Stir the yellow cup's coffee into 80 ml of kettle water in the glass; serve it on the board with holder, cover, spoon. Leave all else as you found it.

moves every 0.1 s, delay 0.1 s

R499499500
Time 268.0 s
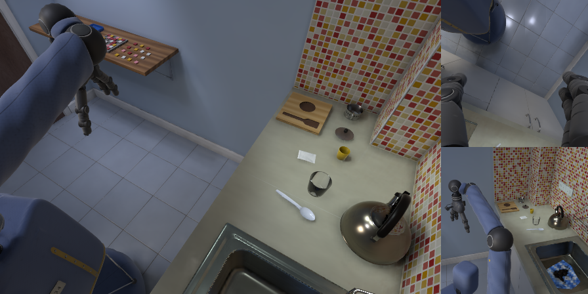C550 R405635398500600500511500599152t500408677i515590678m485590678e387597286

R499498500
R499495500e501496500
R499490500e500490500
R499485500e500485500
R498481500e501482500
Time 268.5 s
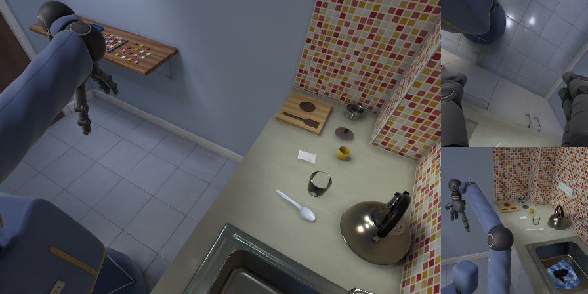C550 R405633398500600500511500599152t500408677i515590678m485590678e387595286

R499477500e502480500
R499473500e503479499
R499474500e503480500
R499475500e503480500
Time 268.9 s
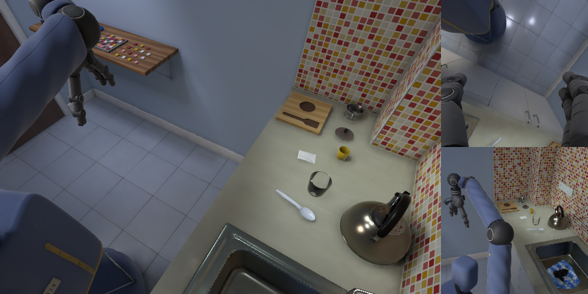C550 R405623398500600500511500599152t500408677i515590678m485590678e387587286

R499477500e502479500
R498478500e501478500
R498478500e500478500
R499479500e500478500
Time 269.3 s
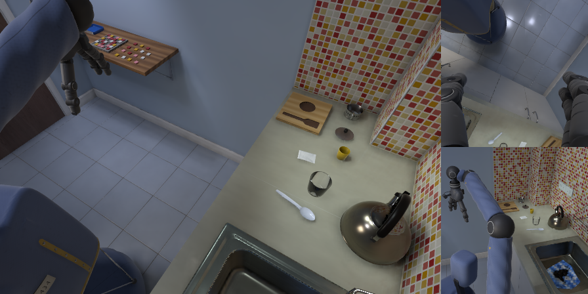C550 R405614398500600500511500599152t500408677i515590678m485590678e388578286

R499478500e501478500
R499477500e501478500
R499476500e501479500
R499477500e501480500
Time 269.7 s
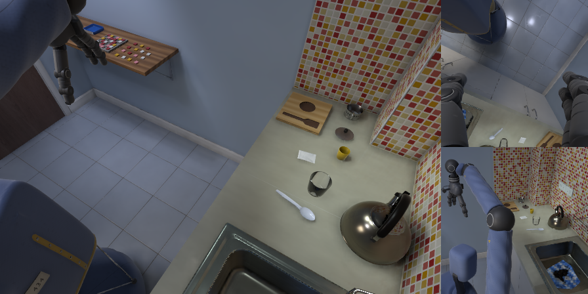C550 R405605398500600500511500599152t500408677i515590678m485590678e388569286

R498479500e501480500
R498480500e501479500
R499479500e501479500
R499477500e501479500
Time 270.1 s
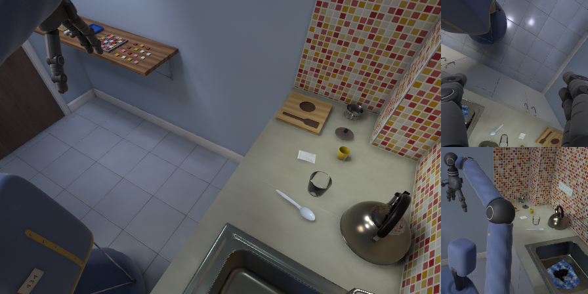C550 R405596398500600500511500599152t500408677i515590678m485590678e388560286

R499477500e501479500
R498478500e501479500
R498479500e501479500
R499478500e501479500
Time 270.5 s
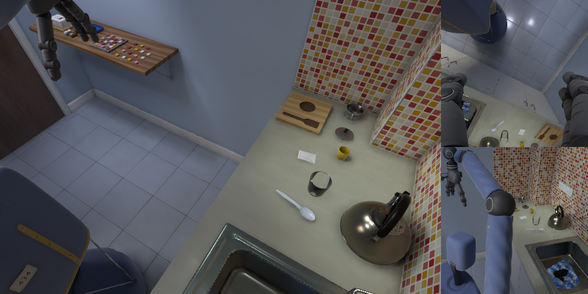C550 R405587398500600500511500599152t500408677i515590678m485590678e388551286

R499478500e501479500
R499478500e501479500
R498478500e501479500
R498479500e501479500
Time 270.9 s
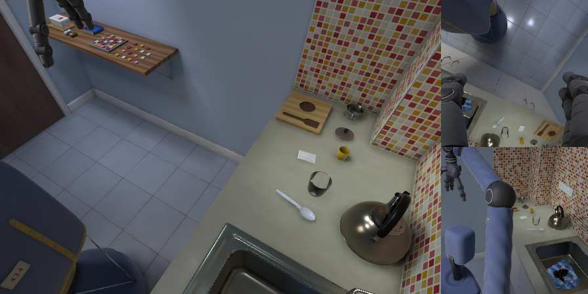C550 R405578398500600500511500599152t500408677i515590678m485590678e388542286

R499482500e499479500
R499485500e498479501
R499490500e499486500
hold
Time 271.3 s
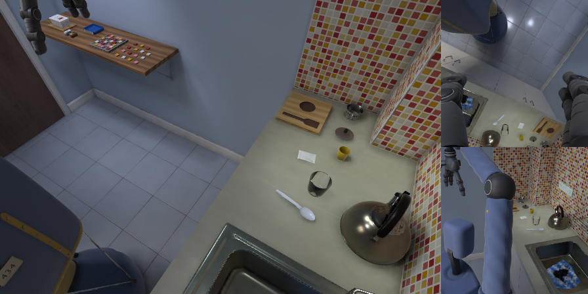C550 R405570398499600500511500599152t500408677i515590678m485590678e387533286

hold
hold
hold
R498498500
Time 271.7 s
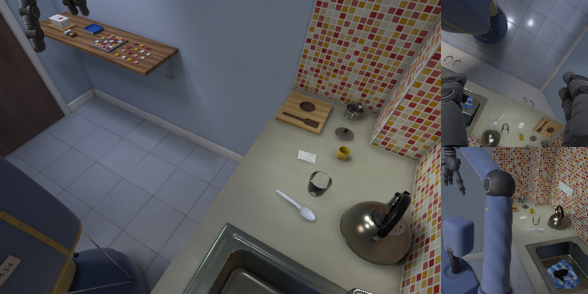C550 R405569398499600500511500599152t500408677i515590678m485590678e387532286

hold
R498499500
R497500500500502501500
R496500500500503503500
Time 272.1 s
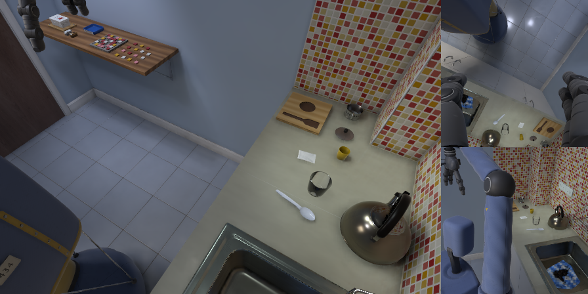C550 R405569398499600500512500599152t500408677i515590678m485590678e387531286

R494501499501505505500
R493502500501507506500e503499492
R492503500501509507500e502498491
R490503501501511509500e505499489
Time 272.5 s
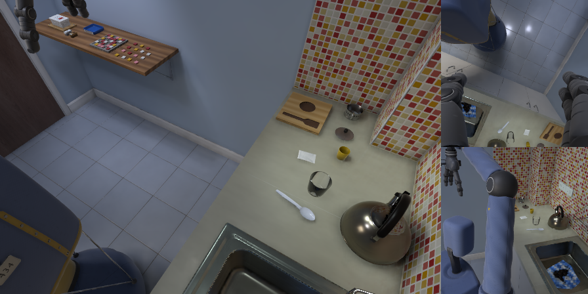C550 R403571399492600501520500598152t500408677i515590678m485590678e388531284

R491504502502513510500e508500487
R491505504502515511500e509500486
R492504505502517512500e509500484
R493504507503518513500e509499482
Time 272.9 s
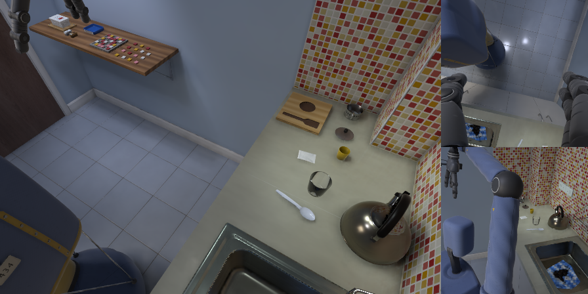C550 R399573400478597506539503592152t500408677i515590678m485590678e390531279

R495505508503520513500e510500480
R499506510503522514500e510501478
R503507511503524514500
R508508512504526513500
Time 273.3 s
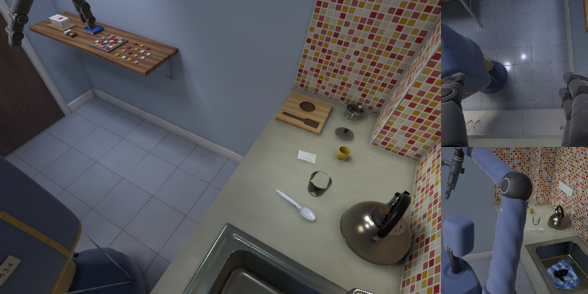C550 R398575404463591518563510577152t500408677i515590678m485590678e395531272

R513510513504528513500e509500474
R518512513503529512500e511502472
R526515511503530511500e512503471
R532518508503531510500e510503471
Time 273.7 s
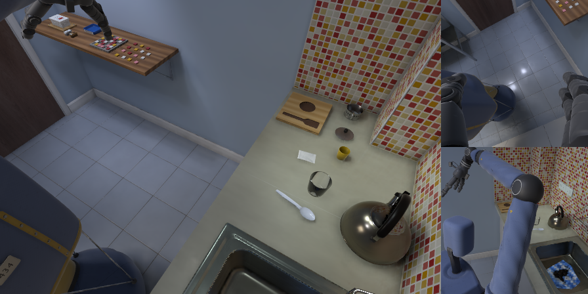C550 R405580410458583538586522547152t500408677i515590678m485590678e399532263

R537521505503532508500e510503471
R542525500502532506500e510504471
R547528495501532505500e509505471
R551531489501533504500e509505471
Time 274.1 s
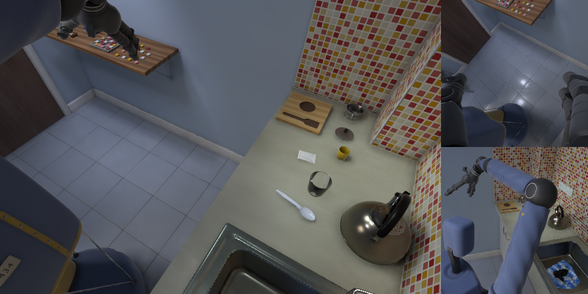C550 R422590411469577557594533506152t500408677i515590678m485590678e405534251

R554534482500533502500e509505471
R556536475499532500500e508506472
R556537468498531498500e507507473
R555538462498530497500e507507474
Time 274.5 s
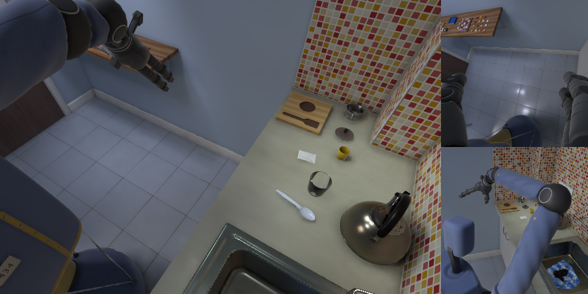C550 R446604403495576565586537464152t500408677i515590678m485590678e409537239

R552536456497529495500e506506475
R550536450496527494500e506507477
R546533447495526493500e506508478
R543530444495524492500e505508480
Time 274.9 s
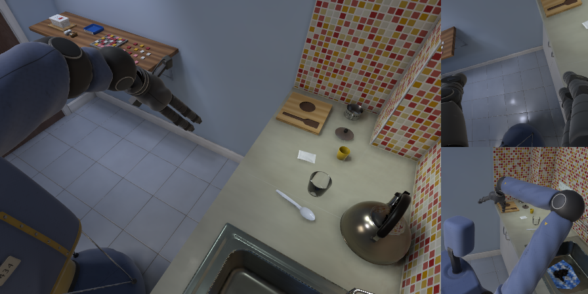C550 R468620383524577559567531432152t500408677i515590678m485590678e413541228

R538527443494522491500e505507481
R533524443494520491500e505507483
R529520445494519491500e504507485
R525516446494517491500e504507486
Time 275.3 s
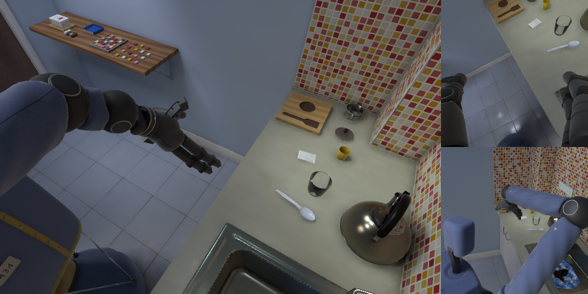C550 R485631358548576543546520413152t500408677i515590678m485590678e416545218

R521513450494515492500e504506487
R517510454494513492500e504506488
R514508459494511492500e503506490
R511505464495509493500e502505491
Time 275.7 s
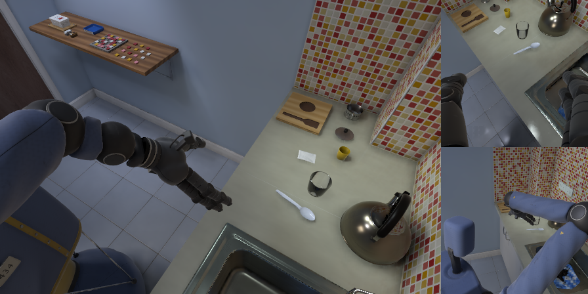C550 R494636336563572527530509405152t500408677i515590678m485590678e417548212

R509503469496508494500e502503492
R506502474496506495500e503503494
R504501481496505496500e503503496
R503500488497504497500e502503498
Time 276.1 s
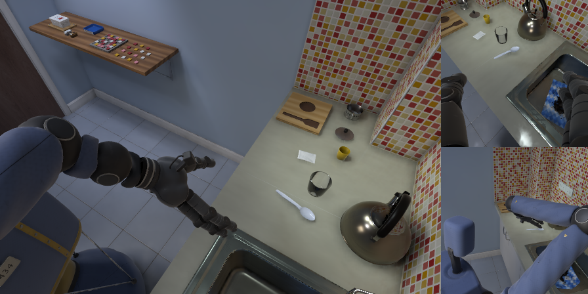C550 R498638323571568517521502402152t500408677i515590678m485590678e418550208

R501500494e501502499
R500499498
hold
hold
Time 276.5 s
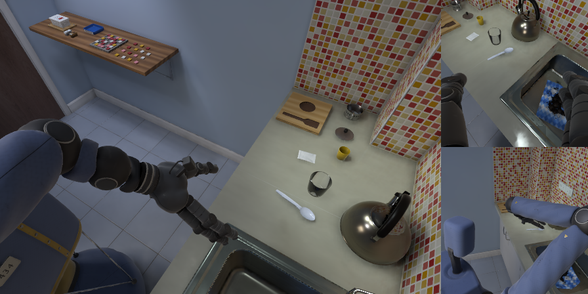C550 R499638320573567514518500402152t500408677i515590678m485590678e418550207

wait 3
R498498502
hold
hold
R499499502
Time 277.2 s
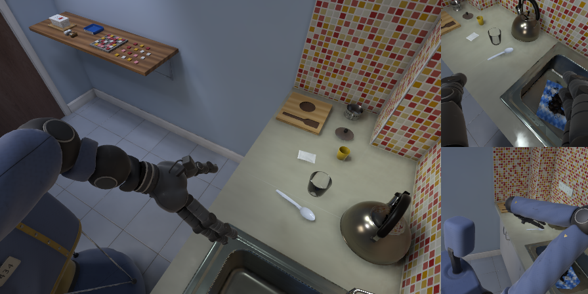C550 R498638320573567513518500402152t500408677i515590678m485590678e418550208

hold
hold
B500502499
B500507497
B501513494
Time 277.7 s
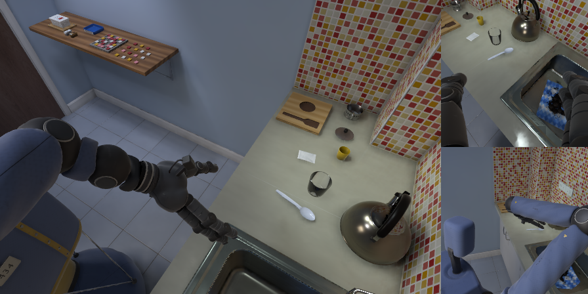C550 R498638320573567513518500402152t500408677i515590678m485590678e418550208

B501519491
B501524488
B502530485
B503535483
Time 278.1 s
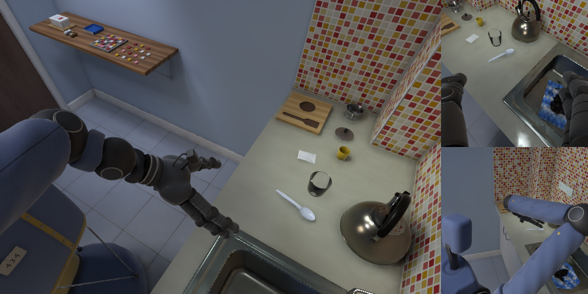C550 R500638324573567511515500401152t500408677i515590678m485590678e417550213

B503541481
B503546478
B503550475
B504554474
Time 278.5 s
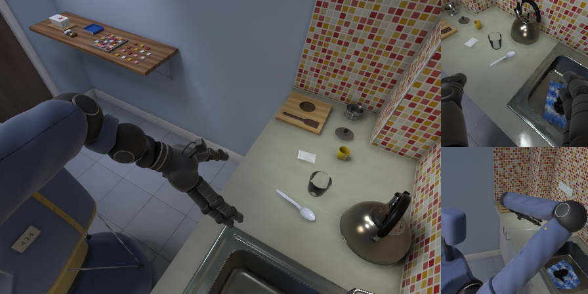C550 R504638331574567507509500400152t500408677i515590678m485590678e414550225

B504559472
B504563470
B505566468
B505568467
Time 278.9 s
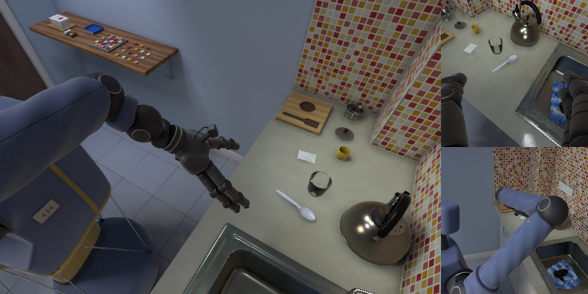C550 R511638341574567501501500400152t500408677i515590678m485590678e412550242

B505571466
B506573465
B506575464
B506576463
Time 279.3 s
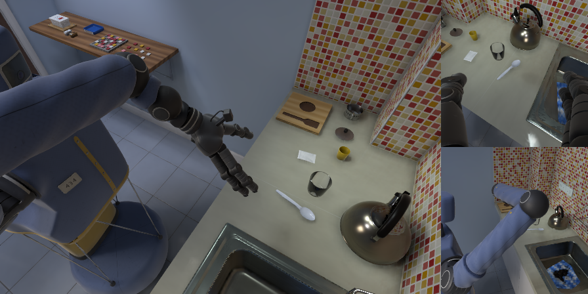C550 R519638351574567493491500400152t500408677i515590678m485590678e411550262

B506576463
B506576463
B506576463
B506576464
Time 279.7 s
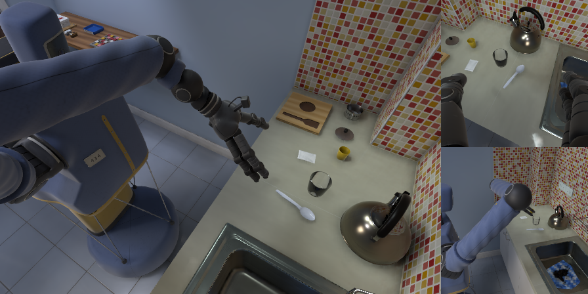C550 R530638362573567485480500402152t500408677i515590678m485590678e412550285

B506575464
B506573465
B506570466
B505568467
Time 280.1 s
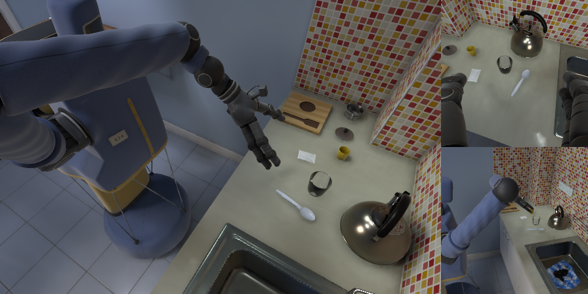C550 R541638371571567478470500405152t500408677i515590678m485590678e416550306

B505565469
B504562470
B504558472
B504554474
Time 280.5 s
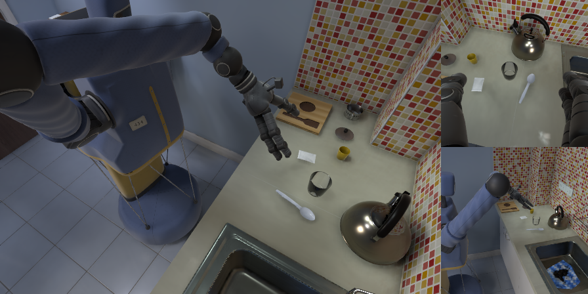C550 R551638377568567471461500408152t500408677i515590678m485590678e421550325

B504550476
B503545478
B502540481
B502534484
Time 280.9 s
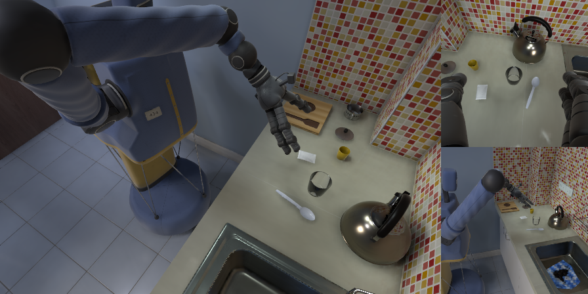C550 R560638382566567467455500411152t500408677i515590678m485590678e426550339

B502529486
B502523489
B501518491
B500512494
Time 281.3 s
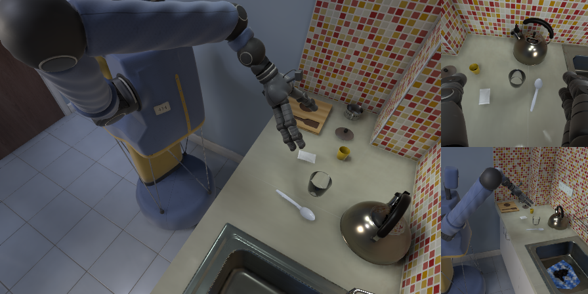C550 R564638384565567464452500413152t500408677i515590678m485590678e430550347

hold
hold
hold
hold
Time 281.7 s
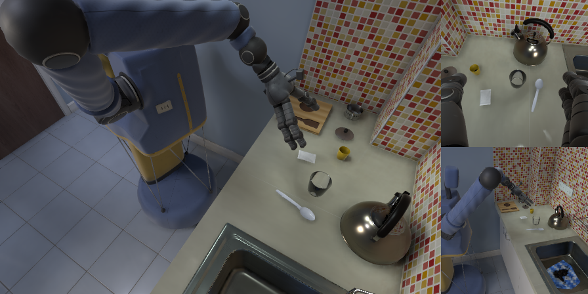C550 R565638384565567464451500413152t500408677i515590678m485590678e431550349

hold
hold
hold
hold
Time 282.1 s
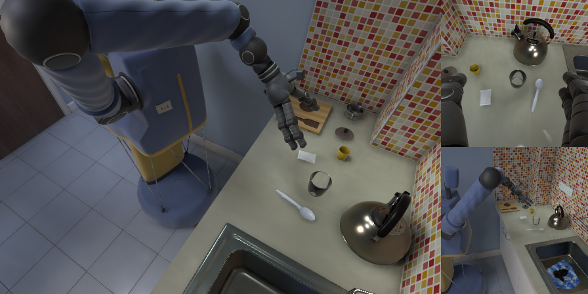C550 R565638384565567464451500413152t500408677i515590678m485590678e431550349

R506501498499501499500t500506500i500494500m500494500
R514504493498502497500t500512500i500488500m500488500
R527508485497504495500i500489500m500489500
R537511478496506493500t500510499i500489499m500489499
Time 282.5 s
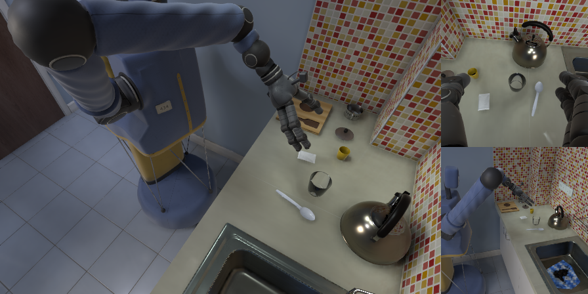C550 R569639382566565461449500414142t500417677i515582679m485582679e433550349

R543513474495507491500t500508500i500496500m500496500e536512505
R545514473495508490500t500506500i500496500m500496500e539513507
R545513473495508490500t500497501e540516508
R545514472494508490500t500506502i500490501m500490501e542519508
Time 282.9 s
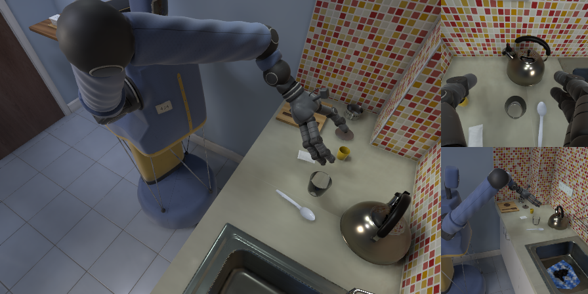C550 R587645370568555451440502420126t500426677i515575678m485575678e448555352

R545514472494507490500t500501500i500498500m500498500e543521508
R546514472494507490500t500510501i500493501m500493501e543523509
R543517472495507490500t500499498i500503499m500503499e543526509
R540522473494507490500t500504500i500496500m500496500
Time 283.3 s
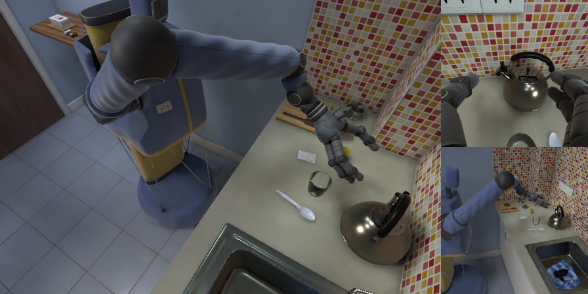C550 R606651357568542440433504426117t500430678i515569679m485569679e465563355

R533528475495507491500t500496498i500504499m500504499
R527532478495506492500t500497499
R519527483496504494500
R511518489497503496500
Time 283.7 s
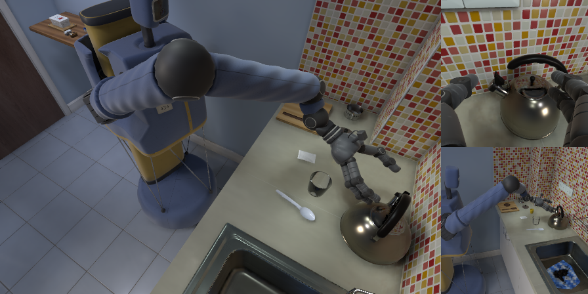C550 R620663346566531432427508432121t500427677i515571678m485571678e482575359

R504507496
hold
R500499501500500499500
R500499501
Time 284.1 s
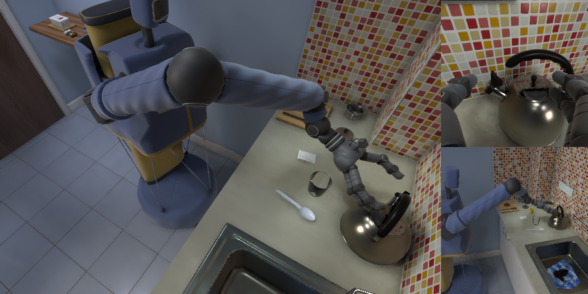C550 R621666344566528430426508434123t500426676i515572678m485572678e487580359

hold
Rt500507500i500496500m500496500
R503500502500501501500t500514500i500488500m500488500
R507502502500503502500i500488500m500488500
R513504502500505503500i500488500m500488500
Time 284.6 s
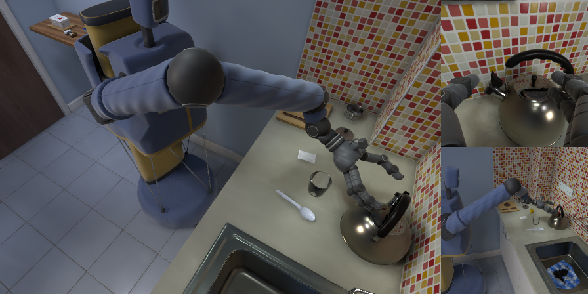C550 R622666344565528430425509434114t500432676i515568678m485568678e487580359

R517505500500507504500i500495500m500495500
R517504496499507503500t500502500i500495500m500495500
R513502493499507502500t500505500i500495500m500495500
R506500490499506501500t500497500i500497500m500497500
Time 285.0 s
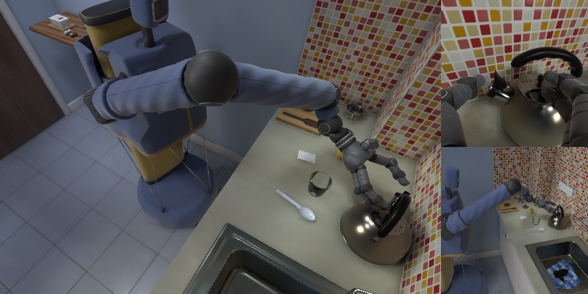C550 R628669343558531424420505441095t500440676i515558678m485558678e496585366

R500498489500504500500t500499500i500496500m500496500
R494498489t500502500i500499500m500499500
R490497489500501499500t500505500i500499500m500499500
R490498490t500503500i500498500m500498500
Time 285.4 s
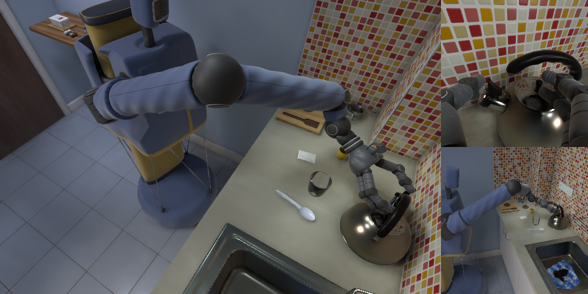C550 R629669338553531421416504446091t500440676i515554678m485554678e498587367

R491499491499499499500t500503500i500497500m500497500e492497491
R495499493498497497500t500502500i500500501m500500501
R499499494495495495500i500501500m500501500
R504500496493493493500
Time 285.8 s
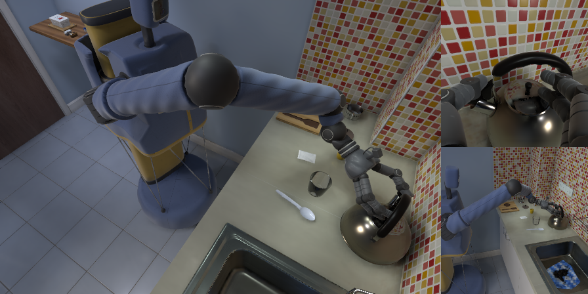C550 R625669334555529421417506444086t500444676i515552678m485552678e494586364

R508500497493491492500
R512501498493491491500e496513482
R515501497494492491500e497520478
R517502494495494494500e501518485
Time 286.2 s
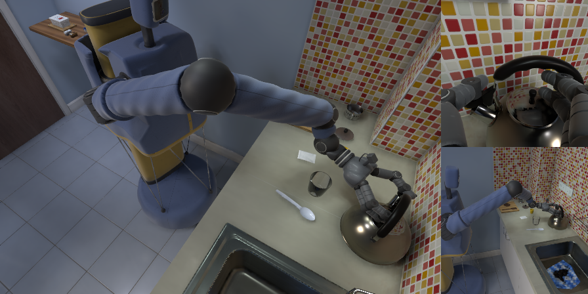C550 R629669332566515426425508435086t500445676i515553678m485553678e492587359

R517499492496497496500e503512494
R516498492497498497500e503513492
R514500492e501517487
R510499492e500512490
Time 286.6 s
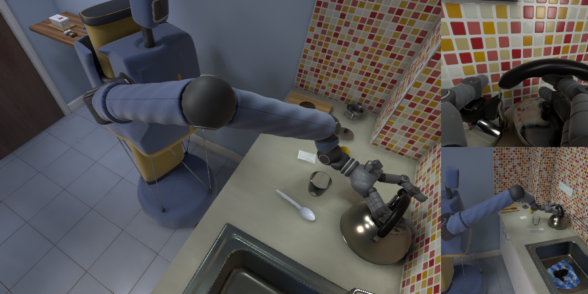C550 R636669329570506429429509431086t500445676i515553678m485553678e493594355

R506500495e501506497
R503497499
hold
R500499502
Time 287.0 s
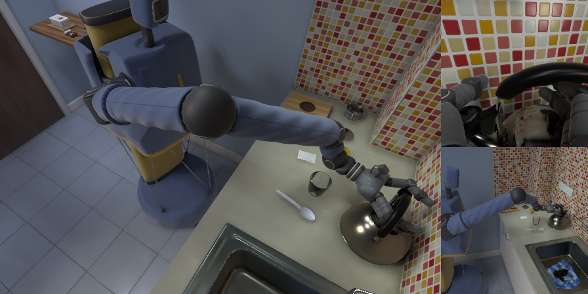C550 R639669326570505429429510430086t500445676i515553678m485553678e493596352

hold
hold
hold
R499498501t500509500i500492500m500492500
Rt500512500i500488500m500488500
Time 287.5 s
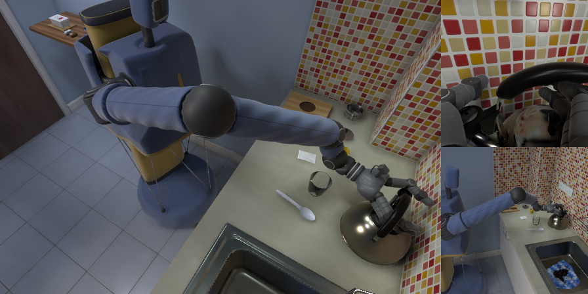C550 R639670326570505429429510430086t500445676i515553678m485553678e493596352

R498499500t500512500i500488500m500488500
R498499500t500512500i500488500m500488500
R498499499t500512500i500488500m500488500
R498498499t500512500i500488500m500488500
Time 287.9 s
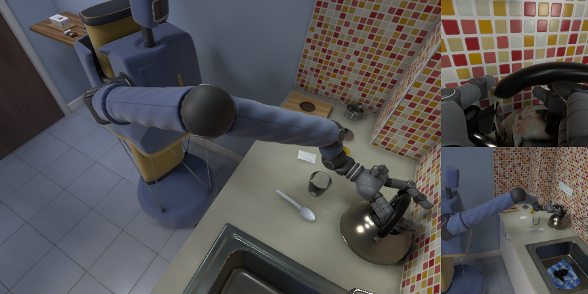C550 R639670325570506429429510430061t500458677i515541678m485541678e493596352

R498499499t500512500i500488500m500488500
R498499499t500504500i500497500m500497500
R497500499t500503499i500497499m500497499
R497499499500500501500t500503499i500497499m500497499
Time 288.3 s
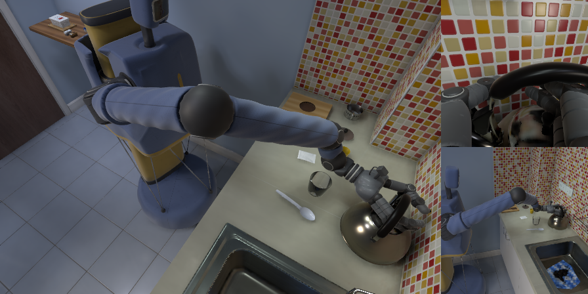C550 R638670324570505429429510430035t500471677i515528678m485529678e492596351

R497499498
R497499498t500502501i500498501m500498501
Rt500502501i500497501m500497501
R499499501500500501500t500499501i500501501m500501501
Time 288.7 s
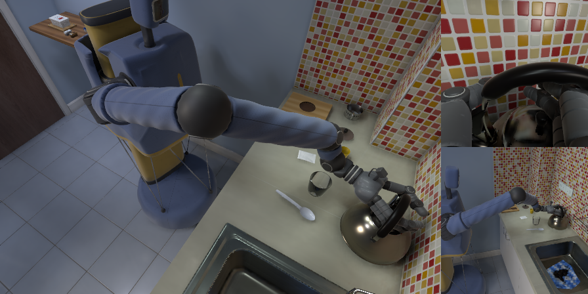C550 R637670323570506429429509430030t500474676i515526677m485526677e491595350

R500499502t500501499i500499499m500499499
Rt500501499i500500499m500500499
Rt500504499i500497499m500497499
hold
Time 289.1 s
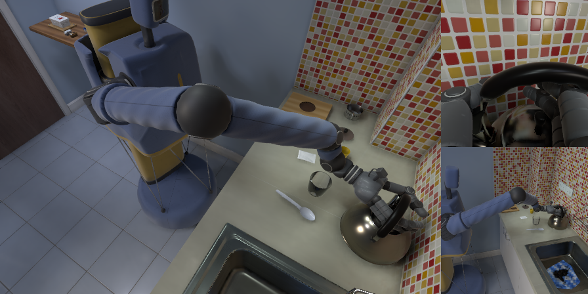C550 R636670323570507429429509430028t500474676i515525677m485525678e491595350

hold
hold
R500498502499500501500
R501497503498500502500
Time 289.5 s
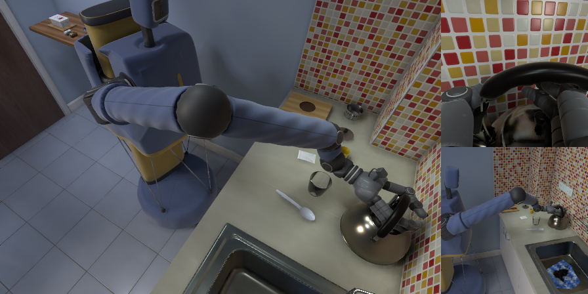C550 R636670323570507429429509430023t500477676i515523677m485523677e491595350

hold
R500498502
hold
R500498501
R500497502498500502500m500499500
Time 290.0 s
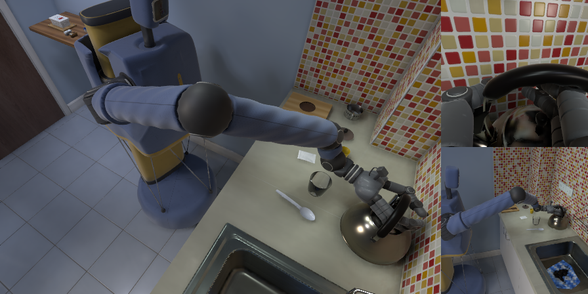C550 R637670323570507429429506430022t500478676i515522677m485523677e491594351

R501496503496499504500
R502494504495499506500t500501500e501502499
R503493505494500508500e501507496
R505492506493500509500e505503503
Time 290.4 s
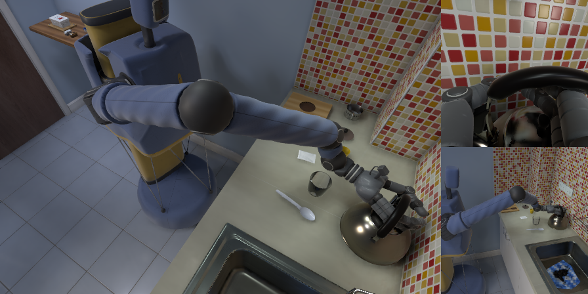C550 R637669324570507429429501429022t500478676i515522677m485522677e491594352

R506491509492500509500
R508490511491500510500
R510492513491500511500t500497501i500501501m500501501e510503512
R510492512491500511500e509508506
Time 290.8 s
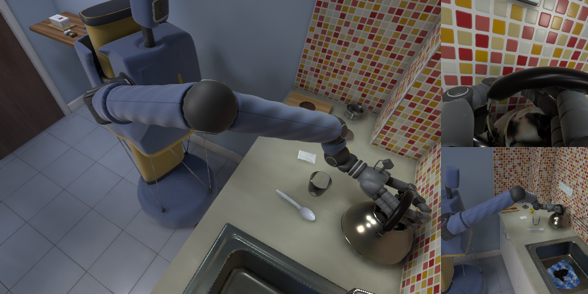C550 R640667327570507428430486430021t500478676i515522677m485522677e494594355

R509492510492500510500i500502502e508504508
R505493508495500507500
Ri500503501
hold
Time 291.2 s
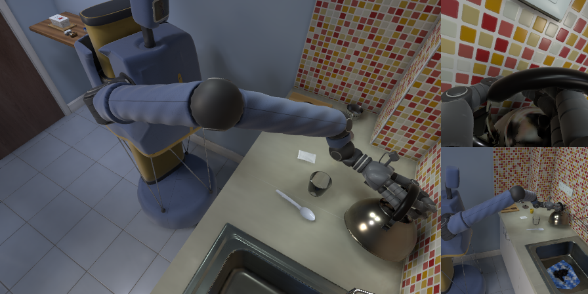C550 R644666330569506428432472433024t500476677i515522679m485523678e497596358

Ri500503500
R499498501500500500500
hold
hold
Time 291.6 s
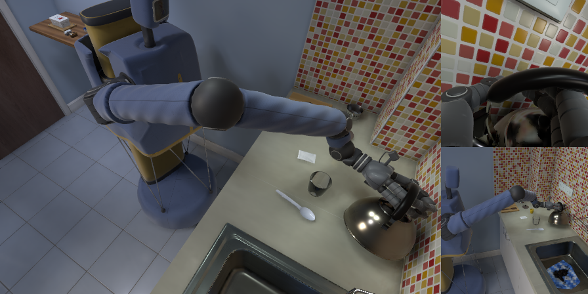C550 R644666330569505428431473433025t500476677i515522679m485523678e497596358

Ri500502499
R500497502
hold
R502493504497500506500
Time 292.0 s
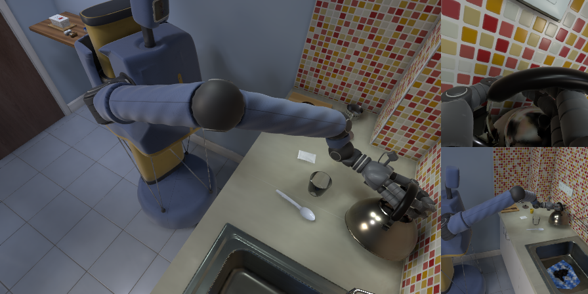C550 R644666331569504428431474433025t500475677i515523678m485523678e498597358

R506488508494499512500e502493509
R508484511493498514500e500495504
R507484512493497512500i500503501e500495504
R503486510494497509500e498491506
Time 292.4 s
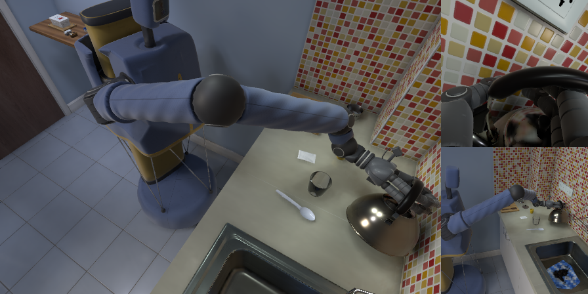C550 R646663333569506428435463434025t500475677i515523677m485523678e498595360

R497486510495497507500
R487488508496496506500
R476491506497496505500
R469494503498497504500t500501500
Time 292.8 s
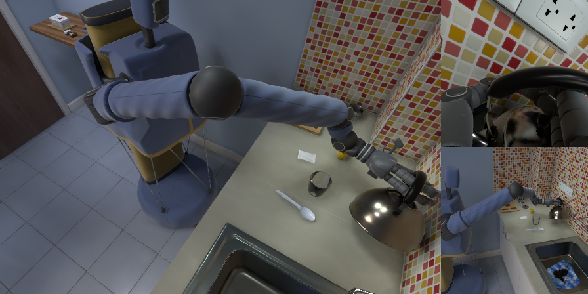C550 R646659337572506431441454434026t500475677i515523678m485523678e495590361

R466495503499497504500
R465497504499496504500i500502500
R464496503499496504500
R464497503499496504500
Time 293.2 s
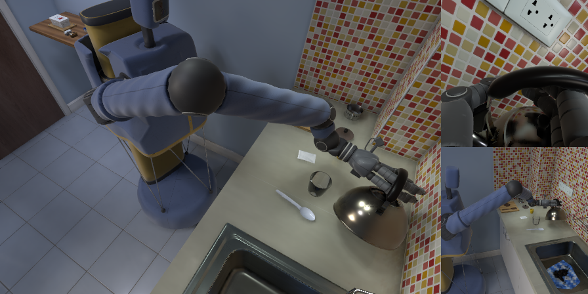C550 R632658338576506435445452432025t500475677i515523678m485523678e485582356

R464496504499497503500
R465497504499497503500
R465497504499497504500i500502501
R465496504499496504500
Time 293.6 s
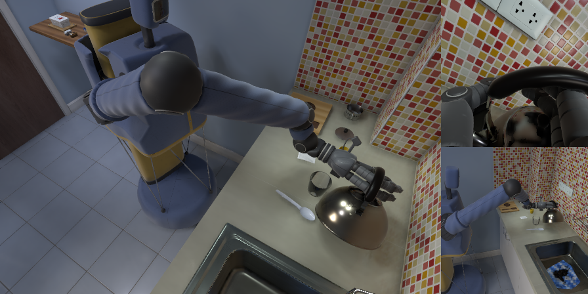C550 R618658339579506439449452429025t500475677i515523678m485523678e474576350

R464496505499496504500
R464496504499496503500e468492481
R465497505499497504500i500503500e465502471
R468497504499497504500e466500476
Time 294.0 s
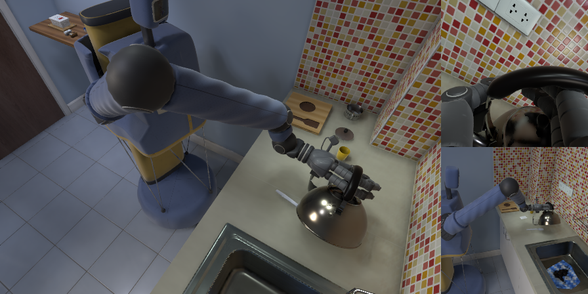C550 R603657341582506444453451426025t500475677i515523679m485523678e462571344

R470497504498497503500e470493487
R475496504498497503500e475489495
R480496504
R486497503499498503500
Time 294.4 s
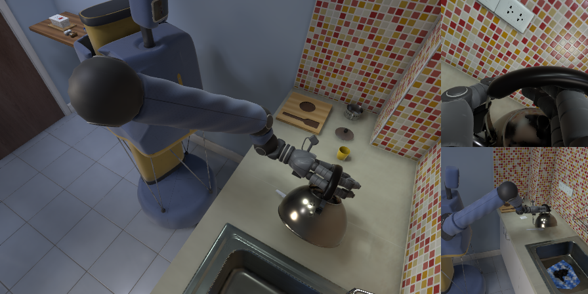C550 R590657342585506447457450425025t500476677i515523678m485523678e450570337

R491498502
R496497501i500504500
hold
hold
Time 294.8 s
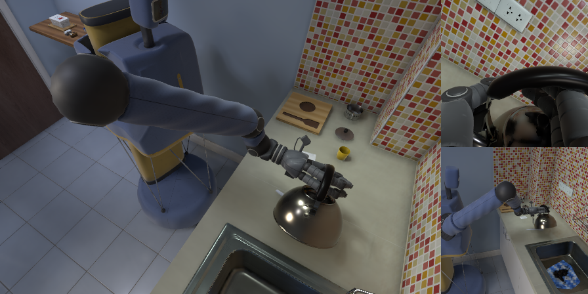C550 R586657342586506449458450424025t500476677i515523678m485523678e445569335

hold
R499497502
hold
hold
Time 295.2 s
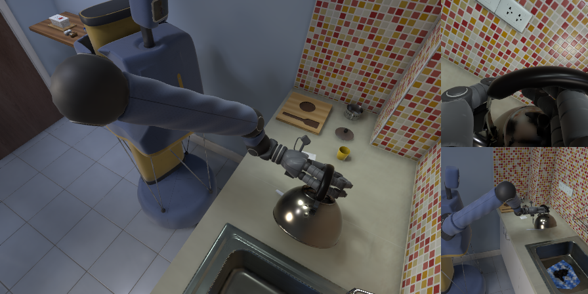C550 R586657342586506449458451424025t500476677i515523678m485523678e445569335

hold
hold
hold
hold
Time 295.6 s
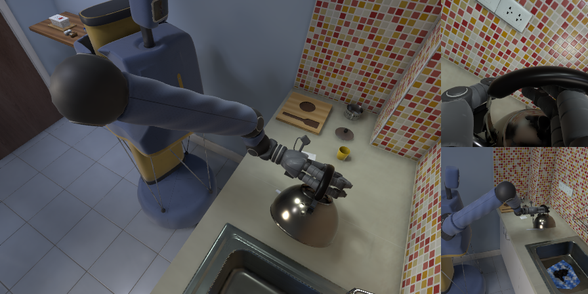C550 R586657342586506449458451424025t500476677i515523678m485523678e445569335

R501497503i500501500m500498500
R501497504498500504500t500501500i500500499m500499500
R501498506497500504500
R502499507497500504500i500501500
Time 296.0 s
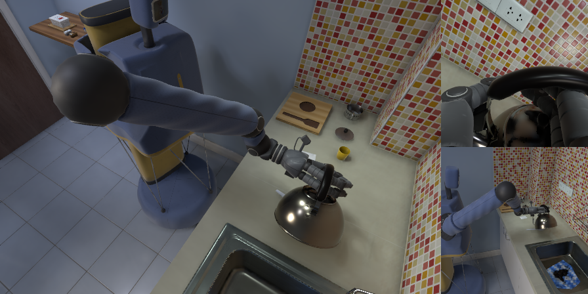C550 R586657343586507449458450424024t500476677i515522678m485522678e446569336

R503501510496500504500
R505501512495500505500
R506502514495500505500
R506502514495501505500
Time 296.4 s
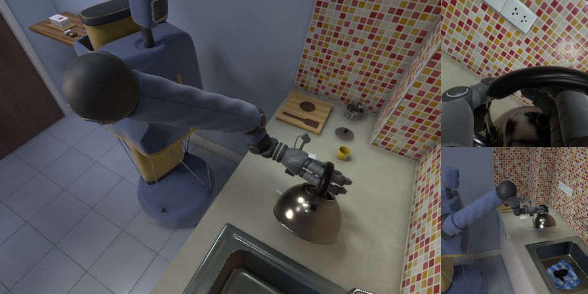C550 R587659346586506449460447426023t500476677i515521677m485522678e450569338

R505502514495501505500
R504501512495500505500
R503500510495500504500
R503500508496500504500
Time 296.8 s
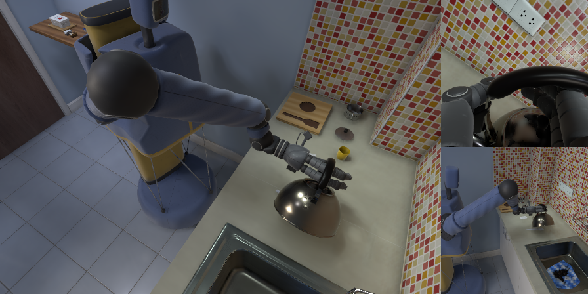C550 R590661351585507448461442428023t500476677i515520677m485522678e457570341

R502500507
R501498505497501504500
hold
R500497503t500502500i500502501m500499500
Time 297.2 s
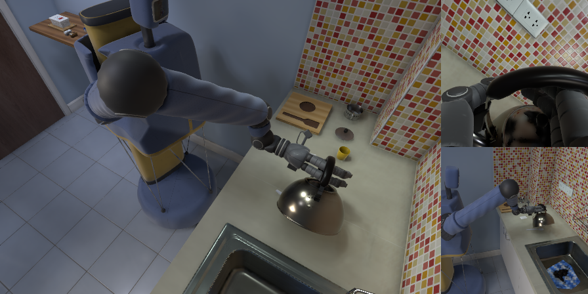C550 R591662352585506448461440430023t500476677i515520677m485522678e461571343

R499498502499500503500
hold
hold
Ri500502500m500499500
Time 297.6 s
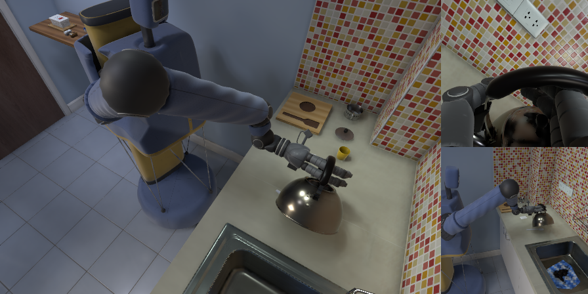C550 R591662353585506448461440430021t500477677i515519678m485522678e461572343

Ri500502500
hold
hold
hold
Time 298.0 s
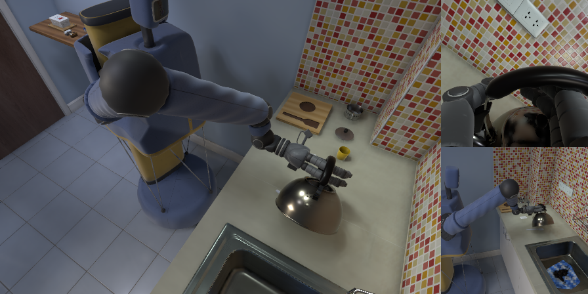C550 R591662353585506448461440430020t500477677i515518677m485521678e461571343

hold
R500497503497500503500
R500496503
R500496503497500504500
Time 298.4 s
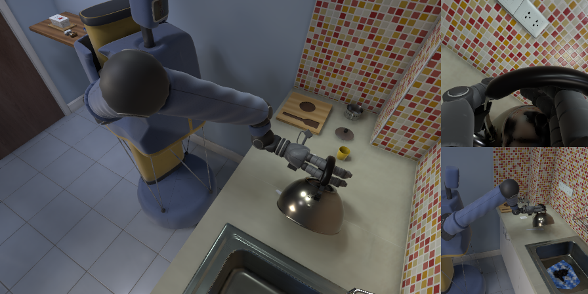C550 R591662353585506448461440430020t500477677i515518677m485521678e461571343

R500496503
R500497504497500504500
R500497504496500504500
hold
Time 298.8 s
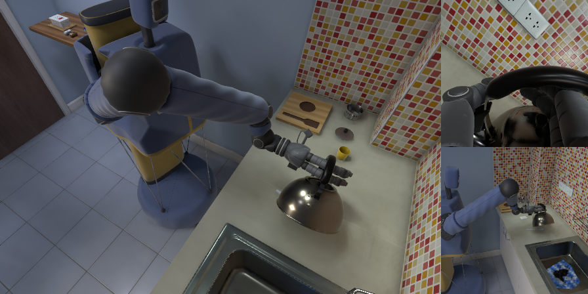C550 R591661353585506448462438431020t500477677i515518677m485521678e462571344

R500496503496501504500
R500496504
R501497504497500505500
R500497503497500505500
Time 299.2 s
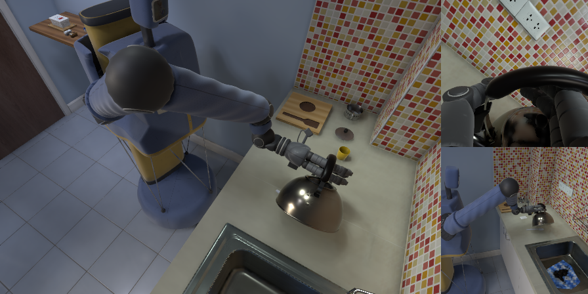C550 R591661354585505447463436433020t500477677i515518677m485521678e464571345

R500496503496500504500
R500497504
hold
hold
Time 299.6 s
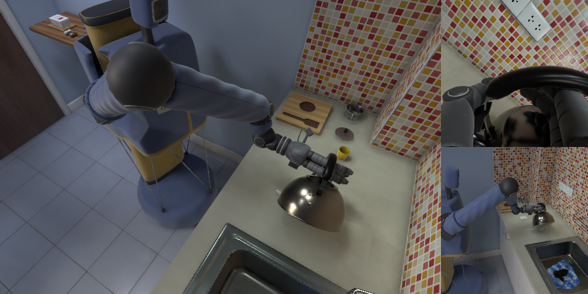C550 R592661354585506448464434434020t500477677i515518677m485521678e464570346

hold
R500497503497500504500
R500497503
hold
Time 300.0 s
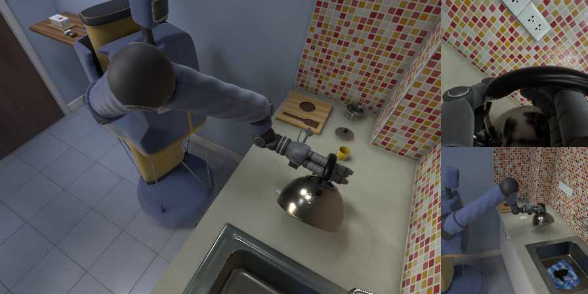C550 R592661354585506448464433435020t500477677i515518677m485521678e464570347

hold
hold
hold
hold
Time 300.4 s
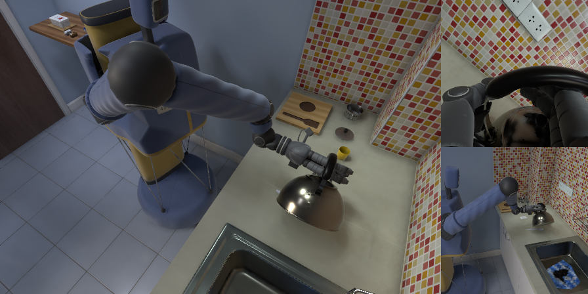C550 R592661354585506448464433435020t500477677i515518677m485521678e464570347

hold
hold
hold
hold
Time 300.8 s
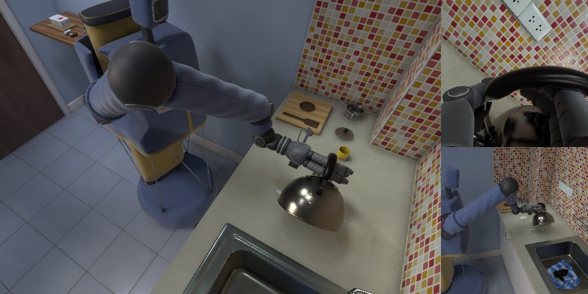C550 R592661354585506448464433435020t500477677i515518677m485521678e464570347

hold
hold
hold
hold
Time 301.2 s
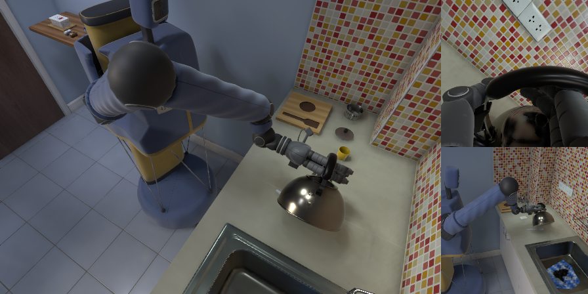C550 R592661354585506448464433435020t500477677i515518677m485521678e464570347

hold
hold
hold
hold
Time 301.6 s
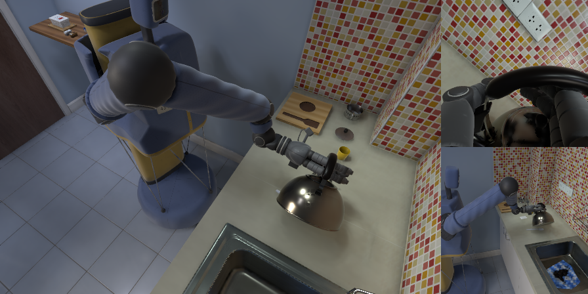C550 R592661354585506447464433435020t500477677i515518677m485521678e464570347

hold
hold
hold
hold
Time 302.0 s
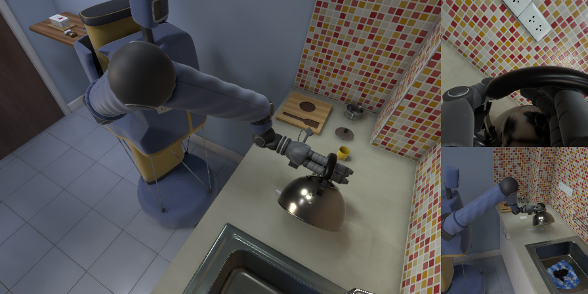C550 R592661354585506448464433435020t500477677i515518677m485521678e464570347

hold
hold
hold
hold
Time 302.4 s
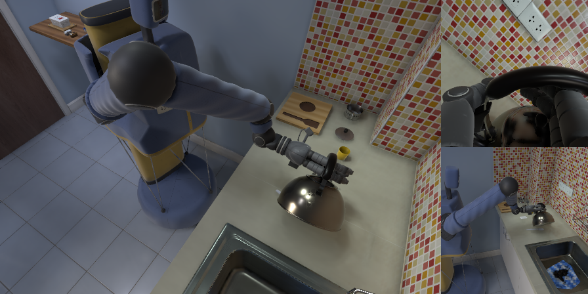C550 R592661354585506448464433435020t500477677i515518677m485521678e464570347

hold
hold
hold
hold
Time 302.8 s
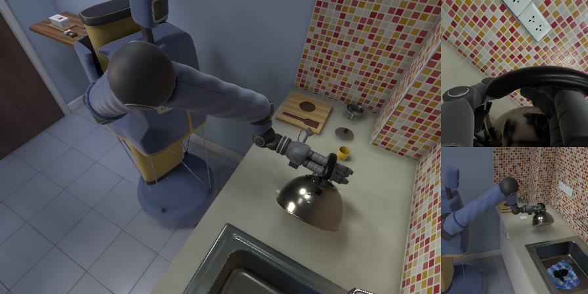C550 R592661354585506447464433435020t500477677i515518677m485521678e464570347

hold
hold
hold
hold
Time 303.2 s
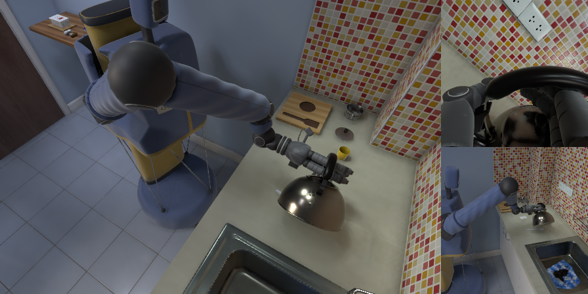C550 R592661354585506448464433435020t500477677i515518677m485521678e464570347

hold
hold
hold
hold
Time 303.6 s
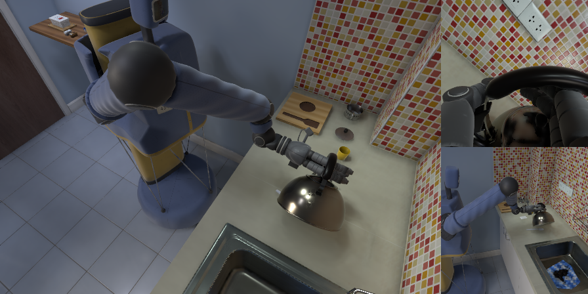C550 R592661354585506447464433435020t500477677i515518677m485521678e464570347

hold
hold
hold
hold
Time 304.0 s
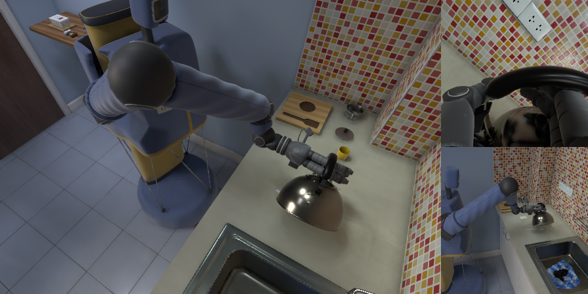C550 R592661354585506447464433435020t500477677i515518677m485521678e464570347

hold
R500499502500500500500
hold
hold
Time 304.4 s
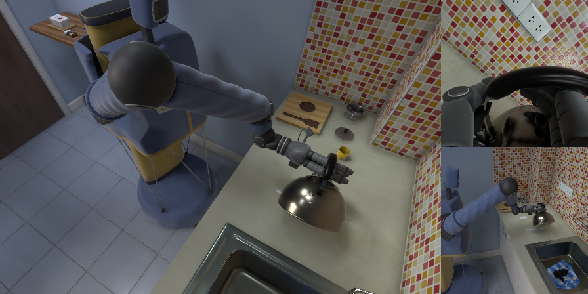C550 R592661354585505448463434434020t500477677i515518677m485521678e464571346

hold
R499497503
hold
hold
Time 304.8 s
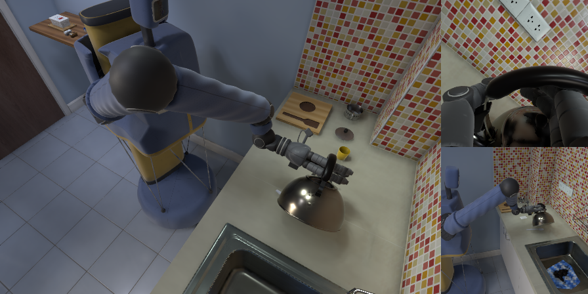C550 R592662354585504448463435434020t500477677i515518677m485521678e465571346

R499496502498500504500
R498495502498501505500t500499500i500504501m500501500
R498495501499501504500t500498500i500505501m500502500
R498496501500500503500i500506501m500503500
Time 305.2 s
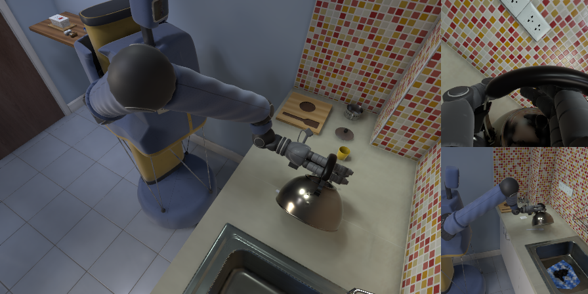C550 R592661354585505447463434434020t500477677i515518677m485521678e464571346

R498496499501500502500
R497496498502500501500i500507501
R497496498503500500500i500508500
R497496497504500500500i500508500
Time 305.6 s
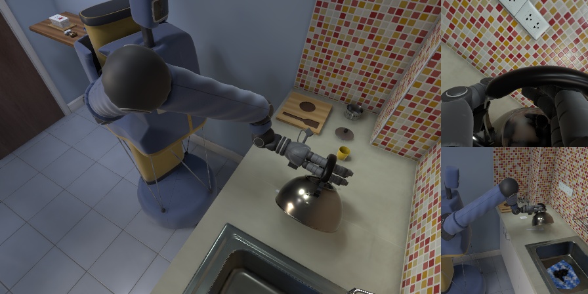C550 R591661353585506448462437432024t500475677i515520678m485523678e462570344

R495494494504500500500
R493493489504500500500t500500499i500507501
R492490484504500500500
R495490482504500500500
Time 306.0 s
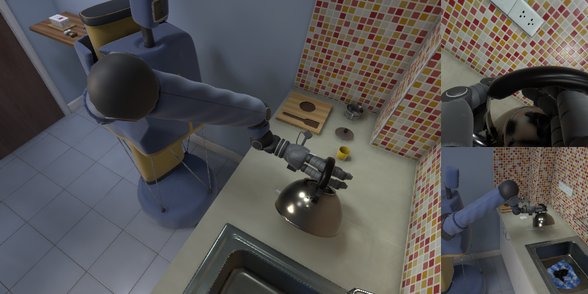C550 R589660349585506448460444427026t500475677i515523677m485524678e456571339

R507491487503501501500
R520494493502502502500
R531497499500503503500i500501500m500499500
R534498500499503503500i500499500
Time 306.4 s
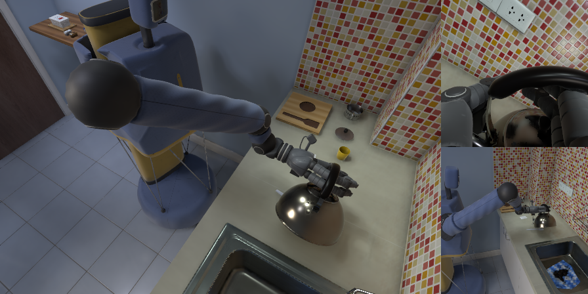C550 R592657343585507447457450425027t500475676i515525678m485524678e451572336

R535496501499503502500
R534495500500504502500e529508514
R534496501500504503500
R535497502499503503500
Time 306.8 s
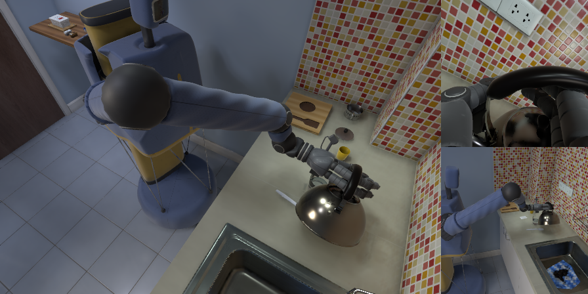C550 R606657341582507443453451426026t500474676i515522678m485523678e463576340

R535497501499503503500
R535498501499503503500
R534498501500503502500
R534497501500503502500
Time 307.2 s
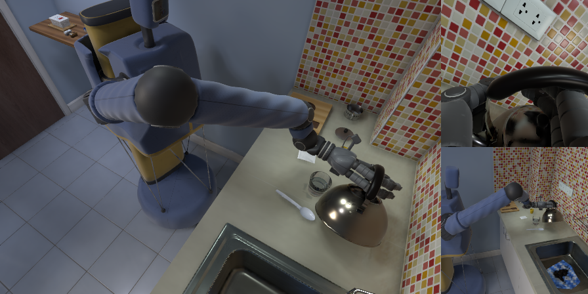C550 R621658341579508439450452428025t500474676i515522678m485523678e475581346

R534497501499504503500
R535497501499504503500
R535498501500503502500
R533499500500503502500
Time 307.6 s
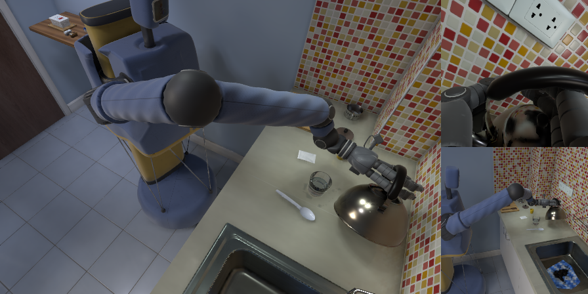C550 R636658340576509435446452430025t500474676i515522678m485523678e486587352

R527499499500502502500
R520502499501502501500
R510505497502501500500
R502509495503501499500
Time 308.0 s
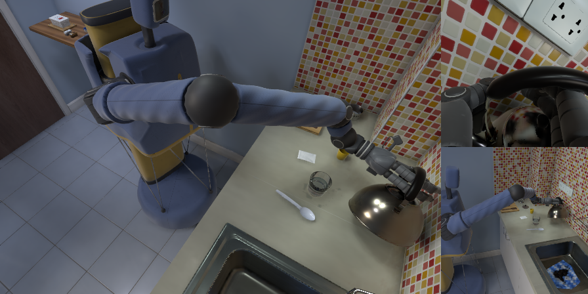C550 R648659339573509433443455432025t500474676i515522678m485523678e495594357

R494509492505500498500
R491508492506500497500
R489504491507500496500i500502500
R489503491507499496500
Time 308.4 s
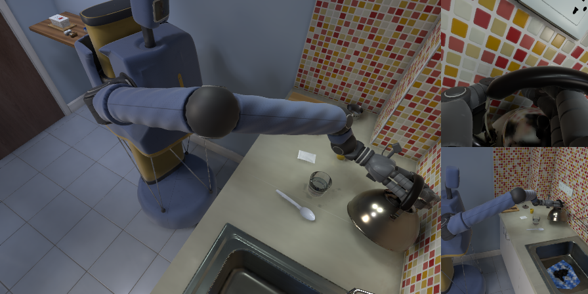C550 R647664336573509433440464429025t500475676i515522678m485523678e494598353

R489502490507499496500
R489501489508500495500
R490502491508500494500t500500501m500501500
R491501492507500495500i500503501
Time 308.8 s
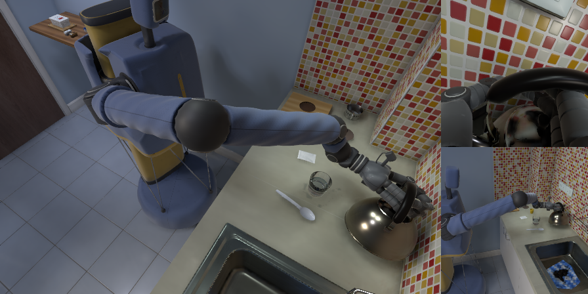C550 R643666331575509434437479425025t500475676i515521678m485523678e489600345

R493502494506500496500
R494501494506501496500
R494501494506500496500
R494501495505500497500i500501500
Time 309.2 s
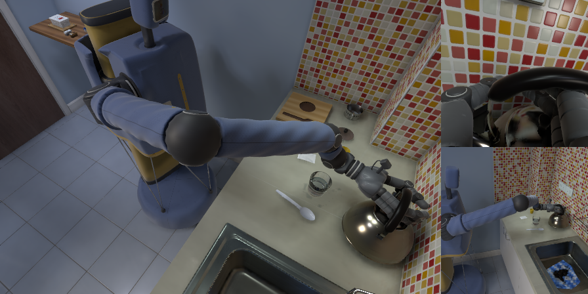C550 R640668328575508434435493424027t500475677i515524678m485524678e484603338

R495500496505501497500
R496500497504501497500
R497500497503500498500
R497500498503500499500m500499500
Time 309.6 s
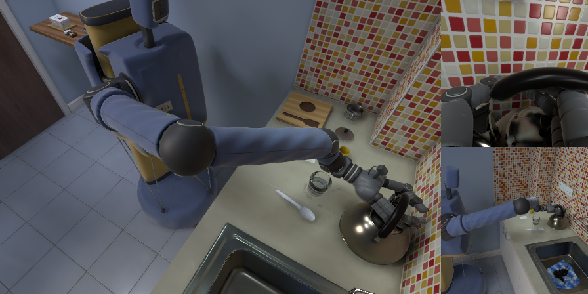C550 R637669325575507434434504425027t500475677i515524678m485524678e482606334

hold
R499501500501500500500
hold
hold
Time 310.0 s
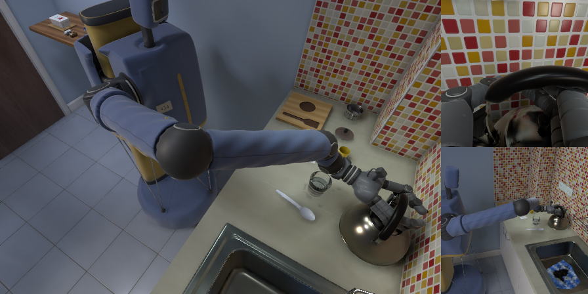C550 R637669324575508435434508425027t500475677i515524678m485524678e481607333

Ri500499500
hold
R500499502501499501500t500496500i500503500m500504500
R499500503504498502500t500488500i500512500m500513500
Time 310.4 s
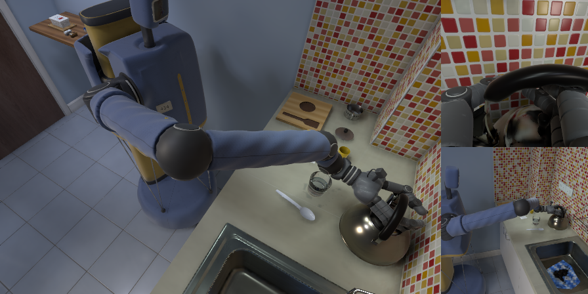C550 R637670324575508435434508425027t500475677i515524678m485523678e480607333

R499501505506497503500t500480500i500520500m500521500
R500501505t500475500i500526500m500526500
R502500505t500477500i500524500m500523500
R504500505499499501500t500485499i500517499
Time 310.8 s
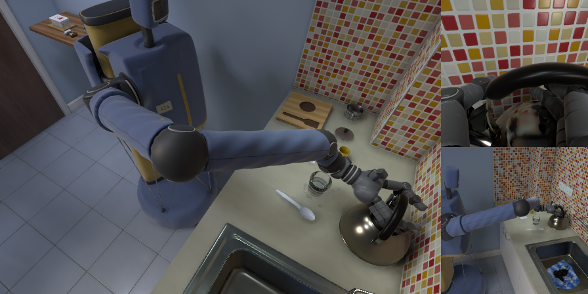C550 R636671325577514437436510424062t500457677i515541679m485542678e478606331

R503499504i500508499
R502498504499500501500
R501499503t500499500
R501499503
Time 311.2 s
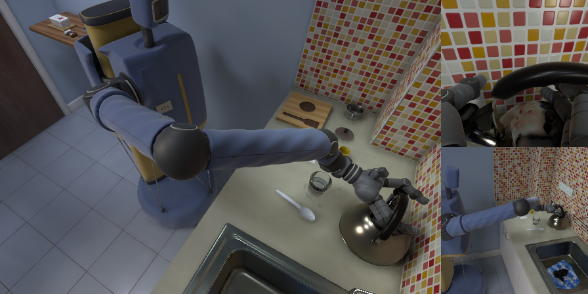C550 R638671326577514438437509423092t500442676i515557678m485556678e479606332

R500498502499500500500
R500498502
hold
Rt500496500i500504500m500505500
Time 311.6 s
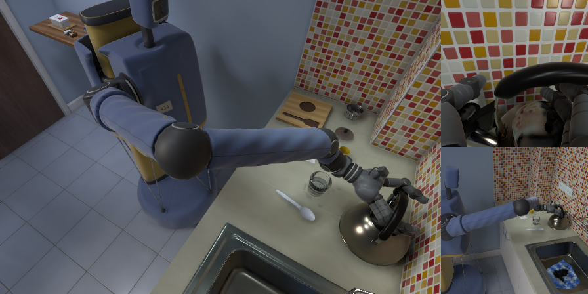C550 R638671327577514438436508423093t500441677i515557678m485556678e480606333

R498498503t500488500i500512500m500513500
R495498506499499501500t500486500i500515500m500515500
R492498509498499502500t500489500
R491498510
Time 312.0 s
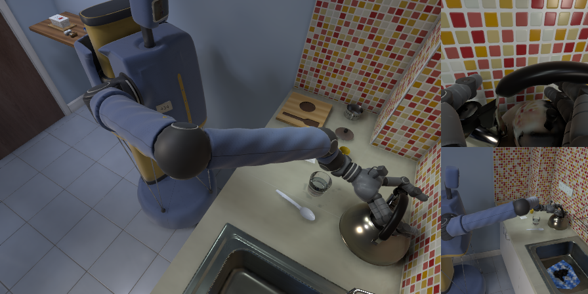C550 R637671327577514438437507423112t500432677i515566678m485567679e479605333

R490498512498500502500t500496500
R490499512497500502500t500499500
R490500511496500503500
R491501509495500504500
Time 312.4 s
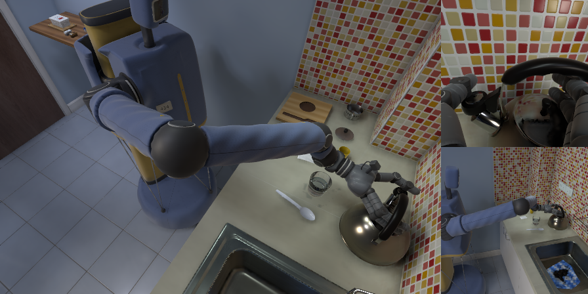C550 R633671332577514438437503422123t500426677i515572678m485572678e478604332

R492501508494500505500
R493502507494500505500
R495503506494501505500
R496503505494501505500
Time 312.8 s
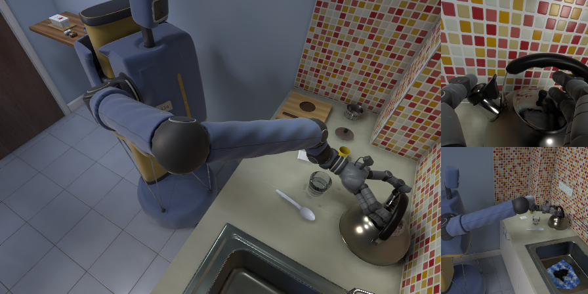C550 R630672334577514437438493422123t500426677i515572678m485572678e479603334

R498503504494500505500
R499502503494500504500
R499503503496500504500t500501500
R499505502497500503500
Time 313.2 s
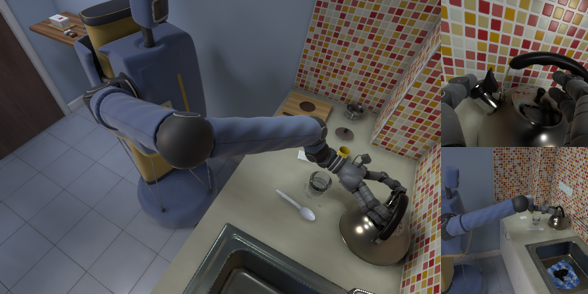C550 R629673335575514436438483423123t500426677i515572678m485572678e482602337

R499504501497500503500
R499505501
hold
Rt500502500
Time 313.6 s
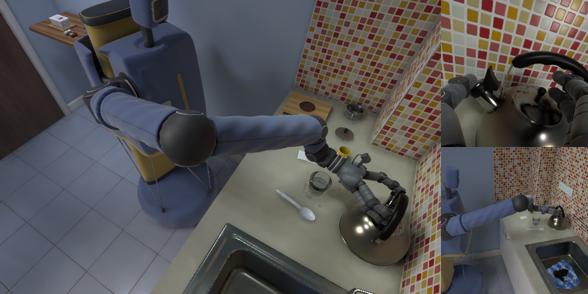C550 R629673336575514435438481424123t500426677i515572678m485572678e483602337

hold
hold
R498502501499499502500t500501500i500491500m500492500
R497500501500499501500i500488500m500489500
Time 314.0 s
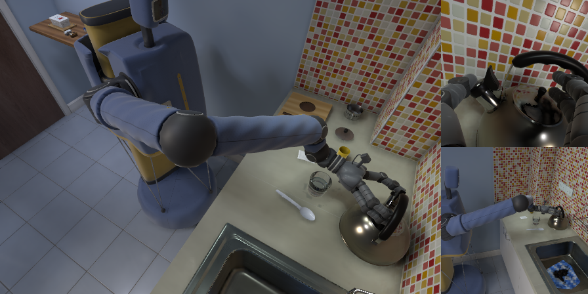C550 R629673336575514435438481424123t500426676i515572678m485572678e483602337

R496498503502498499500i500488500m500489500
R493495505504496497500t500501500i500488500m500489500
R484492511504492497500i500488500m500501500
R475490518504489498500i500488500m500502500
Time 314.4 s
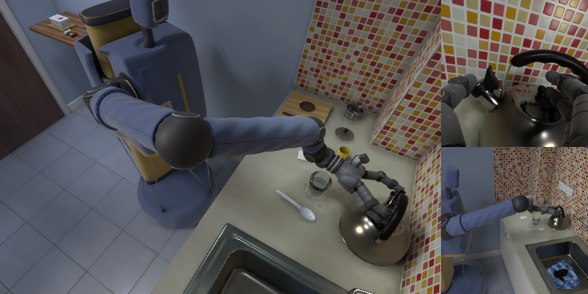C550 R627673336577514438439486422112t500426676i515559678m485562678e479601335

R472492527504489499500i500488500
R474496535504489501500t500506501i500499500m500497500
R480501545504491503500t500509501i500501500m500494500
R484503552505492504500t500513500i500496500m500493500
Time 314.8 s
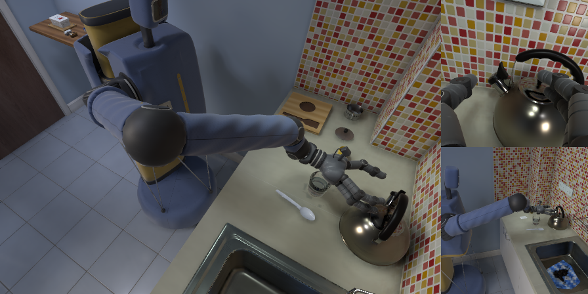C550 R617671347585516450451491413105t500427676i515547678m485563678e467592331

R487506558505493504500t500516500i500495500m500489500
R487506558505494504500t500514500m500488500e510498509
R487505558505494505500t500511500i500497500m500488500e513496512
R488505557505494505500t500508500m500495500e513496513
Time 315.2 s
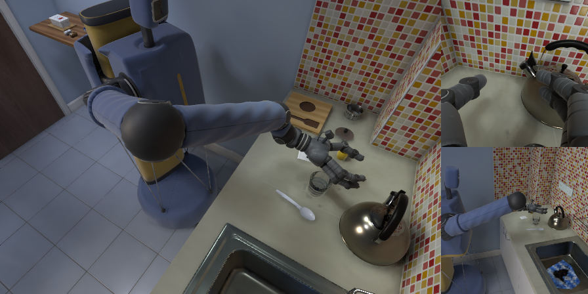C550 R611673369589523461461495408081t500444677i515544678m485552678e468590333

R490507556505494505500t500509500m500495500
R493511553504493505500t500505500m500496500
R502517548503492505500t500505500
R510523542502491505500i500497500
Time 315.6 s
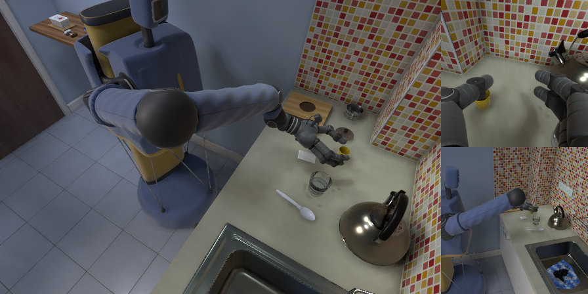C550 R607677392590532471470499405067t500454677i515543678m485544678e474588339

R513522531502492504500i500499500
R510515520501494502500
R505507510e503505499
Re501501500
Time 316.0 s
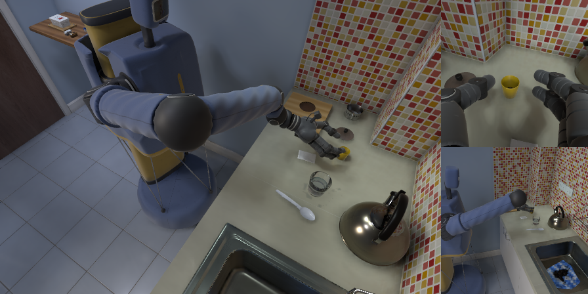C550 R611686406591537481479500402063t500456677i515541678m485543678e481594341

hold
R500499501500500501500
hold
hold
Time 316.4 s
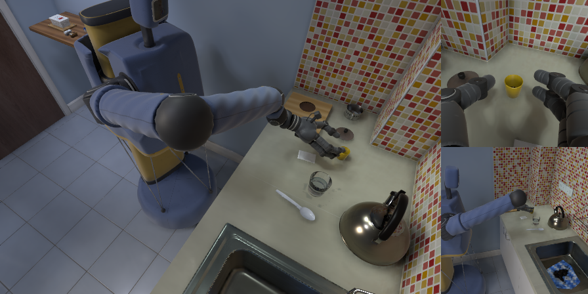C550 R611686407591538482480500402063t500456677i515542678m485543678e481594341

R503505500t500501500
R507511499t500504499i500498499m500497499
R511518499t500501500i500499500m500499500
R514520499t500503500i500497500m500497500
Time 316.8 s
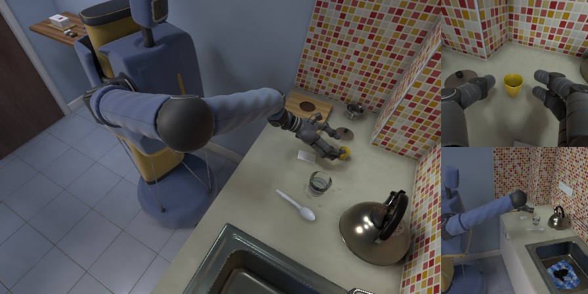C550 R613688406591538482480500402062t500457677i515541678m485542678e482595341

R514519499t500499500i500500501m500499500
R511515499
R508510500t500499500i500501500
R505506500
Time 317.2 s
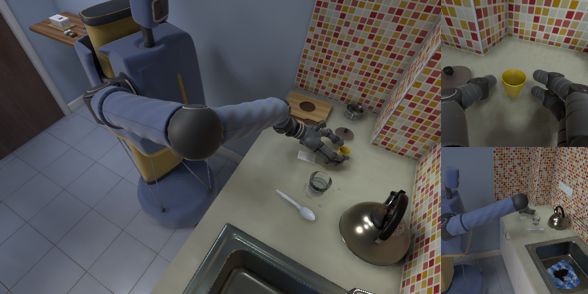C550 R619696405591538482480500402059t500458677i515540678m485540678e487602341

Rm500501500
hold
hold
Rt500505500i500495500m500495500
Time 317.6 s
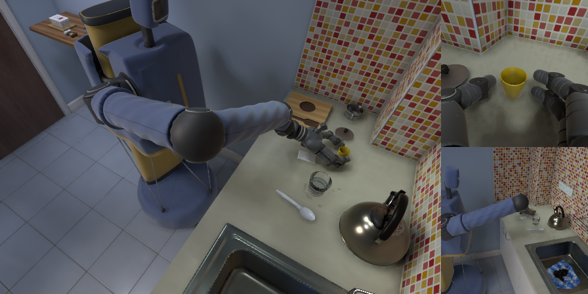C550 R620698405591538482480500402060t500458677i515540678m485540678e487603341

Rm500495500
Rt500505500i500495500
Rt500505500i500495500m500495500
Rt500505500i500495500m500495500
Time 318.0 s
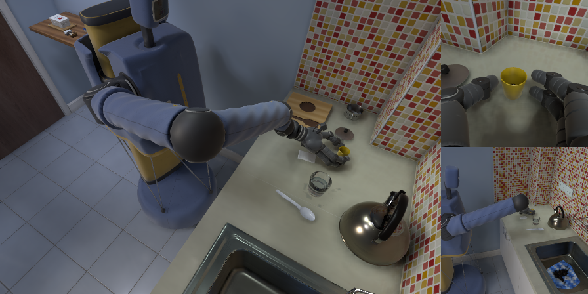C550 R620698405591538482480500402052t500462677i515536678m485536678e487603341

Rt500505500i500495500m500495500
Rt500505500i500495500m500495500
Rt500505500i500495500m500495500
Rt500505500i500495500m500495500
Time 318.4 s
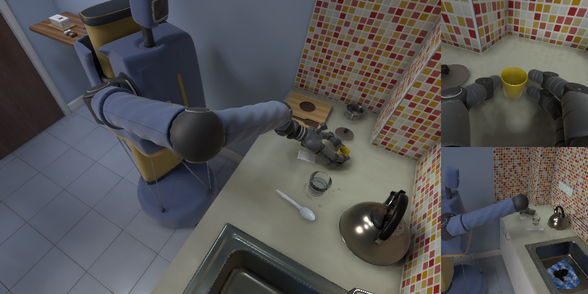C550 R620698405591538482480500402040t500468677i515531678m485531678e487603341

Rt500501500i500499500m500495500
Rm500495500
Rt500502499i500498499m500500499
Rt500506498i500496499m500499499
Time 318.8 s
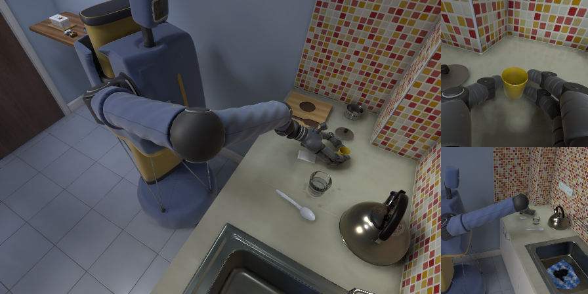C550 R620698405591538482480500402036t500469677i515529678m485526678e487603341

hold
Rm500498500
Ri500496499
hold
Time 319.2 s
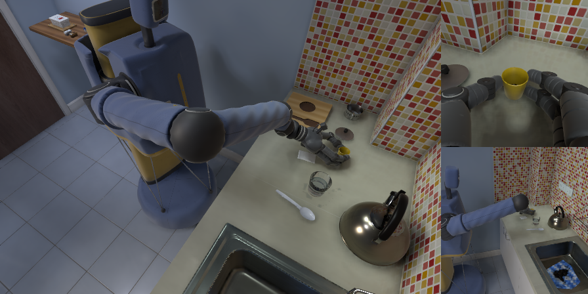C550 R620698405591538482480500402035t500471676i515529678m485527678e487603341

Rm500497499
hold
R500496502
R500490502
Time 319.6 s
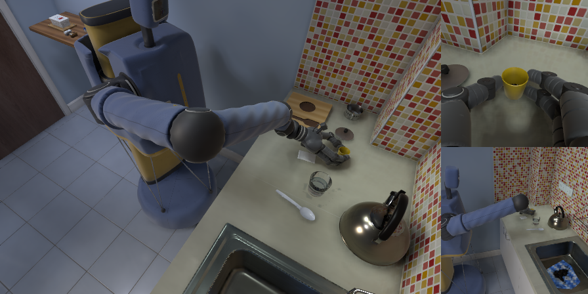C550 R620698405591538482480500402034t500471676i515529678m485527678e487603341

R499482501501500501500
R497474499503501503500
R495470497507503506500
R492471494510505510500e483481496
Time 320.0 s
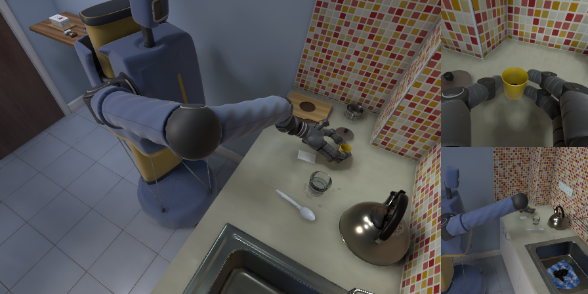C550 R619692404590540482480502402034t500471676i515529678m485527678e485599341

R490473492512505513500e482481496
R489474492513505514500
R489475491514506514500
R487479491514506513500
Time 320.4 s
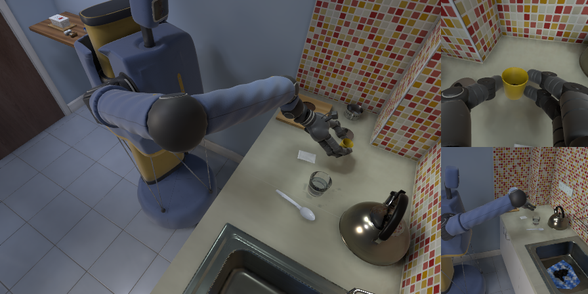C550 R615681401581557485472514405034t500471676i515529678m485527678e477592339

R485483489513506513500
R483487488513505514500
R482490487513505514500
R480494486513505513500
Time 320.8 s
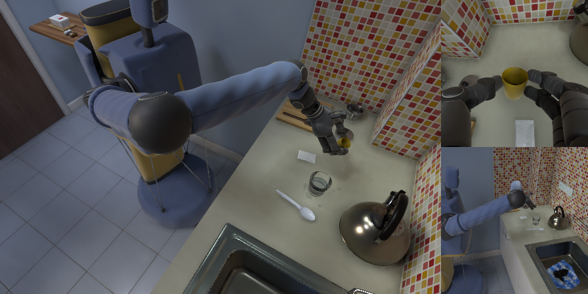C550 R608674396568573492461526412034t500471676i515529678m485527678e470589335

R479496486513506513500
R479497486514506514500
R479498485514505514500e489507488
R479499484513505514500
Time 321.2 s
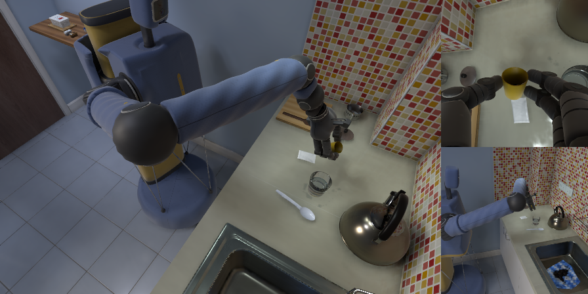C550 R599673390553585502448534422034t500471676i515529678m485527678e464591329

R478498485513505514500
R479498485513505513500
R480499485513505513500
R482499484514506514500
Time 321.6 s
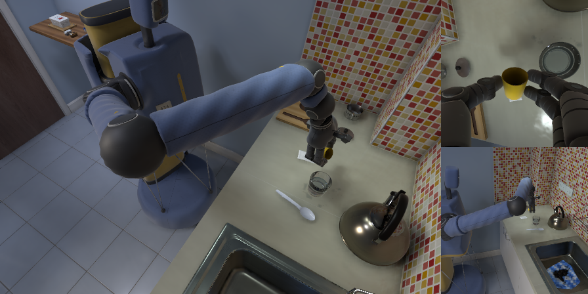C550 R589672384537592517436538433034t500471676i515529678m485527678e459594324

R485500485514506514500
R489501487513505514500
R494501489513505514500
R499502490513505514500e512502506
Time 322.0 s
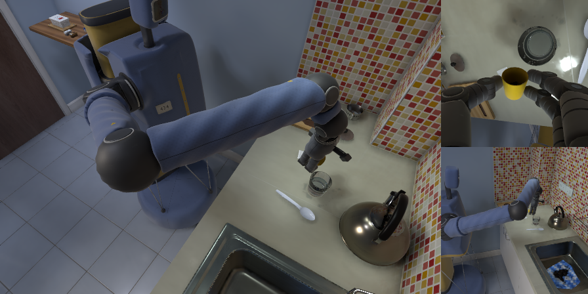C550 R582672378521592533424536447034t500471676i515529678m485527678e457599321

R503503490513505513500e515498510
R505501492513505513500e519500512
R506503492513505513500e522501514
R507503492513505513500e524501516
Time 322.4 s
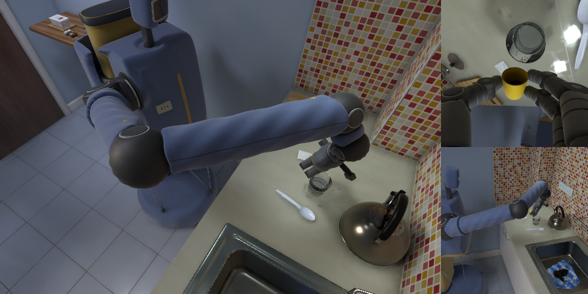C550 R582673373507586550414530460034t500471676i515529678m485527678e463599324

R506502493512505512500e523502516
R505502495511505511500e521501515
R504502495510504510500e520501515
R503501496509504509500
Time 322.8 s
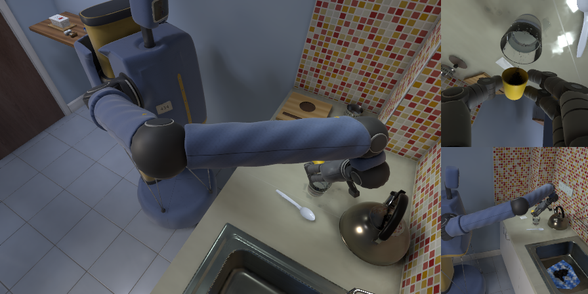C550 R584675370497576565406520471034t500471676i515529678m485527678e471599330

R503502497508503508500
R502502497508503507500
R502502498508503507500
R501502498507503508500
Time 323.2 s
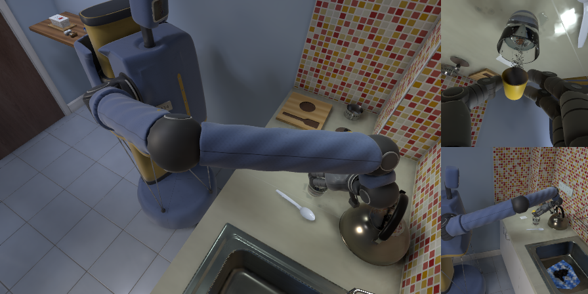C550 R586675368492567574403512478034t500471676i515529678m485527678e478601334

R502502499507503508500
R502501499507503507500
R501502498506503506500
R500501499505502504500
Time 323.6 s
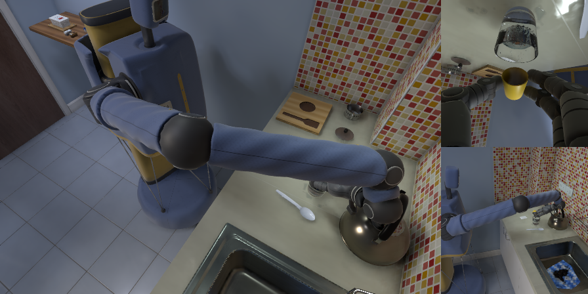C550 R586676367489557581401504483034t500471676i515529678m485527678e483603337

R500500501503501503500
hold
hold
hold
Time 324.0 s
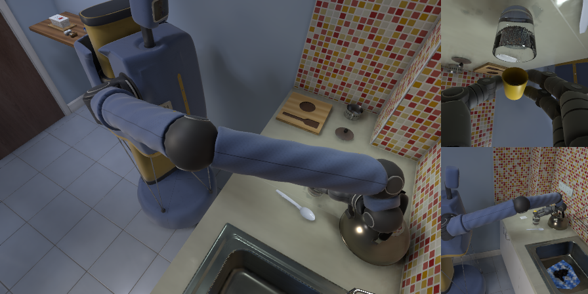C550 R587676366488552584401500485034t500471676i515529678m485527678e485605338

hold
hold
hold
hold
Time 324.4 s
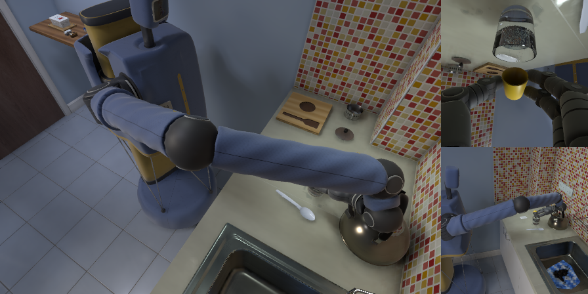C550 R587676366488552584401500485034t500471676i515529678m485527678e485605338

hold
R499498503498499498500
R498498504496498496500
R498496506492497492500
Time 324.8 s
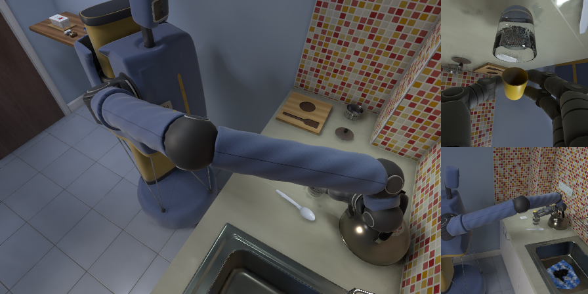C550 R586676367488553584401501485034t500471676i515529678m485527678e484604337

R497495507489496489500
R496494507487495488500
R496494508486495488500
R496495509486495487500
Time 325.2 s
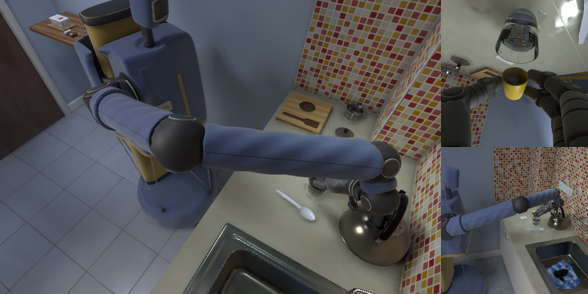C550 R585675368491566575403512478034t500471676i515529678m485527678e478601334

R495495510486494487500
R494495510486494487500
R494494511486495487500
R493495510487495486500
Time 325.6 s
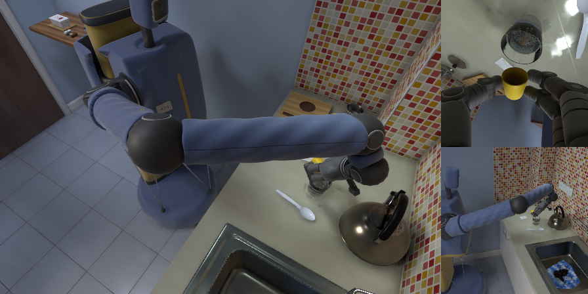C550 R584674371499580559409524467034t500471676i515529678m485527678e468596329

R493495510487495486500
R495496512486495487500
R497497513486495487500
R502497514486494487500
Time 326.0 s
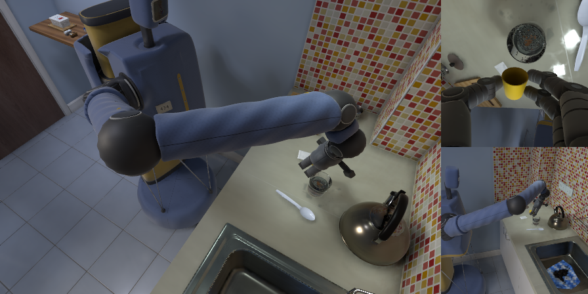C550 R581673375512590543417533455034t500471676i515529678m485527678e458591326

R506498514487494487500
R512499516487495487500
R516499517487495487500
R519500518486495487500
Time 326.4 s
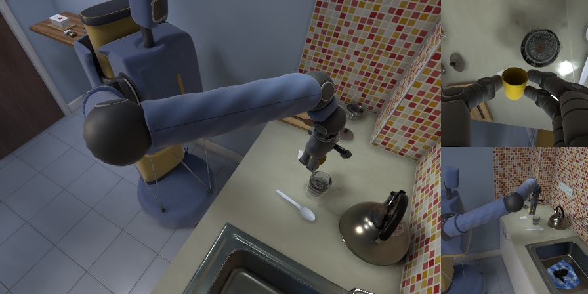C550 R584673380526593526428537441034t500471676i515529678m485527678e454585327

R520500518486495486500
R521500518486494486500
R521501518486494487500
R522501518487495487500
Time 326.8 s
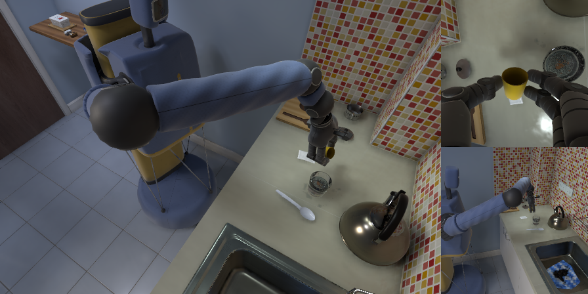C550 R593673387542590511441537428034t500471676i515529678m485527678e458580333

R522501518487495486500
R522500517486495486500e513493516
R521502517486495486500e515494517
R521504516486495486500
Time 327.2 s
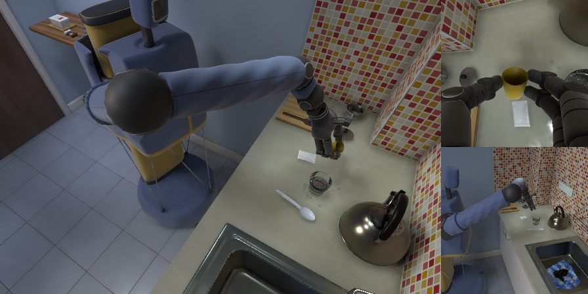C550 R603673393558581498453531417034t500471676i515529678m485527678e463577340

R519508515486494487500
R517512514486494487500
R515516513487494486500
R513520512487495486500
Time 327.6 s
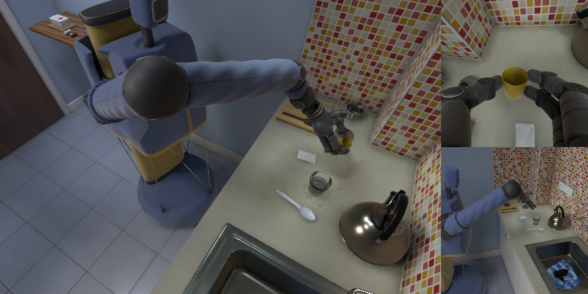C550 R612676399573568488465521409034t500471676i515529678m485527678e471576346

R511524511486495486500e523514509
R511525511487495487500e524517509
R510525509488495488500e523520506
R507524507490496490500
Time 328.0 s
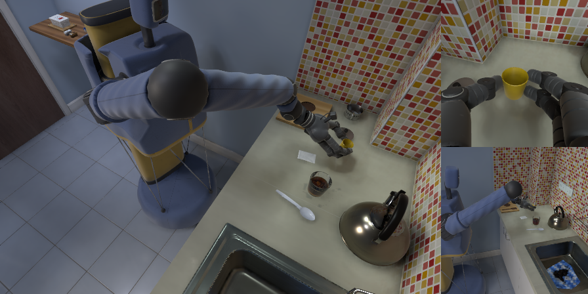C550 R617685403585550483476509403034t500471676i515529678m485527678e480581350

R504522505493497493500
R502519504496498496500
R501517502
R500512501
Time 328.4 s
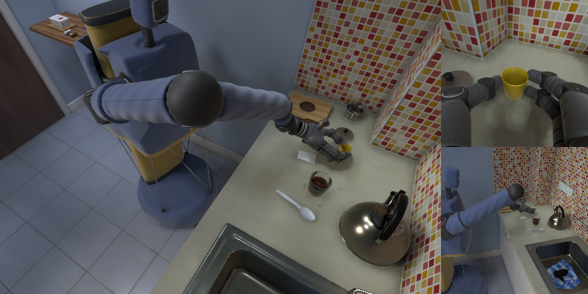C550 R620694405591539482480500402034t500471676i515529678m485527678e487588352

R500508502
hold
hold
hold
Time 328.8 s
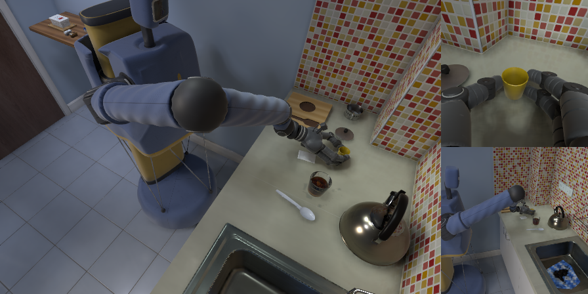C550 R620698405591538482481500402034t500471676i515529678m485527678e489591351

Rt500503500m500497499
R500499501t500502500i500498500m500499500
Rt500499500i500501500m500501500
Rt500499499i500502500m500502500
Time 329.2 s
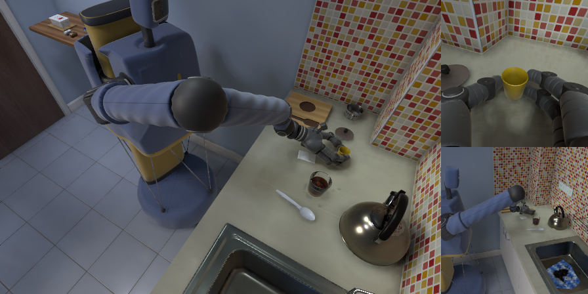C550 R620698405591538482481500402035t500470677i515529678m485526678e489591351

Rt500497500i500503500m500503500
Rt500496500i500504500m500504500
Rt500492500i500508500m500509500
Rt500493500m500509500
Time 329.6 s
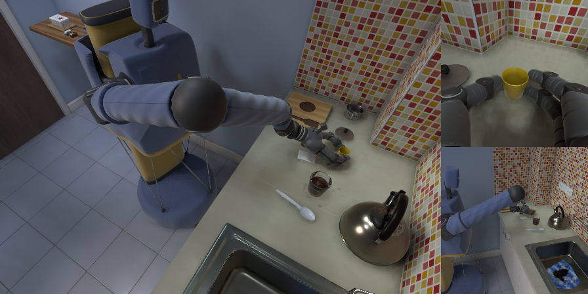C550 R620698405591538482481500402040t500468677i515532678m485529678e489591351

hold
hold
Rt500499500
hold
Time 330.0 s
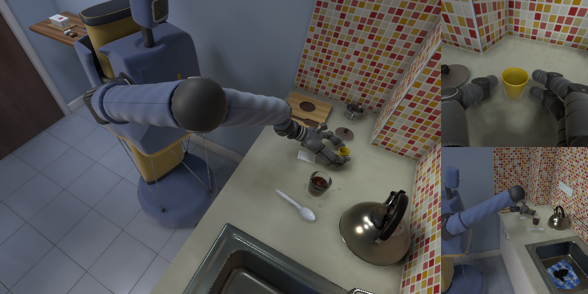C550 R620698405591538482481500402054t500461676i515538678m485538678e489591351

hold
hold
R498493502
R495485502
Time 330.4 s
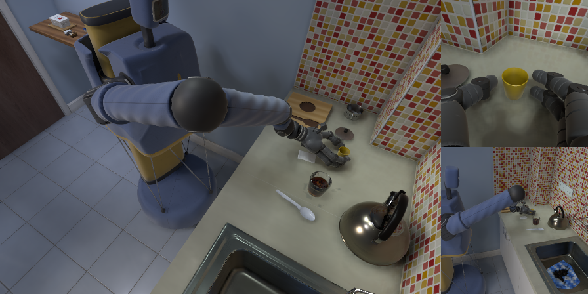C550 R620698405591538482481500402055t500461676i515539678m485538678e489591351

R491472503
R488462503e482475501
R486455503e478471503
R486457504e478473502
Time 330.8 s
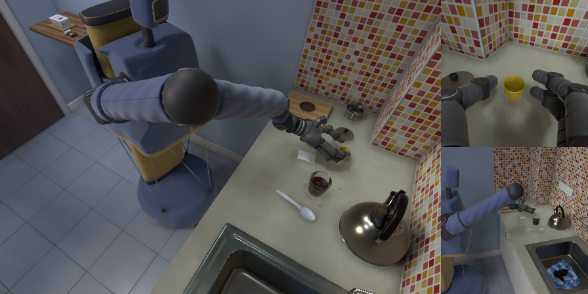C550 R617688405591538482481500402055t500461676i515539678m485538678e483584351

R490468503
R494479502
R498491502
R500496502
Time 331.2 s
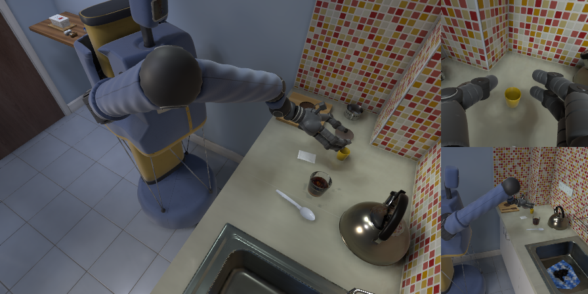C550 R612675406591538482481500402055t500461676i515539678m485538678e476575352

hold
hold
hold
Rt500499500i500501500m500501500
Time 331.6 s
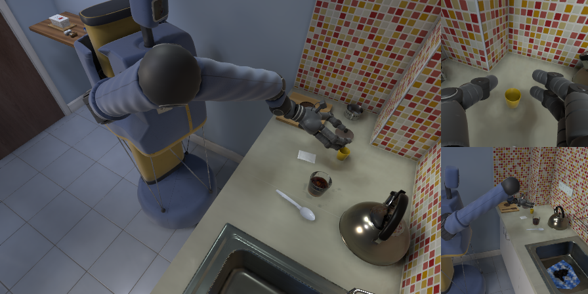C550 R612674406591538482481500402055t500461676i515539678m485538678e475574352

Rt500489503i500510502m500510503
Rt500472505i500526504m500528504
Rt500458502i500543501m500538502
Rt500459498i500542498m500538499
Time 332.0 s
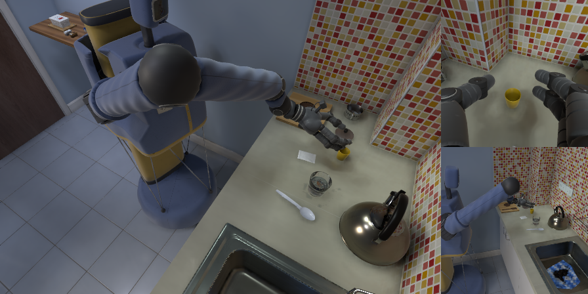C550 R612674406591538482481500402075t500450680i515548681m485548681e475574352

Rt500475496i500528496m500524497
Rt500487497i500513497m500517497
Rt500493498
Rt500495498
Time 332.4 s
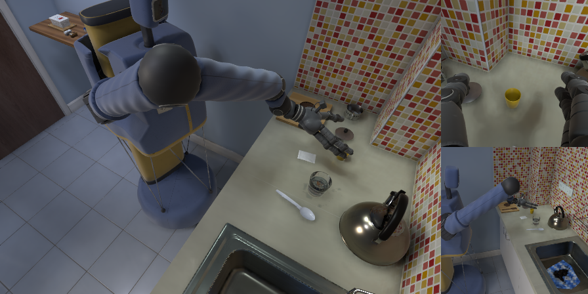C550 R612674406591538482481500402152t500411678i515589679m485585680e475574352

Rt500498499
Rt500502500m500499500
R497499502501501502500t500510500i500491499m500490499
R491498503503503505500t500513500i500489499m500488499
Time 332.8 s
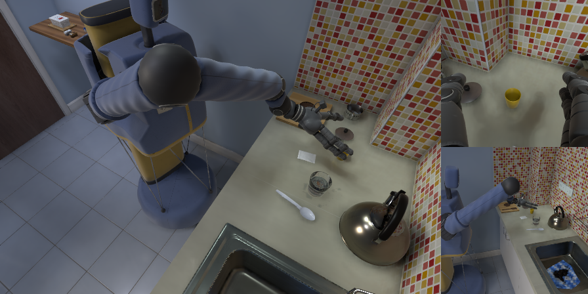C550 R612674406591538482481500402152t500407676i515590679m485591678e475574352

R486497500505506510500t500511499i500489499m500490499
R483498494507508514500t500509500i500489500m500489500
R483498487508508515500t500507500i500488500m500488500
R483499480508509516500t500507500i500488500m500488500
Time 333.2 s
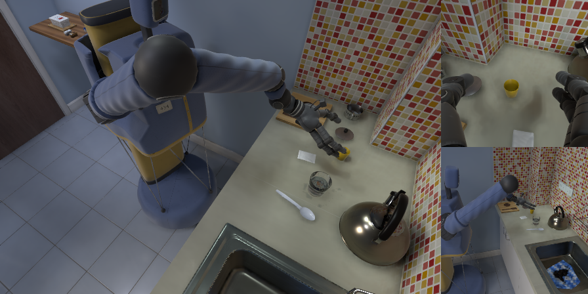C550 R607674405584550479474504404133t500421676i515577678m485577678e473570354

R483499476508509516500t500506500i500488500m500488500e485494493
R481500476508509517500t500506500i500488500m500488500e485495492
R478500474509509517500t500507500i500488500m500488500e485498489
R475499472509509517500t500508500i500488500m500488500e484500486
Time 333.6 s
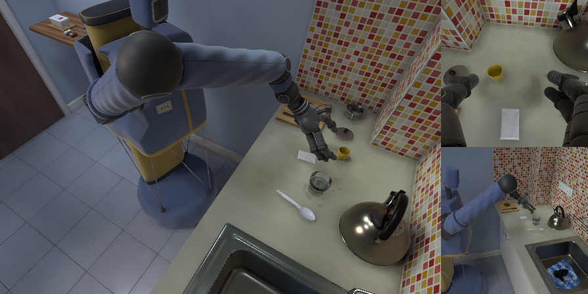C550 R598675396568570477461509409110t500430677i515562678m485562678e466568351

R471500469508508516500t500509500i500488500m500488500e482501484
R467500466508508516500t500509500i500488494m500488495e481502483
R464501465508509517500t500510500i500488490m500488490e480502483
R462501464508509517500t500510500i500487483m500487483e481504483
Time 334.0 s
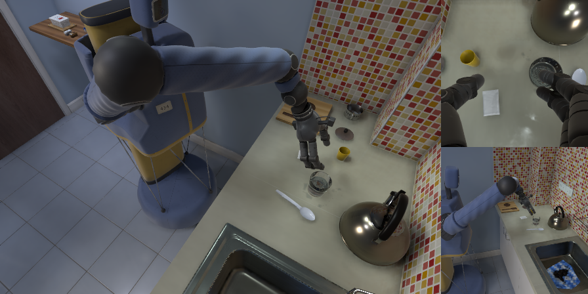C550 R586676383547586481448510415086t500439677i515547677m485548677e458567345

R461501463508509517500t500509500i500489487m500489486e482505483
R462502462508509517500t500511494i500490492m500490492e484505485
R466510466508508516500t500512488i500491497m500490497e493509487
R473522473508508515500t500512484i500494499m500494499e503514489
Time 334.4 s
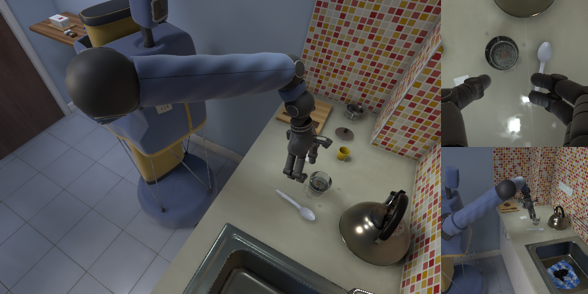C550 R569677367524596488436506424059t500451676i515532661m485532661e449569338

R482530482506506513500t500512487i500495500m500495500e512518491
R490529490504505510500t500510492m500498500e516518494
R495519497502503506500t500508497
R498507500501501503500t500506499
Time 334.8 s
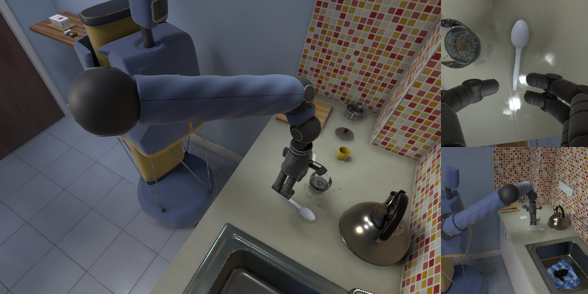C550 R560688358506600496428502430036t500467659i515526660m485526660e452575334

Rt500495503i500498499m500498499
R500499501t500503500i500500499m500499500
hold
Ri500501500m500501500
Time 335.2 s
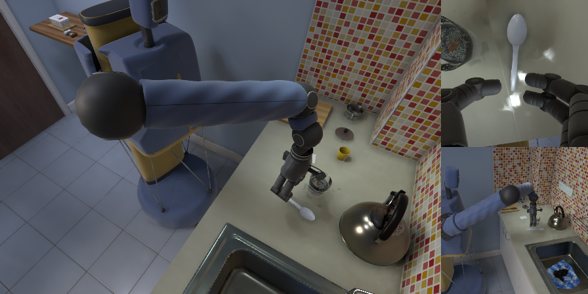C550 R559690358503600497427501431033t500468660i515524660m485524660e453576333

hold
R500499500
hold
hold
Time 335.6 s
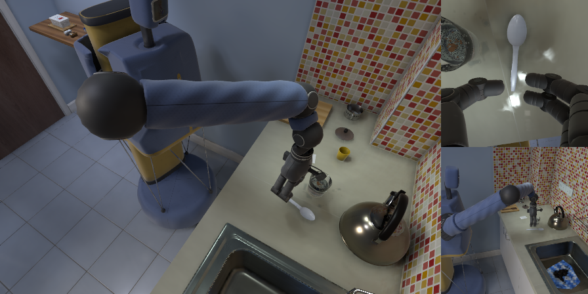C550 R559690358503600497427500431029t500474658i515525660m485525660e453576333

hold
hold
hold
hold
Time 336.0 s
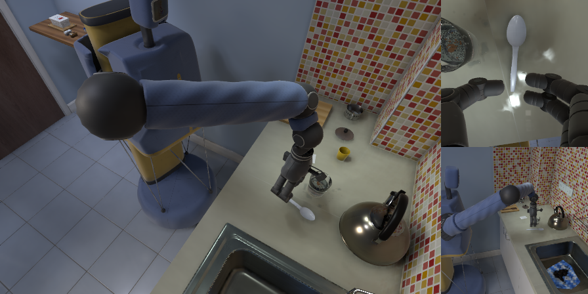C550 R559690358503600497427501431029t500474658i515525660m485525660e453576333

hold
R500504502
R500509502
R501518501
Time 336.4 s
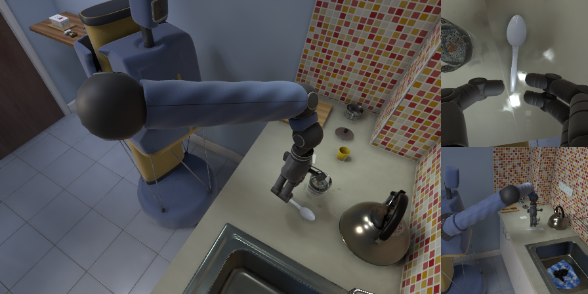C550 R559690358503600497427501431029t500474658i515525660m485525660e453576333

R501523501
R500523501
R500518502
R500511501
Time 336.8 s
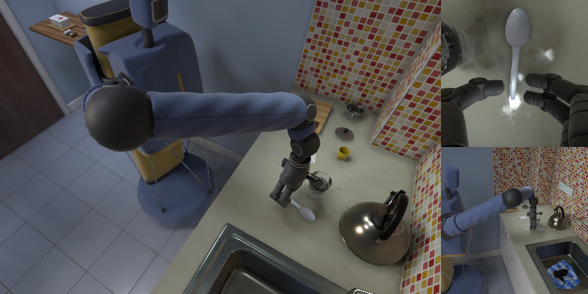C550 R559700358503600497427500431029t500474658i515525660m485525660e456581331

R500507502
hold
R500500501
hold
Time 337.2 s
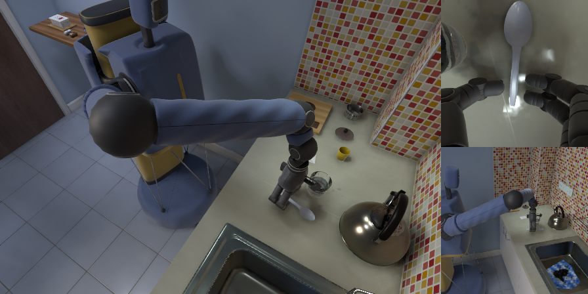C550 R559703358503600497427500431029t500474658i515525660m485525660e457584330

hold
hold
hold
R500500502
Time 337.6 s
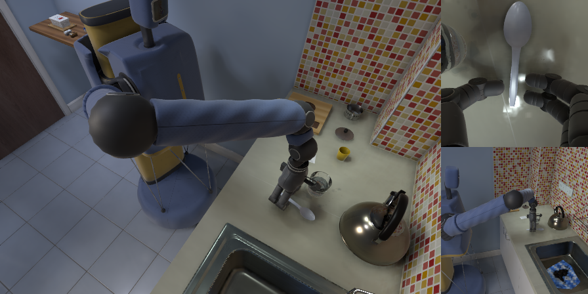C550 R560703358503600497427501431029t500474658i515525660m485525660e456584330

R500502502
R500503501
R500503501
R500504501
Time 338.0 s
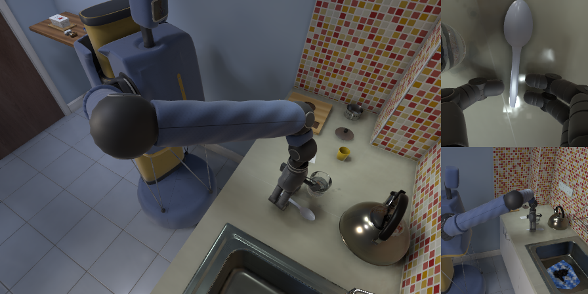C550 R560705358503600497427500431029t500474658i515525660m485525660e457584329

R500504501
R500504501
R500498501m500500501
hold
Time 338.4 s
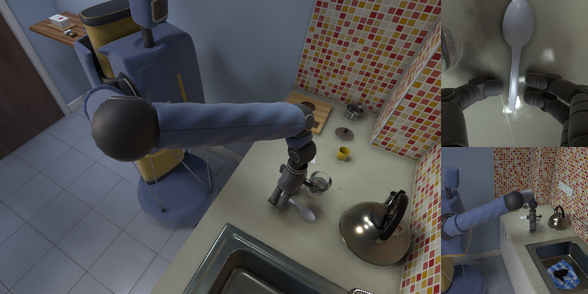C550 R559706358503600497427500431029t500474658i515525660m485525659e457585329

hold
hold
hold
hold
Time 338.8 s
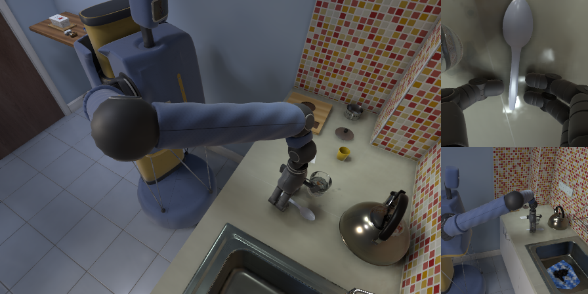C550 R559706358503600497427500431028t500474658i515525660m485525660e457585329

hold
Rt500504500i500496500m500496500
Rm500495500
Rt500504500i500496500
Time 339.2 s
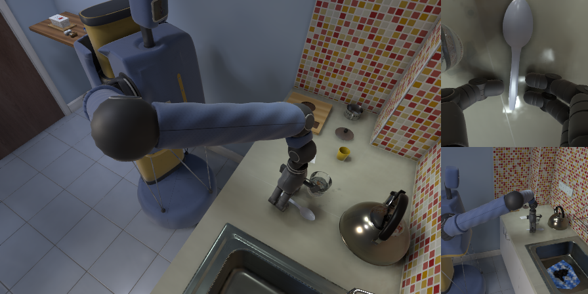C550 R559706358503600497427500431028t500474658i515524660m485525660e457585329

Rt500503500i500496500m500495500
Rt500503500i500496500m500495500
Ri500496500m500495500
Rt500503500i500496500m500495500
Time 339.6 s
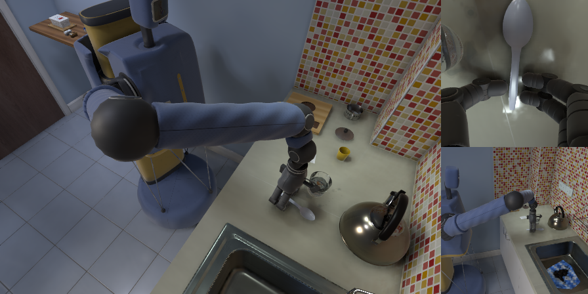C550 R560706358503600497427501431017t500479658i515519660m485518660e457585329

Rt500503500i500496500m500495500
Rt500504500i500496500m500495500
Rt500504500i500496500m500495500
Rt500499500i500496500m500501500
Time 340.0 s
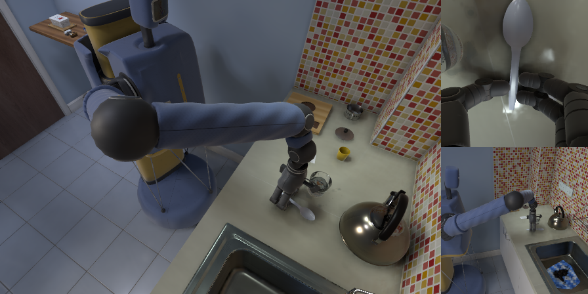C550 R559706358503600497427501431009t500482659i515515660m485513660e457585329

R500500501i500496501m500501500
Rt500501499i500500499m500498499
Rt500504498i500500499m500496499
Rt500505498i500500499
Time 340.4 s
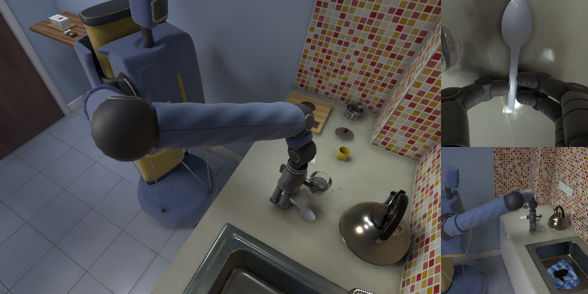C550 R559706358503600497427501431008t500481659i515512660m485513660e457585329

hold
hold
Rt500503499
R500499501
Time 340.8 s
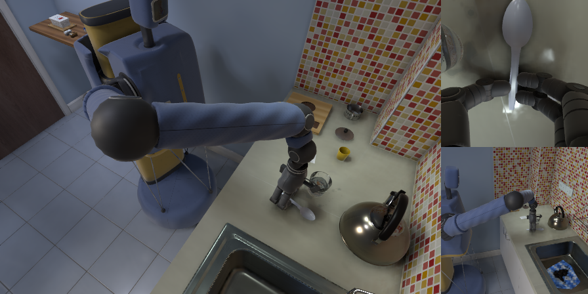C550 R560706358503600497428501431007t500483658i515513660m485512660e457585329

R500497501
R500495502
R500489502501502500500i500498499
R501481502503503500500i500497499m500497499
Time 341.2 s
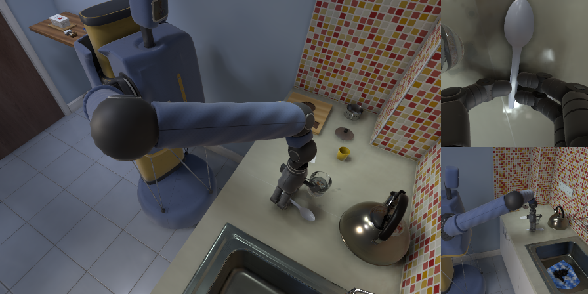C550 R560705358503600497428501431005t500484658i515513660m485511660e457585329

R504468503507506501500
R506459504511509502500t500502499
R508455504514511502500t500503499
R508456505515512502500
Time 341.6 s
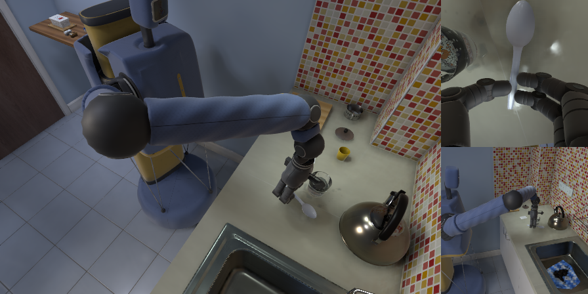C550 R561693359503600506422506438004t500484658i515512660m485511660e454583329

R509462506515512502500
R511469508515512503500
R512477509515512503500
R513483510515512502500
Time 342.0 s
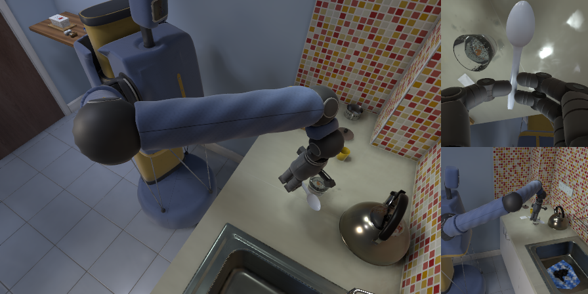C550 R565677361503596527412515455004t500485658i515512660m485511660e451585326

R513486510515512502500
R513487510515512502500
R514488510515512502500
R514489509515512502500
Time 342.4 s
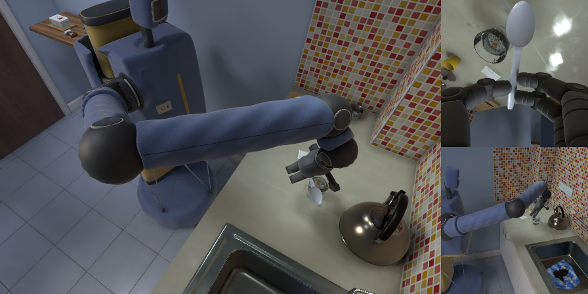C550 R570671365506589546405520475004t500485658i515512660m485511660e452593321

R513489508515512501500
R512489507515512501500
R512489506515512502500
R512489506516512502500
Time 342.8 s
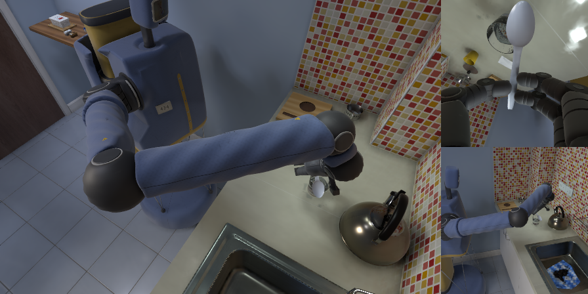C550 R576666368514577562402521496004t500485658i515512660m485511660e450607313

R512490506516512501500
R511491504515512501500
R511491504515512502500
R511491505515512502500
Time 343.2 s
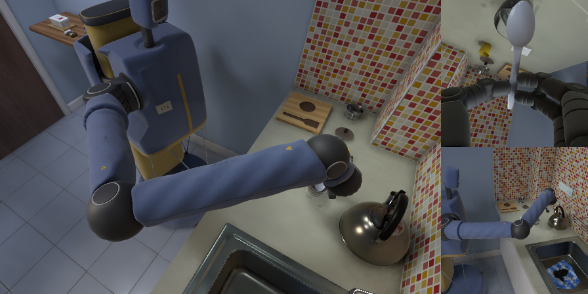C550 R581662370524563574403517517004t500485658i515512660m485511660e448624306

R511492503515513501500
R510493502515512501500
R509494502515512501500
R508495502514511501500e488545493
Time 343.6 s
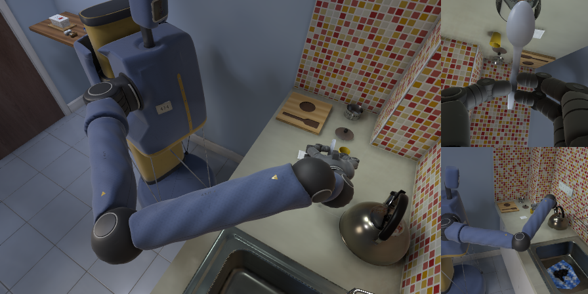C550 R586658371536547580407508536004t500484658i515512660m485511660e444643301

R506496502511508501500
R504496502507505500500
R502498502504503500500
hold
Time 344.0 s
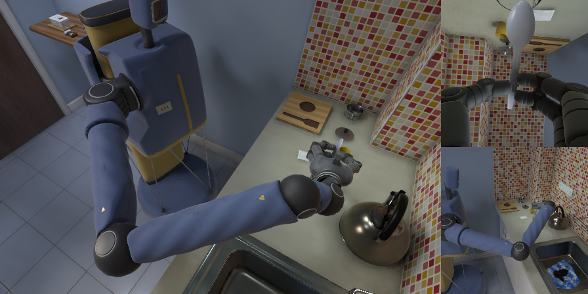C550 R589656371545535582412500548004t500484658i515512660m485511660e441657299

hold
hold
hold
hold
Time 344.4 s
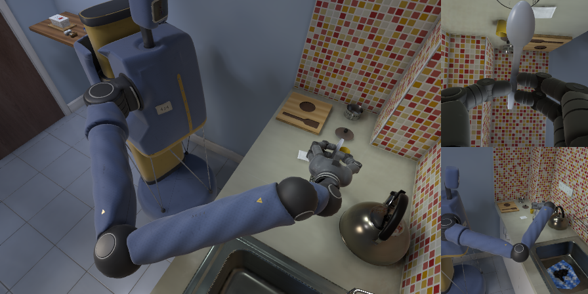C550 R589656371546534582413499549004t500484658i515512660m485511660e440658299

R500499502t500502500i500497498
R499499503
hold
R500499502
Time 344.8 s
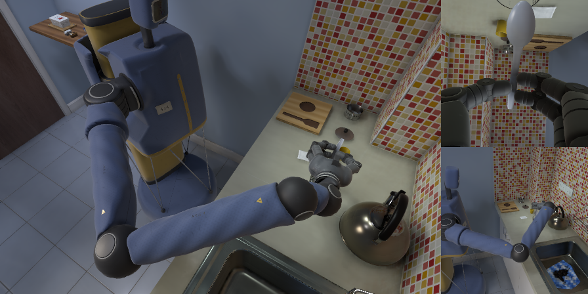C550 R589656371546534582413499549004t500484659i515512660m485510660e440658299

hold
hold
hold
hold
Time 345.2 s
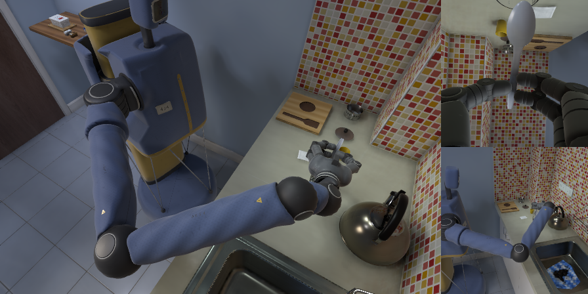C550 R589656371546534582413499549004t500484659i515512660m485510660e440658299

hold
hold
hold
R500503501
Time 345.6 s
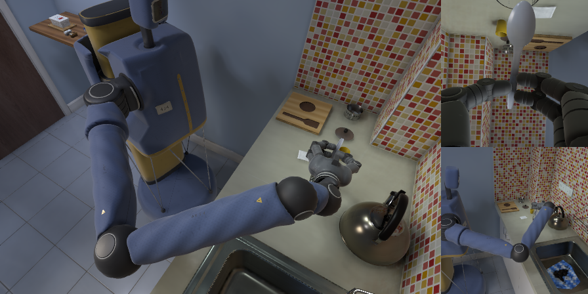C550 R589656371546534582413499549004t500484659i515512660m485510660e440658299

R501508501
R502515501
R503521500
R502523500
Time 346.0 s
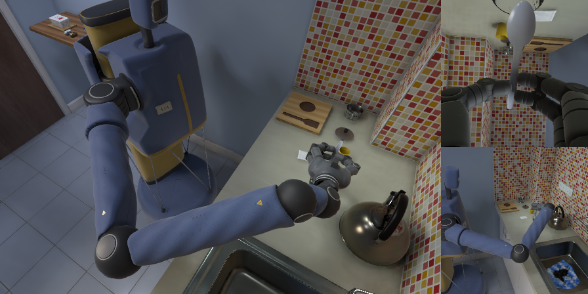C550 R590660371546534582413499549004t500484659i515512660m485510660e440660299

R501522501
R500520502
R500518502
R500516501
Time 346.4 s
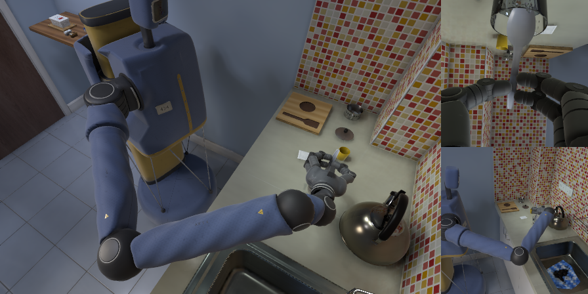C550 R590670371546534582413499549004t500484659i515512660m485510660e440665299

R500515501
R500511501
R500506502
R497502504499500500500
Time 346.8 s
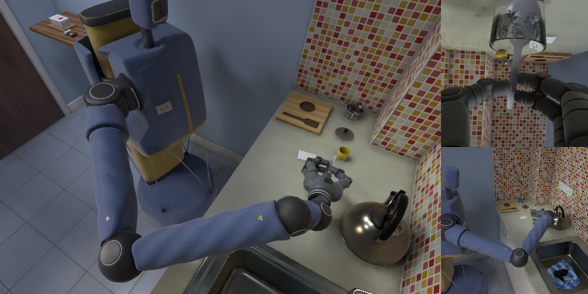C550 R590676371546534582413499549004t500484659i515512660m485510660e439669299

R495500503
R494498494
R497498487
R507499493t500503498
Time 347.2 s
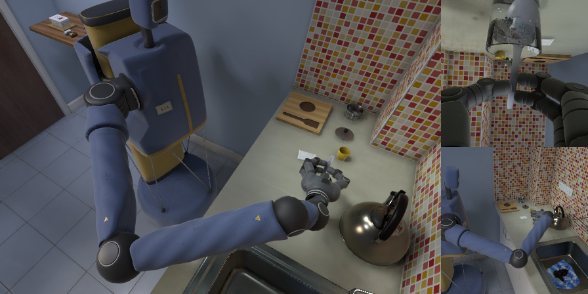C550 R589677370546535582413500549004t500484659i515512660m485510660e437669298

R515499507
R512499520
R503498523
R491498510
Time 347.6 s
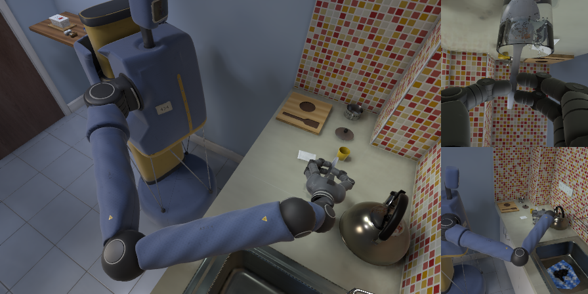C550 R593677371546535582413499549004t500484659i515512660m485510660e441668300

R484498495
R487499483
R497500481
R509500492
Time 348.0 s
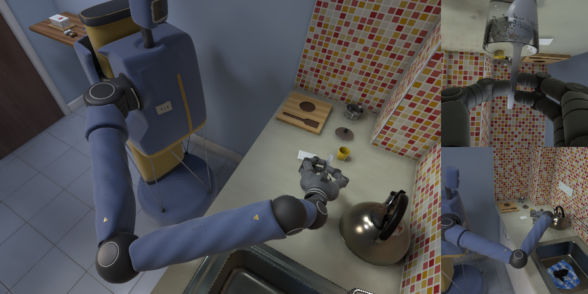C550 R588677370546535582413500549004t500484659i515512660m485510660e437669298

R516499507
R513498520
R503498523
R490499510
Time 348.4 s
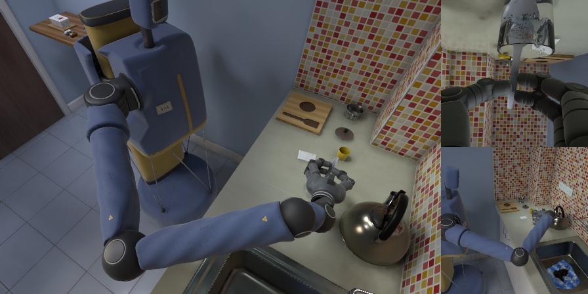C550 R593677371546535582413499549004t500484659i515512660m485510660e442668300

R483499495
R487499483
R498499482
R510499492
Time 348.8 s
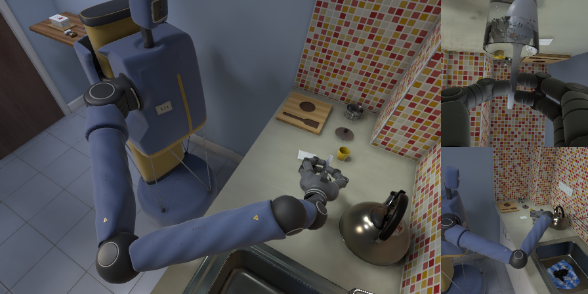C550 R588677370546535582413500549004t500484659i515512660m485510660e437670298

R516499507
R512499520
R503499522m500499500e505503502
R491498510e493502497
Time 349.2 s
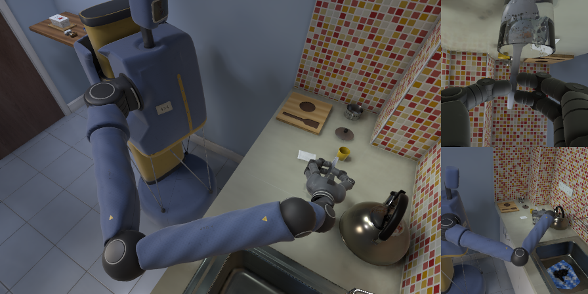C550 R593677371546535582413499549004t500484659i515512660m485510660e442669300

R484498495
R487499483
R497499482
R509499493
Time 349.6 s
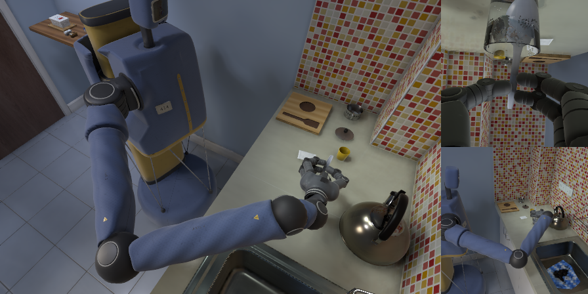C550 R588677370546535582413500549004t500484659i515512660m485510660e437669298

R516499508
R512499519
R503498522
R491498510
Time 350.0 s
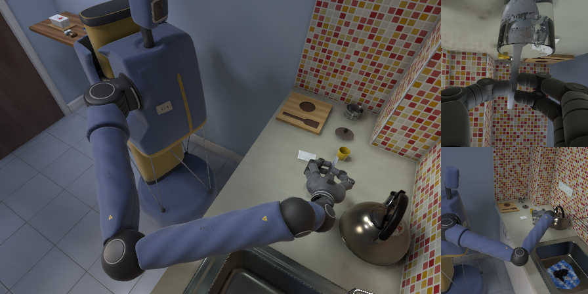C550 R593677371546535582413499549004t500484659i515512660m485510660e441668300

R484498495
R487499483
R497500482
R509500493
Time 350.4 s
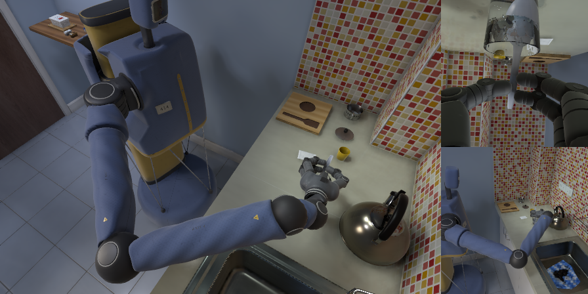C550 R588677370546535582413500549004t500484659i515512660m485510660e437669298

R516499507
R513498519
R503498522
R491499510
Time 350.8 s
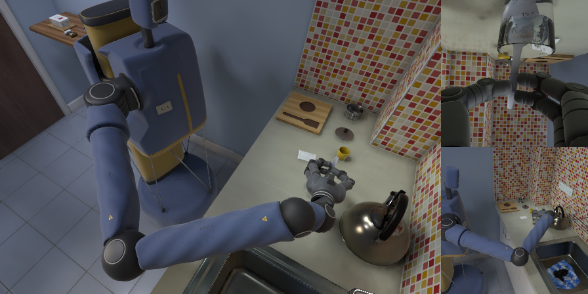C550 R593677371546535582413499549004t500484659i515512660m485510660e442668300

R483499495
R487499483
R497499482
R510499493
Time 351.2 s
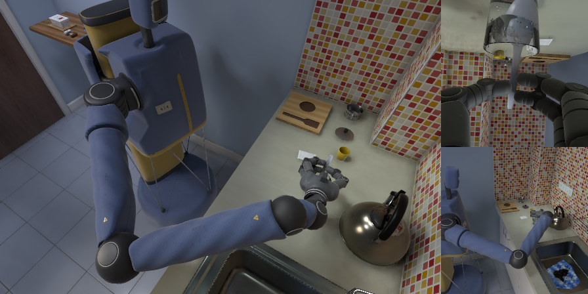C550 R588677370546535582413500549004t500484659i515512660m485510660e437669298

R516500507
R512499519
R503498522
R491498510
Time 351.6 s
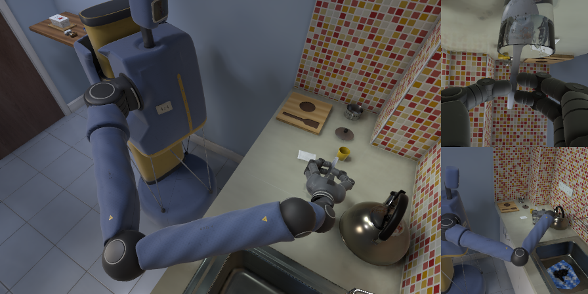C550 R593677371546535582413499549004t500484659i515512660m485510660e442669300

R484499496
R487499483
R497499481
R509499492
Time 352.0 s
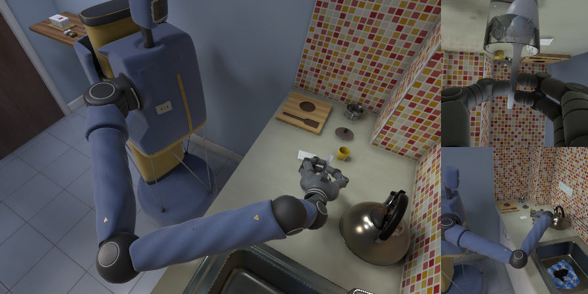C550 R588677370546535582413500549004t500484659i515512660m485510660e437670298

R516500508
R512499520
R503498522
R491498510e493502497
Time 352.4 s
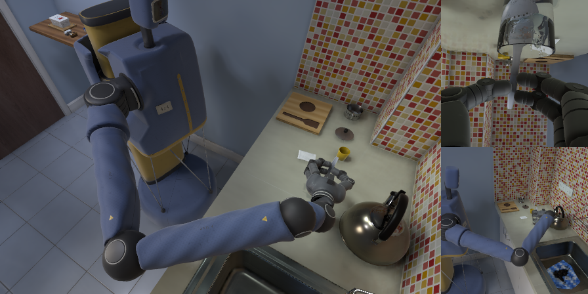C550 R593677371546535582413499549004t500484659i515512660m485510660e442669300

R484499496
R487499483
R495499480
R501499487
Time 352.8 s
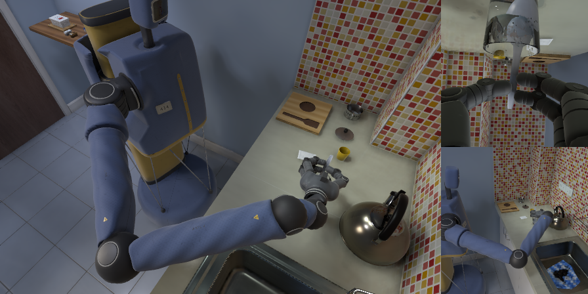C550 R588677371546535582413500549004t500484659i515512660m485510660e437669298

R501499496
hold
hold
hold
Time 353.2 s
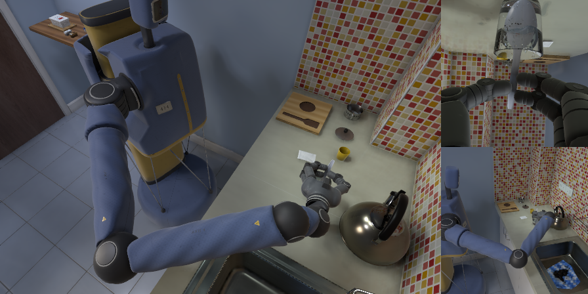C550 R588677367546535582413500549004t500484659i515512660m485511660e437668298

hold
Rt500504497
R500498501
hold
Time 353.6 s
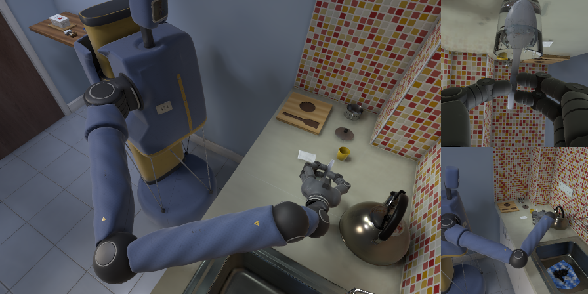C550 R588677367546534582413500549004t500484659i515512660m485511660e436668298

hold
hold
R501499502
R508499507
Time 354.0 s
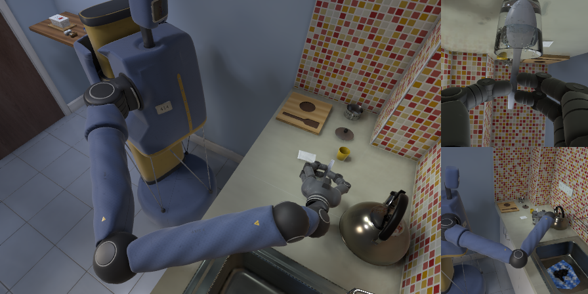C550 R588677367546535582413500549004t500485659i515512660m485511660e437668298

R515499513
R513499520
R504498522
R491498510
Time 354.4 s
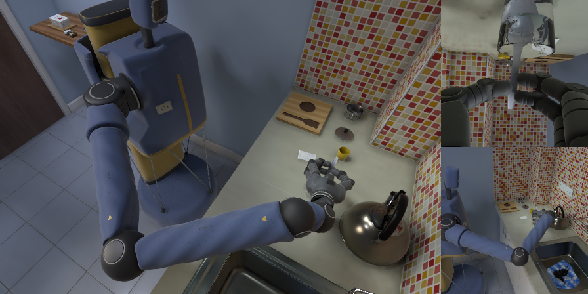C550 R593677371546535582413499549004t500485659i515512660m485511660e441668300

R483498496
R487499483
R497500481
R509500492
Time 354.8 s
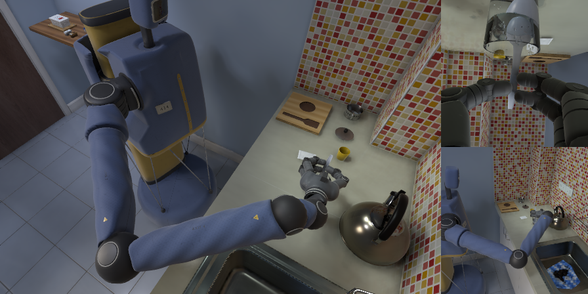C550 R588676370546535582413500549004t500485659i515512660m485511660e437669298

R516499507
R513499520
R503498523
R490498510
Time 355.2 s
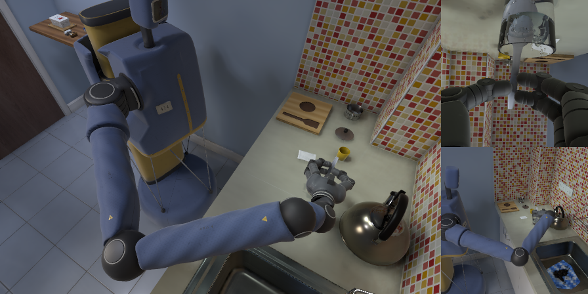C550 R593677371546535582413499549004t500485659i515512660m485511660e442668300

R483498495
R487500483
R498500481
R510500492
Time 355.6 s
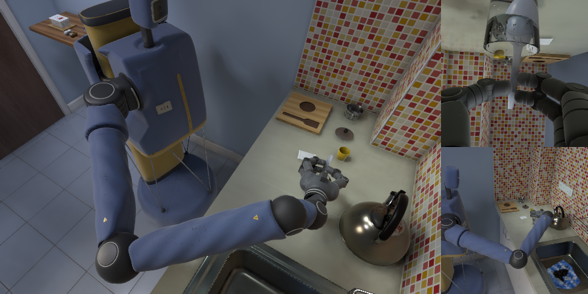C550 R588677370546535582413500549004t500485659i515512660m485511660e437669298

R516499508
R512498520
R503498522
R491499510
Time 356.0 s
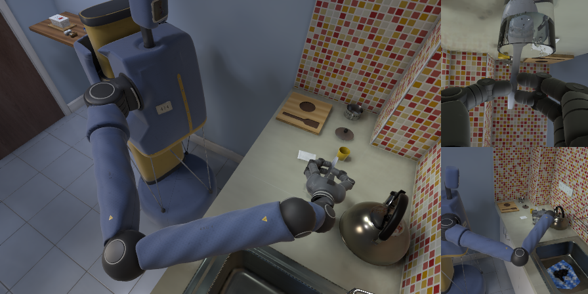C550 R593677371546535582413499549004t500485659i515512660m485511660e442668300

R484499496
R487499483
R497499481
R509499492
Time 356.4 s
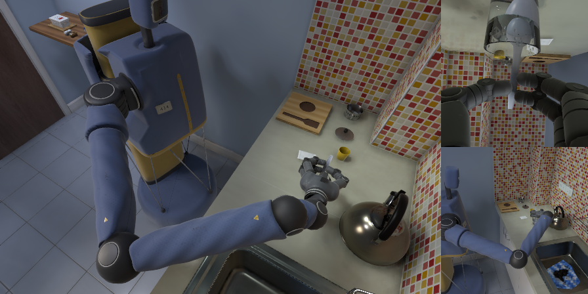C550 R588677370546535582413500549004t500485659i515512660m485511660e437670298

R516499508
R512499520
R503498522
R491498510e493502497
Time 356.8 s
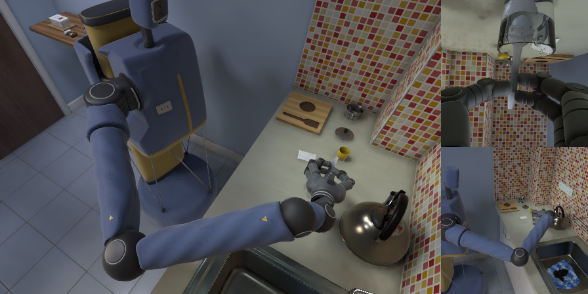C550 R593677371546535582413499549004t500485659i515512660m485511660e442669300

R484499496
R487499483
R497499481
R509499492t500503498
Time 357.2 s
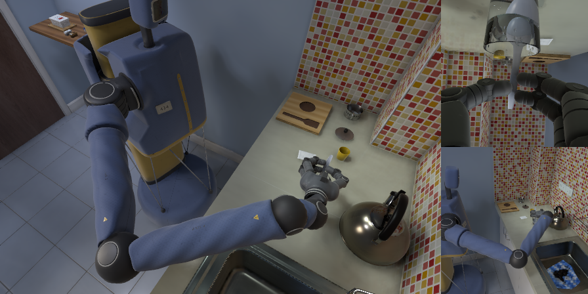C550 R588677370546535582413500549004t500485659i515512660m485511660e437669298

R516499507
R513499519
R503498522
R491498511
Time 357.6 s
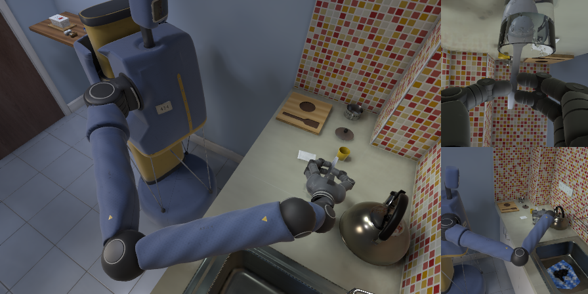C550 R593677371546535582413499549004t500485659i515512660m485511660e442668300

R483498496
R487499483
R497500481
R510500492
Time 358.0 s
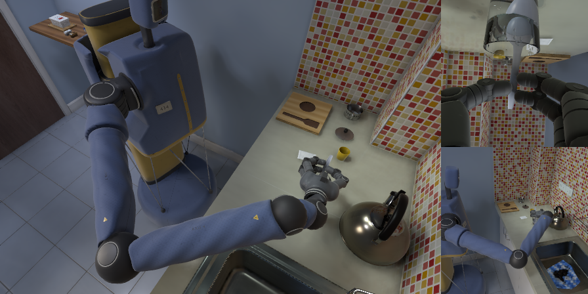C550 R588676370546535582413500549004t500485659i515512660m485511660e437669298

R516499508
R512498520
R503498522
R491499510
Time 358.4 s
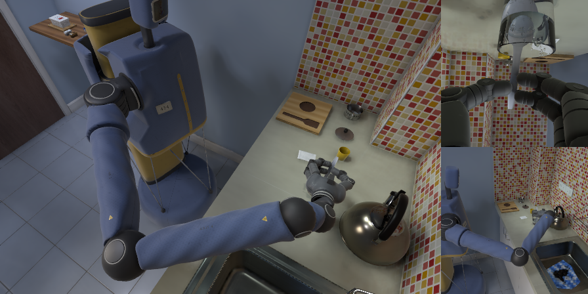C550 R593677371546535582413499549004t500485659i515512660m485511660e442668300

R484499495
R487499483
R497499481
R509499493
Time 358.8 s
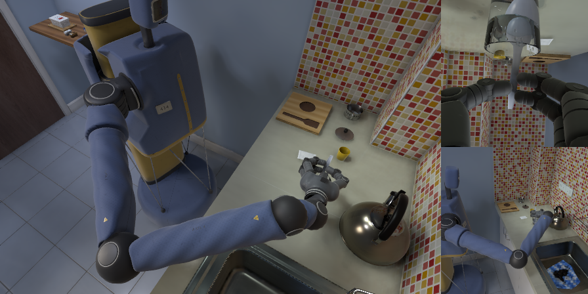C550 R588677370546535582413500549004t500485659i515512660m485511660e437669298

R516499508
R512499520
R503499522
R492499509
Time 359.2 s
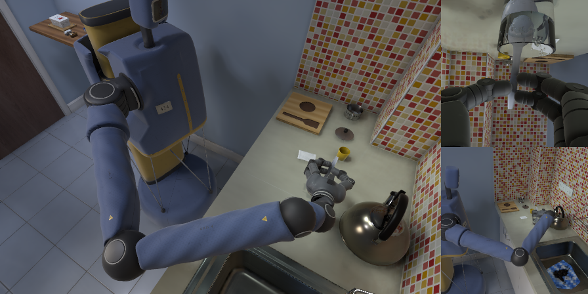C550 R593677371546535582413499549004t500485659i515512660m485511660e442669300

R487498495
R493499490
R502499495
R505496500
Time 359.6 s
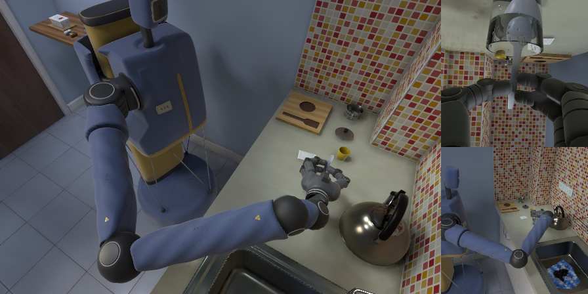C550 R589677371546535582413500549004t500485659i515512660m485511660e438670299

R502490502
R499481502
R499474501
R500469501
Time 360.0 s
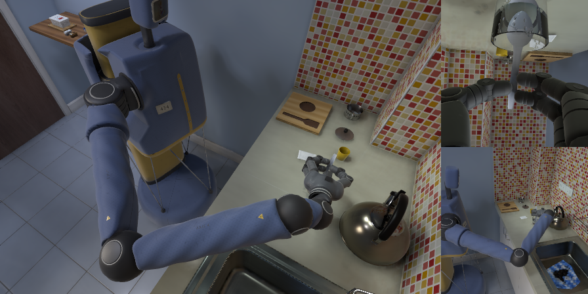C550 R590673371546534582413500549004t500485659i515512660m485511660e440668299

R501468501
R501469501e503481500
R500471502
R499478502
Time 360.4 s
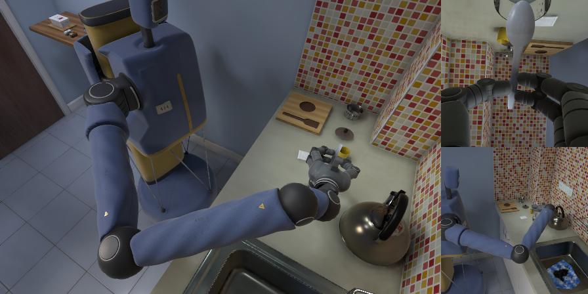C550 R590661370546535582413500549004t500485659i515512660m485511660e441660299

R500486502
R500494501
hold
hold
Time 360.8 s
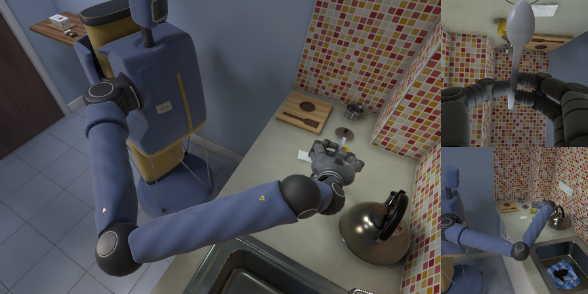C550 R590654371546535582413500549004t500485659i515512660m485511660e442657299

hold
hold
R498499503498499500500t500502499i500496497
R494501506495497500500
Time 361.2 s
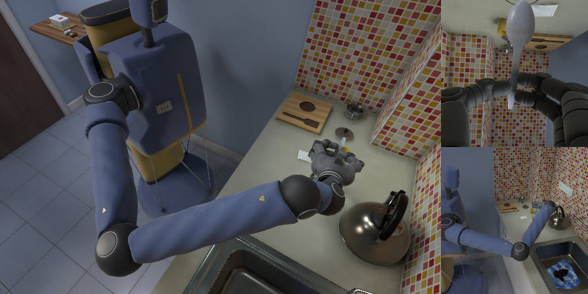C550 R590654371546535582413500549004t500485659i515512660m485511660e442657299

R488503510491494500500
R484505513487492500500
R481506514484490500500
R479507515483490501500
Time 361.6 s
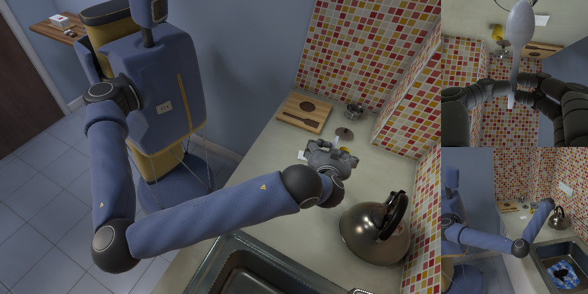C550 R586656374540544580409505542004t500484659i515512660m485511660e442648300

R478508515483490501500
R478509514483490501500
R478510513483489500500
R477511514483489501500
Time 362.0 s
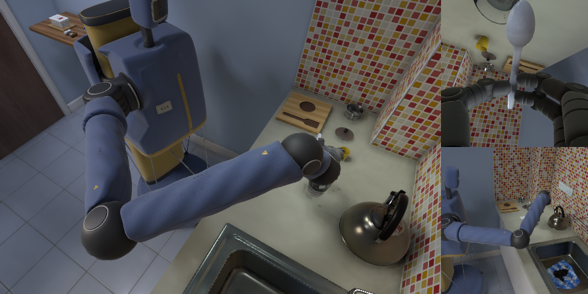C550 R576661379529562573405513527004t500484659i515512660m485511660e442632302

R477511513483490501500
R476511512483490501500
R476512511483490501500
R476513511483489501500
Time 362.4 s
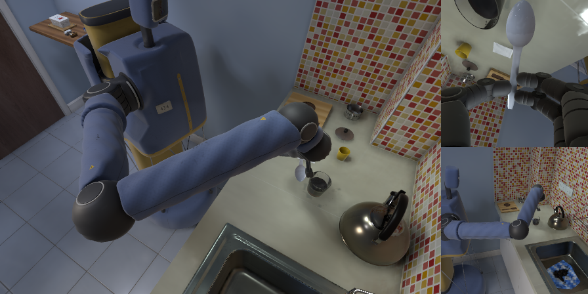C550 R566666383519578560402517509004t500484659i515512660m485511660e443617306

R476514511482489500500e502463516
R475514510483490500500e497454519
R474514508483490501500e497457519
R474514508483490501500
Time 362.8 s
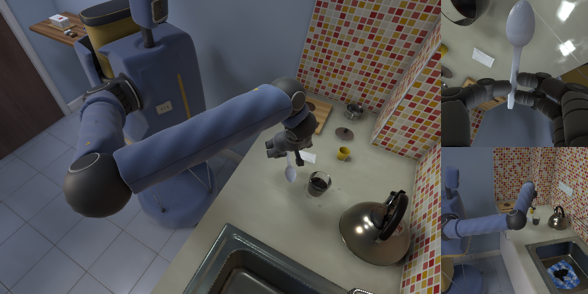C550 R556673387511590541402517490004t500484659i515512660m485511660e443602312

R475516507483490501500e503470518
R475515506483490500500e500461523
R474515505483490500500e500462524
R474515505483490501500e504471522
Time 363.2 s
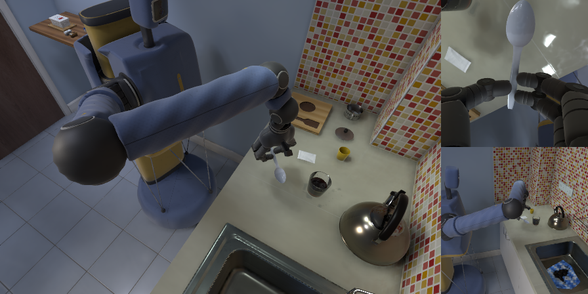C550 R545680389506598520405512472004t500484659i515512660m485511660e443587320

R475515503484490501500e506478519
R477514502485491501500e505475522
R483510502489493500500e502475521
R489506502493496500500e500480517
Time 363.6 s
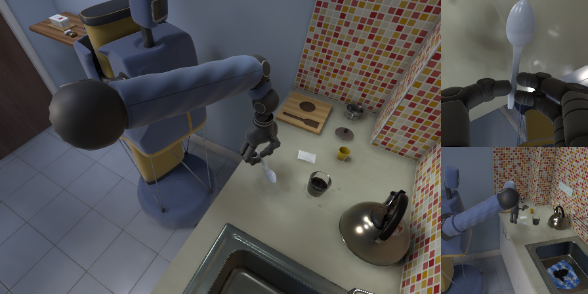C550 R535687389505600497410503457004t500484659i515512660m485511660e444575330

R494501500496498501500
hold
R500499501500500500500
hold
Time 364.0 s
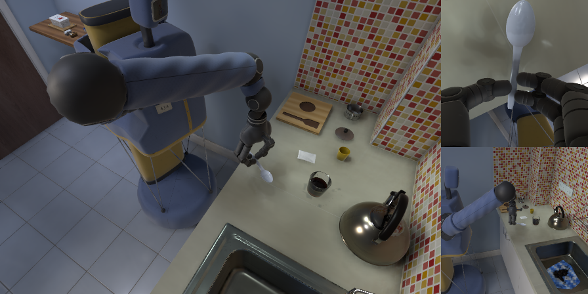C550 R531689389504599491411500454004t500484659i515512660m485511660e445569335

B500500501
R500499502 B501500507
B504500519
B507500532
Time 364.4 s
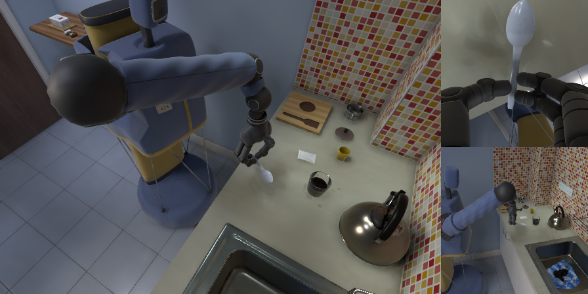C550 R532689390505599491412500453004t500484659i515512660m485511660e446569335

B510501545
B512501557
B514502566
B515502572
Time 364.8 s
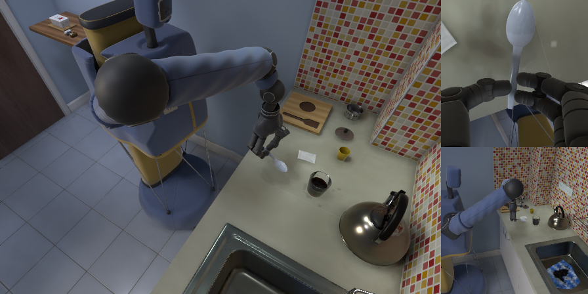C550 R546689401506599492418500443004t500484659i515512660m485511660e467569336

B516502576
B516501577
B516502576
B515502572
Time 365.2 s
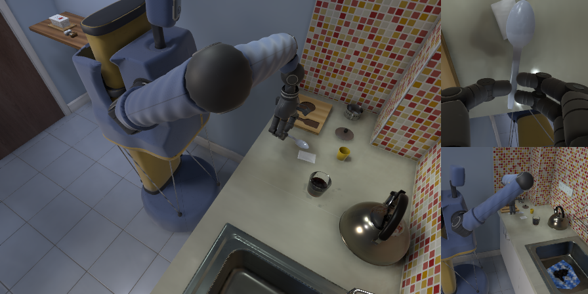C550 R567689425507599493432500426004t500484659i515512660m485511660e503569345

B514502565
B512501556
B509501546
B506500533
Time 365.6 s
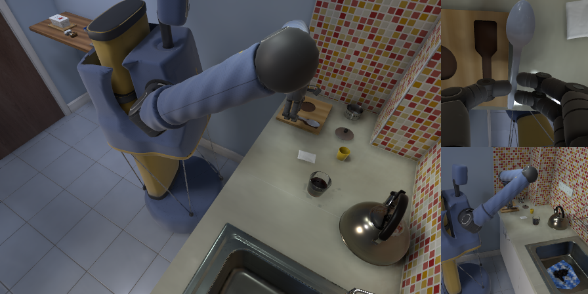C550 R580689450509599494448500415004t500484659i515512660m485511660e533569359

B504500518
hold
hold
hold
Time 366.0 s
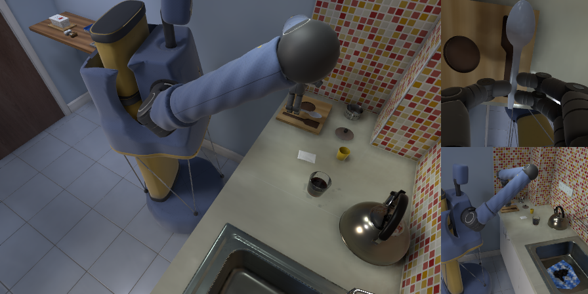C550 R583689459509599495453500412004t500484659i515512660m485511660e542569364

hold
R500503503
R500508504
R500516506
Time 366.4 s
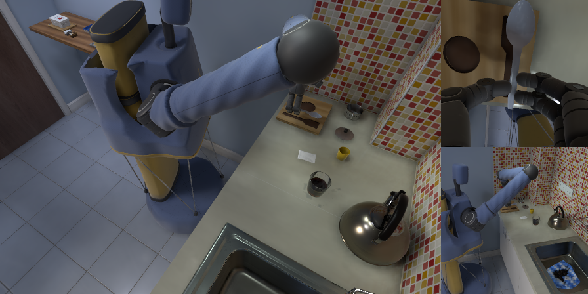C550 R583689459509599495453500412004t500484659i515512660m485511660e543569365

R501521508500501500500
R500521507
R500517505
R499512503
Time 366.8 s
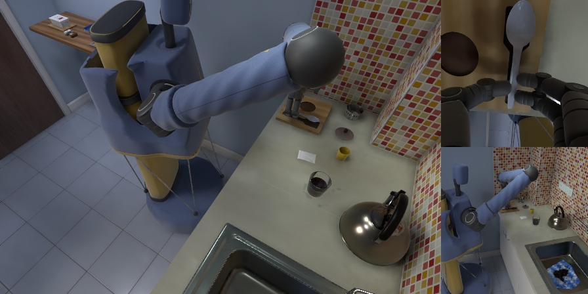C550 R584697461509600495452500412004t500484659i515512660m485511660e548574367

R499509502
R499506501
R499503501
R499501501
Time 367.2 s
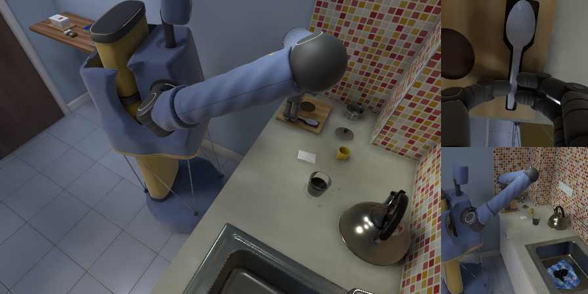C550 R584702461509600495452500412004t500484659i515512659m485511660e550577368

hold
hold
Rt500502499i500499499m500500501
R499500501t500500501i500500501m500499500
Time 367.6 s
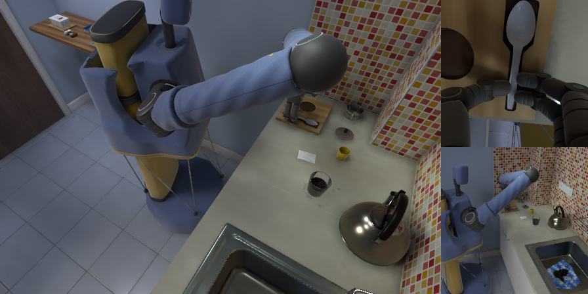C550 R584702461509600495452500412004t500484659i515512659m485510659e551577368

R499499501t500498500i500502500m500502500
R499497501t500497500i500503500m500503500e498497501
R500487501t500495500i500505500m500505500
R500476502t500492500i500508500m500510500
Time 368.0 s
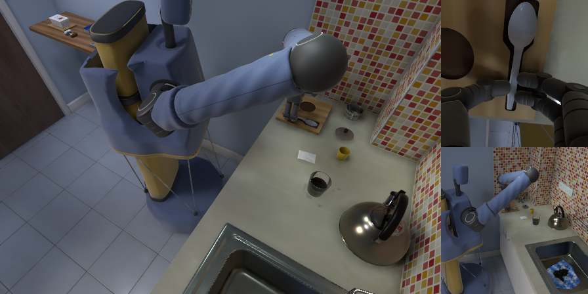C550 R584702461509600495452500412007t500483659i515513659m485511659e550576368

R499471502t500489500i500513501m500514501
R499472501m500512501
R500482500
R499493501m500504500
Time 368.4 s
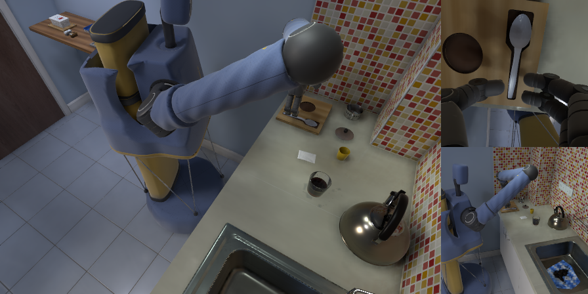C550 R584692461509599495453500412029t500472659i515524660m485524660e545571367

hold
Ri500501500
hold
hold
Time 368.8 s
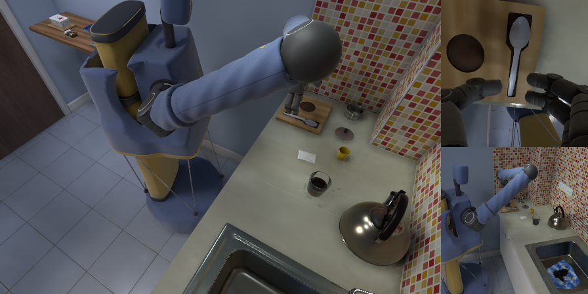C550 R584690461509600495452500412035t500470659i515527660m485528660e545570367

Rt500498502i500503502m500502502
Rt500486512i500516512m500515512
Rt500465519i500538519m500538519
Rt500446515i500549516m500549516
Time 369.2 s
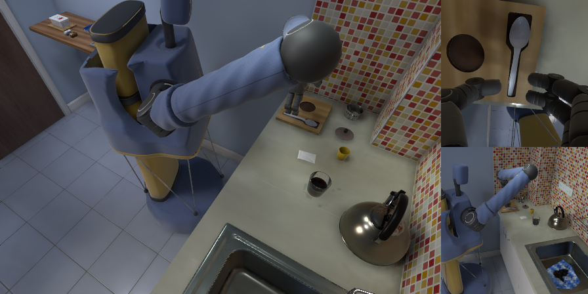C550 R584690461509600495452500412042t500467662i515531664m485531664e545570367

Rt500452506i500543507m500543507
hold
Rt500488498i500515498m500514498
Rm500508498
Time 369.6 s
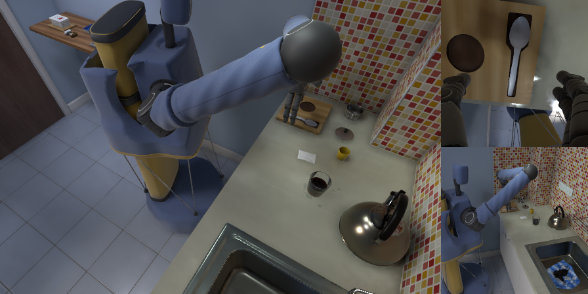C550 R584690461509600495452500412149t500412677i515583680m485582679e545570367

hold
R502499501500501500500t500509500i500491500m500491500
R507498502500504500500t500512500i500488500m500488500
R515497503500509500500t500511499i500489499m500488500
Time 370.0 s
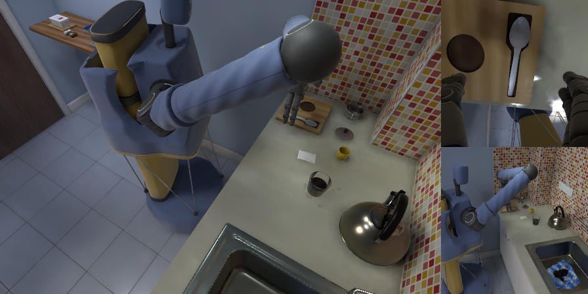C550 R584690461509600495452500412152t500410677i515589679m485588678e545570367

R524495503501514501500t500509499i500491499m500489499e506503507
R530495504501517501500t500507500i500489500m500489500
R533494504501519500500t500507500i500488500m500488500
R534495504501520500500t500506500i500488500m500488500e507502514
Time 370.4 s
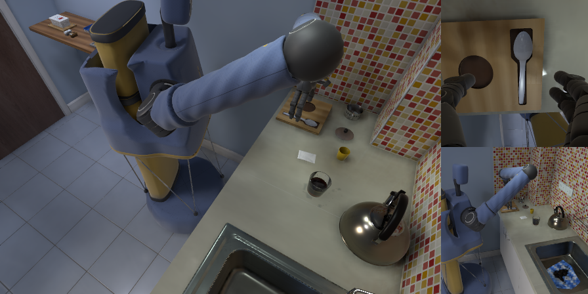C550 R593689462506600495437500422126t500424677i515574678m485571678e547571370

R534494504501520500500t500507500i500489500m500489500e501493518
R534493504501519499500t500507500i500495500m500495500e503495519
R534493504501519499500t500508500i500495500m500496500e508503514
R534494504501520500500t500509500i500496500
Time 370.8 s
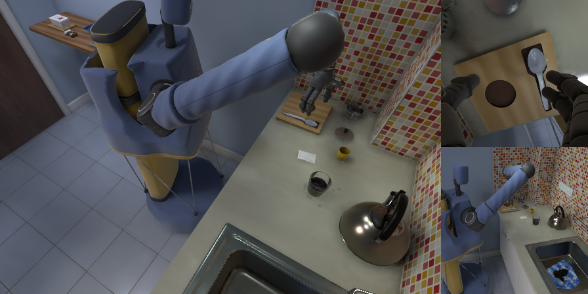C550 R608687463504600495417501444105t500432677i515561678m485559678e549570377

R534495504501520500500t500499500i500498500m500497500
R534494504501519500500t500508500i500490500m500490500e509505518
R534493504501519499500t500503500i500499500m500499500e504497523
R534493505501520499500t500505500e506500522
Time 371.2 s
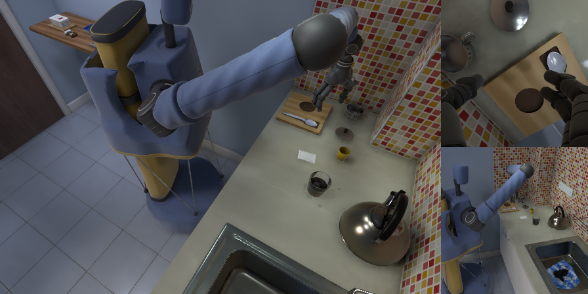C550 R623685464502600496405500470097t500437677i515557678m485555678e554573384

R534493505501520499500i500503500e511508519
R534495503501519500500e514514518
R534494504502519500500e515515519
R533494505501519500500m500501500e511510523
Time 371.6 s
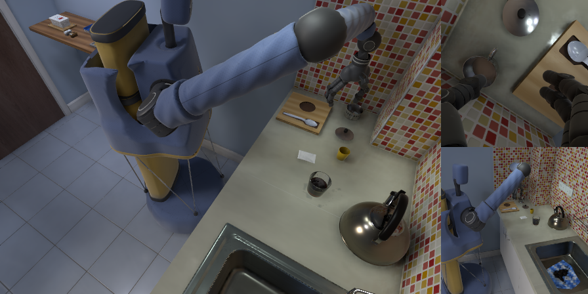C550 R637682466500600498400500498092t500442677i515556678m485556678e557575393

R532494504501519499500e507504528
R527494504501516499500e506505524
R518495502500511499500
R510497501500506499500
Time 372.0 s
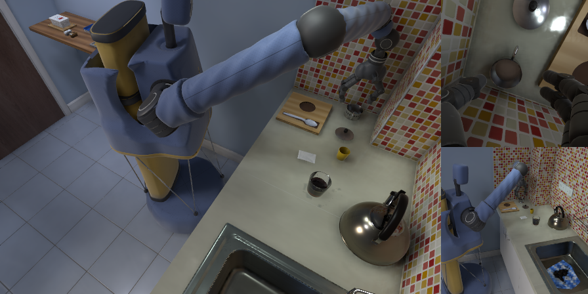C550 R651680467499600500403499525092t500442677i515556678m485556678e560577403

hold
R500499501
hold
hold
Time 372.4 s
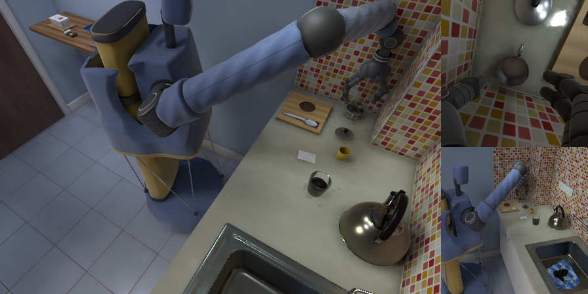C550 R654680467500600500405500530092t500442677i515556678m485556678e561578404

hold
hold
R499499502
hold
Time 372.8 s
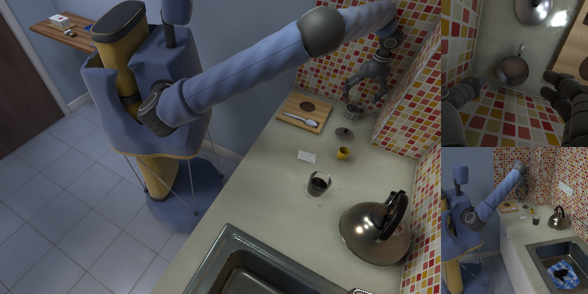C550 R654680467500600500404500530092t500442677i515556678m485556678e561578404

hold
hold
R500505501t500502500i500498500m500498500
R501511501t500505500i500496500m500496500
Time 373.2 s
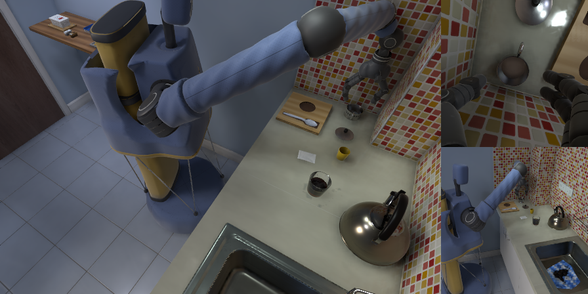C550 R654680467500600500404500530092t500442677i515556678m485556678e561578405

R502518501t500502500i500498500m500498500
R502521502t500500499i500501500m500501500
R500522502t500498500i500502500m500502500
R499520501
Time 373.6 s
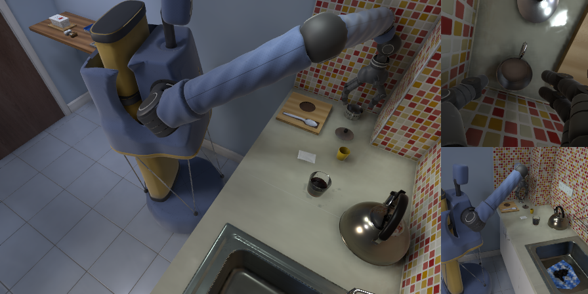C550 R655687467500600500404500530087t500444677i515554678m485554678e564582404

R498518500
R499516501
R499511501
R499507501
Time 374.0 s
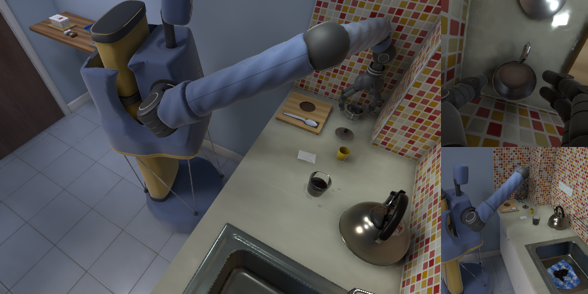C550 R655695467500600500404500530090t500443677i515555678m485555678e566586402

hold
hold
hold
hold
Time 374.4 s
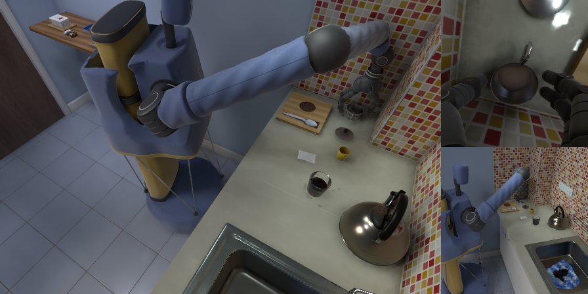C550 R655697467500600500404500530090t500443677i515555678m485555678e567588401

Rt500504500i500496500m500496500
Rt500505500i500495500m500495500
Rm500495500
Rt500505500i500495500m500495500
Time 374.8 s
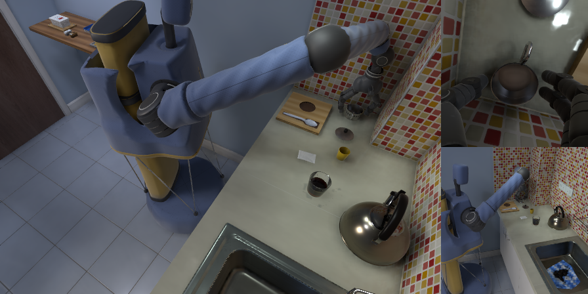C550 R655697467500600500404500530085t500445677i515553678m485553678e567588401

Rt500505500i500495500m500495500
Ri500495500m500495500
Rt500505500i500495500m500495500
Rt500505500i500495500m500495500
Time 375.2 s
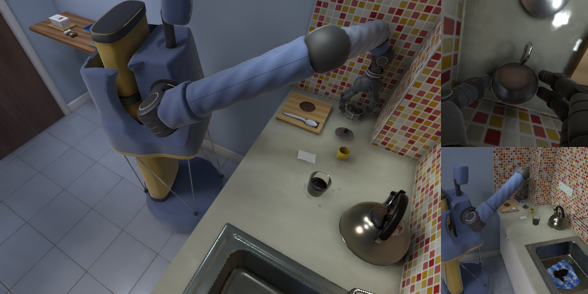C550 R655697467500600500404500530074t500451677i515548678m485548678e567588401

Rt500505500i500495500m500495500
Rt500505500i500495500m500495500
Rt500501500i500499500m500499500
Rt500504499i500498499m500498499
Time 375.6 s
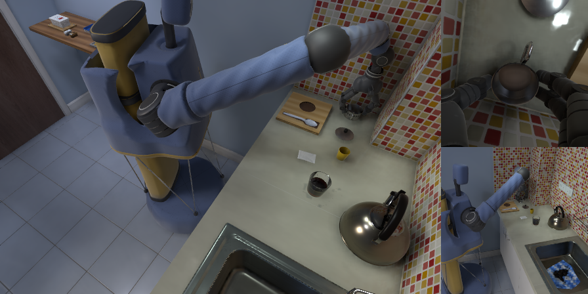C550 R655697467500600500404500530066t500455677i515543678m485543678e567588401

Rt500508498i500495499m500495499
Rt500510498i500493499m500493499
hold
Rt500509499i500492499m500492499
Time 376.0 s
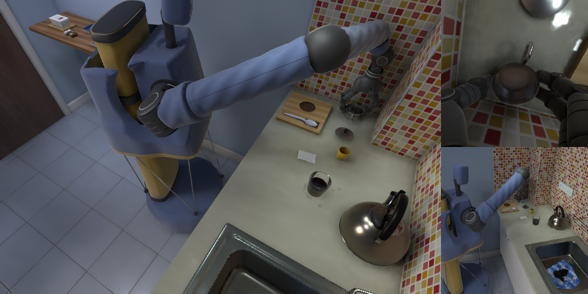C550 R655697467500600500404500530064t500456676i515543678m485543678e567588401

hold
hold
R499495501
R499490501
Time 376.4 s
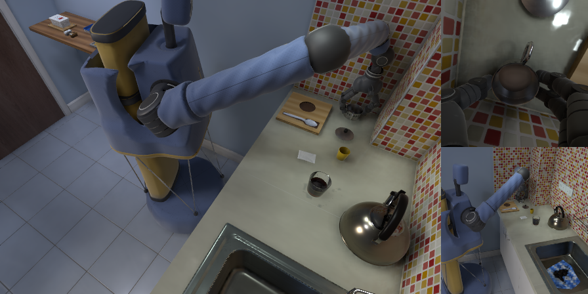C550 R655697467500600500404500530064t500456676i515543678m485543678e567588401

R499482502
R497477502
R488477504
R478482505e492487495
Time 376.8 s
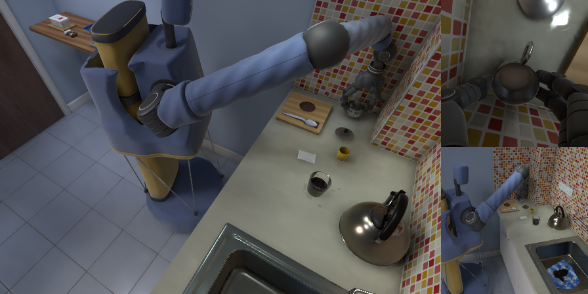C550 R654691468500600500404500530064t500456676i515543678m485543678e565585402

R465490508e491488487
R455497511e492491481
R449500512500500501500e492494479
R448501512e493495480
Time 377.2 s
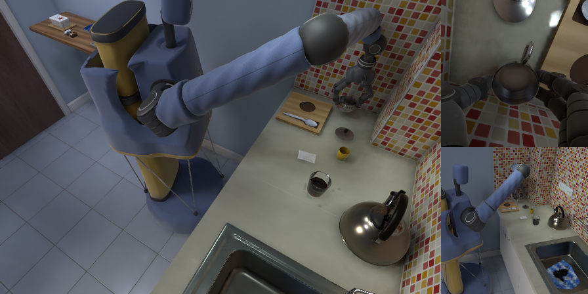C550 R641687471501600500405501530064t500456676i515543678m485543678e561579396

R448502512e494497481
R448501513e495498484
R450501512e495499486
R454501511e496499489
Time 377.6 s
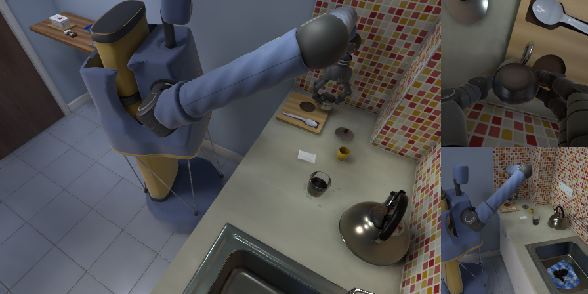C550 R620688475501600500405501530064t500456676i515543678m485543678e557576387

R466500508
R478500507
R489500504
hold
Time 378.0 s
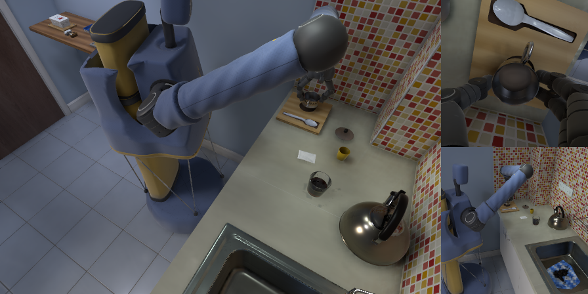C550 R605688479501600500405501530064t500456676i515543678m485543678e555575384

hold
hold
R499501501502500500500
R499503500505500499500
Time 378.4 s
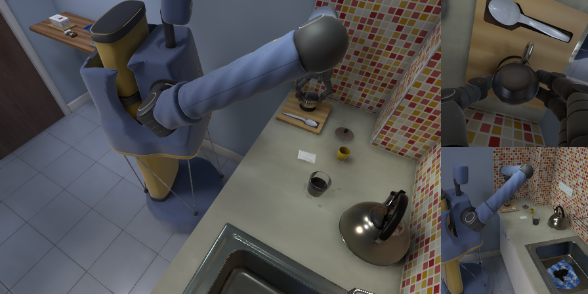C550 R604688479500600500405500530064t500456676i515543678m485543678e555575384

R500504499506500498500
R500504498506500498500
R499504500506500498500
R499504500506500498500
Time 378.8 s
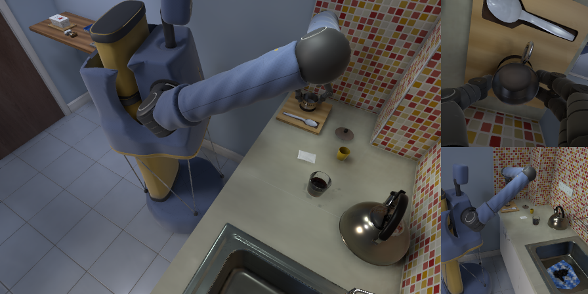C550 R604690478502600508404500530064t500456676i515543678m485543678e555579376

R499504501504500499500
R499504501
R500502501
R499501500
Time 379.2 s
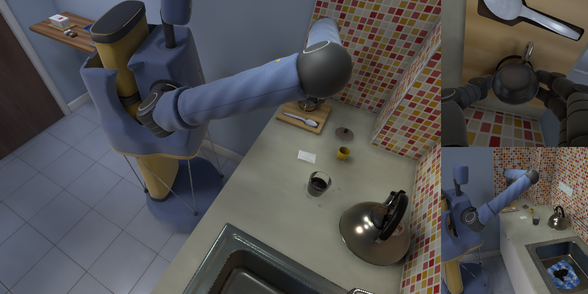C550 R604693478503599513404499529064t500456676i515543678m485543678e556583370

R499501499
R499501498499500500500
R499501499498500500500
R499501501496500501500
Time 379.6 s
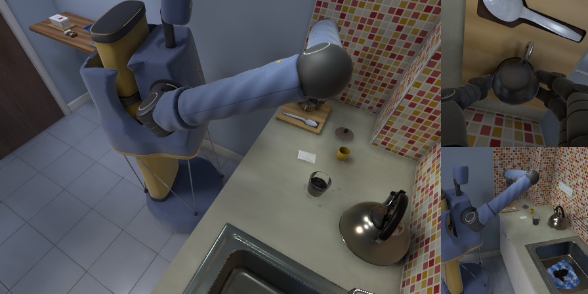C550 R604694477503599513404499530064t500456676i515543678m485543678e556583370

R499501503494500501500
R500501505493500502500
R500502505493500502500e504492526
R500502504494500502500e503493525
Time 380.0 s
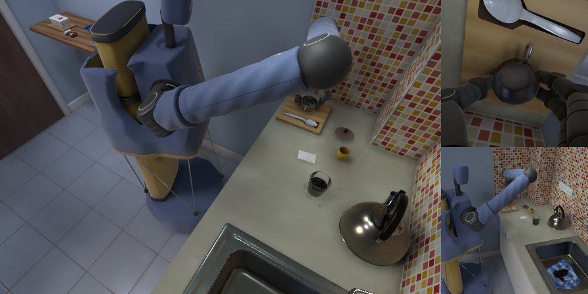C550 R604694478502600506404500530064t500456676i515543678m485543678e557581377

R500501503496500501500
hold
hold
hold
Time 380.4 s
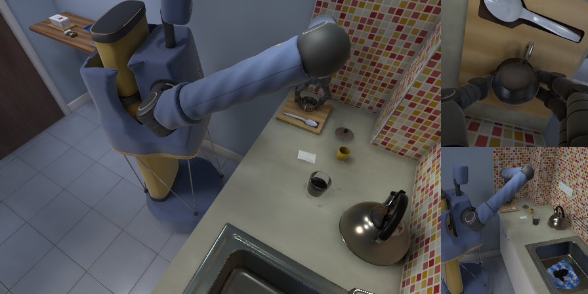C550 R605696479499600500404499530064t500456676i515543678m485543678e558579384

hold
R499499502t500507499i500494499m500495499
Rt500502500i500498500m500498500
Rt500499500i500501500m500501500
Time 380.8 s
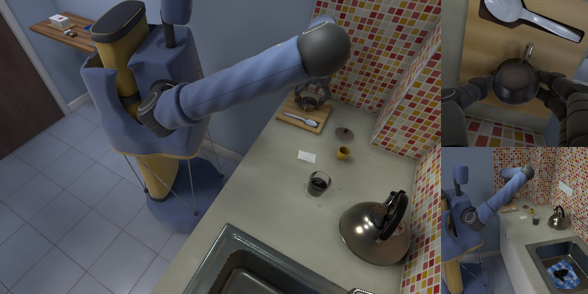C550 R605696479500600500405499530064t500456676i515543678m485543678e558579384

Rt500498500i500502500m500502500
Rt500497500i500504500m500504500
Rt500496500i500505500m500505500
Rt500492500i500508500m500508500
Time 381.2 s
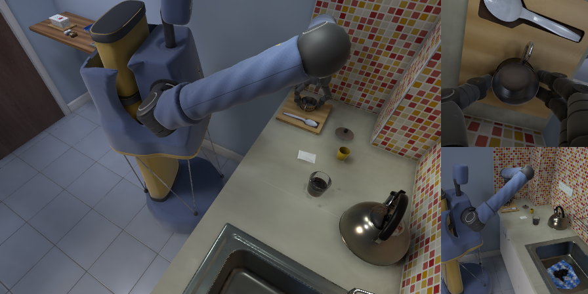C550 R605696479500600500405499530068t500454677i515545678m485545678e558579384

Rt500494500i500506500m500506500
hold
hold
hold
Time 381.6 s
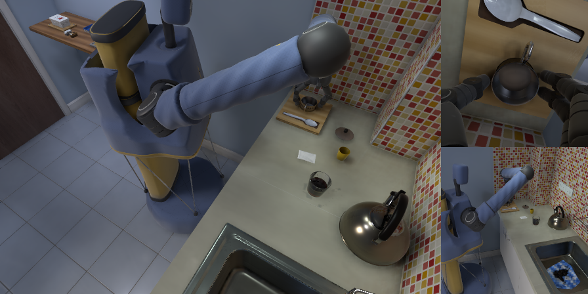C550 R605695479500600500405499530082t500447677i515551678m485551678e558579384

hold
R499489501t500496500i500504500m500504500
R499478500
R499466494
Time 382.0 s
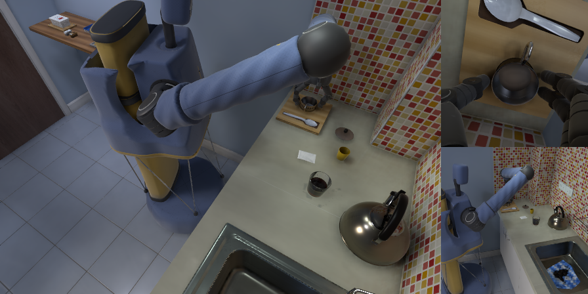C550 R605694479499600500405499530083t500446677i515552678m485552678e557578384

R497463485
R495470469
R492482455e478490463
R492488447e476493457
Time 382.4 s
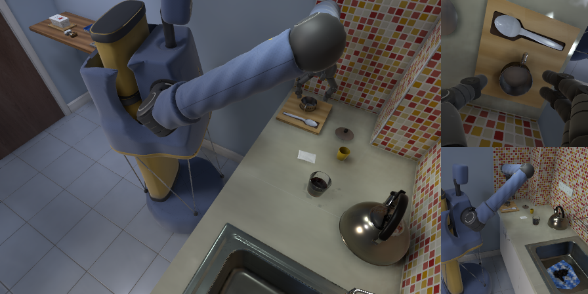C550 R604681472500600500405500530089t500443677i515555678m485555678e550572377

R491489446e469487461
R491490446e465482466
R490489447e466487466
R491491447e471496462
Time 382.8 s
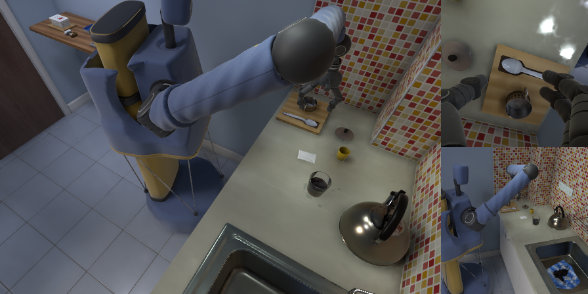C550 R600677449500600501404500530089t500443677i515555678m485555678e537566361

R491494445e473502461
R491496445e472503463
R491496446e472505464
R491497446e472506465
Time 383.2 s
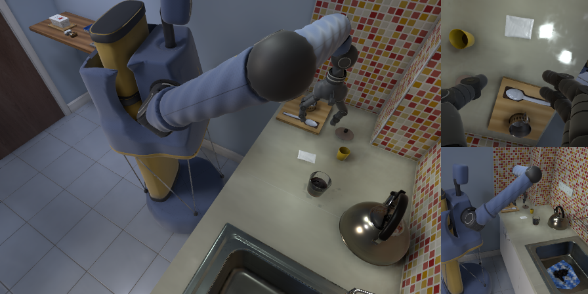C550 R596674425500600501404500530089t500443677i515555678m485555678e524565344

R491498446e472507466
R491499445e472508468
R491499445e472509470
R491498445e471509471
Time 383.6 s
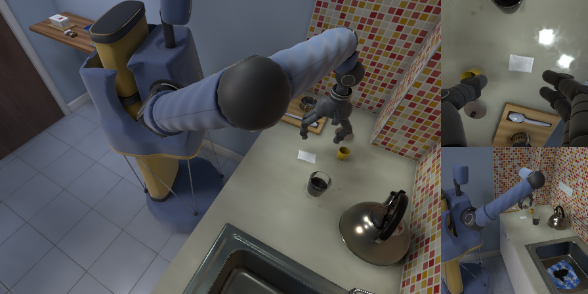C550 R592674402500600501404500530089t500443677i515555678m485555678e511568329

R491498446e472510473
R491498448e473510475
R492499452e476510478
R494499463e482508484
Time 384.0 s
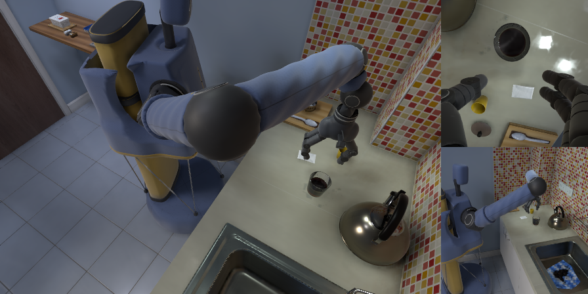C550 R589674378500600501404499529089t500443677i515555678m485555678e498572317

R496498477
R498498490
hold
hold
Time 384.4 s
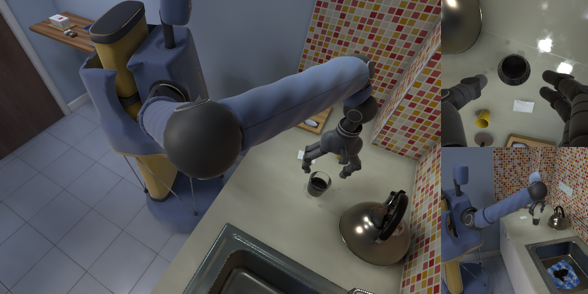C550 R587674367500600501404499530089t500443677i515555678m485555678e493574313

hold
R499505501t500501500i500499500m500499500
R498513500t500504500i500497500m500497500
R498520500t500501500i500499500m500499500
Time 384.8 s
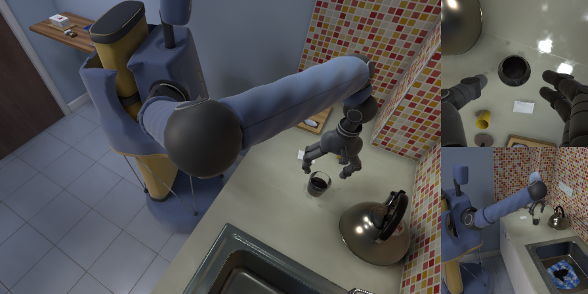C550 R587675367500600500404500530089t500443677i515555678m485555678e493574313

R499523500
R499522500e504511493
R498519501e503509494
R499513502e503508495
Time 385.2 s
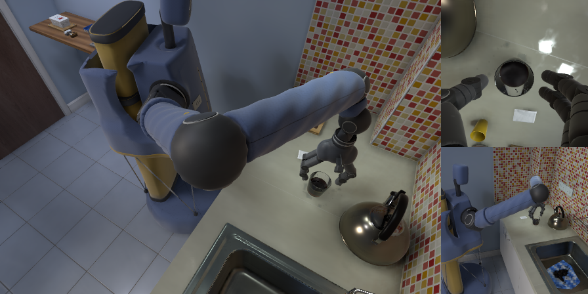C550 R587684366499600500405499530086t500445677i515554678m485554678e495579310

R499508502e502507496
R500503501
hold
hold
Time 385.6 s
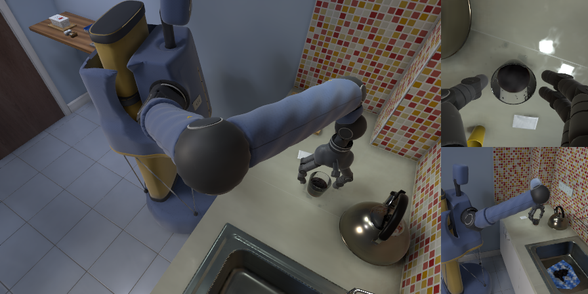C550 R587689366499600500405500530087t500445677i515554678m485554678e496581310

hold
hold
hold
R499498501
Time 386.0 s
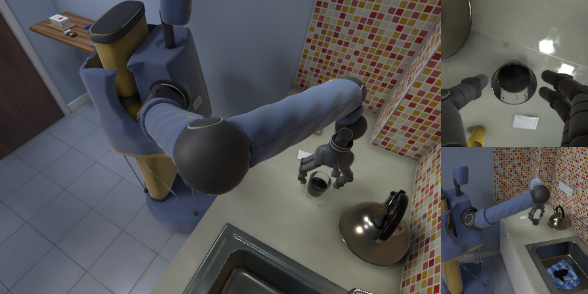C550 R587689366500600500405500530087t500445677i515554678m485554678e496581310

hold
hold
hold
Rt500505500i500495500m500495500
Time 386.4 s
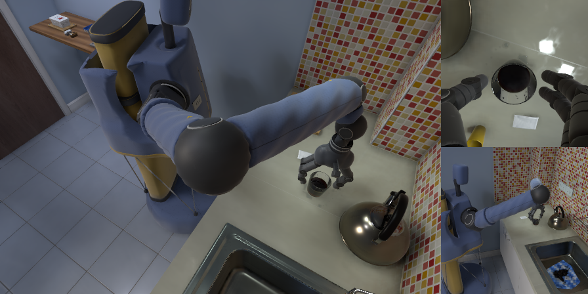C550 R587689366500600500404500530087t500445677i515554678m485554678e496581309

hold
Ri500495500m500495500
Rt500505500i500495500m500495500
Rt500505500i500495500m500495500
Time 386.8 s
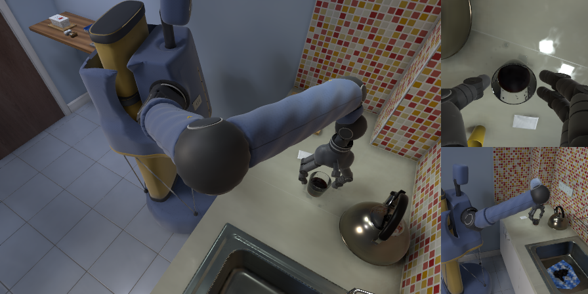C550 R587689366500600500404500530078t500449677i515550678m485550678e496581309

Rt500505500i500495500m500495500
Rt500505500i500495500m500495500
Rt500499500i500495500m500495500
Rt500499500i500495500m500495500
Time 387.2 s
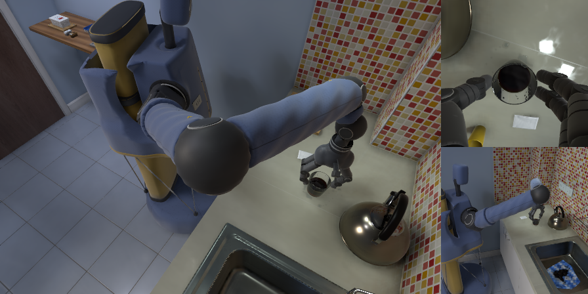C550 R587689366500600500404500530068t500454677i515545678m485545678e496581310

Ri500495500m500500501
Ri500495500m500501500
Rt500502500i500499500m500499500
Rt500507499i500496499m500494499
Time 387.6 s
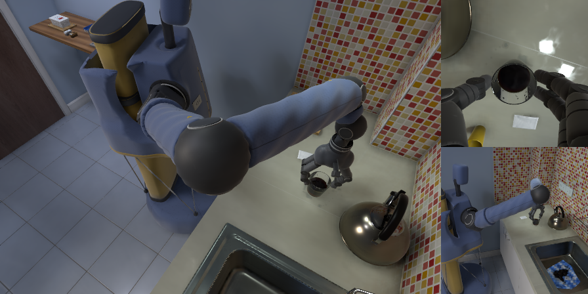C550 R587689366500600500404500530066t500453677i515541678m485543678e496581309

Rt500512498i500493498m500491498
Rt500513498i500491498m500491498
Rt500513498i500490499m500490499
hold
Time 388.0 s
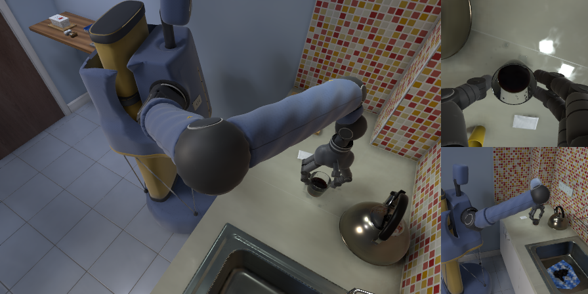C550 R587689366500600500405500530063t500455676i515540678m485541678e496581309

hold
R500493501
R500488502
R500480505
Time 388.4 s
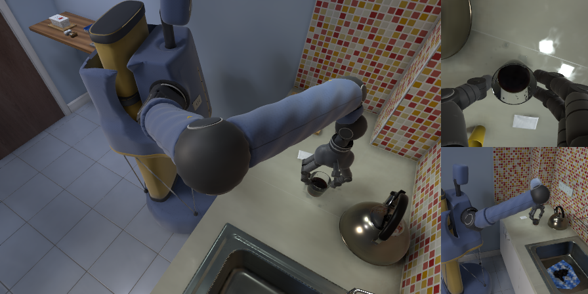C550 R587688366500600500404500530063t500455676i515540678m485540678e496581310

R500474510
R502473520e503486512
R503475530e509484517
R505477537e513485519
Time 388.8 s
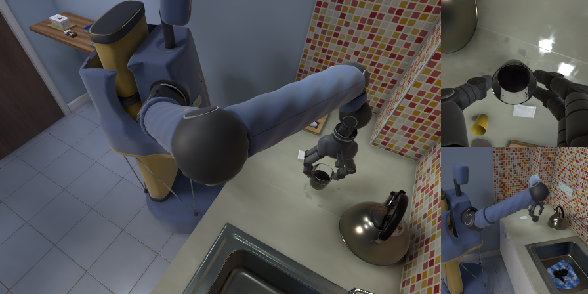C550 R587680370500600500405500530063t500455676i515540678m485540678e496576313

R505479539e515487520
R505483540e516488520
R505486541e518490520
R506490544e520492521
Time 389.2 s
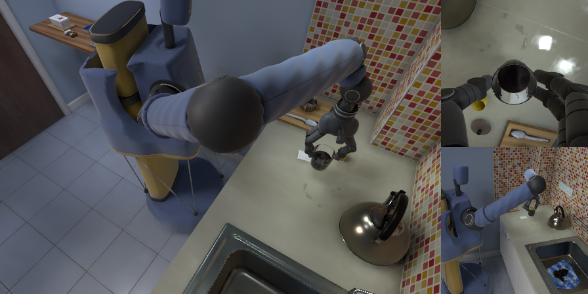C550 R590672385500600500405500530063t500455676i515540678m485540678e502569322

R506495546e522494522
R506498547e524495523
R506499547e525496523
R506500548e525498524
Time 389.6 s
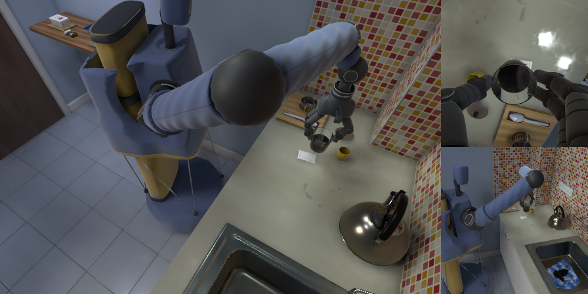C550 R593670404499600499405500530063t500455676i515540678m485540678e511565333

R506501548e525499525
R507501548e525499526
R506501548e525499527
R506502548e524500529
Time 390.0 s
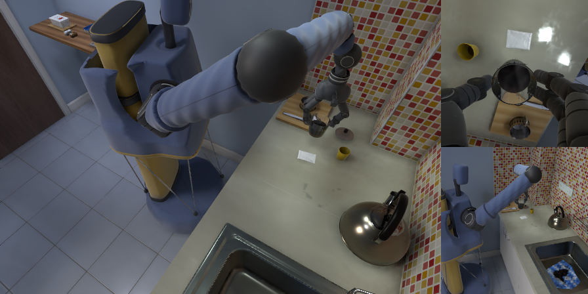C550 R596670424499600500405500530063t500455676i515540678m485540678e522563345

R506501548e523501530
R506500548e523501531
R506500548e523502532
R507501548e522502533
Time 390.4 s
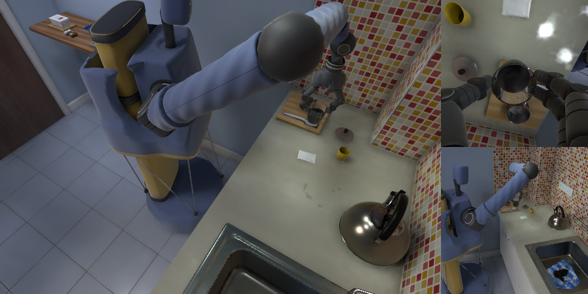C550 R599672444499600500405499530063t500455676i515540678m485540678e532562359

R506501549e521503534
R506501547e519503535
R505501545e518504534
R505500539e515504529
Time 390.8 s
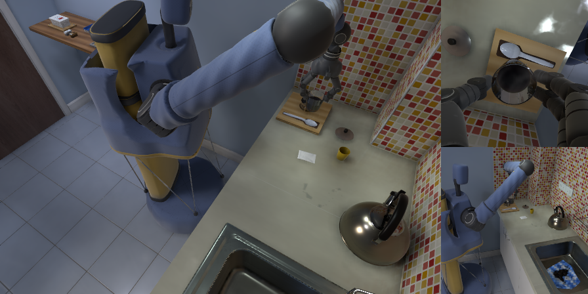C550 R602673464499600500405499530063t500455676i515540678m485540678e541562375

R504500532e512504523
R502500522e508503515
R501499513
R500499506
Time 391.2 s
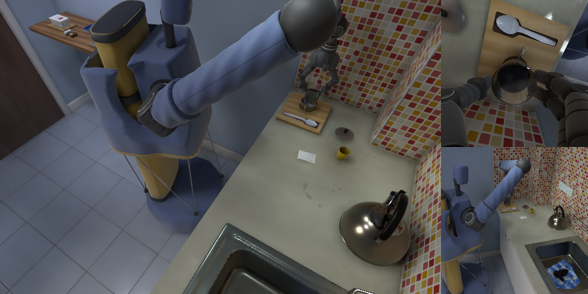C550 R604673477499600500405499530063t500455676i515540678m485540678e546563386

R499499503
hold
hold
hold
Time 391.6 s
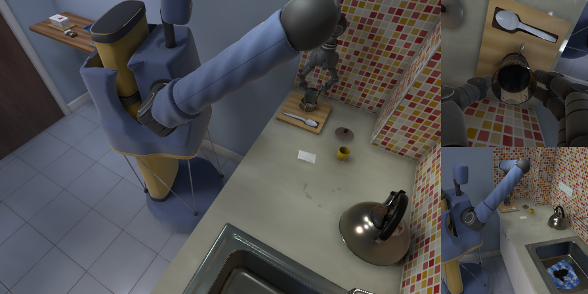C550 R604673479500600500404499530063t500455676i515540678m485540678e546563387

hold
hold
R499499501
hold
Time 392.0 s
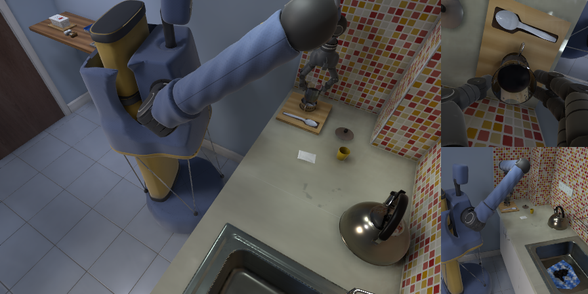C550 R604673479500600500404499530063t500455676i515540678m485540678e546563387

hold
hold
R498504502
R497510502
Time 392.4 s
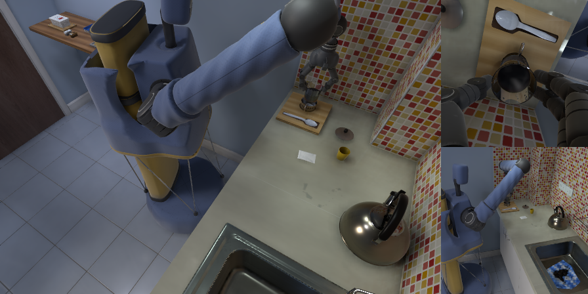C550 R604674478500600500404499530063t500455676i515540678m485540678e546563387

R497515502
R499515501
R499515501
R499514502
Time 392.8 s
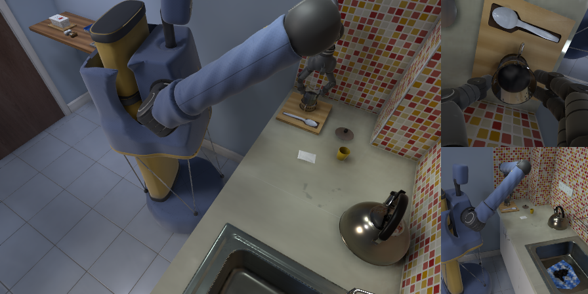C550 R604680479499600500405499530063t500455676i515540678m485540678e549566386

R499511502
R499508501
R499505501
R499503501
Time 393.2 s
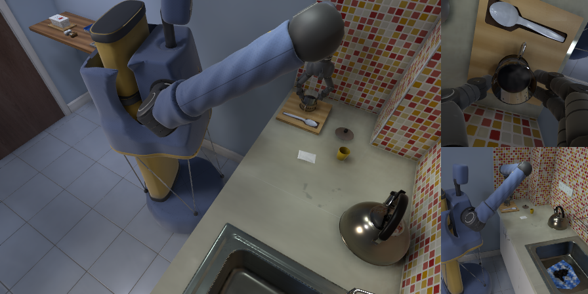C550 R604685479499600500404499530063t500455676i515540678m485540678e552570386

hold
hold
Rt500509499i500493499m500493499
Rt500503500i500497500m500498500
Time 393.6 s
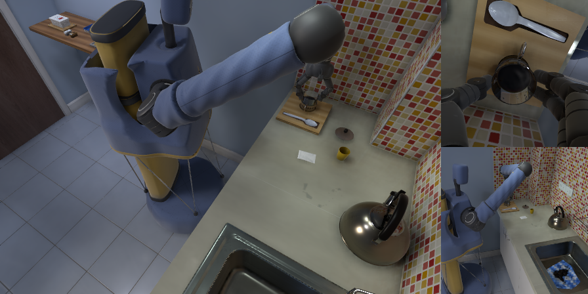C550 R604686479499600500405499530062t500455676i515539678m485540678e552570385

Rt500499500i500501500m500501500
Rt500498500i500502500m500502500
R499500501t500497500i500504500m500504500
Rt500496500i500505500m500504500
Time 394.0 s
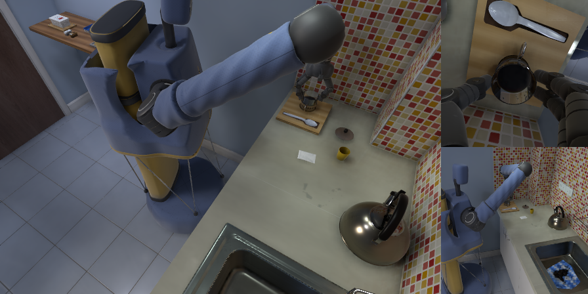C550 R604686479499600500405499530066t500453677i515541679m485542678e552570385

Rt500490500i500512500m500511500
Rt500493500
Rt500497500
hold
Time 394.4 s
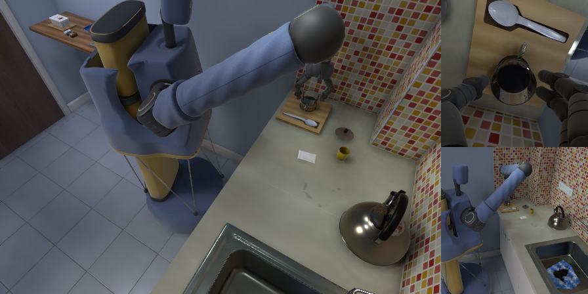C550 R604686479500600500405499530083t500445677i515550679m485550678e552570385

hold
hold
R500487501t500508500i500492500m500492500e494493502
R501475499t500512500i500488500m500488500e489487501
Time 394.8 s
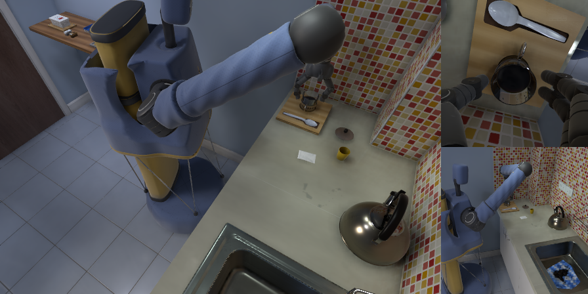C550 R604686479500600500405499530085t500445677i515553678m485553678e552570385

R507473489t500512500m500488500e488488496
R516479478t500512500i500488500m500488500
R525489467t500512500i500488500m500488500
R529496460t500512500i500487500m500488500
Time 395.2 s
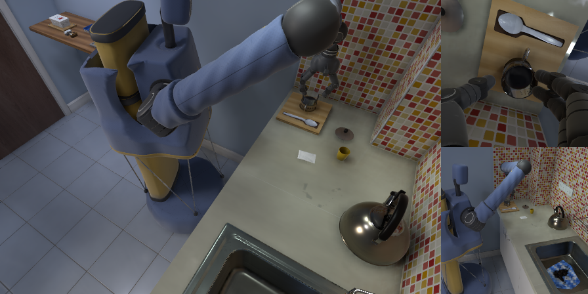C550 R607677474500600500404500530060t500458677i515541679m485541678e547565384

R530502458t500508500i500492500m500492500
R529505459t500507498i500494498m500494498e500506485
R529509460t500503500i500496500m500497500e502507487
R528513461t500507498i500494498m500494498e504510487
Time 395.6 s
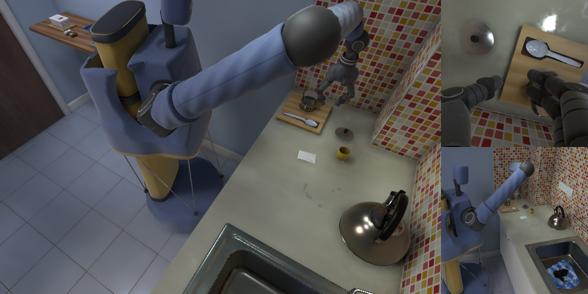C550 R620678456499600501404499530037t500470676i515530678m485530678e546567376

R527517462t500515495i500488497m500488497e506513487
R525517466t500502500i500498500m500499500
R518512475t500508498i500493499m500494499
R510507485t500492503i500505502m500505502
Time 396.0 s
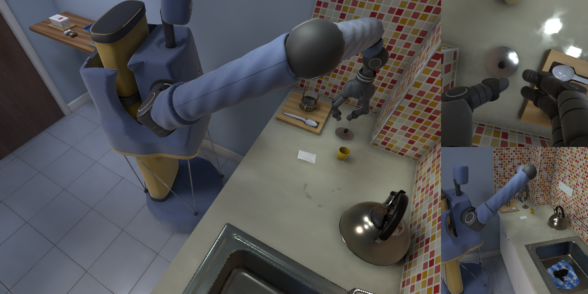C550 R631684440499600501405499530017t500481673i515521676m485521676e548572371

R504503494t500494502
R501500499
Rm500502501
hold
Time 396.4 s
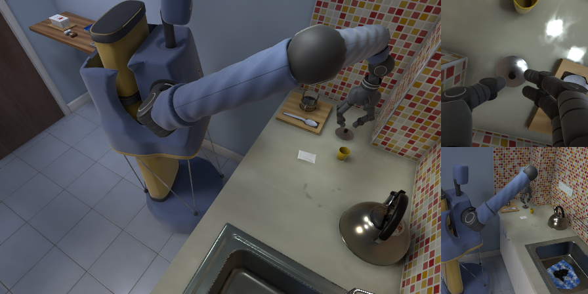C550 R634687436499600500404499530028t500474676i515525678m485525678e549573370

R499500501
R500505502t500503499i500498499m500498499
R502512503t500499500i500501500m500499500
R502519503t500504499i500497499m500497499
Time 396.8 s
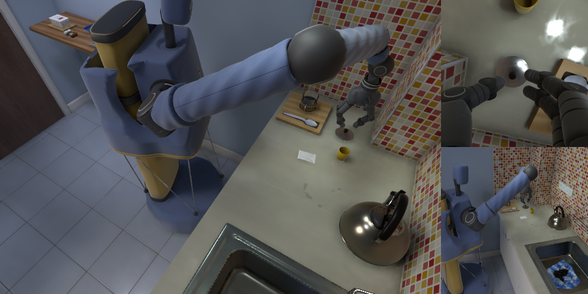C550 R634688436500600500405499530029t500473676i515525678m485526678e549574370

R502522503t500507498i500495499m500494499
R500519502t500511497i500491498m500492498
R500512501t500498501i500501501m500501501
R499505501m500504501
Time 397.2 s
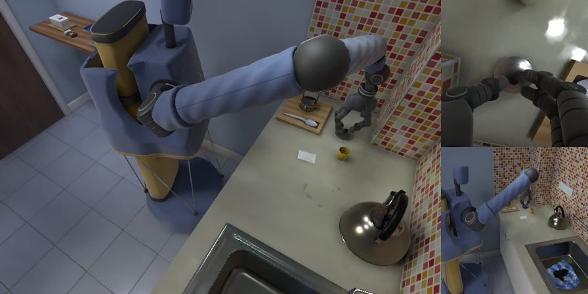C550 R635696436499600500405499530018t500480674i515521677m485520677e553579369

hold
hold
hold
Rt500503500i500496500m500496500
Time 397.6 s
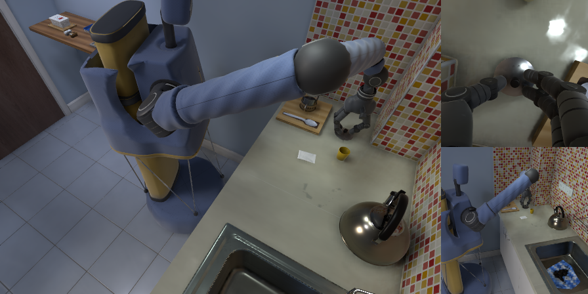C550 R635698436500600500405500530026t500475676i515524678m485524678e553580369

Rt500504500i500495500
Rm500496500
Rt500504500i500495500m500496500
Rt500504500i500495500m500496500
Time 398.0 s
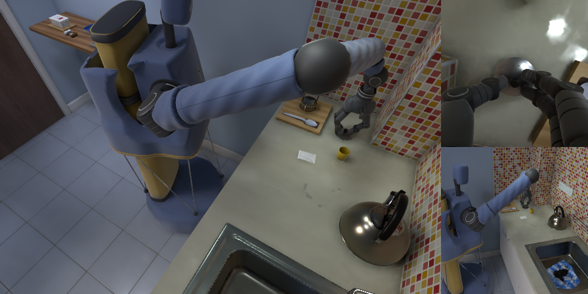C550 R635698436500600500405499530020t500478676i515520678m485521678e553580369

Rt500504500i500495500m500496500
Rt500501500i500495500m500496500
Rt500499500i500495500m500496500
Ri500495500m500496500
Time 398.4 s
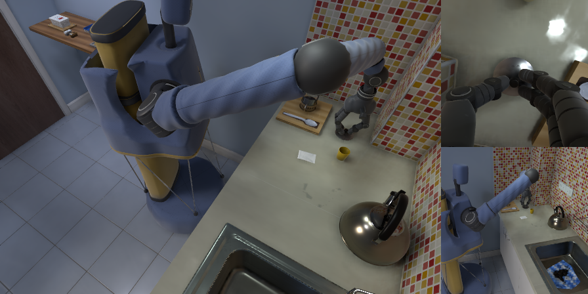C550 R635698436499600500405499530013t500481677i515516678m485516678e553580369

Ri500494500m500495500
Ri500494500m500495500
Ri500494500m500495500
R500500501m500495500
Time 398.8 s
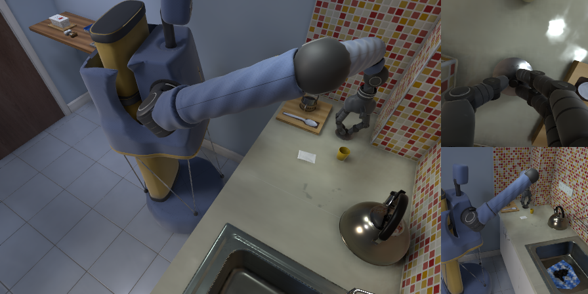C550 R635698436499600500405499530009t500479677i515511678m485511678e553579369

Rt500503499i500498499m500499499
Rt500506498i500497498m500499499
Rt500507498i500497498m500499499
Ri500497499m500498499
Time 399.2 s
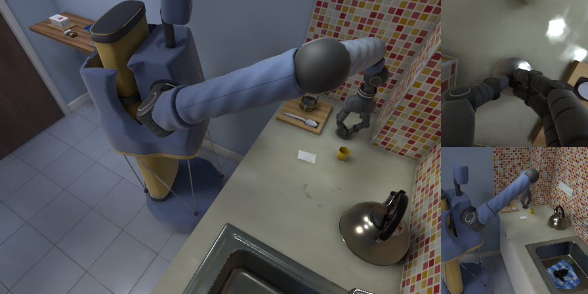C550 R636698436499600500405499530005t500480676i515508678m485508677e553580369

hold
Ri500497499
hold
Rm500497499
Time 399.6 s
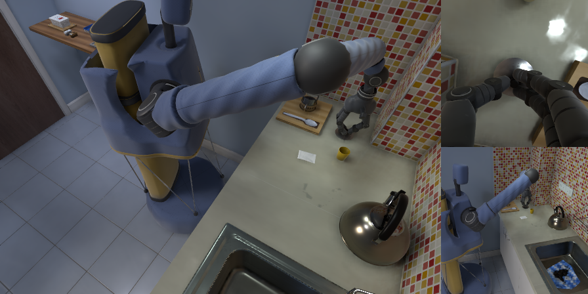C550 R636698436499600500405499530003t500482676i515507677m485508677e553580369

R499499501
R499495501
R499489502e497495503
R496478505e494489505
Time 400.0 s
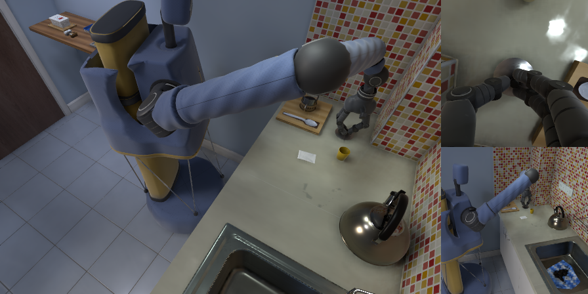C550 R636697436499600500404499530002t500482676i515506677m485508677e553579369

R493469510e491485507
R488460517e489481509
R484457523e488480512
R480460528e489481514
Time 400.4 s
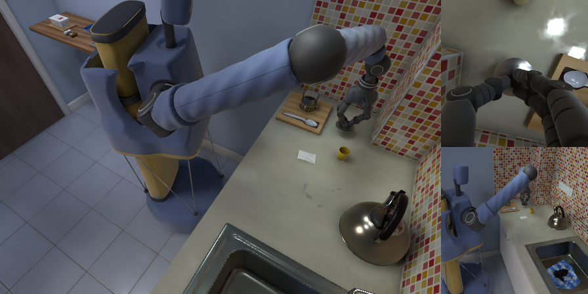C550 R633686440500600500405500530002t500482676i515506677m485508677e549573372

R477469532e492484514
R473480536e496489513
R471489540e499494513
R469496543e503498514
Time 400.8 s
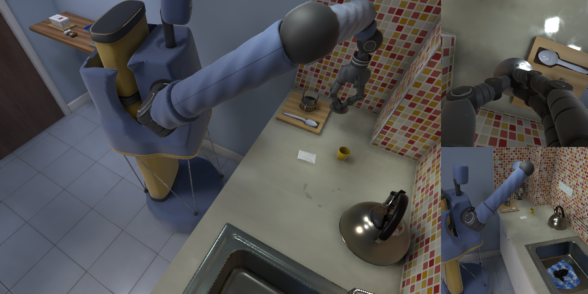C550 R624673453500600500405500530002t500482676i515506677m485508677e544565377

R468498544e504499515
R468500543e505500515
R471501540e505501515
R478500530
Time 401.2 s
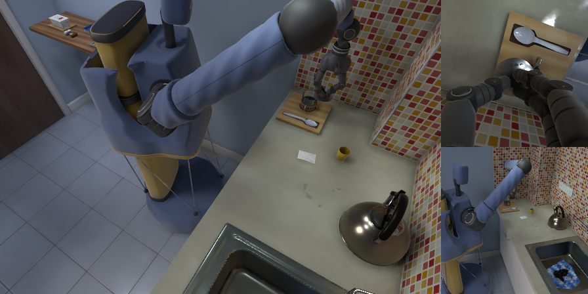C550 R611672470500600500404500530002t500482676i515506677m485508677e545563384

R486499519
R493499509
hold
hold
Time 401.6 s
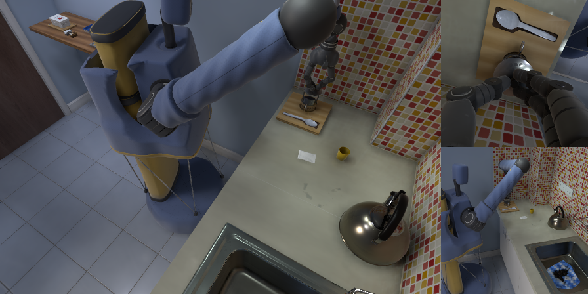C550 R604672479500600500405500530002t500482676i515506677m485508677e546563388

hold
R499501501503500499500
R498503500506500498500
R498504498507500498500
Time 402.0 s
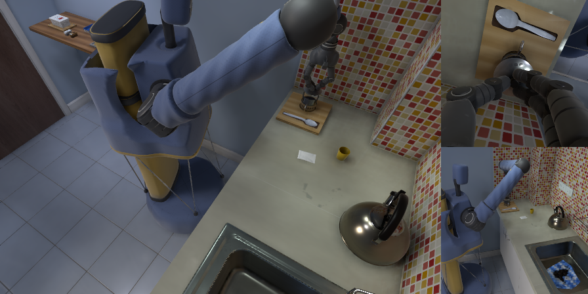C550 R604673480500600502404500530002t500482676i515506677m485508677e546564386

R498503499507500498500
R498503500507500498500
R498504500506500498500
R499503500504500499500
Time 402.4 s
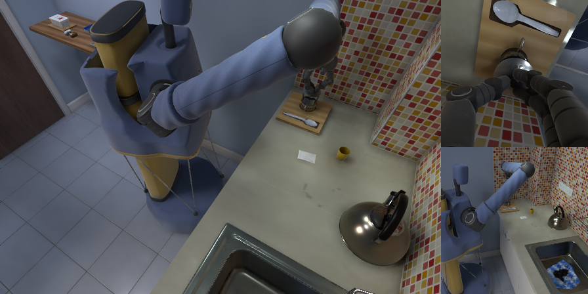C550 R604675479503599512404500530002t500482676i515506677m485508677e547569375

R499503501
R499502501
R499502500
R499501499
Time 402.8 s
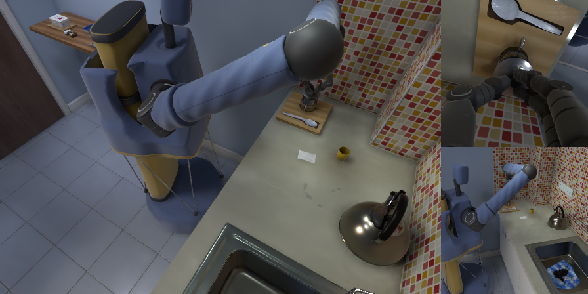C550 R604676479504599515404499530002t500482676i515506677m485508677e547571371

R498501499499500500500
R498501500497500500500
R499500502495500501500
R500500503494500502500
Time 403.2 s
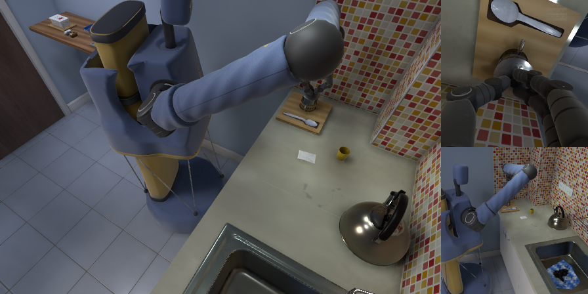C550 R603677478504599513404500530002t500482676i515506677m485508677e547571371

R500501504493500502500
R500501504492500502500
R500500506493500502500
R500500504495500501500
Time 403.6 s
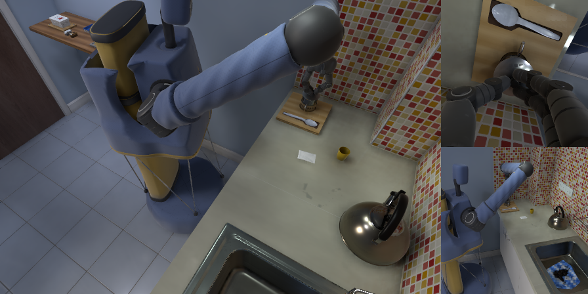C550 R604678479501600504404500530002t500482676i515506677m485508677e548568381

hold
hold
hold
hold
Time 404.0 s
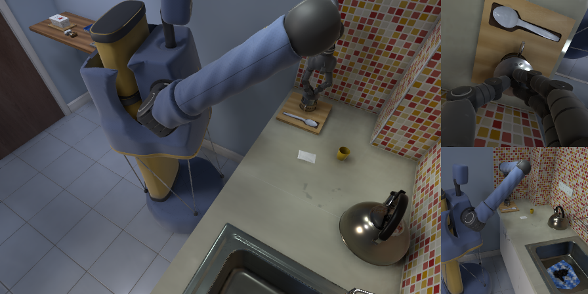C550 R604678479500600500404500530002t500482676i515506677m485508677e549566386

hold
hold
Ri500498499m500498499
Rt500501500i500499500m500499500
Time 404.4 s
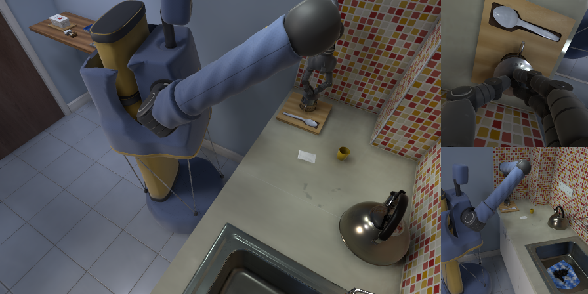C550 R604678479500600500404500530002t500482676i515506677m485508677e549566386

R500498502t500499500i500501500m500501500
R500497502t500498500i500502500m500502500
R499493501t500496500i500504500m500504500e497496501
R498488500t500495500i500505500m500505500e495494500
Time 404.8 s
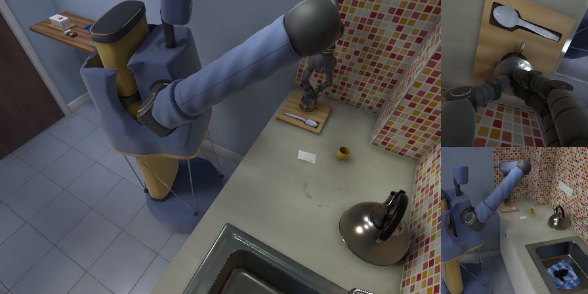C550 R604678479500600500404500530004t500481676i515507677m485509677e549566387

R498480499t500488500i500519500m500517500e492491499
R498474496t500481501i500524501m500524501e489489497
R495469486t500475500i500525501m500529501e483486489
R492469476t500480500i500524501m500523501e479486481
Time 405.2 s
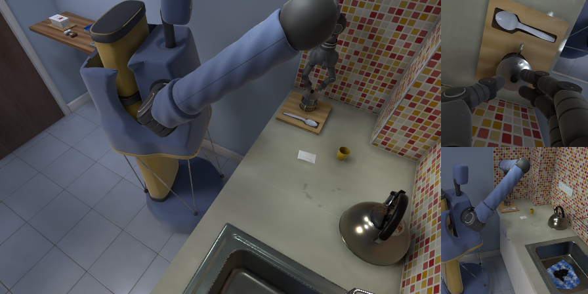C550 R604671478500600500405500530030t500470677i515522677m485522677e545562386

R490470470t500490500i500516500e477487475
R489474470t500498500m500507500e479489477
R492481478e481489485
R495488487e485489494
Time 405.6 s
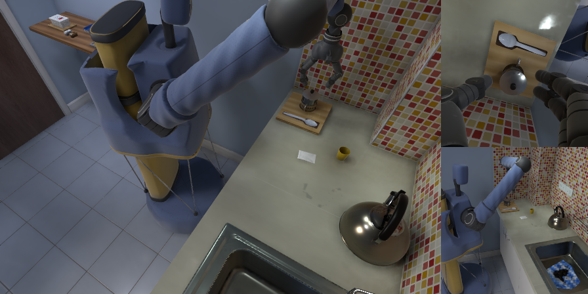C550 R600659466500600500404500530070t500452677i515545678m485544678e535556377

R497495496e492493500
hold
hold
R500499501
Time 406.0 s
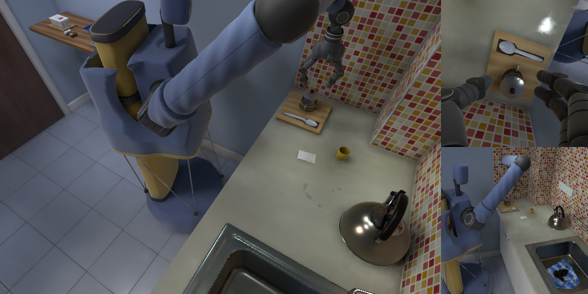C550 R599656463500600500404500530071t500452677i515546678m485545678e531553375

hold
hold
hold
R499499501
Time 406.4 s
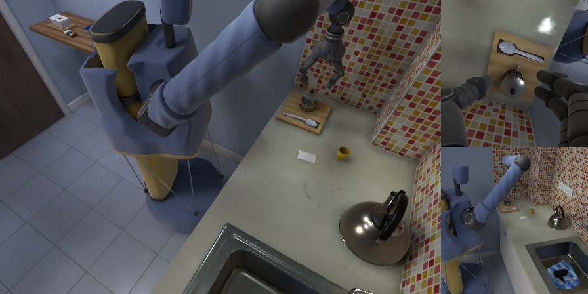C550 R599656463500600500404500530071t500452677i515546678m485545678e531553376

hold
hold
hold
hold
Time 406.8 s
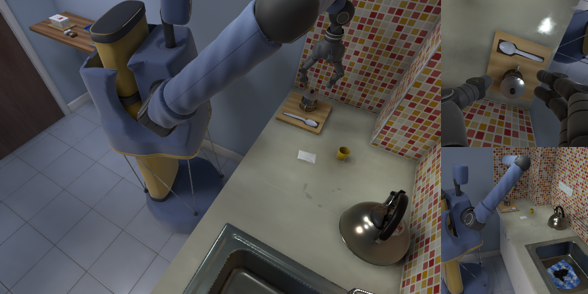C550 R599656463500600500404500530071t500452677i515546678m485545678e531553375

hold
hold
hold
hold
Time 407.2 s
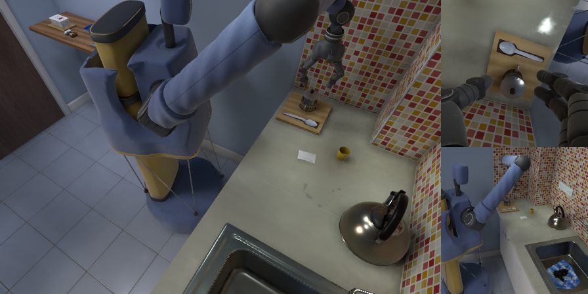C550 R599656463500600500404500530071t500452677i515546678m485545678e531553375

hold
hold
hold
hold
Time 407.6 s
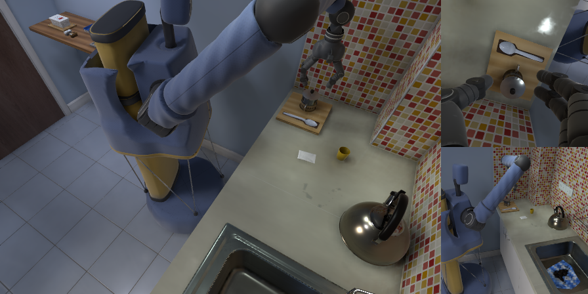C550 R599656463500600500404500530071t500452677i515546678m485545678e531553375

done
